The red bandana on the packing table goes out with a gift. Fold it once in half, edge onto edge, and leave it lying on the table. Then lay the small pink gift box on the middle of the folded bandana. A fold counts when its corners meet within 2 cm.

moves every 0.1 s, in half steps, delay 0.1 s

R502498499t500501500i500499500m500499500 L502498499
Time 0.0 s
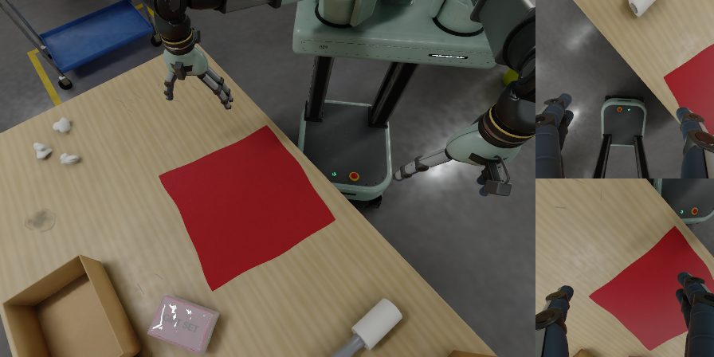C563 R455637370500600500599500486126t500425646i512574647m488574647e473581386 L577622306500600500401500514126t500575645i512426647m488426647e586568328

R511506496500506500500t500512500i500488500m500488500
R528518489500514500500
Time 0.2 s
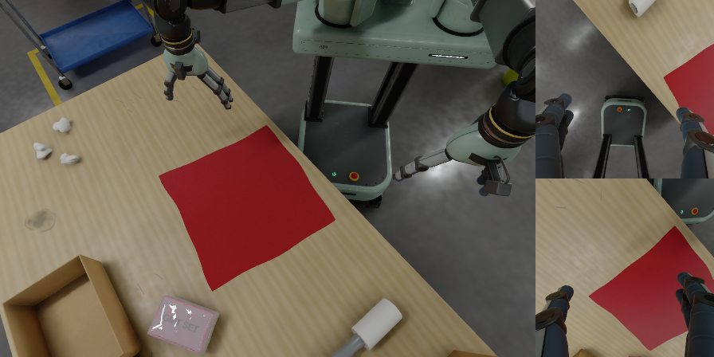C563 R455637370500600500599500486126t500426646i512573647m488573647e473581386 L577622306500600500401500514126t500575645i512426647m488426647e586568328

R547534482500526500500t500511499i500489499m500489499
R560548477500536500500t500507499i500490499m500490499
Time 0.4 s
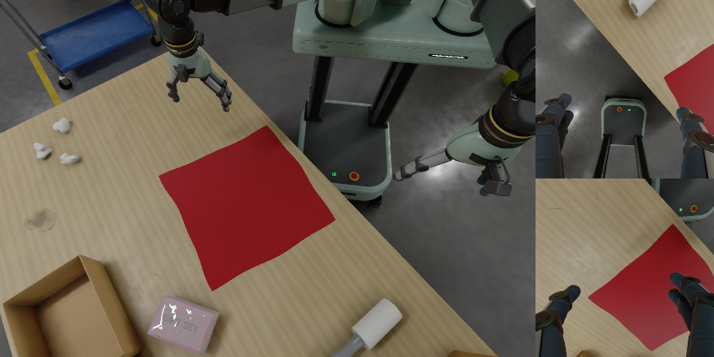C563 R457638369500600500598500482110t500436646i512563647m488563647e474582386 L577622306500600500401500514126t500575645i512426647m488426647e586568328

R565556475500542500500t500506500i500489500m500489500
R565560473500544500500t500506500i500488500m500488500
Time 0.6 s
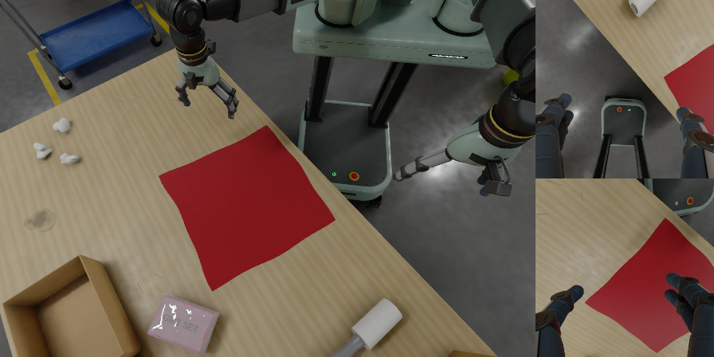C563 R462642367500600500596500472101t500440645i512557646m488557646e478585385 L577622306500600500401500514126t500575645i512426647m488426647e586568328

R561558474500546500500t500506500i500488500m500488500
R556558479500546500500t500507500i500488500m500488500
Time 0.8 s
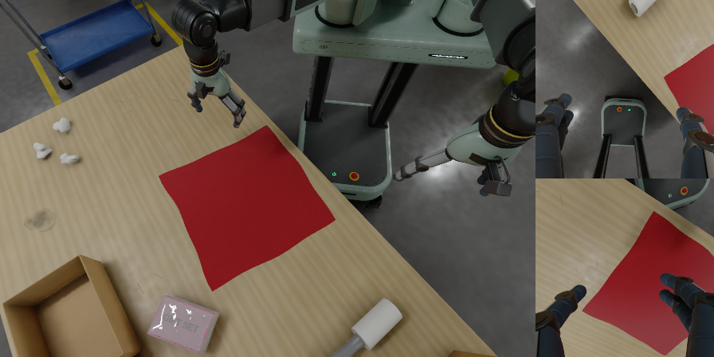C563 R467647365500600500592500460090t500443646i512550647m488550647e483589383 L577622306500600500401500514126t500575645i512426647m488426647e586568328

R550558481500546500500t500508500i500488500m500488500
R543558484500546500500t500509500i500488500m500488500
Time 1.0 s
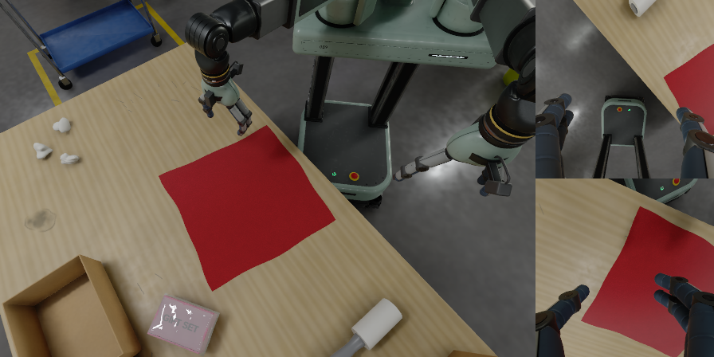C563 R472652364500600500586500448079t500447646i512544647m488544647e487593382 L577622306500600500401500514126t500575645i512426647m488426647e586568328

R537556486498546501500t500509500i500488500m500488500
R532556488498546501500t500509500i500495500m500495500
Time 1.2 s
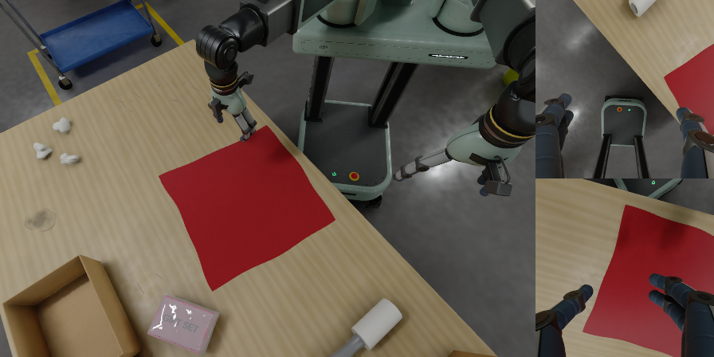C563 R475657362500600501578501438067t500452646i512537647m488537647e490597381 L577622306500600500401500514126t500575645i512426647m488426647e586568328

R526554490500546500500t500509500i500495500m500495500
R519550493500544500500t500511500
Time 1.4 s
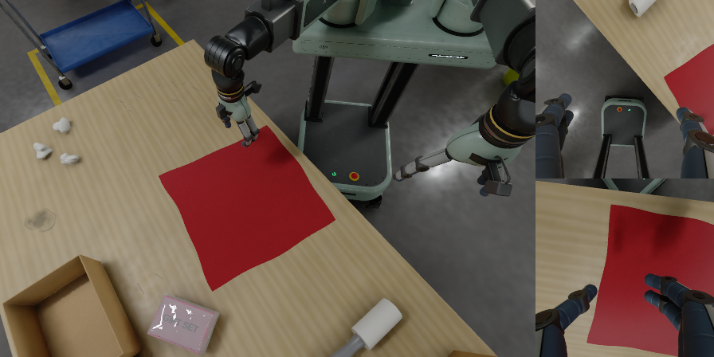C563 R478662361499600500569500428058t500457646i512533647m488533647e493601381 L577622306500600500401500514126t500575645i512426647m488426647e586568328

R513544495500538500500t500501500i500498500m500498500
R507538497500530500500t500508498i500491498m500491498
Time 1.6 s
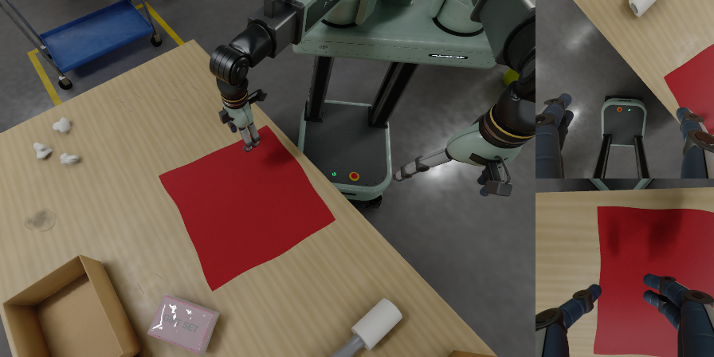C563 R479666361500600500560501420050t500463646i512531647m488531647e494605380 L577622306500600500401500514126t500575645i512426647m488426647e586568328

R506526498499520498500t500505500i500499500m500499500
R502516499t500510499i500494499m500494499
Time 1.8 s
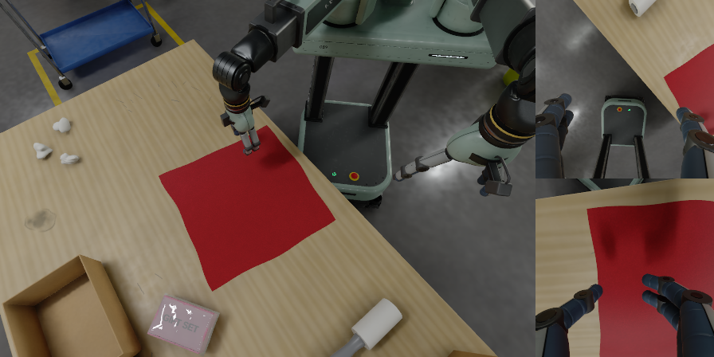C563 R480669360500600500553501415045t500465645i512528646m488528646e495607380 L577622306500600500401500514126t500575645i512426647m488426647e586568328

Rt500518496i500490498m500490498
Rt500500501i500503500m500503500
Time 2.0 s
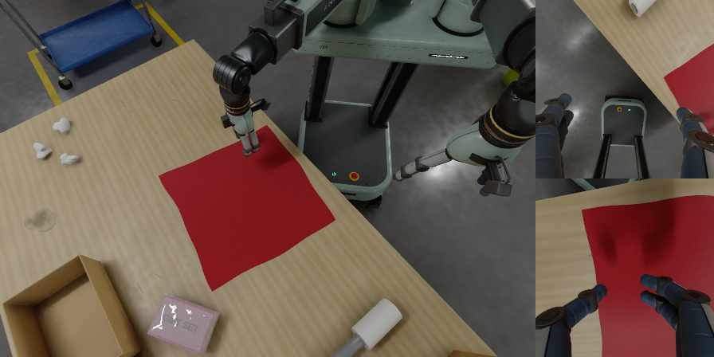C563 R480671360500600500551500414039t500470645i512526646m488526646e495609380 L577622306500600500401500514126t500575645i512426647m488426647e586568328

Rt500496501
hold
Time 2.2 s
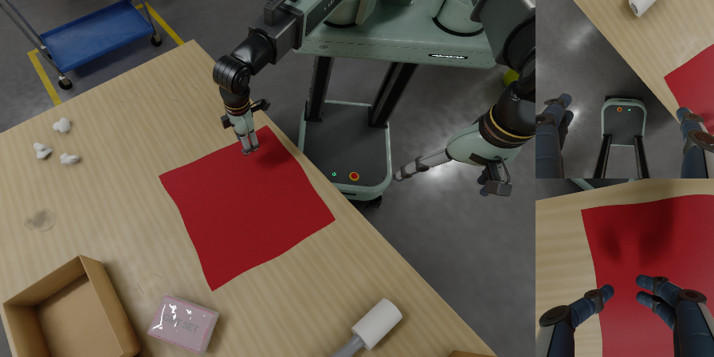C563 R480671360500600500550500414031t500476644i512524645m488524645e495609380 L577622306500600500401500514126t500575645i512426647m488426647e586568328

Ri500504501m500504501
hold
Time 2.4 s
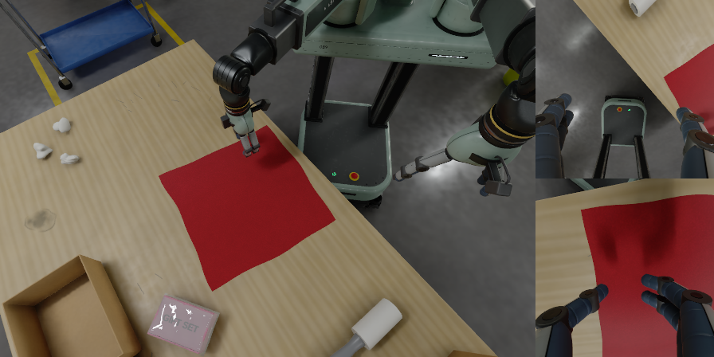C563 R480671360500600500551500414042t500470645i512529646m488529646e494609380 L577622306500600500401500514126t500575645i512426647m488426647e586568328

R503496501t500499500
hold
R502496499
hold
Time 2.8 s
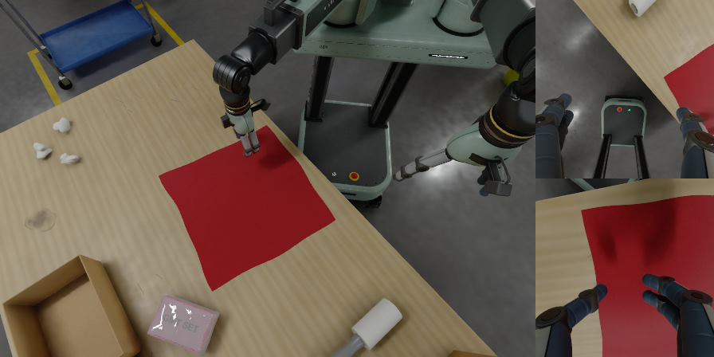C563 R480671361500600500551500414044t500469645i512530647m488530647e495609380 L577622306500600500401500514126t500575645i512426647m488426647e586568328

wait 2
R500508500
R500524500
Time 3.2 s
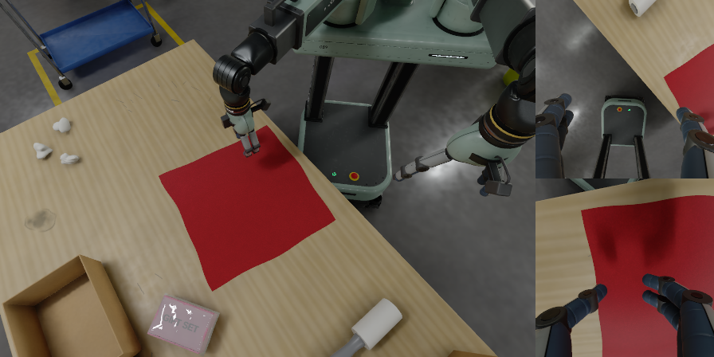C563 R480671360500600500551500414044t500469645i512530647m488530647e495609380 L577622306500600500401500514126t500575645i512426647m488426647e586568328

R500540500
R500548500
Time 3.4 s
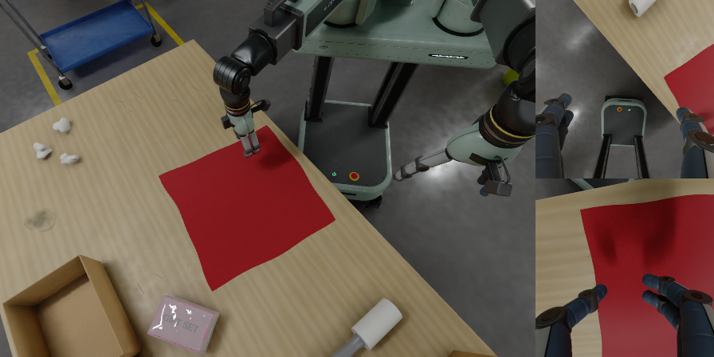C563 R480672360500600500551500414044t500469645i512530647m488530647e495610380 L577622306500600500401500514126t500575645i512426647m488426647e586568328

R502546499
R502530499
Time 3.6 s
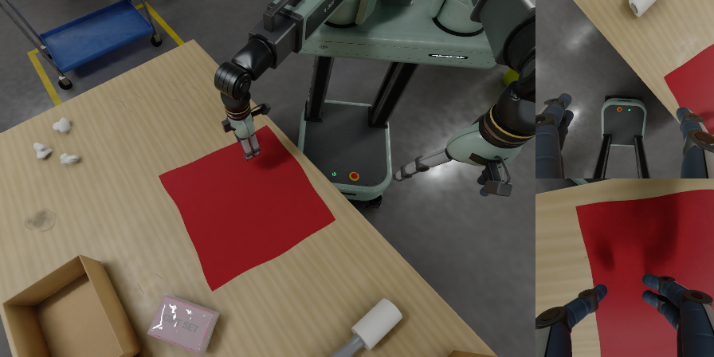C563 R480676360501600500551500414044t500469645i512530647m488530647e494613380 L577622306500600500401500514126t500575645i512426647m488426647e586568328

R502508499
R500494500
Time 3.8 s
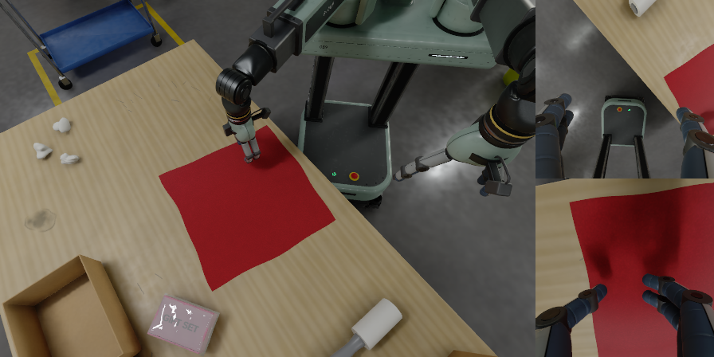C563 R480679360501600500551500414044t500469645i512530647m488530647e495616380 L577622306500600500401500514126t500575645i512426647m488426647e586568328

R500492500
R500498500
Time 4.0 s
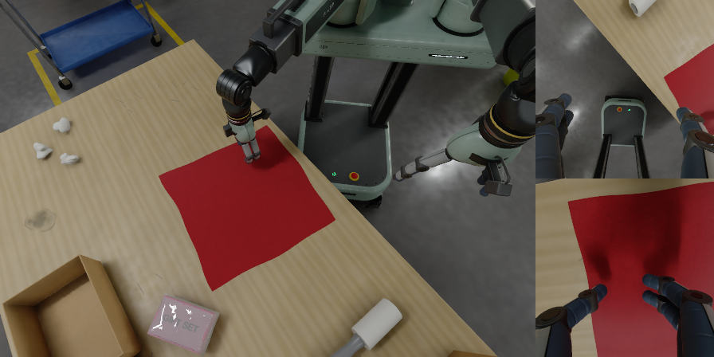C563 R480679360500600500551500414044t500469645i512530647m488530647e495616380 L577622306500600500401500514126t500575645i512426647m488426647e586568328

hold
hold
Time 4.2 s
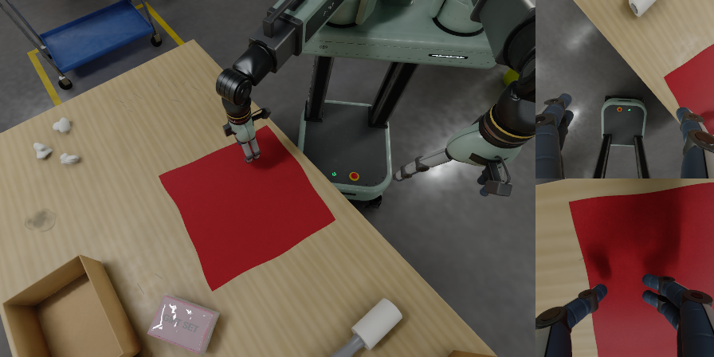C563 R480679360500600500551500414044t500469645i512530647m488530647e494616380 L577622306500600500401500514126t500575645i512426647m488426647e586568328

hold
hold
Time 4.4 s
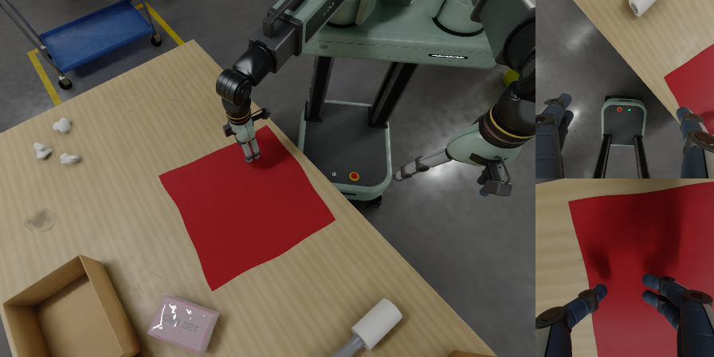C563 R480679360500600500551500414044t500469645i512530647m488530647e494616380 L577622306500600500401500514126t500575645i512426647m488426647e586568328

R502500499
R502502499
hold
R500504500
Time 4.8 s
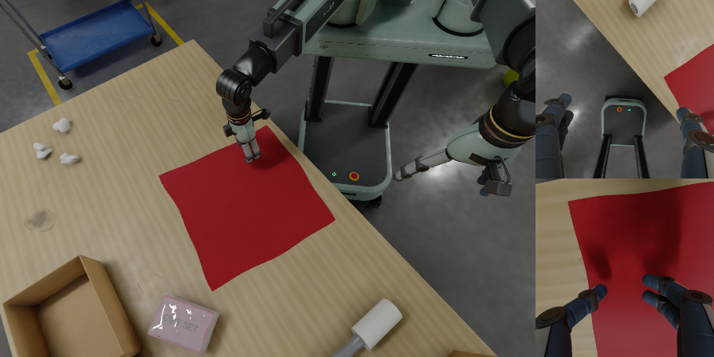C563 R480679360500600500551500414044t500469645i512530647m488530647e495616380 L577622306500600500401500514126t500575645i512426647m488426647e586568328

hold
hold
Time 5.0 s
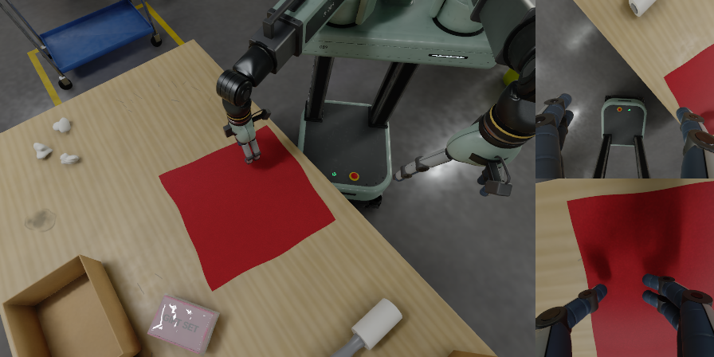C563 R480680360500600500551500414044t500469645i512530647m488530647e495616380 L577622306500600500401500514126t500575645i512426647m488426647e586568328

hold
hold
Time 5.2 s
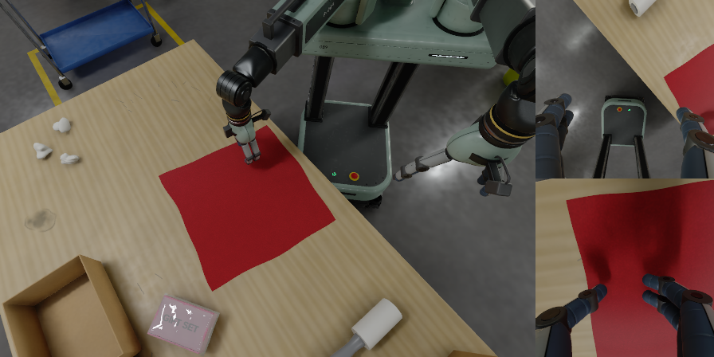C563 R480680360500600500551500414044t500469645i512530647m488530647e494616380 L577622306500600500401500514126t500575645i512426647m488426647e586568328

hold
R500502500
hold
R502504499
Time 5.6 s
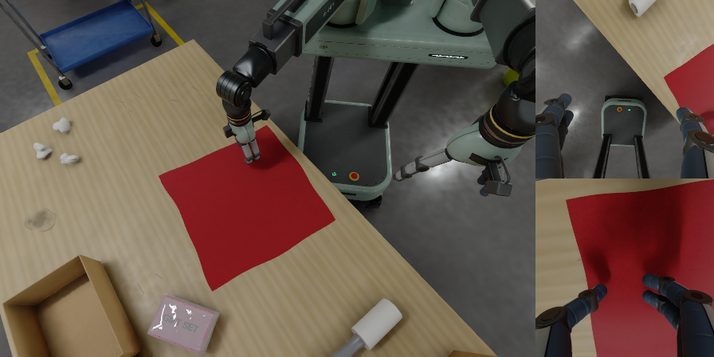C563 R480680360500600500551500414044t500469645i512530647m488530647e494617380 L577622306500600500401500514126t500575645i512426647m488426647e586568328

hold
hold
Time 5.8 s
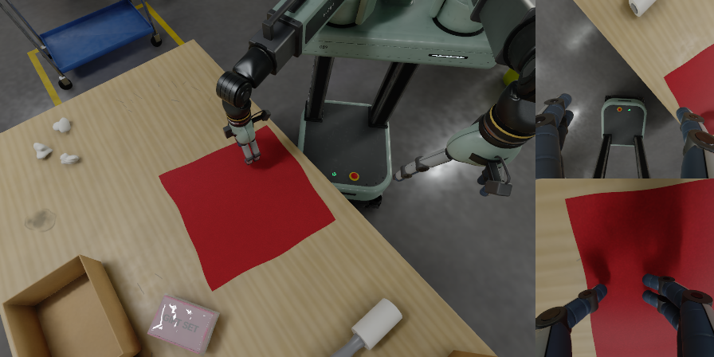C563 R480681360500600500551500414044t500469645i512530647m488530647e494617380 L577622306500600500401500514126t500575645i512426647m488426647e586568328

R501500502
hold
hold
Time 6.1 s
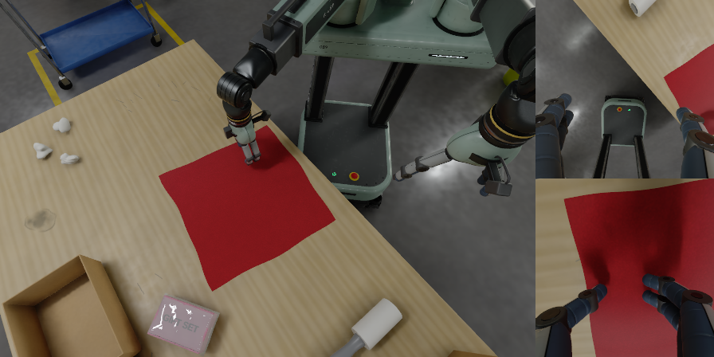C563 R480681360500600500551500414044t500469645i512530647m488530647e495617380 L577622306500600500401500514126t500575645i512426647m488426647e586568328

hold
hold
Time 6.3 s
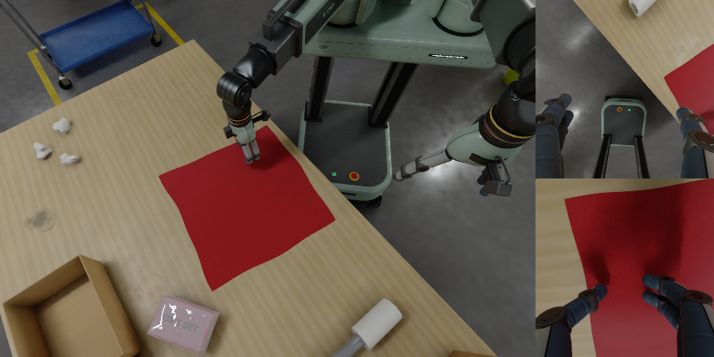C563 R480681360500600500551500414044t500469645i512530647m488530647e494617380 L577622306500600500401500514126t500575645i512426647m488426647e586568328

R502500499
R502502499
hold
R500502500
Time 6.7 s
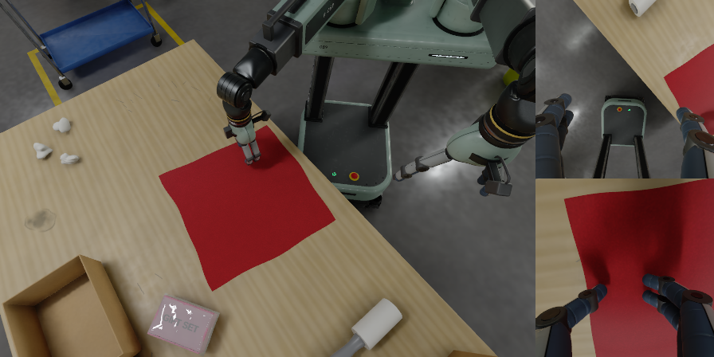C563 R480681360500600500551500414044t500469645i512530647m488530647e495617380 L577622306500600500401500514126t500575645i512426647m488426647e586568328

hold
R500500500
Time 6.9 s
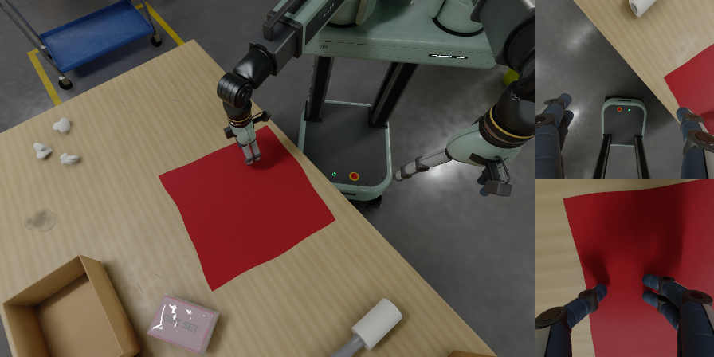C563 R480682360500600500551500414044t500469645i512530647m488530647e495618380 L577622306500600500401500514126t500575645i512426647m488426647e586568328

hold
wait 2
R500500500
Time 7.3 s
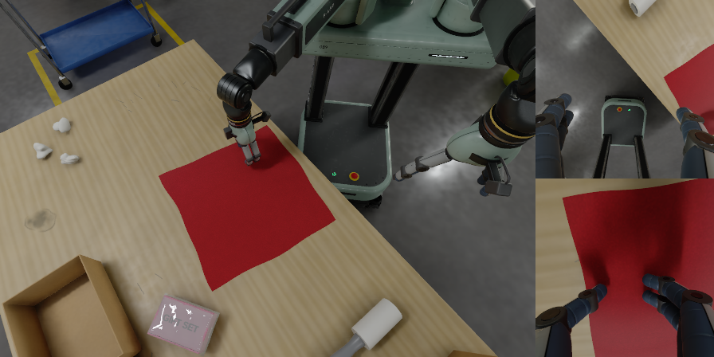C563 R480682360500600500551500414044t500469645i512530647m488530647e494618380 L577622306500600500401500514126t500575645i512426647m488426647e586568328

R500502500
R500504500
R502504499
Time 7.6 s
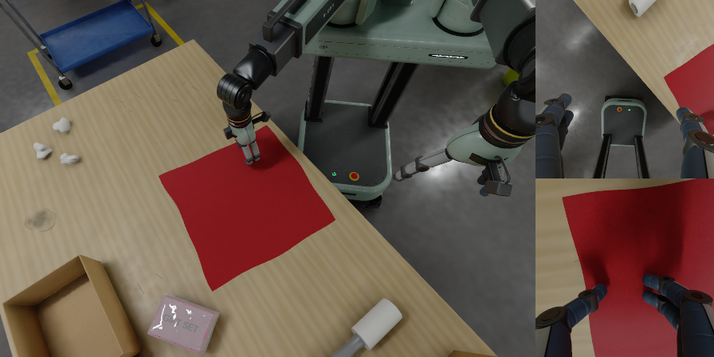C563 R480682360500600500551500414044t500469645i512530647m488530647e494618380 L577622306500600500401500514126t500575645i512426647m488426647e586568328

hold
hold
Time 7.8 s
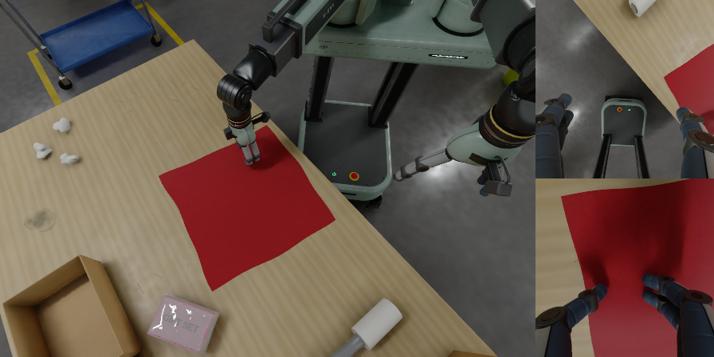C563 R480683360500600500551500414044t500469645i512530647m488530647e494619380 L577622306500600500401500514126t500575645i512426647m488426647e586568328

hold
R501500502
R500500511
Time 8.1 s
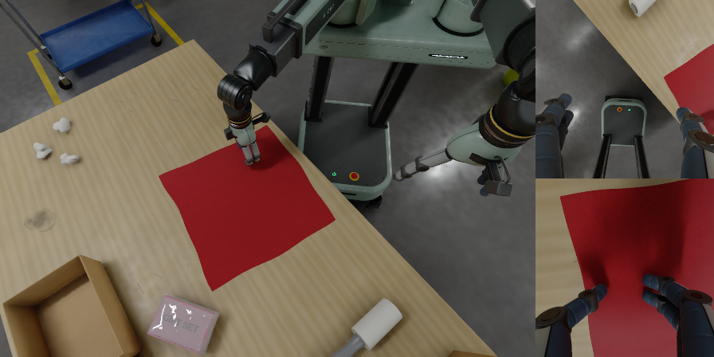C563 R480683360500600500551500414043t500469645i512530647m488530647e494619380 L577622306500600500401500514126t500575645i512426647m488426647e586568328

R501502519
R500502534
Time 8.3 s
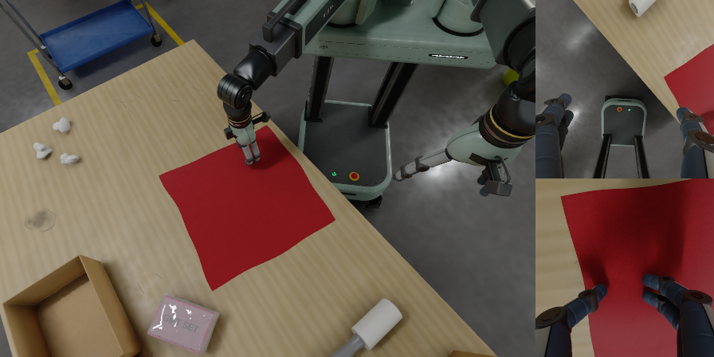C563 R480683361501600500551500414044t500469645i512530647m488530647e494619380 L577622306500600500401500514126t500575645i512426647m488426647e586568328

R502502544
R500502551
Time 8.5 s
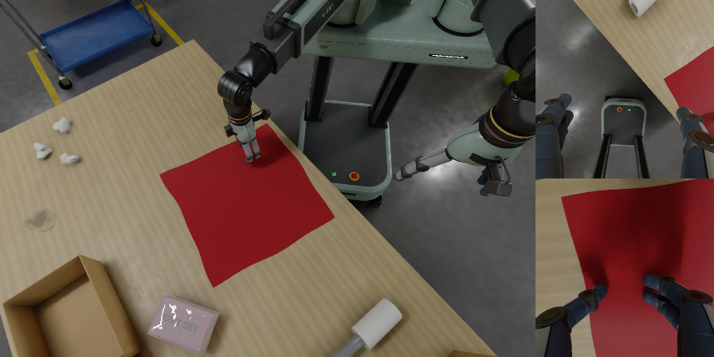C563 R480683363501600500551499414044t500469645i512530647m488530646e495619382 L577622306500600500401500514126t500575645i512426647m488426647e586568328

R500502551501500502500
R500502545
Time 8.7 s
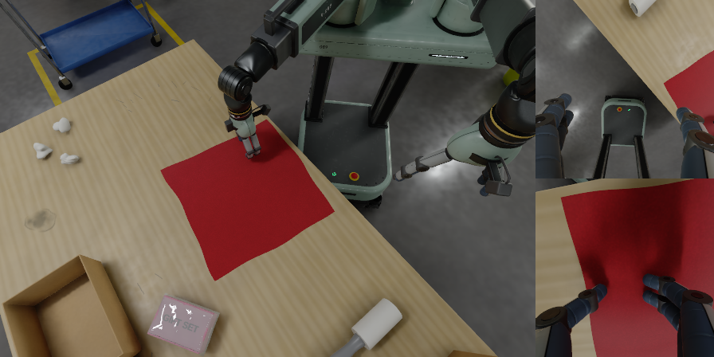C563 R480683367501600499550499414044t500469645i512530647m488530647e495619386 L577622306500600500401500514126t500575645i512426647m488426647e586568328

R501502536
R500502523
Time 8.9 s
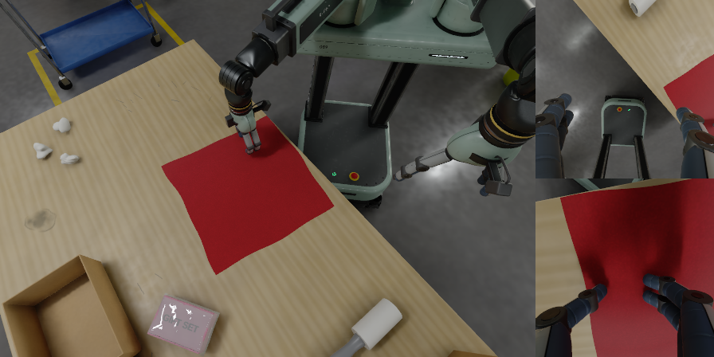C563 R480683371500600499551499414044t500469645i512531647m488530647e496618389 L577622306500600500401500514126t500575645i512426647m488426647e586568328

Ri500499500
Rm500499500
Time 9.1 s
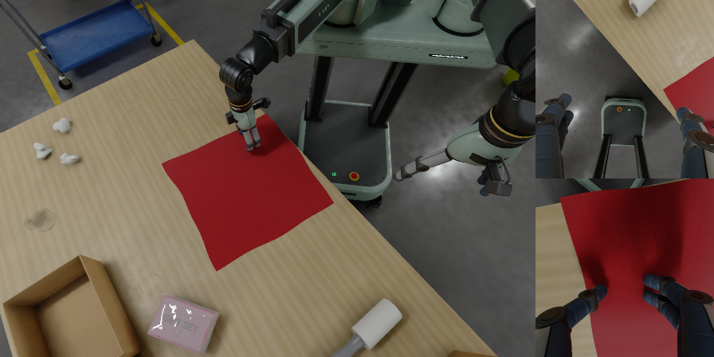C563 R480683372500600499550499414044t500469645i512531647m488530647e496618391 L577622306500600500401500514126t500575645i512426647m488426647e586568328

hold
hold
R500494500 L480508516500504500500t500494500i500507500m500507500
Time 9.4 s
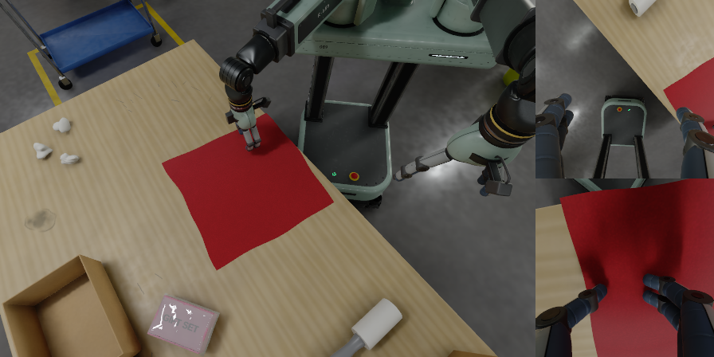C563 R480683373500600499550499414044t500469645i512531646m488530647e496618392 L577622306500600500401500514126t500575645i512426647m488426647e586568328

R499486498i500498500 L459516533500508500500t500488500i500512500m500512500
R495476493i500499500 L433528554500514500500t500488500i500512500m500512500
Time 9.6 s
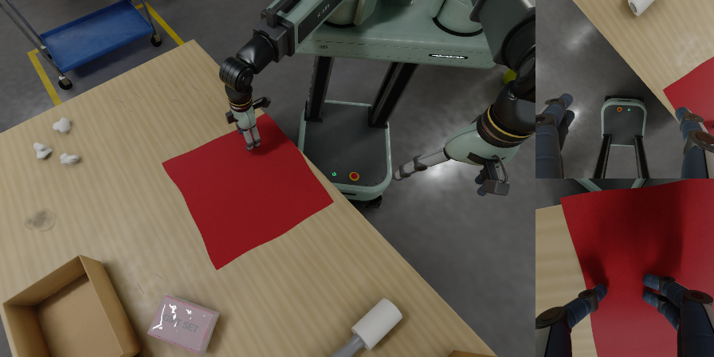C563 R480683373500600500550500414044t500469645i512530646m488530647e496618392 L575623307500600500401500515125t500572646i512430647m488430647e586569328

R491468488 L417534568500518500500t500490500i500511500m500511500
R486464480 L409540576500520500500t500493500i500511500m500511500
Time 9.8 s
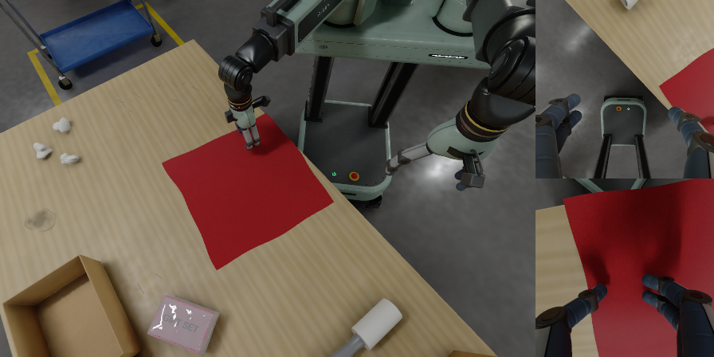C563 R479681372500600500551500414043t500469645i512529646m488530647e496617391 L570625311500600500402500519108t500564646i512438647m488438647e582570332

R482464470i500501500 L404544580500522500500t500495500i500511500m500511500
R476466460500498500500 L404546580501524502500t500495500i500511500m500511500
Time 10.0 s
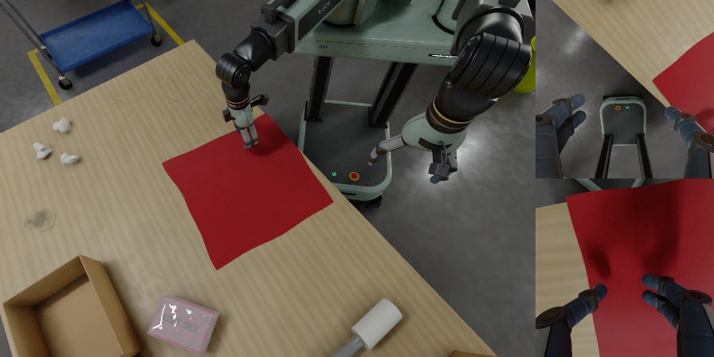C563 R478678371500600500551500414043t500469645i512529646m488530647e495615390 L562629317501600500403501525098t500559646i512444647m488444647e576573337

R471466453 L403548578501524502500t500494500i500511500m500511500
R465470443 L405550577501526502500t500492500i500511500m500511500
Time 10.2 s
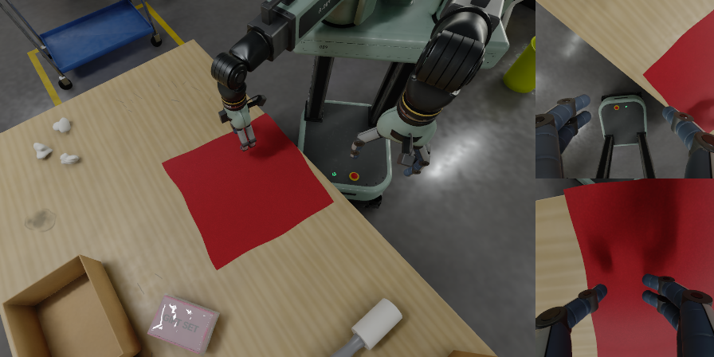C563 R476675367500600500551500414043t500469645i512530646m488530647e493613387 L554632324500600500405500531089t500557646i512450647m488450647e569576342

R460472434 L405550577500526500500t500492500i500511500m500511500
R454474424 L405552577500528500500t500491500i500512500m500512500
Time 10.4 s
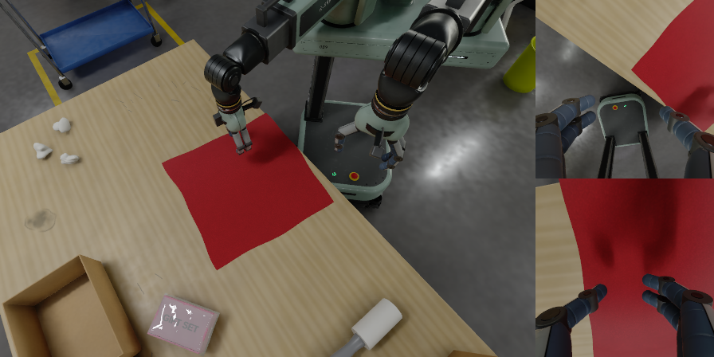C563 R473673363500600500551500414044t500469645i512530646m488530647e490611383 L546637330500600500407500538078t500552646i512457647m488457647e563580348

R446478416 L407556576500530500500t500491500i500512500m500512500
R440480405 L408558574501532502500t500491500i500505500m500505500
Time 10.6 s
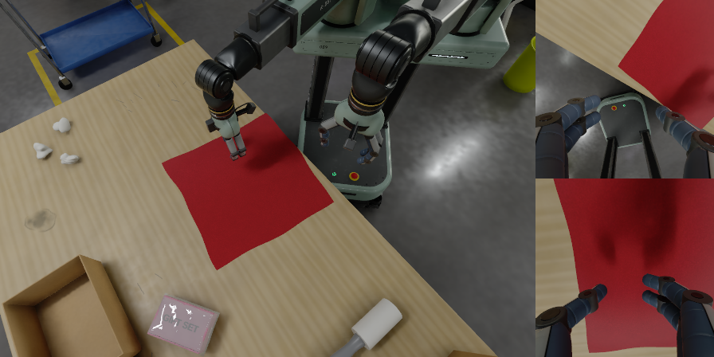C563 R470671357500600500551500414044t500469645i512530646m488530647e487610377 L538641336501600500411501545067t500547646i512463647m488463647e556583353

R435484398 L412562572501534502500t500492500i500505500m500505500
R432488391 L417564568501534502500t500489500
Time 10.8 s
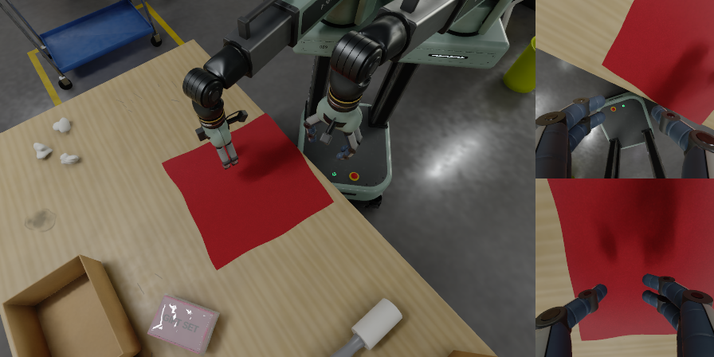C563 R465670349500600500551500414044t500469645i512530646m488530647e482608370 L531646342500600500415501553057t500542646i512468647m488468647e550587358

R432492389500498500500 L424566564501536502500t500497499i500504499m500504499
R432496389 L430570559500538500500t500488497i500511497m500511497
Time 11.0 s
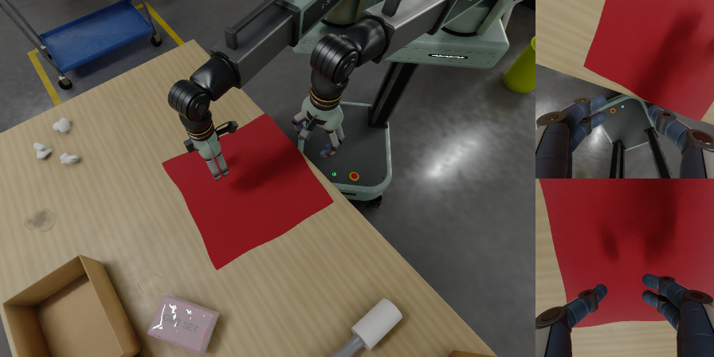C563 R459669340500600500551500414044t500469645i512530646m488530647e476608362 L524651347500600500421500561050t500536646i512469647m488469647e544592362

R433502393 L438572552500542500500t500496499i500503499m500503499
R440506405 L450572543500542500500t500487498i500508499m500508499
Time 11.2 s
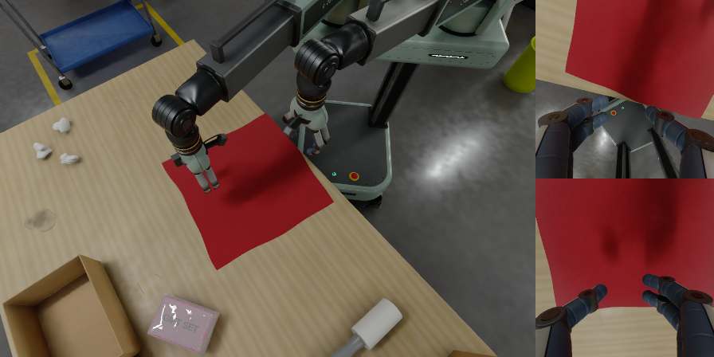C563 R454669331500600501552500415044t500469645i512530646m488530647e470607352 L518657352500600500428500569041t500532645i512474645m488474645e539596366

R454510424 L463568531501540502500t500501501i500495501m500494501
R469512448 L476560520501532502500t500502501i500495501m500495501
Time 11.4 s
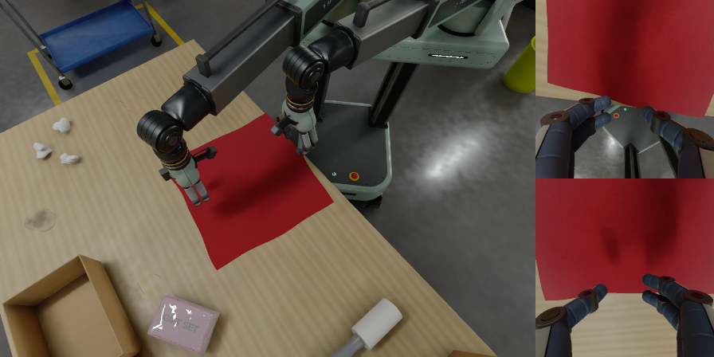C563 R449669323501600501552500415044t500469645i512530646m488530647e465608344 L514663355501600500436501577034t500527644i512476645m488476645e535601369

R481512469 L487550511501524502500
R492508484 L494532507
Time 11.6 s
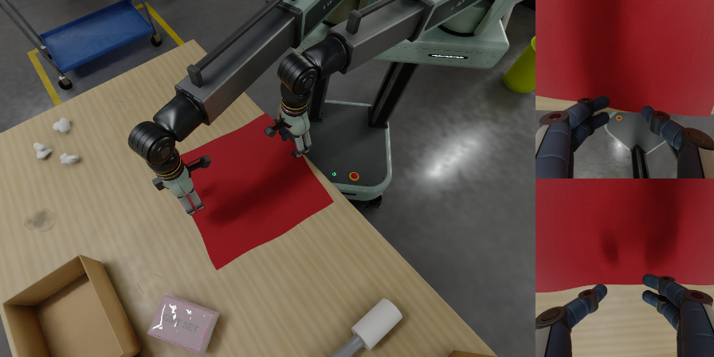C563 R446671319500600501552500415044t500469645i512530646m488530647e462609339 L512668356500600500444500583041t500530645i512472646m488472646e533606371

L499516503500508500500
hold
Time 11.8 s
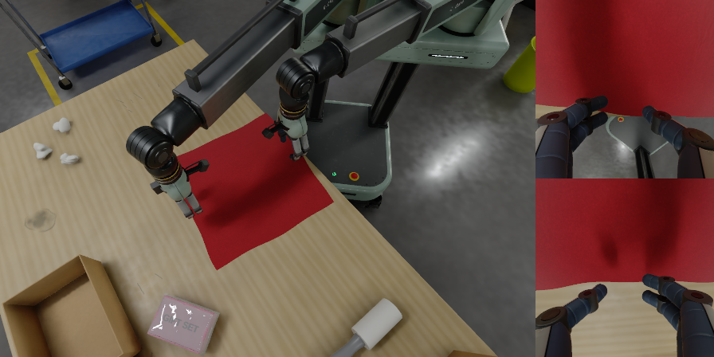C563 R445672318500600500552500415044t500469645i512530646m488530647e461610337 L511671357500600500447500585043t500531645i512471646m488471646e532609371

hold
hold
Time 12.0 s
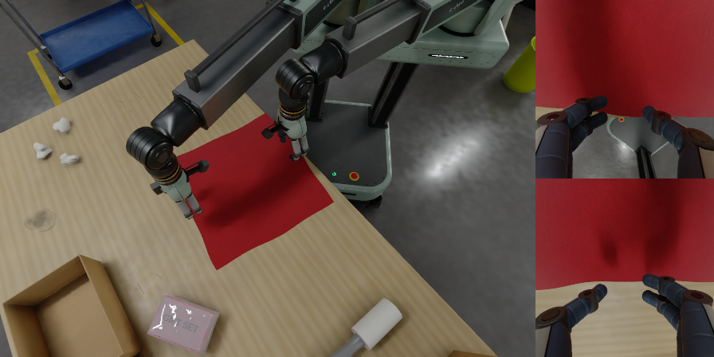C563 R445672318500600500552500415044t500469645i512530646m488530647e461610337 L511671357500600500448500585043t500531645i512471646m488471646e532610371

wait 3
L504496500
hold
hold
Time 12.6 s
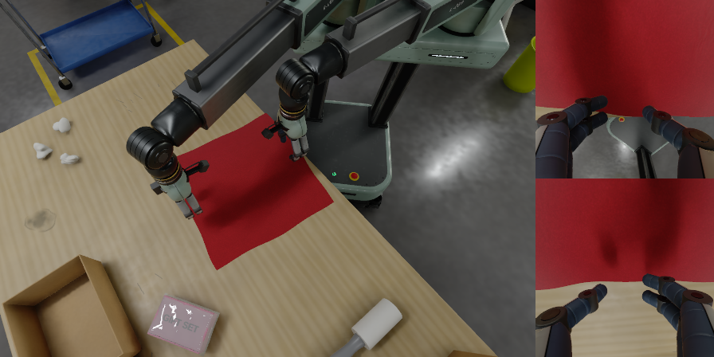C563 R445672318500600500552500415044t500469645i512530646m488530647e461610337 L511671357500600500448500585043t500531645i512471646m488471646e532610371

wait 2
R503506503 L505506502
R507524506 L511522506
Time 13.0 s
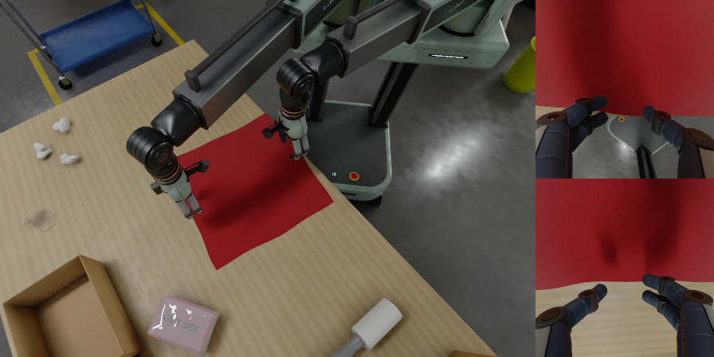C563 R445672318500600500552500415044t500469645i512530646m488530647e461610337 L511671357500600500448500585043t500531645i512471646m488471646e532609371

R510540509 L515540511
R511550511 L515550511
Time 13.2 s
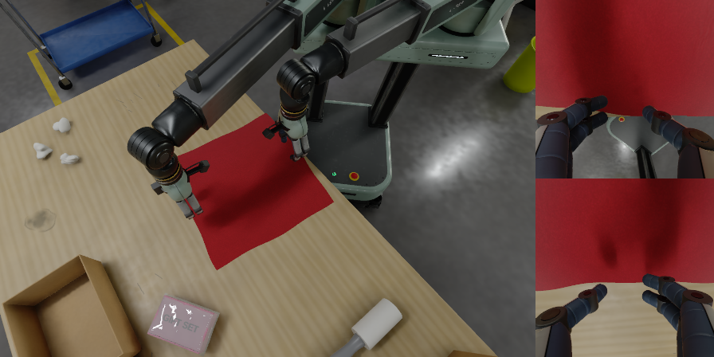C563 R446673318500600500552500415044t500469645i512530646m488530647e461611338 L512672357500600500448500585043t500531645i512471646m488471646e533610372

R510546509 L512550510
L508542505
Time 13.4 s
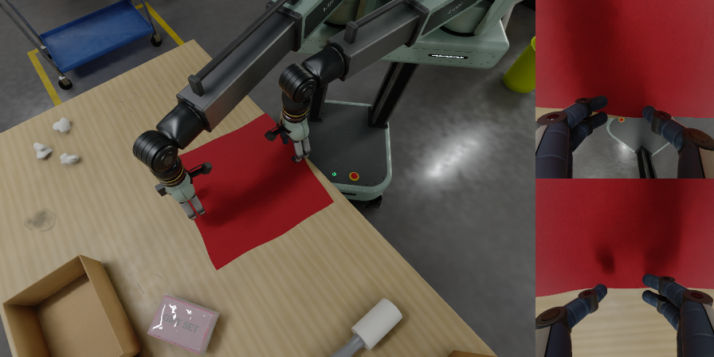C563 R446677319500600500552500415044t500469645i512530646m488530647e462614338 L513676358500600500448500585043t500531645i512471646m488471646e534614373

R503506503 L506530504
L503518501
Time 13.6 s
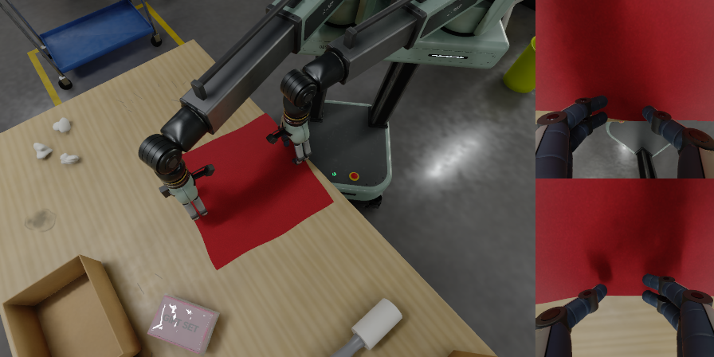C563 R447680319500600500552500415044t500469645i512530646m488530647e462617339 L514680359500600500448500585043t500531645i512471646m488471646e534617373

R502496499 L503512501
R502500499 L502508499
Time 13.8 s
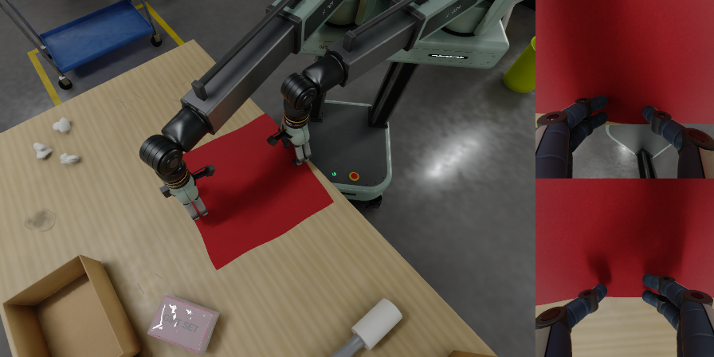C563 R447680319500600500552500415044t500469645i512530646m488530647e462617339 L514682359500600500448500585043t500531645i512471646m488471646e535619373

R502502499
L502504499
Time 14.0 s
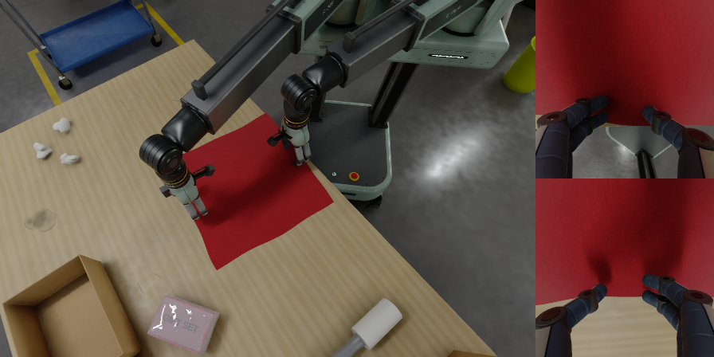C563 R447680319500600500552500415044t500469645i512530646m488530647e462617339 L514683359500600500448500585043t500531645i512471646m488471646e535619373

Lm500499501
Li500499501
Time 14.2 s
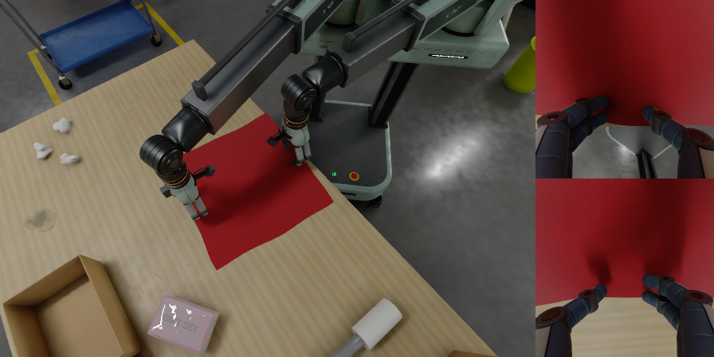C563 R447681319500600500552500415044t500469645i512530646m488530647e462618339 L514683359500600500448500585043t500531645i512471646m488471646e535619373

Li500498501m500498501
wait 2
R502502499
R502504499
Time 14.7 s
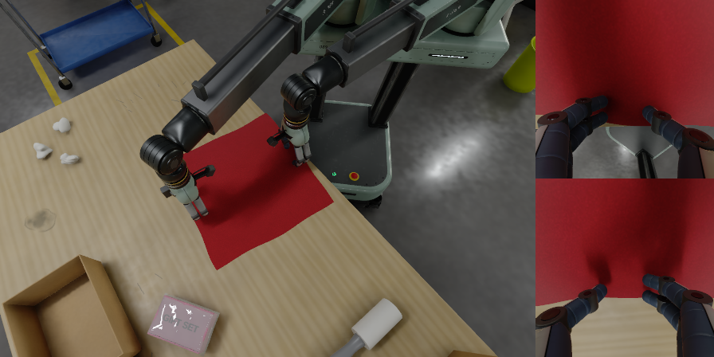C563 R447681320500600500552500415044t500469645i512530646m488530647e462618339 L514683359500600499448501585043t500531645i512471646m488471646e535619374

R500506500 Li500497501
R500506500 Lm500497501
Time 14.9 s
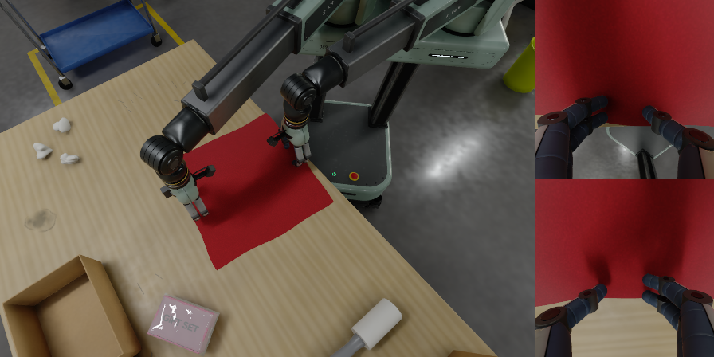C563 R447681320500600500552500415044t500469645i512530646m488530647e462618339 L514683359500600499448501585043t500531645i512471646m488471646e535619374

hold
hold
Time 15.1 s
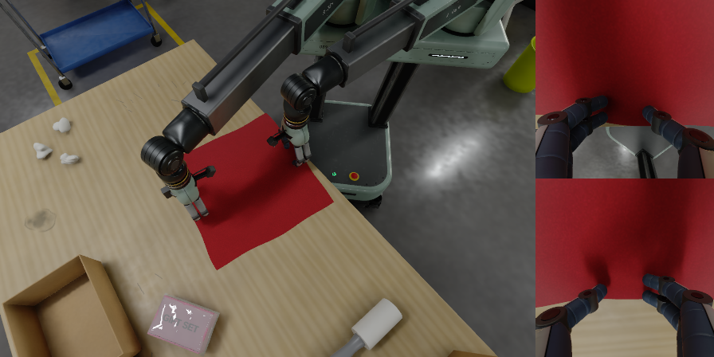C563 R447682320500600500552500415044t500469645i512530646m488530647e462619339 L514683359500600499448501585043t500531645i512471646m488471646e535619374

hold
L502504499
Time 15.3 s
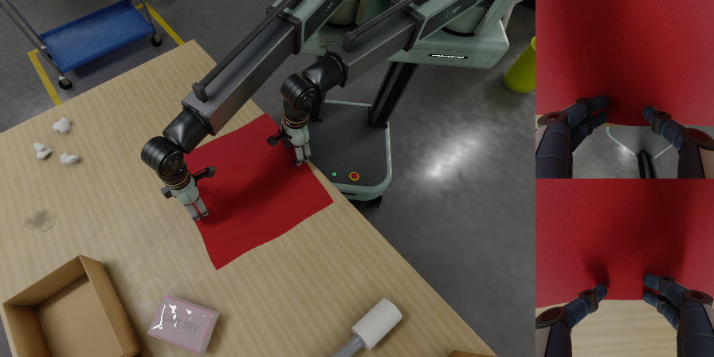C563 R447682320500600500552500415044t500469645i512530646m488530647e462619339 L514683359500600499448501585044t500531645i512470647m488470646e535619374

Li500497501
Lm500497501
R502500499
R502502499 Li500497501
R502504499 Lm500497501
R502506499 L502502499
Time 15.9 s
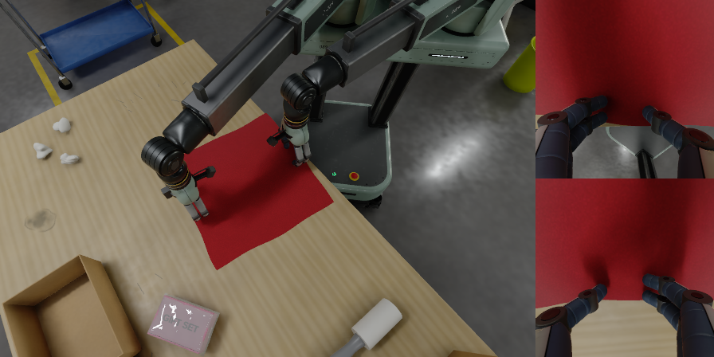C563 R447682320500600500552500415044t500469645i512530646m488530647e462619339 L514683359500600499448501585044t500531645i512470647m488470646e534619374

hold
Li500497500m500497501
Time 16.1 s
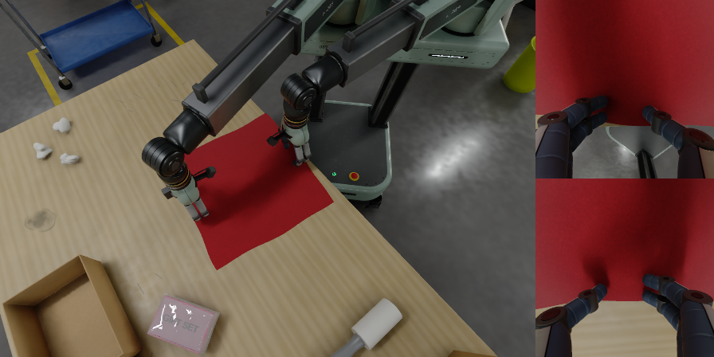C563 R447683320500600500552500415043t500469645i512530646m488529646e462619339 L514683359500600499448501585044t500531645i512470647m488470647e534619374

Rm500501500
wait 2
Rt500505500i500496500m500496500 Lt500495500i500504500m500504500
Li500505500m500505500
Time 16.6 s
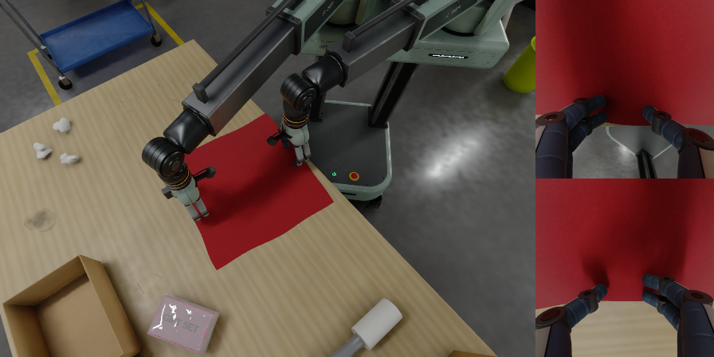C563 R447683320500600500552500415044t500469645i512530646m488530646e462620339 L514683359500600500448501585045t500531645i512468647m488470647e534619374

Li500505500m500505500
Rt500504500i500496500m500496500 Lt500495500i500505500m500505500
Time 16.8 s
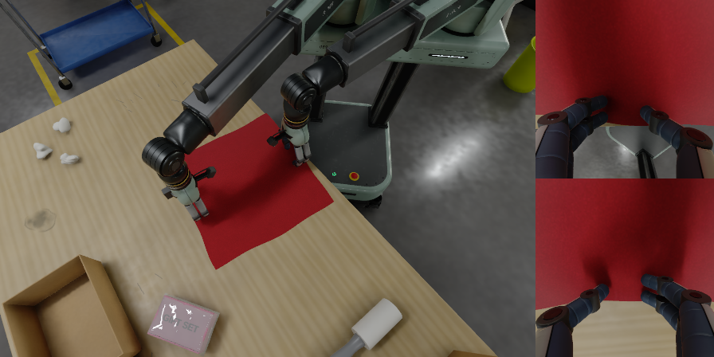C563 R447683320500600500552500415038t500472645i512528646m488527646e462620339 L514683359500600499448501585039t500527645i512471647m488472647e534619374

Rt500504500i500496500m500496500 Lt500495500i500505500m500505500
Rt500504500i500496500 Li500505500m500505500
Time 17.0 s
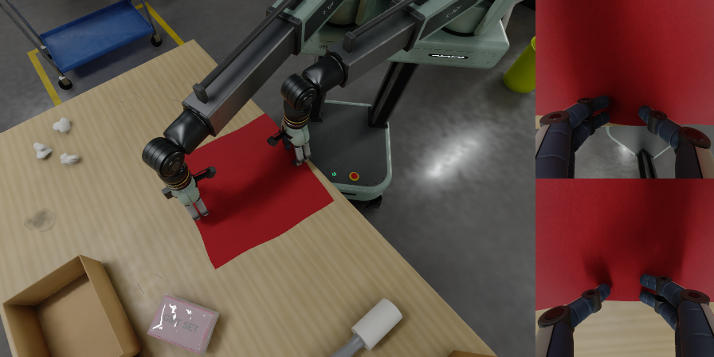C563 R447683320500600500552500415035t500474645i512526646m488525646e462620339 L514683359500600499448501585034t500525645i512473647m488474647e535619373

Rt500504500i500496500m500496500 Lt500495500i500505500m500505500
Rt500504500i500496500m500496500 Lt500495500i500505500m500505500
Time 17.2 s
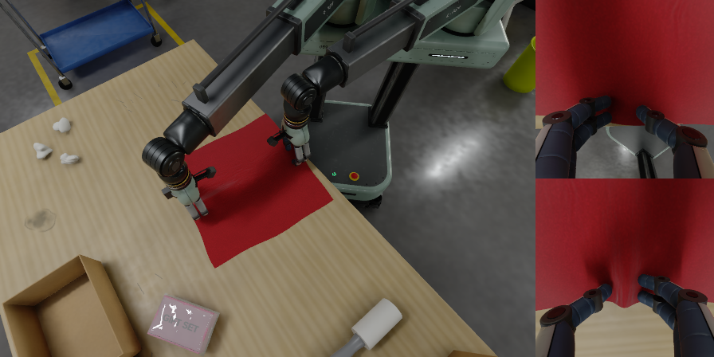C563 R447683320500600500552500415031t500476645i512524646m488523646e462620339 L514683359500600500448501585029t500523645i512476647m488477646e535619373

Rt500504500i500496500 Li500505500m500505500
Rt500501500i500496500m500496500 Lt500495500i500505500m500505500
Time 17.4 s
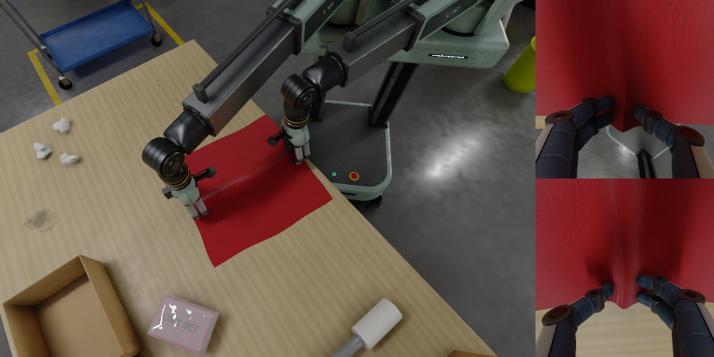C563 R447683320500600500552500415027t500478645i512522646m488521646e462620339 L514683359500600500448501585024t500519645i512478647m488479646e535619373

Rt500498500i500496500m500496500 Lt500495500i500505500m500504500
Ri500496500 Li500505500m500504500
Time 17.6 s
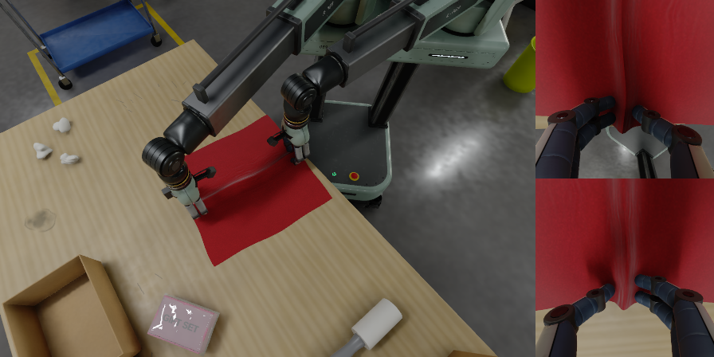C563 R447683320500600500552500415024t500479645i512520646m488519646e462620339 L514683359500600500448500585019t500517645i512481646m488482646e535619373

Ri500501501m500496501 Lt500495500i500505500m500504500
R500504500 Lt500495500i500505500m500504500
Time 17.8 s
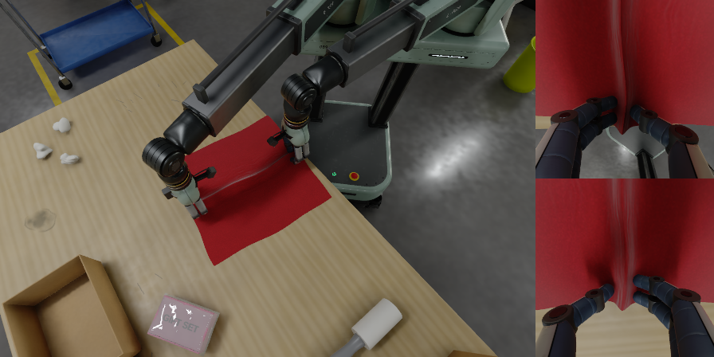C563 R447683319500600500552500415023t500478645i512518646m488517646e462620339 L514683359500600500448500585014t500515645i512483646m488484646e535619373

Rm500496501 Li500505500m500504500
Ri500502500m500495500 Lt500495500i500505500m500504500
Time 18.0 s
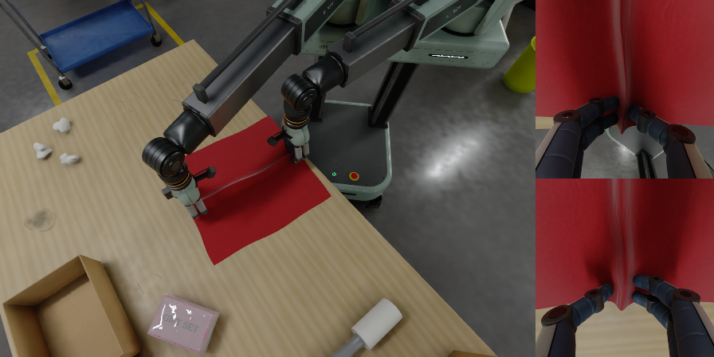C563 R447683319500600500552500415023t500477645i512518646m488516646e462620339 L514683359500600500448500585009t500512645i512486646m488486646e535619373

Rm500495500 Lt500495500i500505500m500504500
Rm500495500 Lt500495500i500505500m500504500
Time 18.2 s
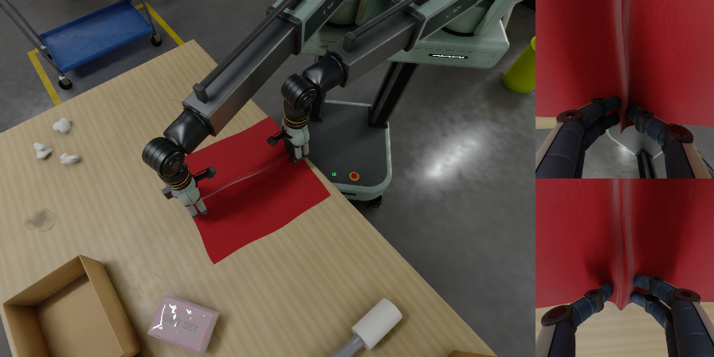C563 R447683319500600500552500415022t500477645i512519646m488513646e462620339 L514683359500600500448500585005t500510646i512489646m488488646e535619373

Rm500496500 Lt500495500i500505500m500499500
Rm500496500 Lt500494500i500505500
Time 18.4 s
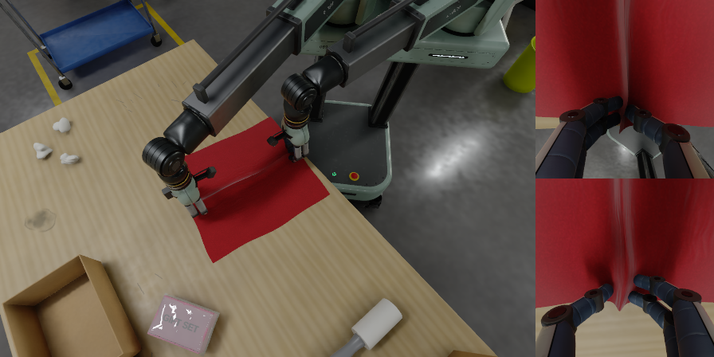C563 R447683319500600500552500415021t500477645i512519646m488511646e462620339 L514683359500600500448500585001t500508646i512490647m488489647e535619373

Rm500496500 Li500506500
Rm500496500 Lt500494499i500506499
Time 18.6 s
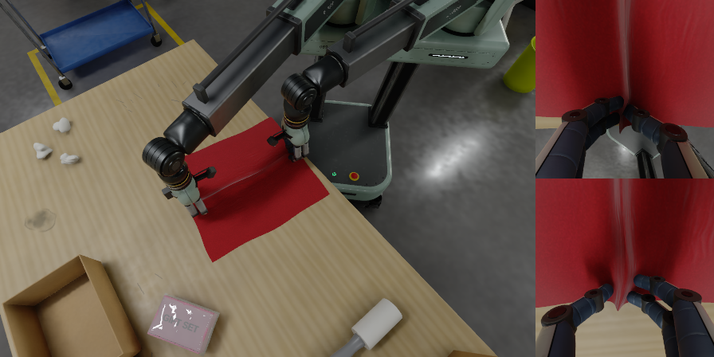C563 R447683319500600500552500415020t500477645i512519646m488509646e462620339 L514683359500600500448500585000t500506646i512492647m488487647e535619373

Rm500496500 Lt500493497i500506498m500504499
Rt500504499i500497499m500497499 Lt500481490i500515493m500514495
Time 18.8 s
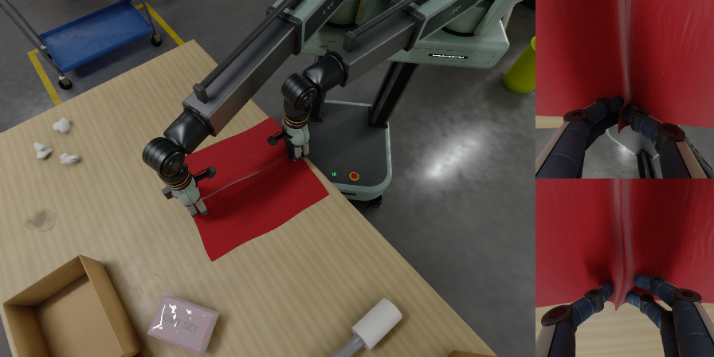C563 R447683319500600500552500415019t500477645i512519646m488507646e462620339 L514683359500600500448500585000t500506647i512492648m488487647e535619373

Rt500516495i500488496m500489495 Lt500472481i500523487m500522490
Rt500526488i500480492m500482490 Lt500469479i500526486m500523489
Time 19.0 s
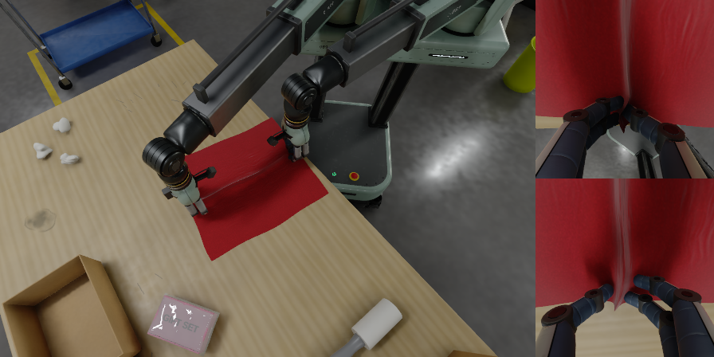C563 R447683319500600500552500415016t500478644i512518646m488506646e462620339 L514683359500600500448500585000t500505646i512492647m488490646e535619373

Rt500526487i500480491m500481489 L502504499
Rt500519490i500485494m500483491 Lm500519490
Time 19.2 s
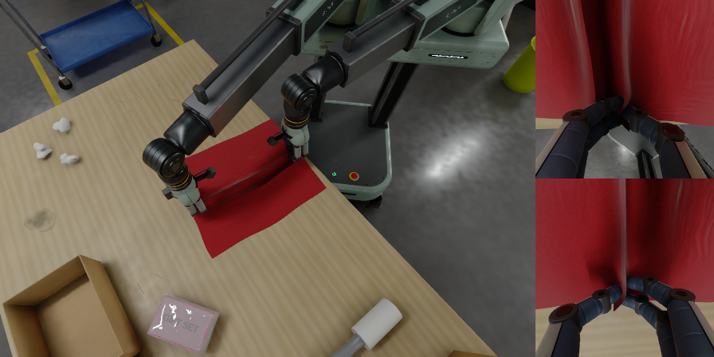C563 R447684320500600500552500415000t500490641i512506642m488500643e462620339 L514683359500600500448500585000t500504646i512492647m488492645e535619373

hold
Rt500518491
Ri500489496m500482491
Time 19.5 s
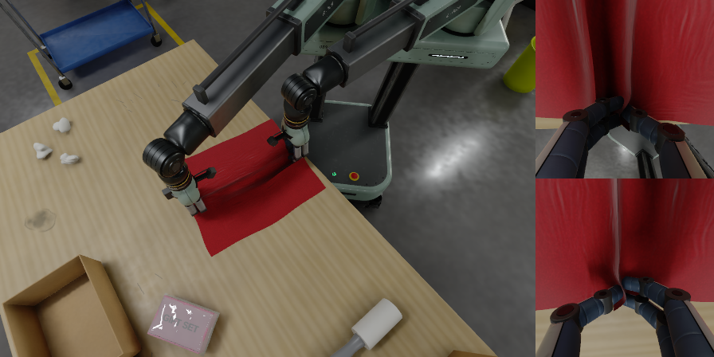C563 R447683320500600500552500415000t500491641i512504642m488500644e462620339 L514683359500600500448500585000t500504646i512492647m488492645e535619373

Rt500519490
R500496500i500489495 L502502499
R500486500t500520490i500488495m500481490 L501490502503500501500
R499472503t500520489i500488494 L500476504
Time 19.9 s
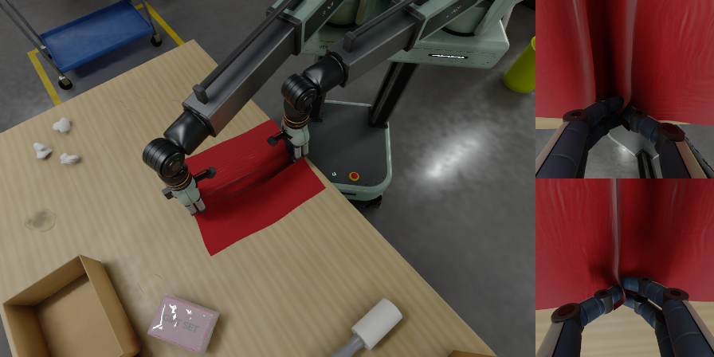C563 R447683320500600500552500415000t500490642i512504642m488500644e462620339 L514683359500600500448500585000t500504646i512492647m488492645e535619373

R497448508m500480489 L498450507505500502500
R494426513t500521489i500487494 L495428510508500503500t500471480
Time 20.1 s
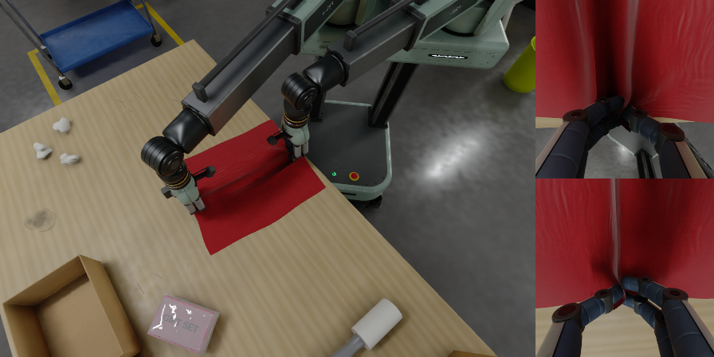C563 R447681320500600500552500415000t500490642i512504643m488500645e462619339 L514681359499600501448499585000t500504646i512492647m488492645e535618373

R490410519 L491410516510500505500
R488402524t500521488 L487402522511500506500
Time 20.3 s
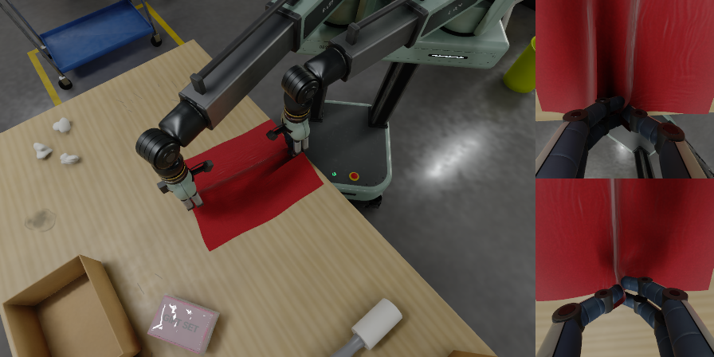C563 R446675321500600500552500415000t500490642i512504643m488500645e462614340 L513675360498600503448497585000t500504646i512492647m488492645e535614373

R484398532t500522488i500487493m500479488 L484398530511500506500
R482398537 L481398533511500506500
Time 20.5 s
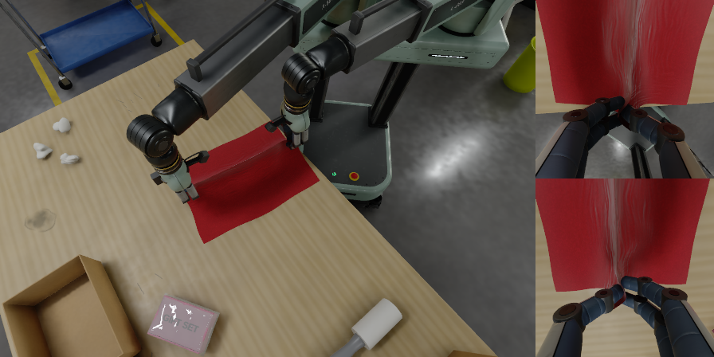C563 R445667323500600500552500415000t500491642i512504643m488500645e461608342 L512667362496600506448493585000t500504646i512492647m488492645e535608373

R480400542 L476400539511500506500
R477404545t500522487i500486493m500478488 L473404542512500508500
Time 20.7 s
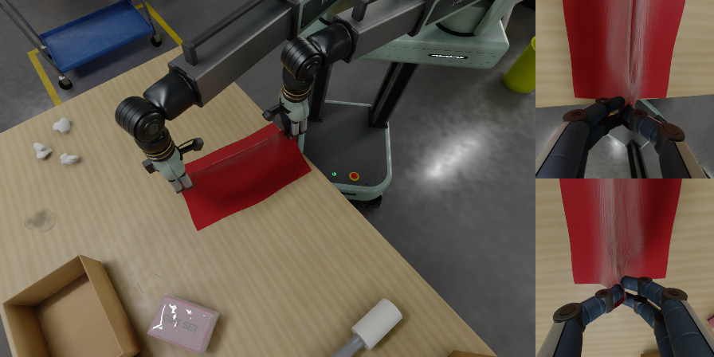C563 R443659326500600500552500415000t500491643i512504643m488500645e460601344 L510659365495599509448490585000t500504646i512492647m488492645e534601374

R476410548 L470410546511500506500
R476420548 L470420546511500506500
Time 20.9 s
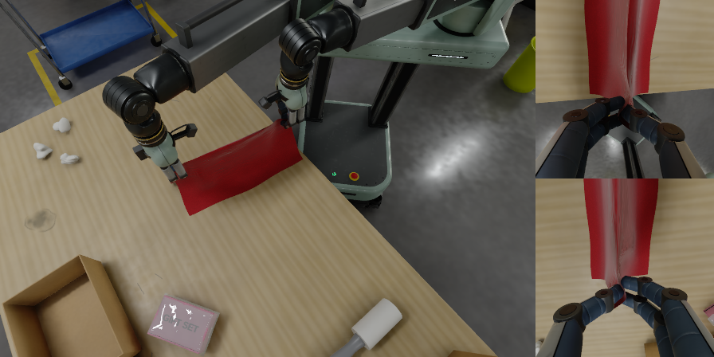C563 R441652330500600500552500415000t500491643i512503643m488500645e458594347 L508651368492599512448486584000t500503646i512492647m488492645e533595375

R480436542 L476436539510502505500
R485454534m500478487 L482452531
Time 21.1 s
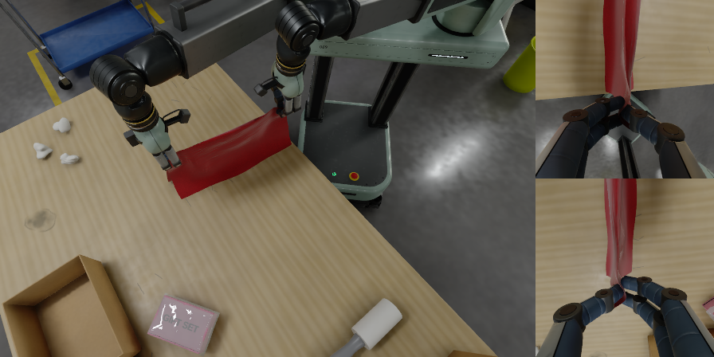C563 R439645333500600500552500415000t500491643i512503643m488499646e457589351 L505645372491599514448483584000t500503645i512492647m488492645e532590376

R493470520 L490472519505500502500
hold
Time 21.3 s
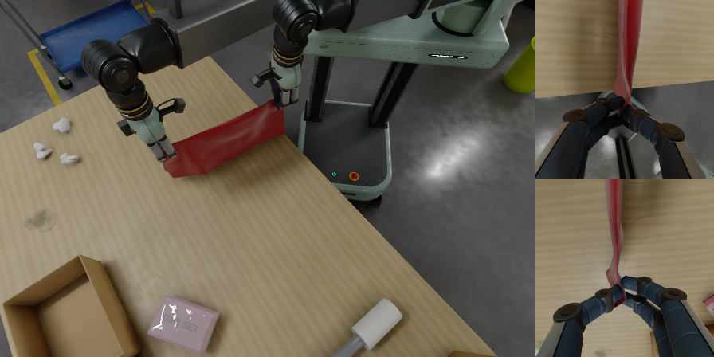C563 R438642336500600500552500415000t500491643i512503643m488499646e455585353 L503642375490598516449481584000t500503645i512492647m488492645e531586377

hold
hold
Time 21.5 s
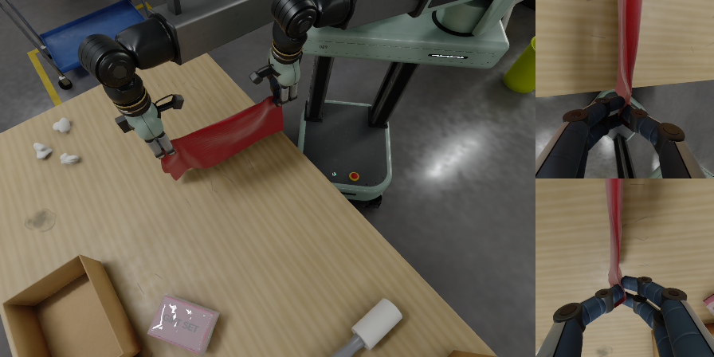C563 R438641337500600500552500415000t500491643i512503643m488499646e455584354 L503641375490598517449480584000t500503645i512492647m488492645e530585378

hold
hold
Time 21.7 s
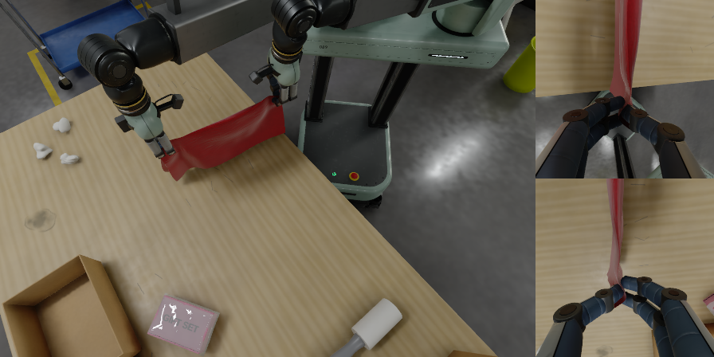C563 R437641337500600500552500415000t500491643i512503643m488499646e455584354 L503641376490598517449480584000t500503645i512492647m488492645e530585378

L502498499
hold
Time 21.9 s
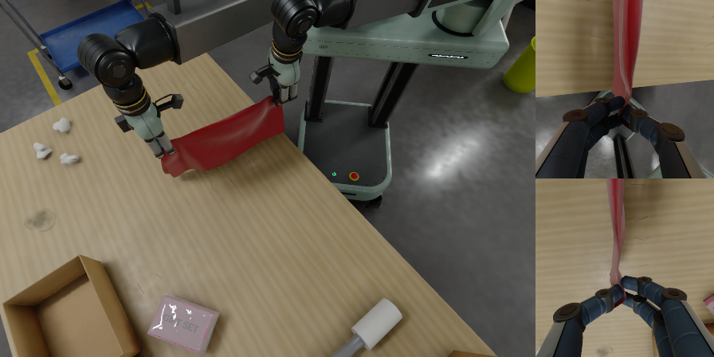C563 R437641337500600500552500415000t500491643i512503643m488499646e455584354 L503641376490598517449480584000t500503645i512492647m488492645e530585378

hold
hold
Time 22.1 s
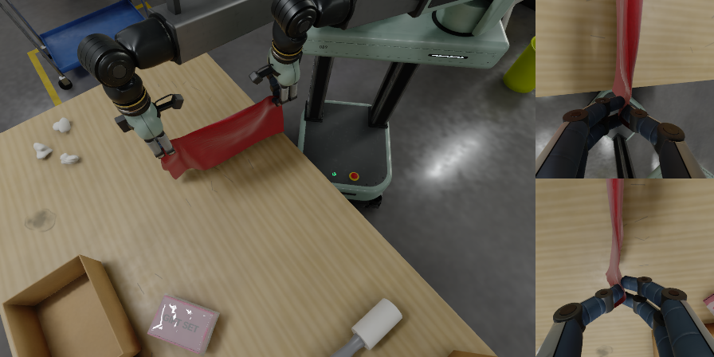C563 R437641337500600500552500415000t500491643i512503643m488499646e455584354 L503641376490598517449480584000t500503645i512492647m488492645e530585378

hold
hold
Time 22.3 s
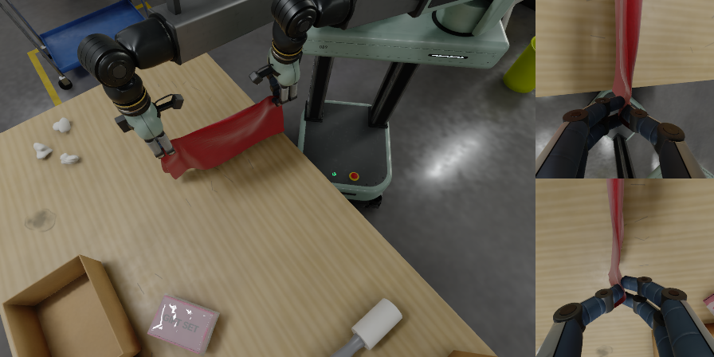C563 R437641337500600500552500415000t500491643i512503643m488499646e455584354 L503641376490598517449480584000t500503645i512492647m488492645e530585378

hold
hold
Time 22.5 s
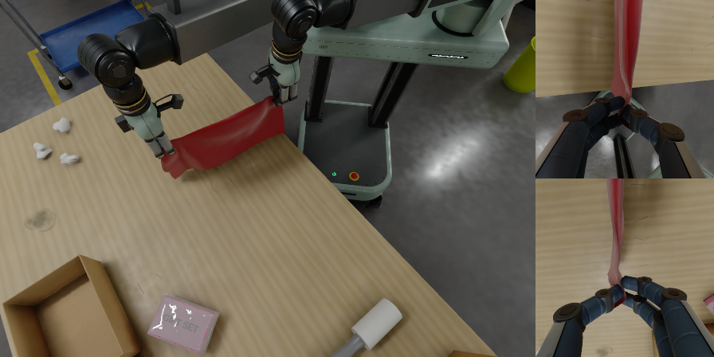C563 R437641337500600500552500415000t500491643i512503643m488499646e455584354 L503641376490598517449480584000t500503645i512492647m488492645e530585378

hold
hold
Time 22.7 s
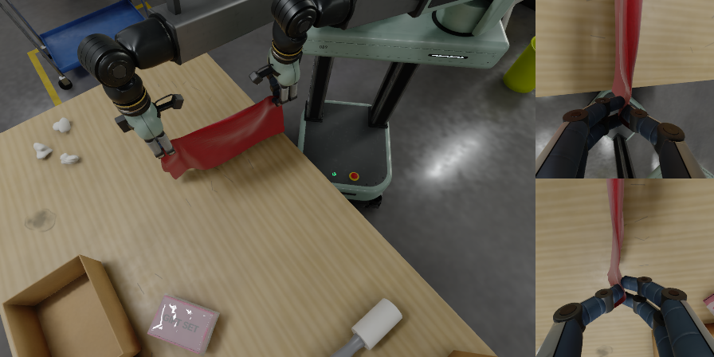C563 R437641337500600500552500415000t500491643i512503643m488499646e455584354 L503641376490598517449480584000t500503645i512492647m488492645e530585378

hold
hold
hold
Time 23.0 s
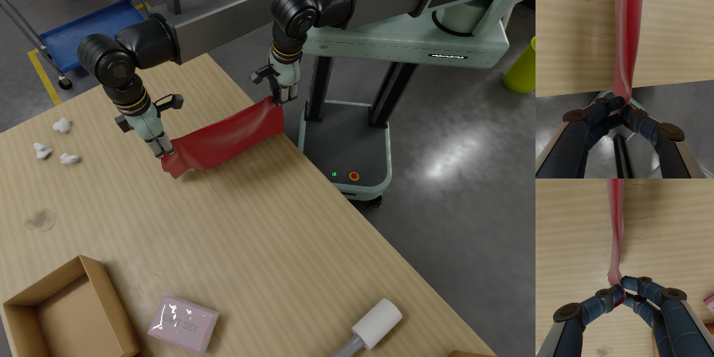C563 R437641337500600500552500415000t500491643i512503643m488499646e455584354 L503641376490598517449480584000t500503645i512492647m488492645e530585378

R505506492 L507506491
R513516482 L513518482
R520530469 L520532469
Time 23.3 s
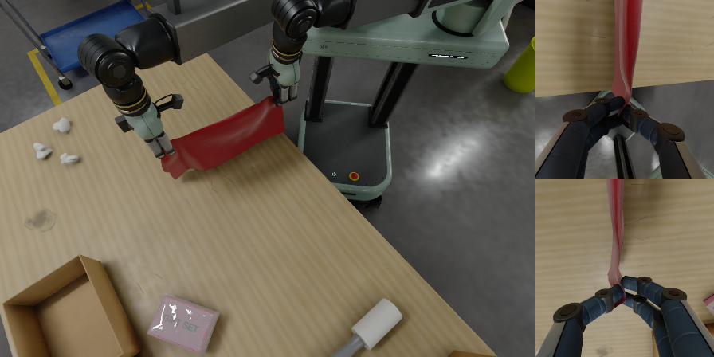C563 R438641337500600500552500415000t500491643i512503643m488499646e455584354 L503641375490598517449480584000t500503645i512492647m488492645e530585378

R525542460498500501500 L525542460497500499500
R532554449495500504500 L530552450495500498500
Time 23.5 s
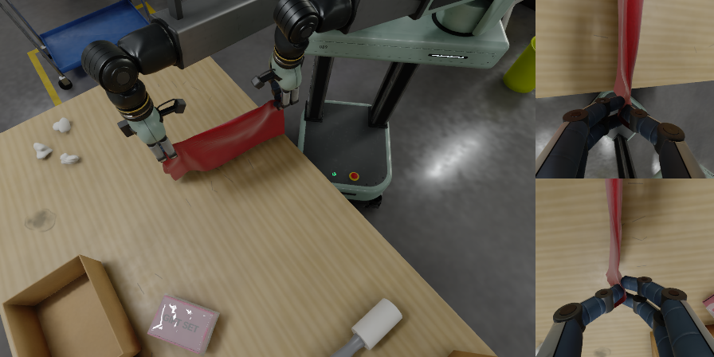C563 R439643335500600500552500415000t500491643i512503643m488499646e456586352 L504643373490598517449480584000t500503645i512492647m488492645e532587376

R536562443491500505500 L534562444492500497500
R538566438490500506500 L538566438492500497500
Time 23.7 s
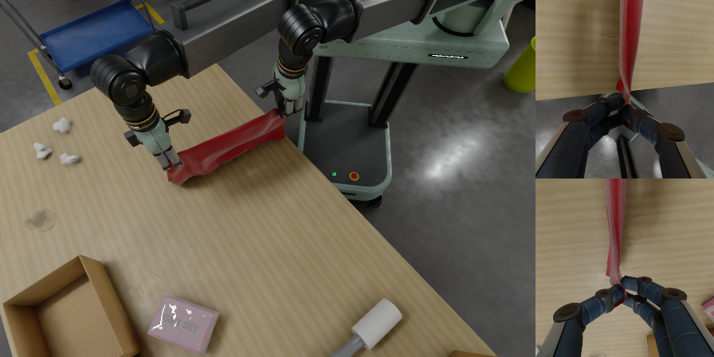C563 R441647331500600499552500415000t500491643i512503643m488499646e458589350 L506647370490598516449481584000t500503645i512492647m488492645e533590374

R541566435487500505500 L541568435492500495500
R543564432487500505500 L543564432492500495500
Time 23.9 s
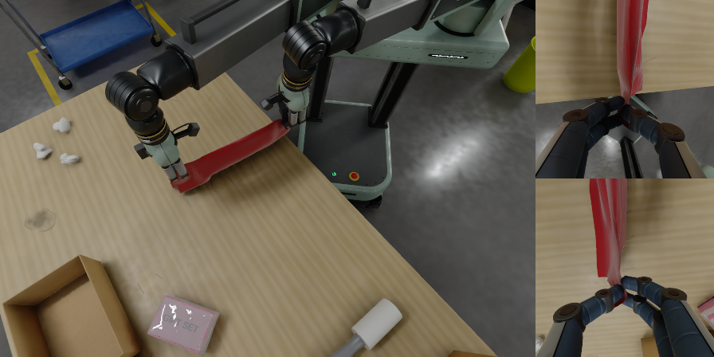C563 R444653326498600497552498415000t500491643i512503643m488499646e461594347 L509653365491599514449483584000t500503645i512492647m488492645e535595371

R544564432488500507500 L542562430490500495500
R544560430490500506500t500523487 L544560430490500495500
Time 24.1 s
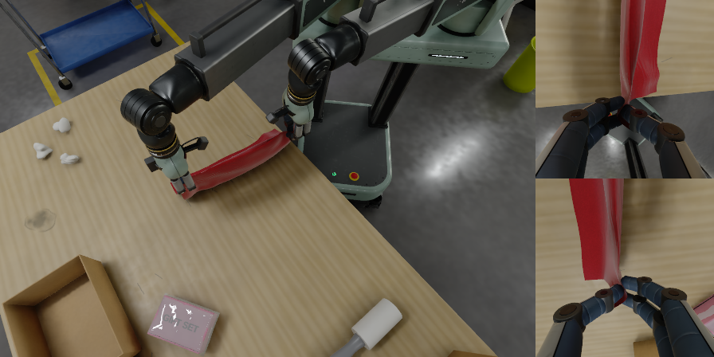C563 R447658320497600493552496415000t500491643i512503643m488499646e465599344 L513658359493599512448486584000t500503645i512492647m488492645e537599367

R547558428490500506500 L545558427492500495500
R547552426490500506500 L546554425492500495500
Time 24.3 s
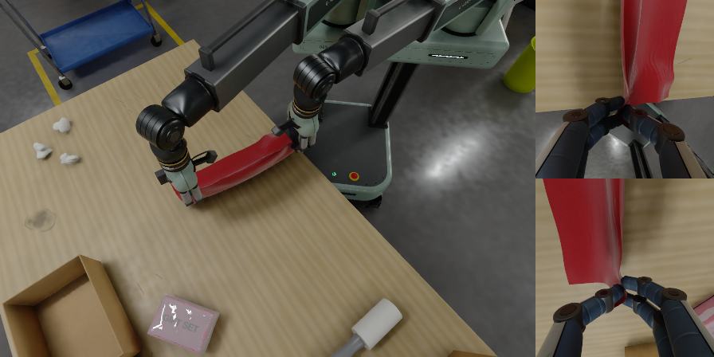C563 R451663315495599490552494415000t500491643i512503643m488499646e469603341 L516663354494599509448489585000t500503645i512492647m488492645e539603364

R550548423489500504500 L547548422492500495500
R549542421489500504500 L549542421492500495500
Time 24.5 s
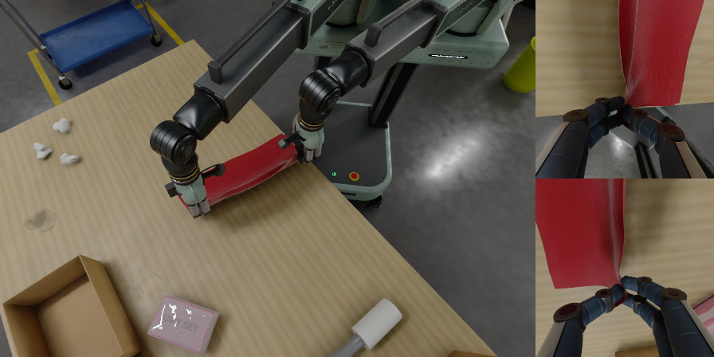C563 R454668309494599488552493415000t500491643i512503643m488499646e472607337 L520668348496600507448491585000t500503645i512492647m488492645e541607360

R550536419489500504500 L551536420492500495500
R548528424490500506500 L548528424492500497500
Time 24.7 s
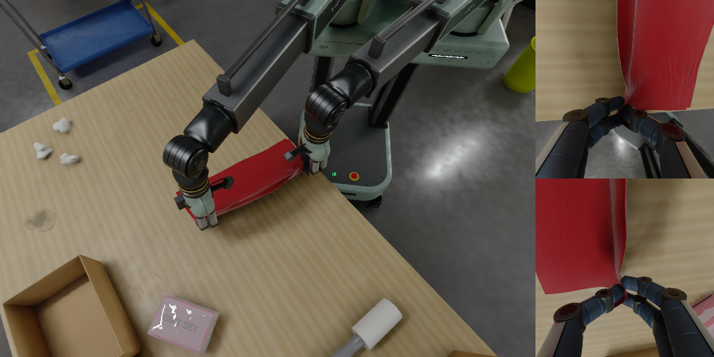C563 R458672303492599485552491415000t500491643i512503643m488499646e476611333 L524672341497600505448494585000t500503646i512492647m488492645e544610355

R544522432491500505500 L544522430492500497500
R536514443493500503500 L535514441
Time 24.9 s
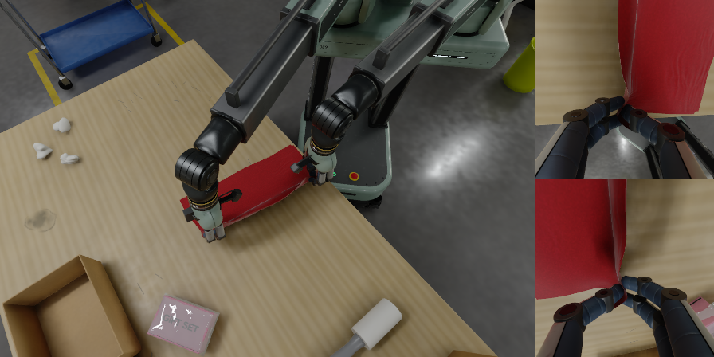C563 R462675296491598482552489415000t500491643i512503643m488499646e480614329 L528674335498600503448496585000t500503646i512492647m488492645e546612351

R530508454494500502500 L528508455495500498500
R519502471 L517504472
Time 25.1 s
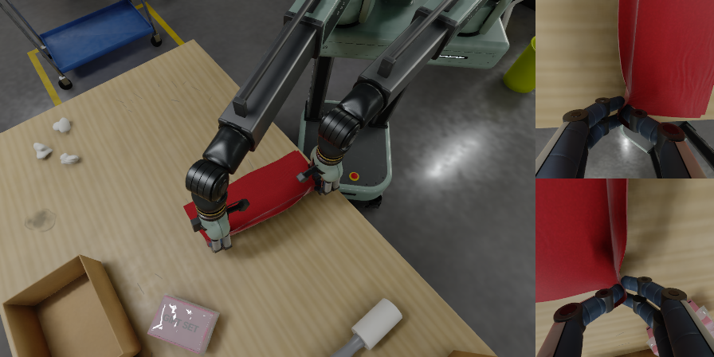C563 R465676291490597480552488416000t500491643i512503643m488499646e483615325 L531676330499600502448498585000t500503646i512492647m488492645e548614347

R509500486
hold
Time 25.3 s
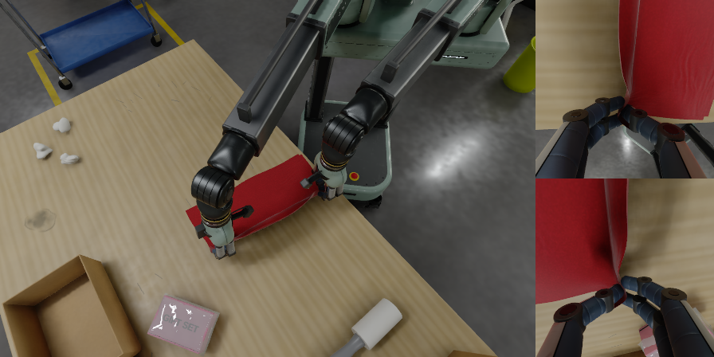C563 R467677288489597479552487416000t500491643i512503643m488499646e485616323 L532677327500600501448499585000t500504646i512492647m488492645e549614345

hold
hold
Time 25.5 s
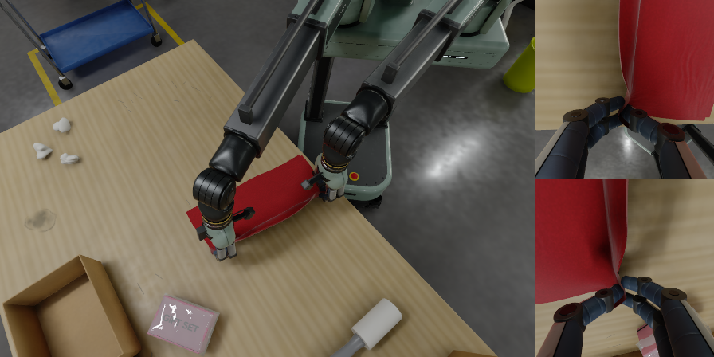C563 R468677287489597479552487416000t500491643i512503643m488499646e485616323 L533677326500600500448500585000t500504646i512492647m488492645e550614345

R503498497t500522487m500479488 L505498496t500472481i500525487m500518491
R506500493t500505500i500504503m500499500 L506500493t500484489i500514492m500508495
R509502490498500501500t500465509i500538509m500541508 L508502488t500511498i500491498m500489500
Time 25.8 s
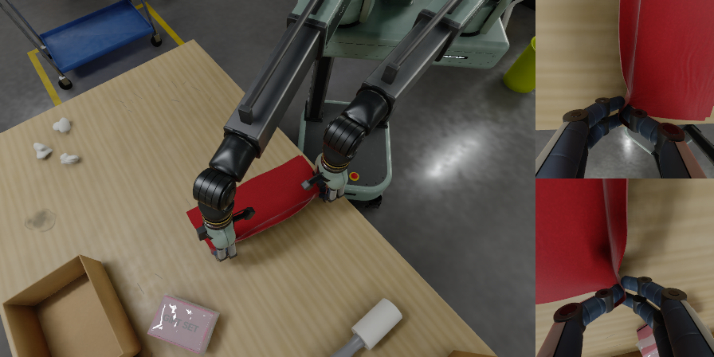C563 R468677287489597479552487416000t500491643i512503643m488499646e485616323 L533677326500600500448500585000t500504646i512492647m488492645e550614345

R510504488t500442505i500560507m500563505 L510504488t500527500i500477500m500475502
R511504485496500501500t500437500i500562500m500565499 L511504485t500529501i500473501m500472503
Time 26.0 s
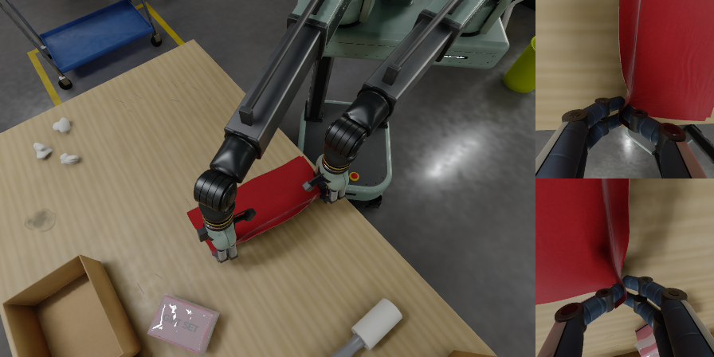C563 R468677286489597478552487416003t500488646i512510647m488505648e486616322 L533677325500600500448500585000t500505644i512492646m488492644e550614344

R511504483496500501500t500462495i500543494m500546493 L511504483t500526501i500478501m500479502
R511502483494500502500t500481494i500521494 L511502483t500513500i500489500m500491500
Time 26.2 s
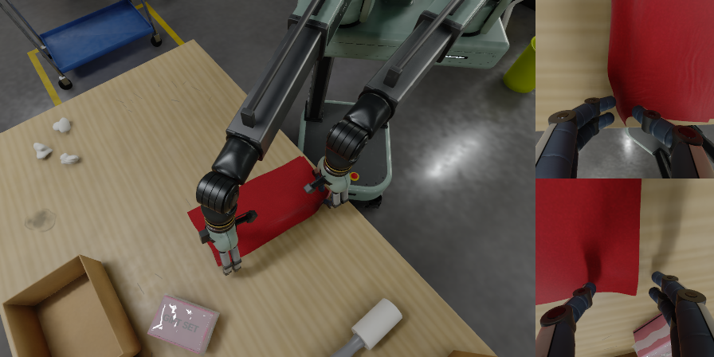C563 R469678285489597478553487416092t500443651i512553653m488550653e487617321 L534678324500600500448500585031t500523645i512476647m488474646e551615343

R513500482495500504500 L513500482t500505500
R513494484495500504500 L513494482i500499500
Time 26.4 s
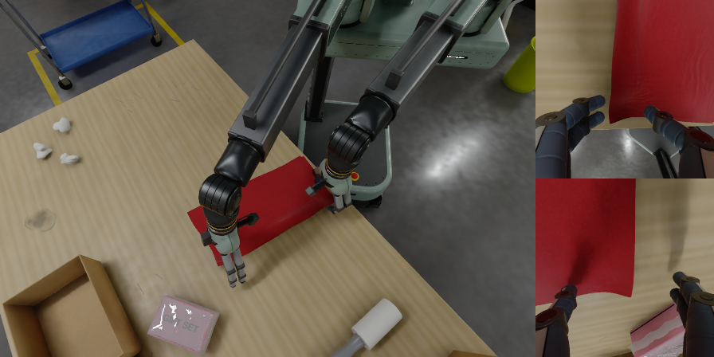C563 R470678284489597476553486416125t500428647i512571648m488570648e488617321 L535678323500600500448500585052t500535645i512466647m488466647e551615342

R513486482494500502500 L513488482
R511476483494500502500t500501500 L511478483
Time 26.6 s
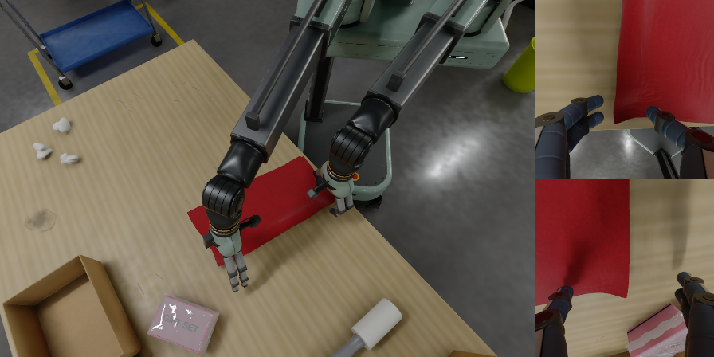C563 R471678282488596475553485416126t500425645i512573647m488573647e489618320 L536678321500600500448500585053t500536645i512465647m488466647e552615340

R511468485t500501501 L511468483
R510456488496500501500 L509454486
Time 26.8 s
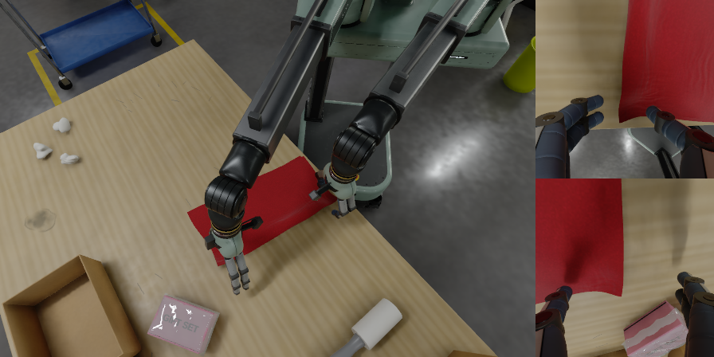C563 R472677281487596474553484417126t500424645i512574647m488573647e490617320 L537677320500600500448500585053t500536645i512465647m488466647e553614339

R508446488496502501500 L508444488
R505448492489518498500 L508444493
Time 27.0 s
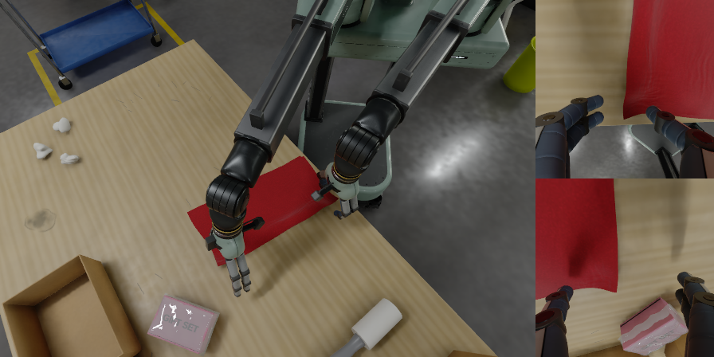C563 R472674280487595473553483417126t500425646i512574647m488573647e491614319 L538674318500600500448500585053t500536645i512465647m488466647e553612338

R502456495480536493500 L507446495
R497458499469556486500 L510446498
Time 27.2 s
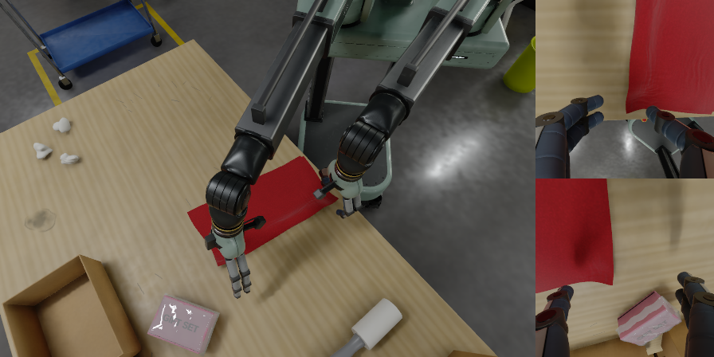C563 R473670279486595471551482416126t500425646i512574647m488573647e492611319 L538669318500600500448500585053t500536645i512465647m488466647e554608337

R491456499462572478500 L513442499
R486454497455580472500 L522436500
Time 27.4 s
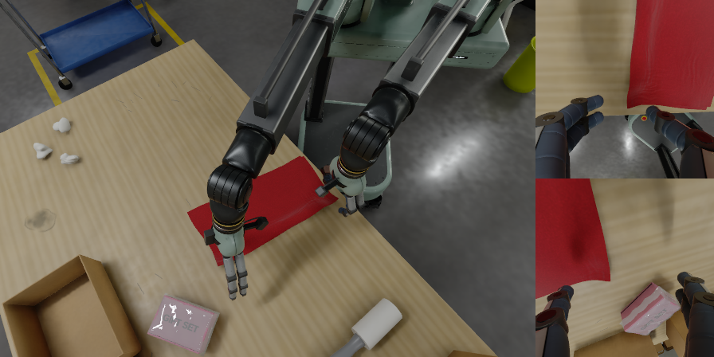C563 R473667278485593466538474411126t500425646i512574647m488573647e492609322 L539665317500600500448500585053t500536645i512465647m488466647e554604337

R483454494451584467500 L530434499
R478454493450584464500 L538432498
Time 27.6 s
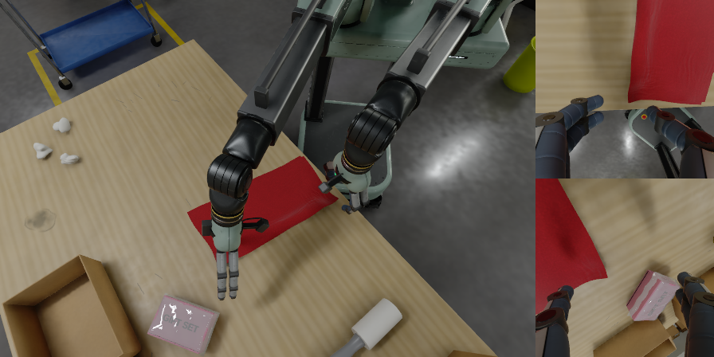C563 R472663278483590459516462409126t500425646i512574647m488573647e492608326 L540660317500600500448500585053t500536645i512465647m488466647e555600337

R475456490448582460500 L544432498
R470458490447580456500 L553432499
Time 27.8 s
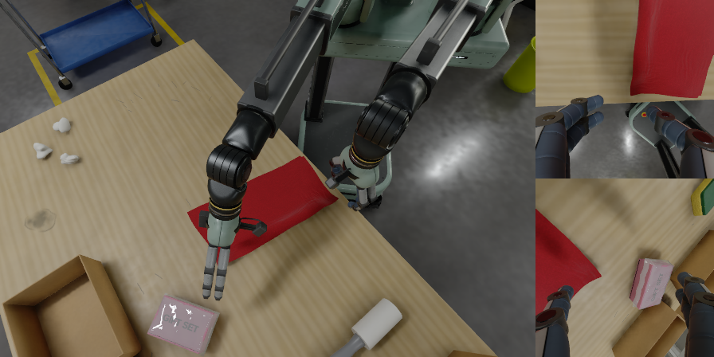C563 R470659277481585451491449414126t500425646i512574647m488573647e492607329 L543655317500600500448500585053t500536645i512465647m488466647e558596337

R470464488445576452500 L561434498
R469468486444574449500 L570436499
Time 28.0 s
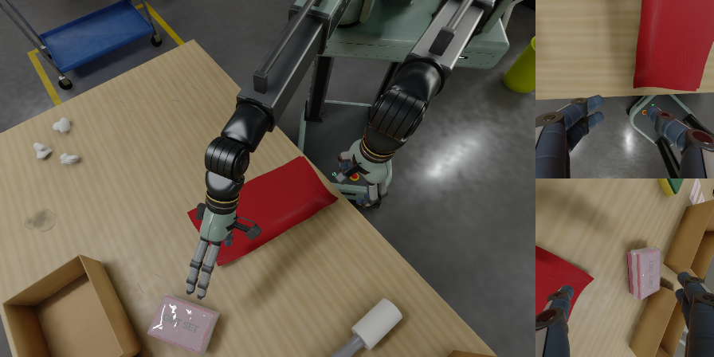C563 R468656276479580444466440427126t500425646i512574647m488573647e491607333 L547650317500600500448500585053t500536645i512465647m488466647e561591337

R468474484442570445500 L577436498
R468480484442568443500 L587436497
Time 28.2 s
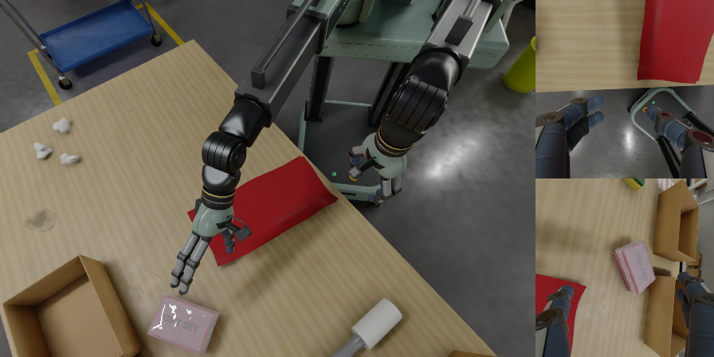C563 R465653275478574437444437446126t500425646i512574647m488573647e490608336 L552644317500600500448500585053t500536645i512465647m488466647e566587338

R470486484442564439500 L593436496
R472494483441560437500 L601436495
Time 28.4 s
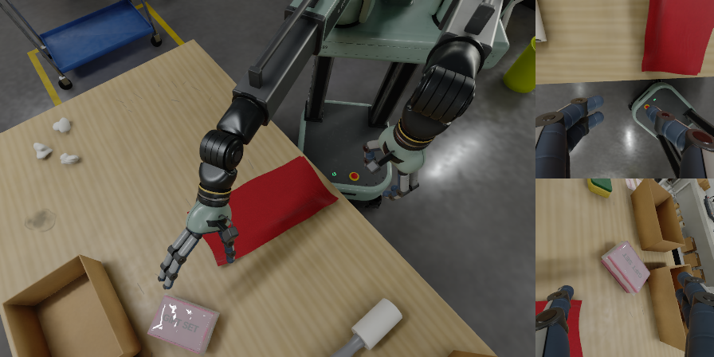C563 R462651273476567430426441469126t500425646i512574647m488573647e489610338 L558639317499600500448500585053t500536645i512465647m488466647e572583338

R474502482441556435500 L609438494
R477512485443550434500 L612440496
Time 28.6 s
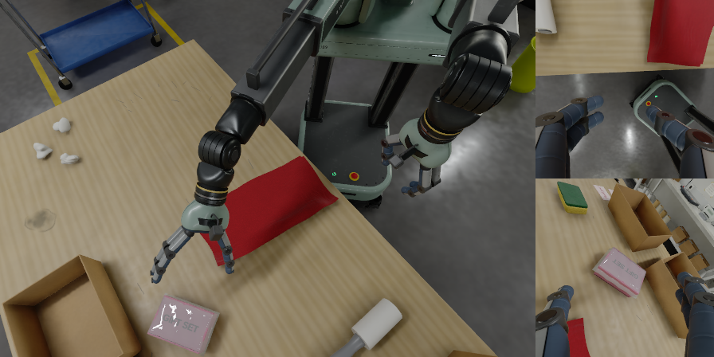C563 R460650271474560424413452491126t500425646i512574647m488573647e488613340 L566634316499600500448500585053t500536645i512465647m488466647e578579338

R482518486446544437500 L612446496
R487522488457534448500 L602452497
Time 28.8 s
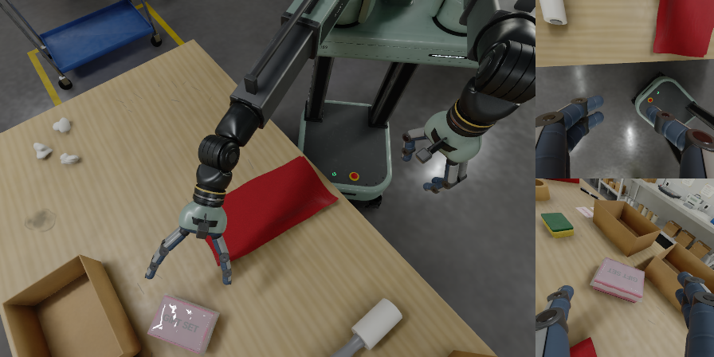C563 R458651270473552419406469512126t500425646i512574647m488573647e487617341 L575629316499600500448500585053t500536645i512465647m488466647e586575338

R492520490466524462500 L585462497
R495514493481514477500 L558474499
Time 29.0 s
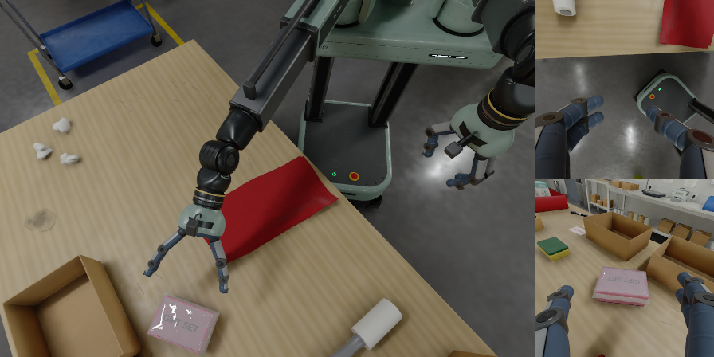C563 R457653269472545415404488525126t500425646i512574647m488573647e486622342 L584625316499600500448500585053t500536645i512465647m488466647e593572338

hold
hold
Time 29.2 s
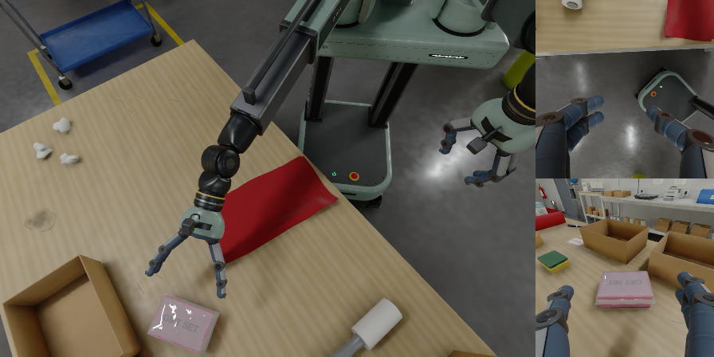C563 R456654268472542414405498530126t500425646i512574647m488573647e486625342 L589623316499600500448500585053t500536645i512465647m488466647e598570338

hold
hold
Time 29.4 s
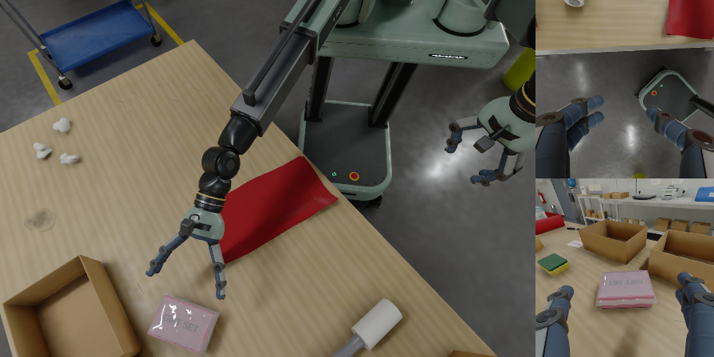C563 R456655268471541413405500531126t500425646i512574647m488573647e486626342 L591622316500600500448500585053t500536645i512465647m488466647e599569338

hold
R503502501 L500502500
R503516501e501518502 L500516500e498518501
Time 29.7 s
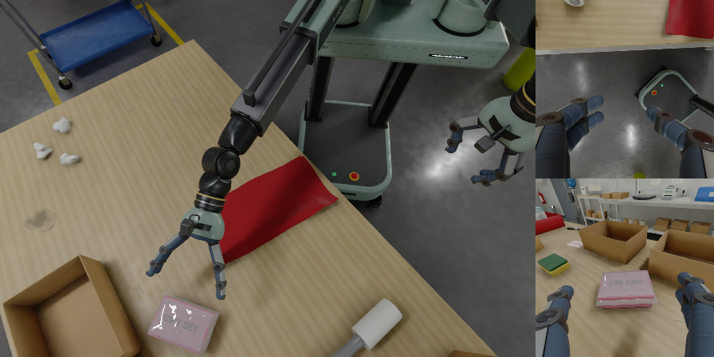C563 R456655268471541413405500531126t500425646i512574647m488573647e486626342 L591622316500600500448500585053t500536645i512465647m488466647e599569338

R503534501e501538502 L500534500e498536501
R500552500e500554500 L500552500e500554500
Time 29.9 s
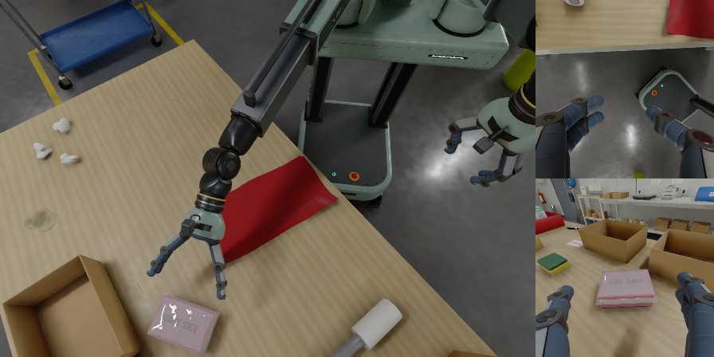C563 R456656268471541413405500531126t500425646i512574647m488573647e486627342 L591624316500600500448500585053t500536645i512465647m488466647e599570338

R500558500e500562500 L500560500e500560500
R500558500e500562500 L503560501e501560502
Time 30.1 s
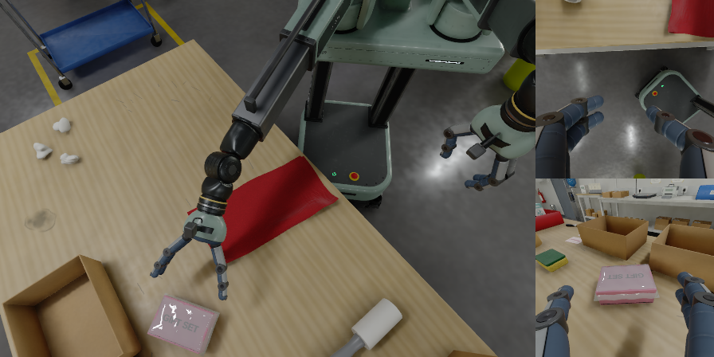C563 R456661268471541413405500531126t500425646i512574647m488573647e486631342 L591628316500600500448500585053t500536645i512465647m488466647e599574338

R500550500e500554500 L503550501e500552500
R500532500 L503532501
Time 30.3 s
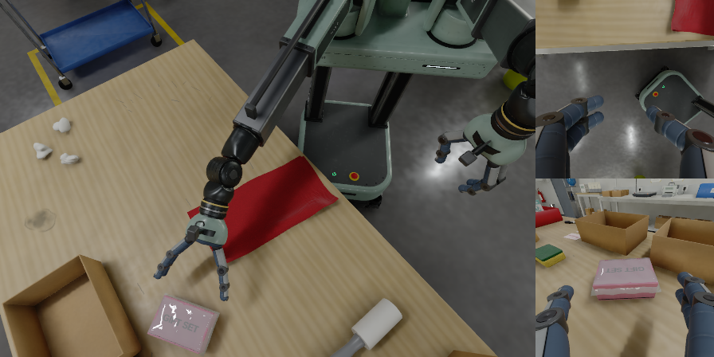C563 R456666268471541413405500531126t500425646i512574647m488573647e486636342 L591634316500600500448500585053t500536645i512465647m488466647e599579338

hold
L500504500
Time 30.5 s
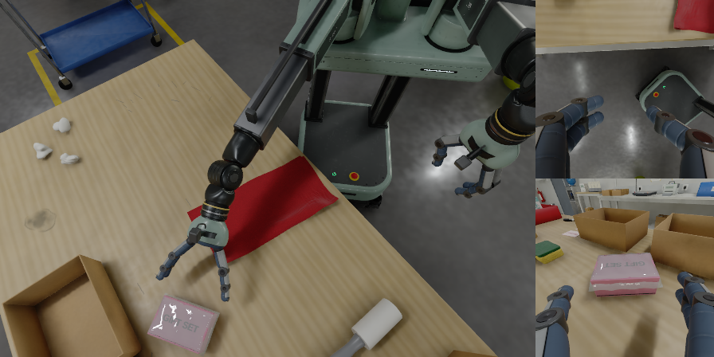C563 R456669268471541413405500531126t500425646i512574647m488573647e486640342 L591636316500600500448500585053t500536645i512465647m488466647e599583338

hold
hold
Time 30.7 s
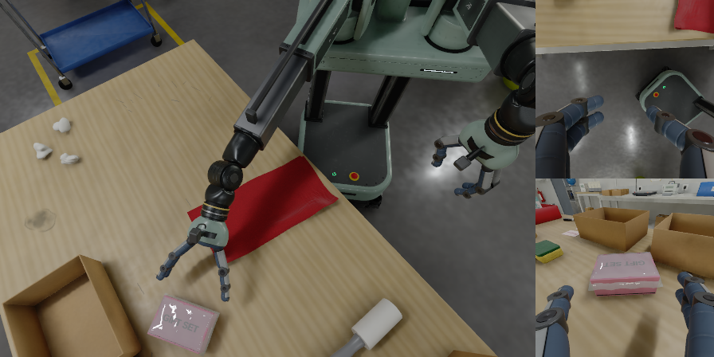C563 R456669268471541413405500531126t500425646i512574647m488573647e486640342 L591636316500600500448500585053t500536645i512465647m488466647e599583338

hold
R499510492
R497522480
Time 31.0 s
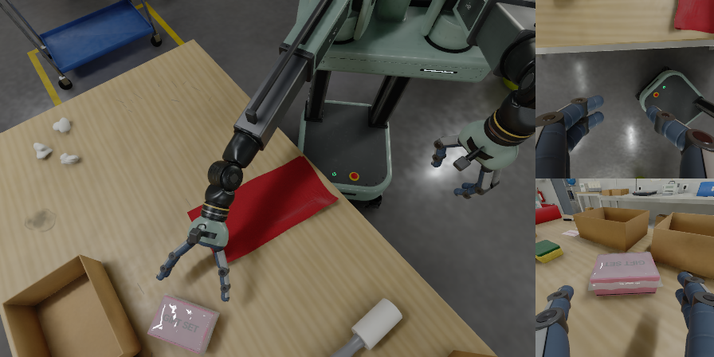C563 R456669268471541413405500531126t500425646i512574647m488573647e486640342 L591636316500600500448500585053t500536645i512465647m488466647e599583338

R491536465
R487544454
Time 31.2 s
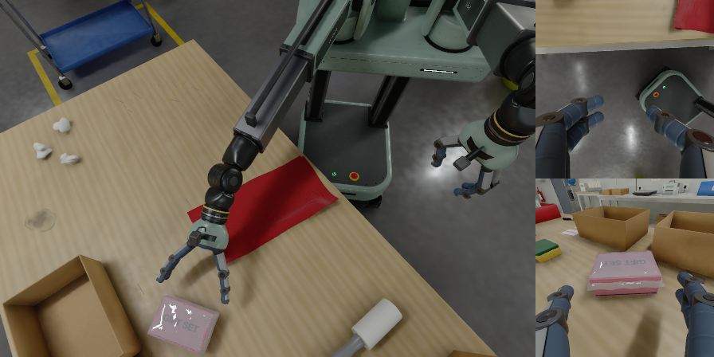C563 R456671266471541413405500531126t500425646i512574647m488573647e486641341 L591637316500600500448500585053t500536645i512465647m488466647e599583338

R484544448
R484540448
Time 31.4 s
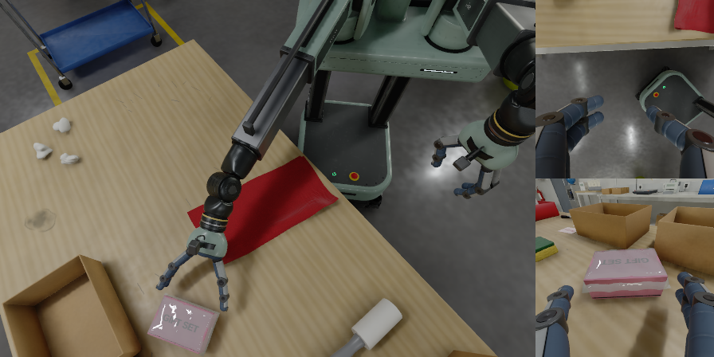C563 R454675262471541413405500531126t500425646i512574647m488573647e484644337 L591637316500600500448500585053t500536645i512465647m488466647e599583338

R486530458
R490520468
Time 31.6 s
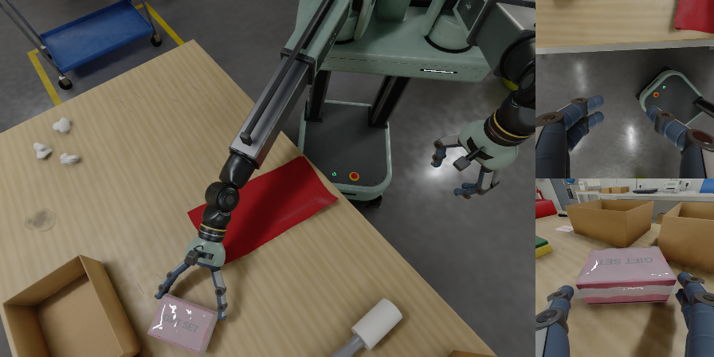C563 R453678258471541413405500531126t500425646i512574647m488573647e483647333 L591637316500600500448500585053t500536645i512465647m488466647e599583338

R493510481
hold
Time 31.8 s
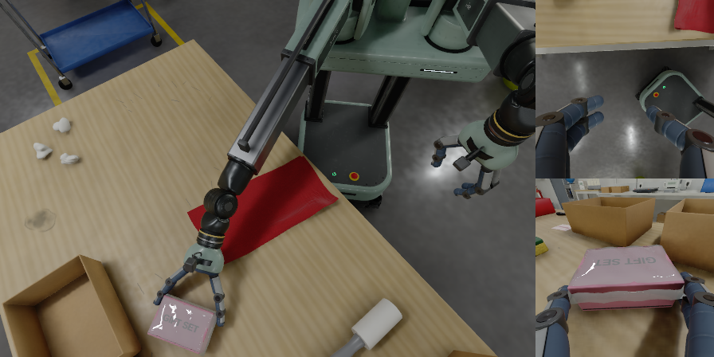C563 R452680255471541413405500531126t500425646i512574647m488573647e482649330 L591637316500600500448500585053t500536645i512465647m488466647e599583338

hold
hold
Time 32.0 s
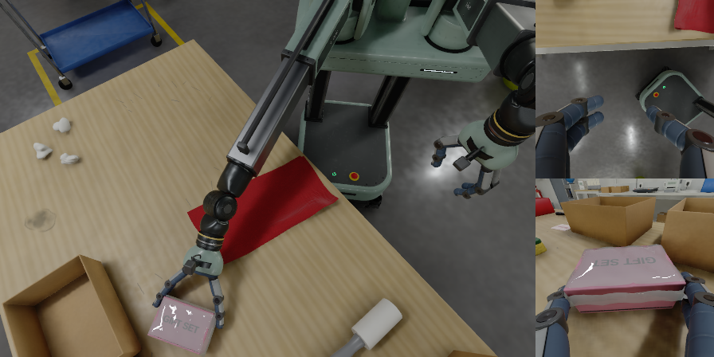C563 R452680254471541413405500531126t500425646i512574647m488573647e481650329 L591637316500600500448500585053t500536645i512465647m488466647e599583338

hold
Rt500505500i500494500m500494500
Rt500512500i500488500m500488500
Ri500488500
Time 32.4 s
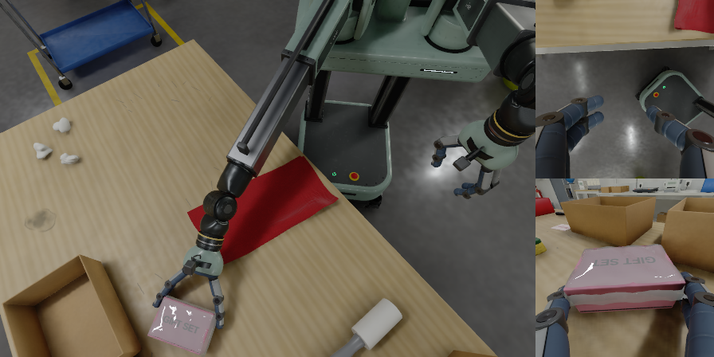C563 R452680254471541413405500531126t500426646i512573647m488572647e481650329 L591637316500600500448500585053t500536645i512465647m488466647e599583338

Rt500503500i500503500
Rt500503502i500499502m500497502
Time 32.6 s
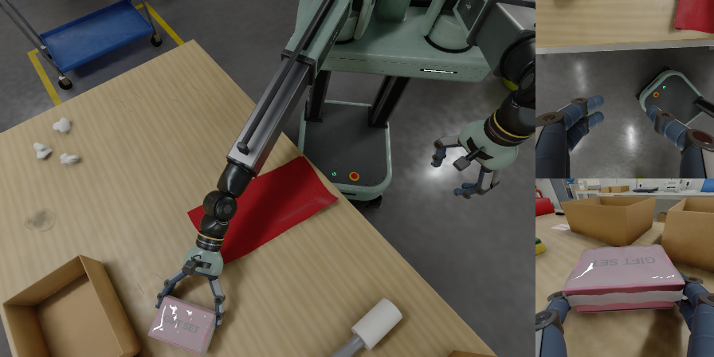C563 R452680254471541413405500531117t500432646i512566646m488566647e481650329 L591637316500600500448500585053t500536645i512465647m488466647e599583338

Rt500510504i500492503m500492503
Rt500517505i500485504m500488504
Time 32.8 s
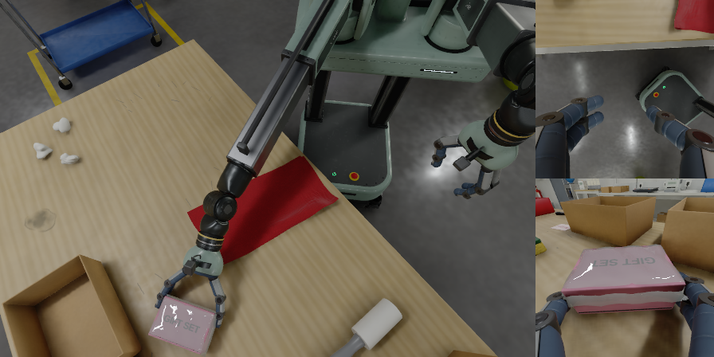C563 R452680254471541413405500531120t500431646i512570647m488566646e481650329 L591637316500600500448500585053t500536645i512465647m488466647e599583338

Ri500487503m500487503
Rt500518503i500487502m500485503
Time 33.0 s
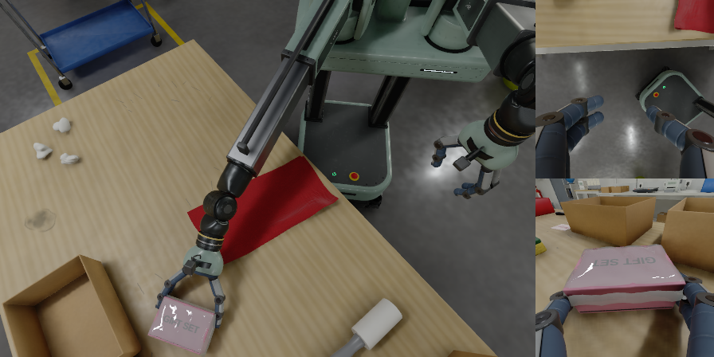C563 R452680254471541413405500531117t500433647i512567647m488566647e481650329 L591637316500600500448500585053t500536645i512465647m488466647e599583338

Ri500486502
Rm500484502
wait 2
R504482505
R507468512
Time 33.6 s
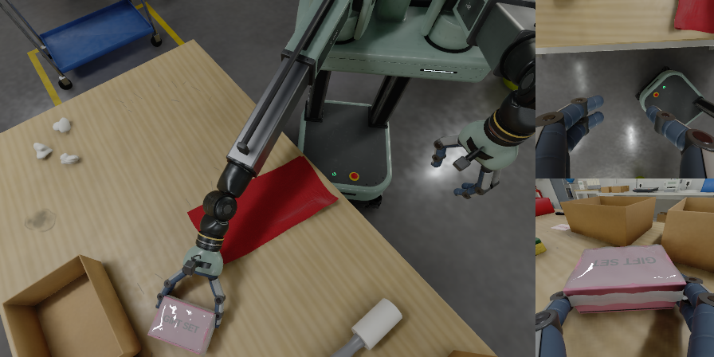C563 R452680254471541413405500531116t500433646i512566647m488566647e481650329 L591637316500600500448500585053t500536645i512465647m488466647e599583338

R514448527498494501500
R524438545498486501500
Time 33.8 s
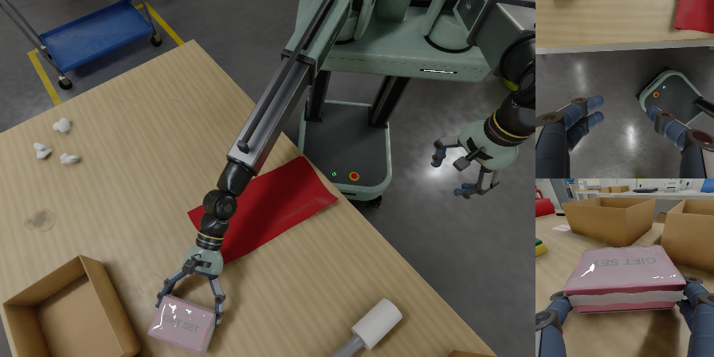C563 R452679255471541413405500531116t500433646i512566647m488566647e482649329 L591637316500600500448500585053t500536645i512465647m488466647e599583338

R534434566500476500500
R544436586500468500500
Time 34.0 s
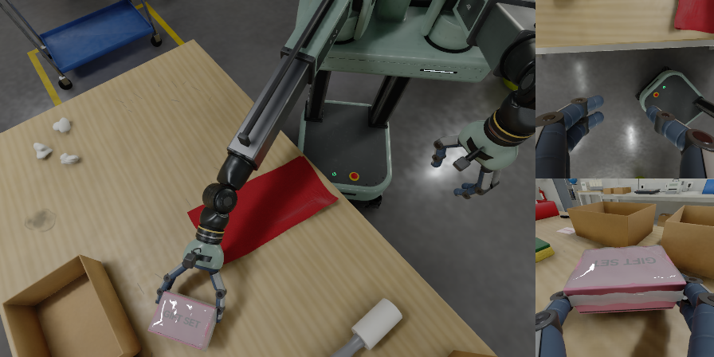C563 R454674258474541413404500529116t500433646i512566647m488566647e482645333 L591637316500600500448500585053t500536645i512465647m488466647e599583338

R553444600500464500500
R556452607498464501500
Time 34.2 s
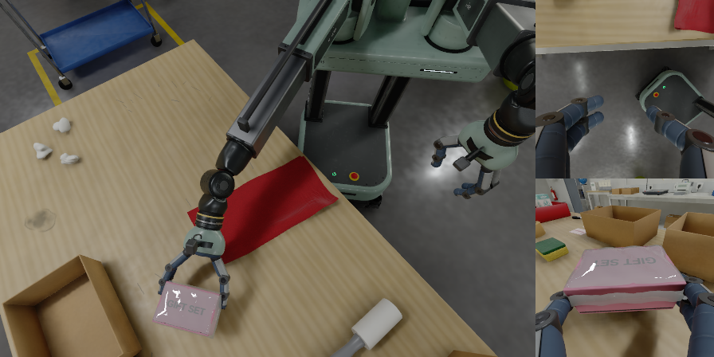C563 R457669264481541411402500521116t500433646i512566647m488566647e482640340 L591637316500600500448500585053t500536645i512465647m488466647e599583338

R559464610497464499500
R560474612497464499500
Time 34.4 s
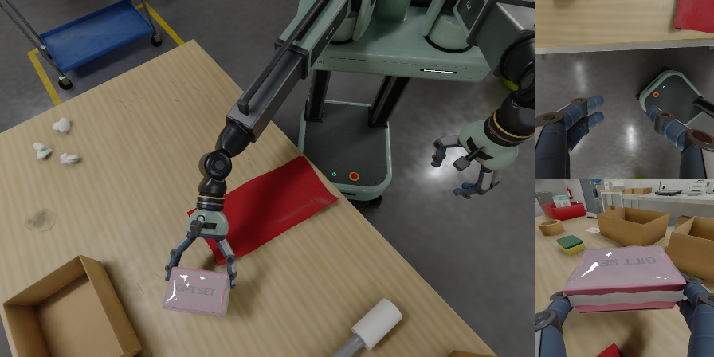C563 R461665272490541410401500511116t500433646i512566647m488566647e481637349 L591637316500600500448500585053t500536645i512465647m488466647e599583338

R561482614500464500500
R561488614500462500500
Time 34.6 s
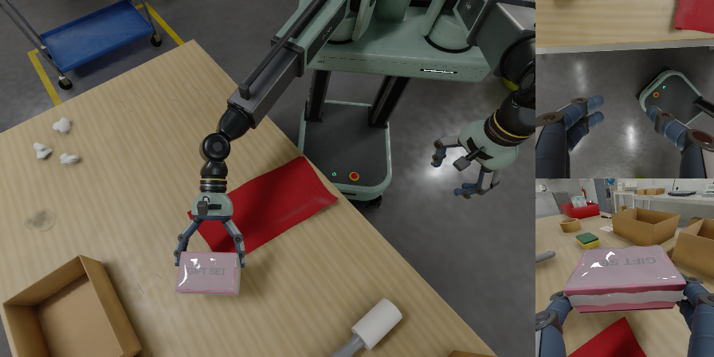C563 R466663282499541409400500502116t500433646i512566647m488566647e481635358 L591637316500600500448500585053t500536645i512465647m488466647e599583338

R561498614500462500500
R561506614500460500500
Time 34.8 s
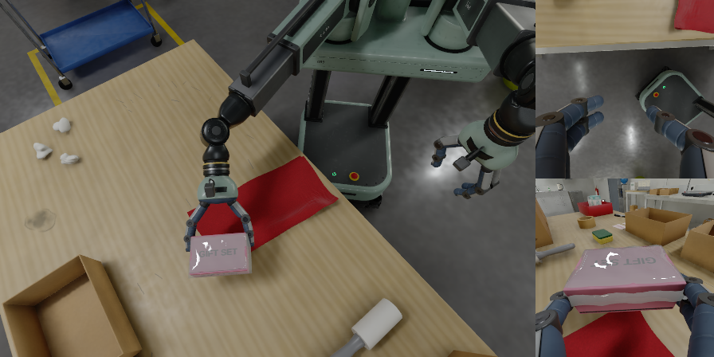C563 R471662291508541409400500492116t500433646i512566647m488566647e482634366 L591637316500600500448500585053t500536645i512465647m488466647e599583338

R560516612500456500500
R558524611500452500500
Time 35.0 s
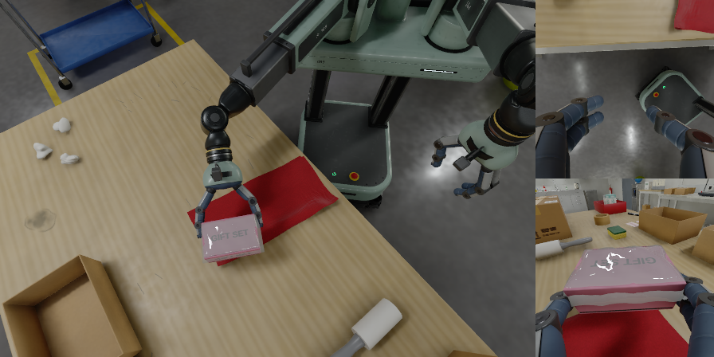C563 R476663300517541410402500481116t500433646i512566647m488566647e482634374 L591637316500600500448500585053t500536645i512465647m488466647e599583338

R555538603499454498500
R548550593499460498500
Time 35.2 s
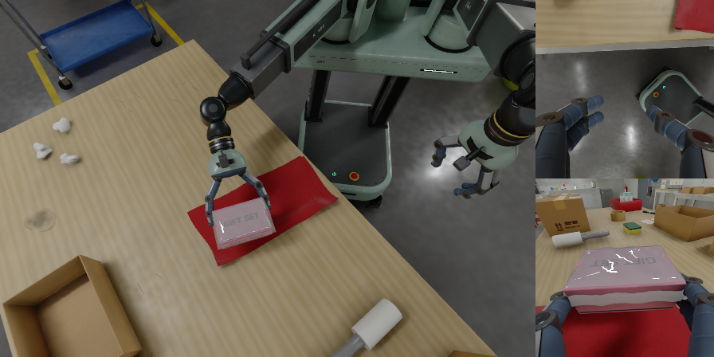C563 R481664309528541413405499469116t500433646i512566647m488566647e481636380 L591637316500600500448500585053t500536645i512465647m488466647e599583338

R538560571501472497500
R528562549502484499500
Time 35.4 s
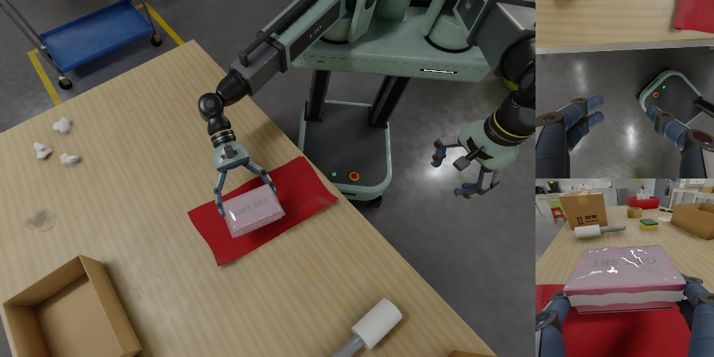C563 R485668317538540417409499458116t500433646i512566647m488566647e479639385 L591637316500600500448500585053t500536645i512465647m488466647e599583338

R517554528
R509542514
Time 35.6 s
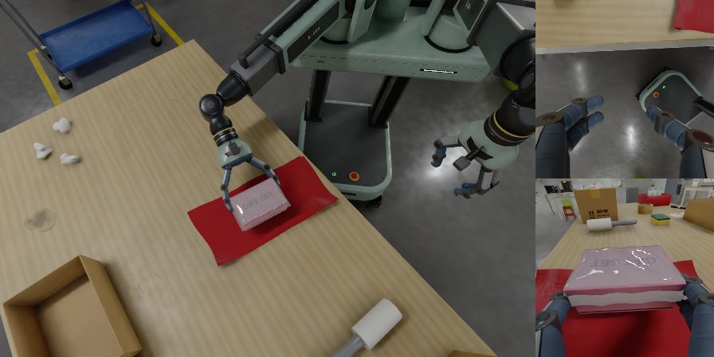C563 R487673322543541419412500453116t500433646i512566647m488566647e479643388 L591637316500600500448500585053t500536645i512465647m488466647e599583338

R505530507
R501520502
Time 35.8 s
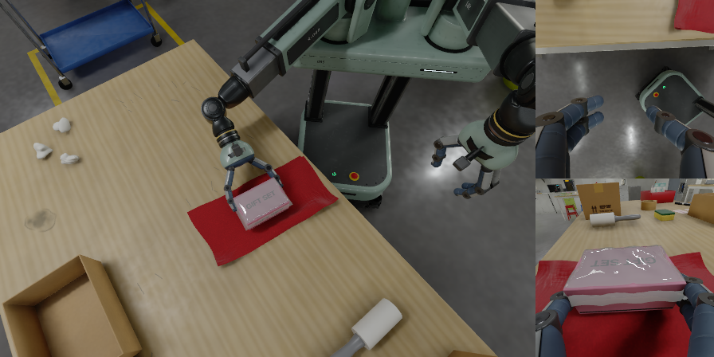C563 R488677323544541420412500452116t500433646i512566647m488566647e479646389 L591637316500600500448500585053t500536645i512465647m488466647e599583338

hold
hold
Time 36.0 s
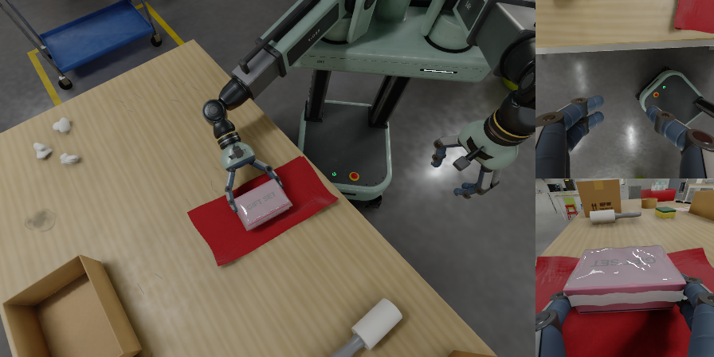C563 R489679324544541420413500452116t500433646i512566647m488566647e479648389 L591637316500600500448500585053t500536645i512465647m488466647e599583338

Rt500516503i500488502m500483503
hold
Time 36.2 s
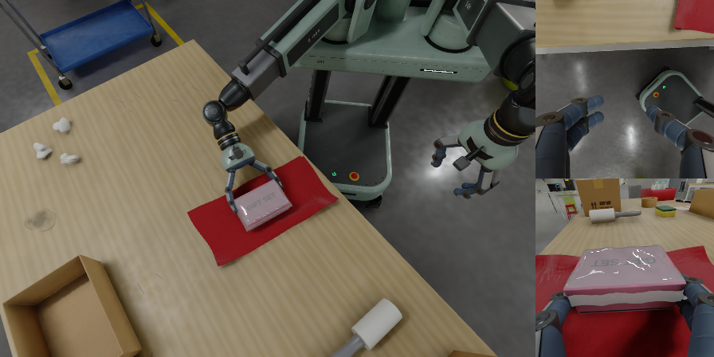C563 R488680324544541420413500452116t500433646i512566647m488566647e479648389 L591637316500600500448500585053t500536645i512465647m488466647e599583338

hold
Rt500508502i500494502m500492502
Rt500500501i500500501m500500501
Rt500498500i500502500m500502500
Rt500496500i500504500m500504500
Rt500495500i500506500m500507500
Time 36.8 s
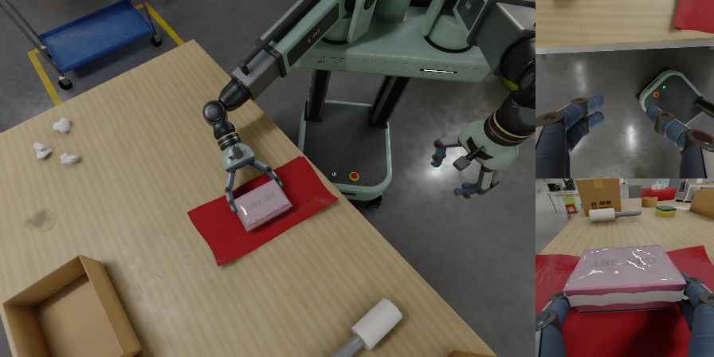C563 R488680324544541420413500452120t500431646i512568647m488568647e479648389 L591637316500600500448500585053t500536645i512465647m488466647e599583338

Rt500495500i500506500
Rt500495499m500503500
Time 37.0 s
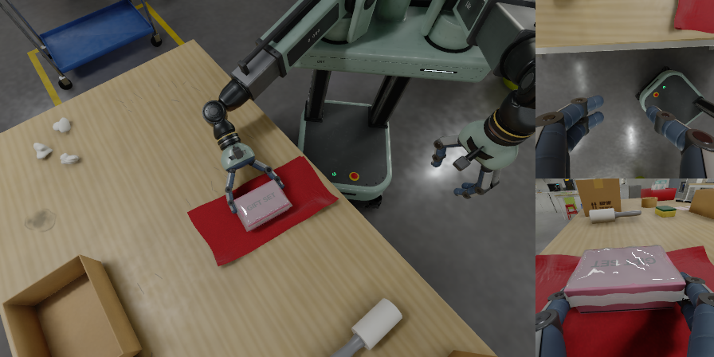C563 R488680324544541420413500452126t500428646i512572646m488571647e479648389 L591637316500600500448500585053t500536645i512465647m488466647e599583338

Rt500498499i500500501
R501490502t500500499
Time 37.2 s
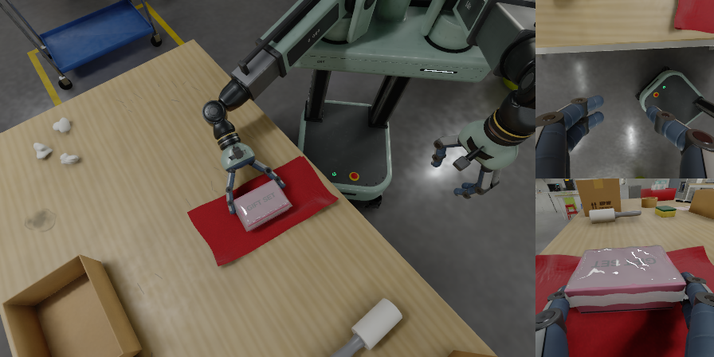C563 R488680324544541420413500452126t500425646i512576646m488575646e479648389 L591637316500600500448500585053t500536645i512465647m488466647e599583338

R501472502t500501500
R500448504i500498500
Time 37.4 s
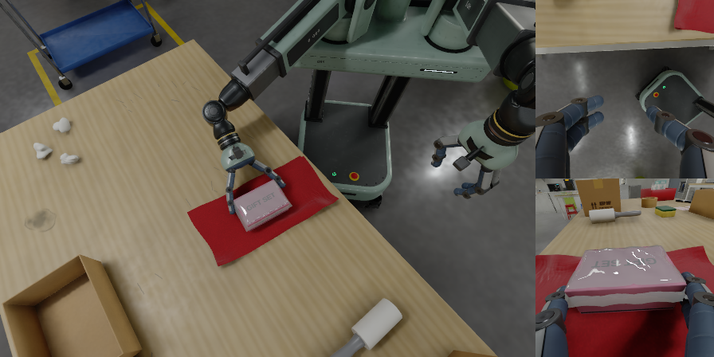C563 R488680324544541420412500452126t500424645i512576646m488574647e479648389 L591637316500600500448500585053t500536645i512465647m488466647e599583338

R498424507i500498500
R492402514
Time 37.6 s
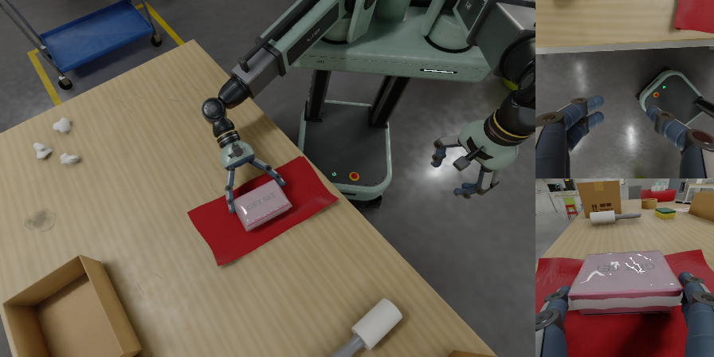C563 R488676324544541420413500451126t500425645i512575647m488574647e479645389 L591637316500600500448500585053t500536645i512465647m488466647e599583338

R489386521
R484380532i500501500
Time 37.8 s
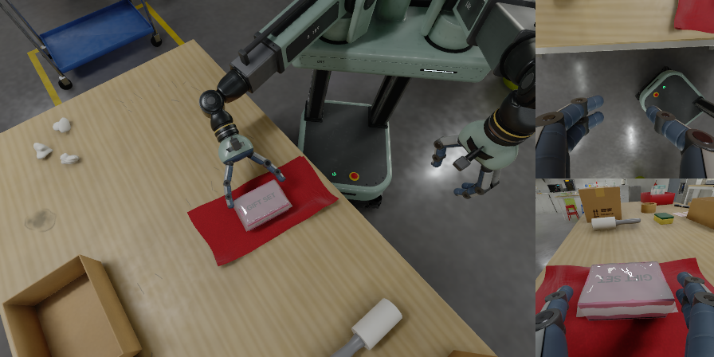C563 R488669325544541420412500452126t500425645i512573647m488574647e479639390 L591637316500600500448500585053t500536645i512465647m488466647e599583338

R482380537
R481392539
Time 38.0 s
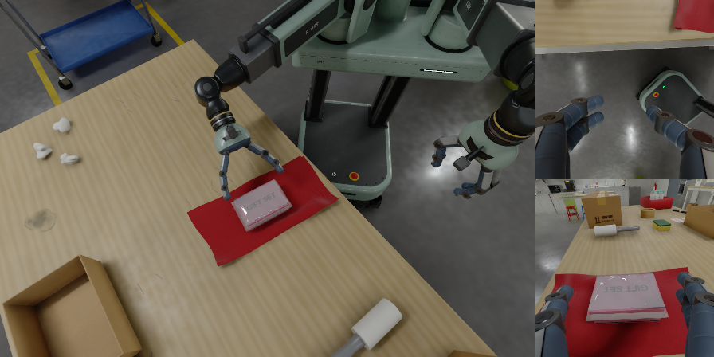C563 R487660327544541420413500452126t500425645i512574647m488574647e479632392 L591637316500600500448500585053t500536645i512465647m488466647e599583338

R482410537
R487434528
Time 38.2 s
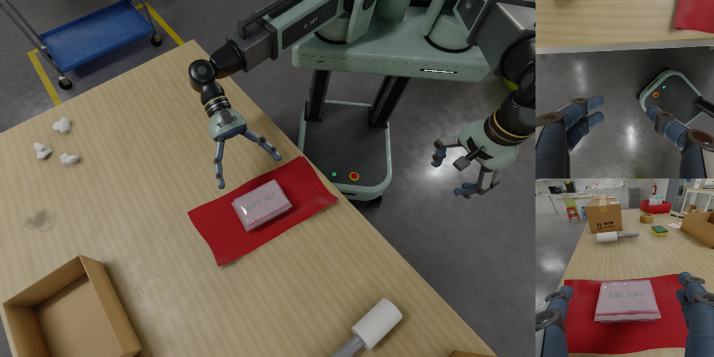C563 R485651330544541420412500452126t500425645i512574647m488574647e477624395 L591637316500600500448500585053t500536645i512465647m488466647e599583338

hold
R497482508
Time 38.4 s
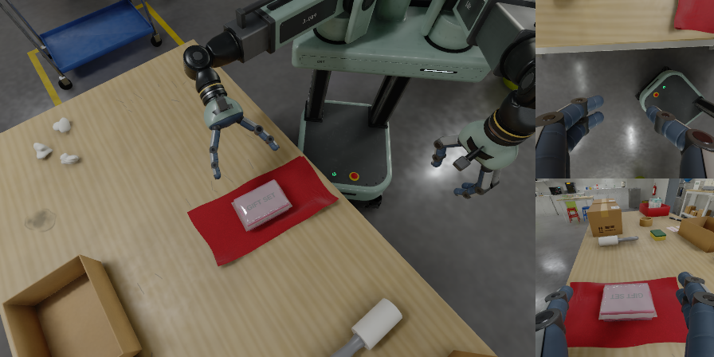C563 R484645333544541420412500452126t500425645i512574647m488574647e476620397 L591637316500600500448500585053t500536645i512465647m488466647e599583338

R499494503
hold
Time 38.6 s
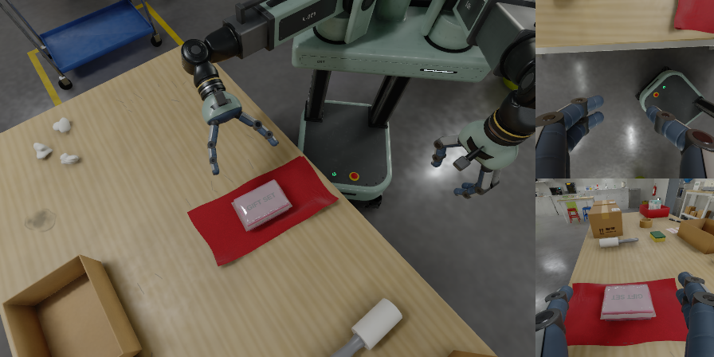C563 R483643334544541420413500452126t500425645i512574647m488574647e476618398 L591637316500600500448500585053t500536645i512465647m488466647e599583338

hold
hold
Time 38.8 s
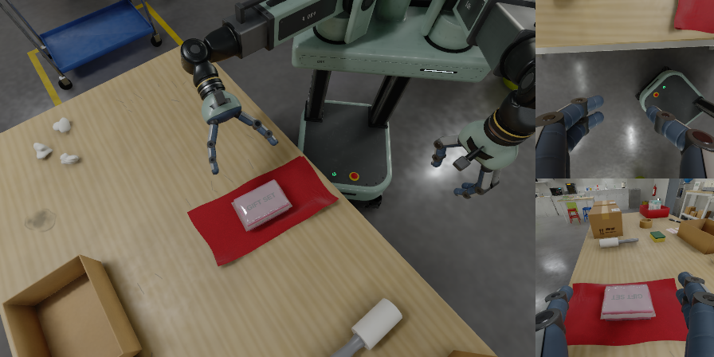C563 R483642334544541420413500452126t500425645i512574647m488574647e476618398 L591637316500600500448500585053t500536645i512465647m488466647e599583338

hold
hold
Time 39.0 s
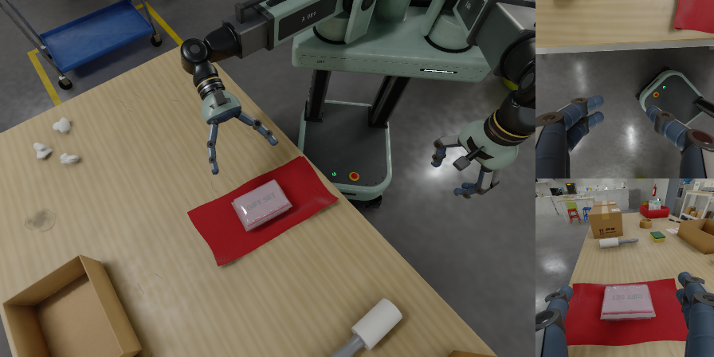C563 R483642334544541420413500452126t500425645i512574647m488574647e476618398 L591637316500600500448500585053t500536645i512465647m488466647e599583338

hold
hold
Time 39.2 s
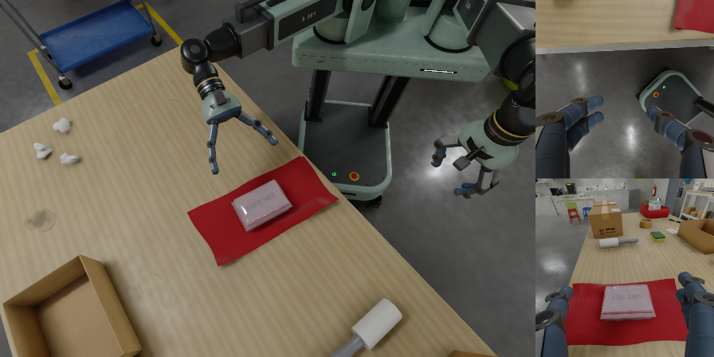C563 R483642334544541420413500452126t500425645i512574647m488574647e476618398 L591637316500600500448500585053t500536645i512465647m488466647e599583338

hold
hold
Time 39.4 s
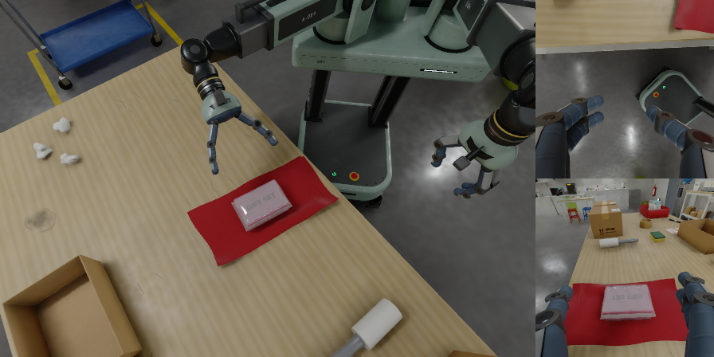C563 R483642334544541420413500452126t500425645i512574647m488574647e476618398 L591637316500600500448500585053t500536645i512465647m488466647e599583338

done
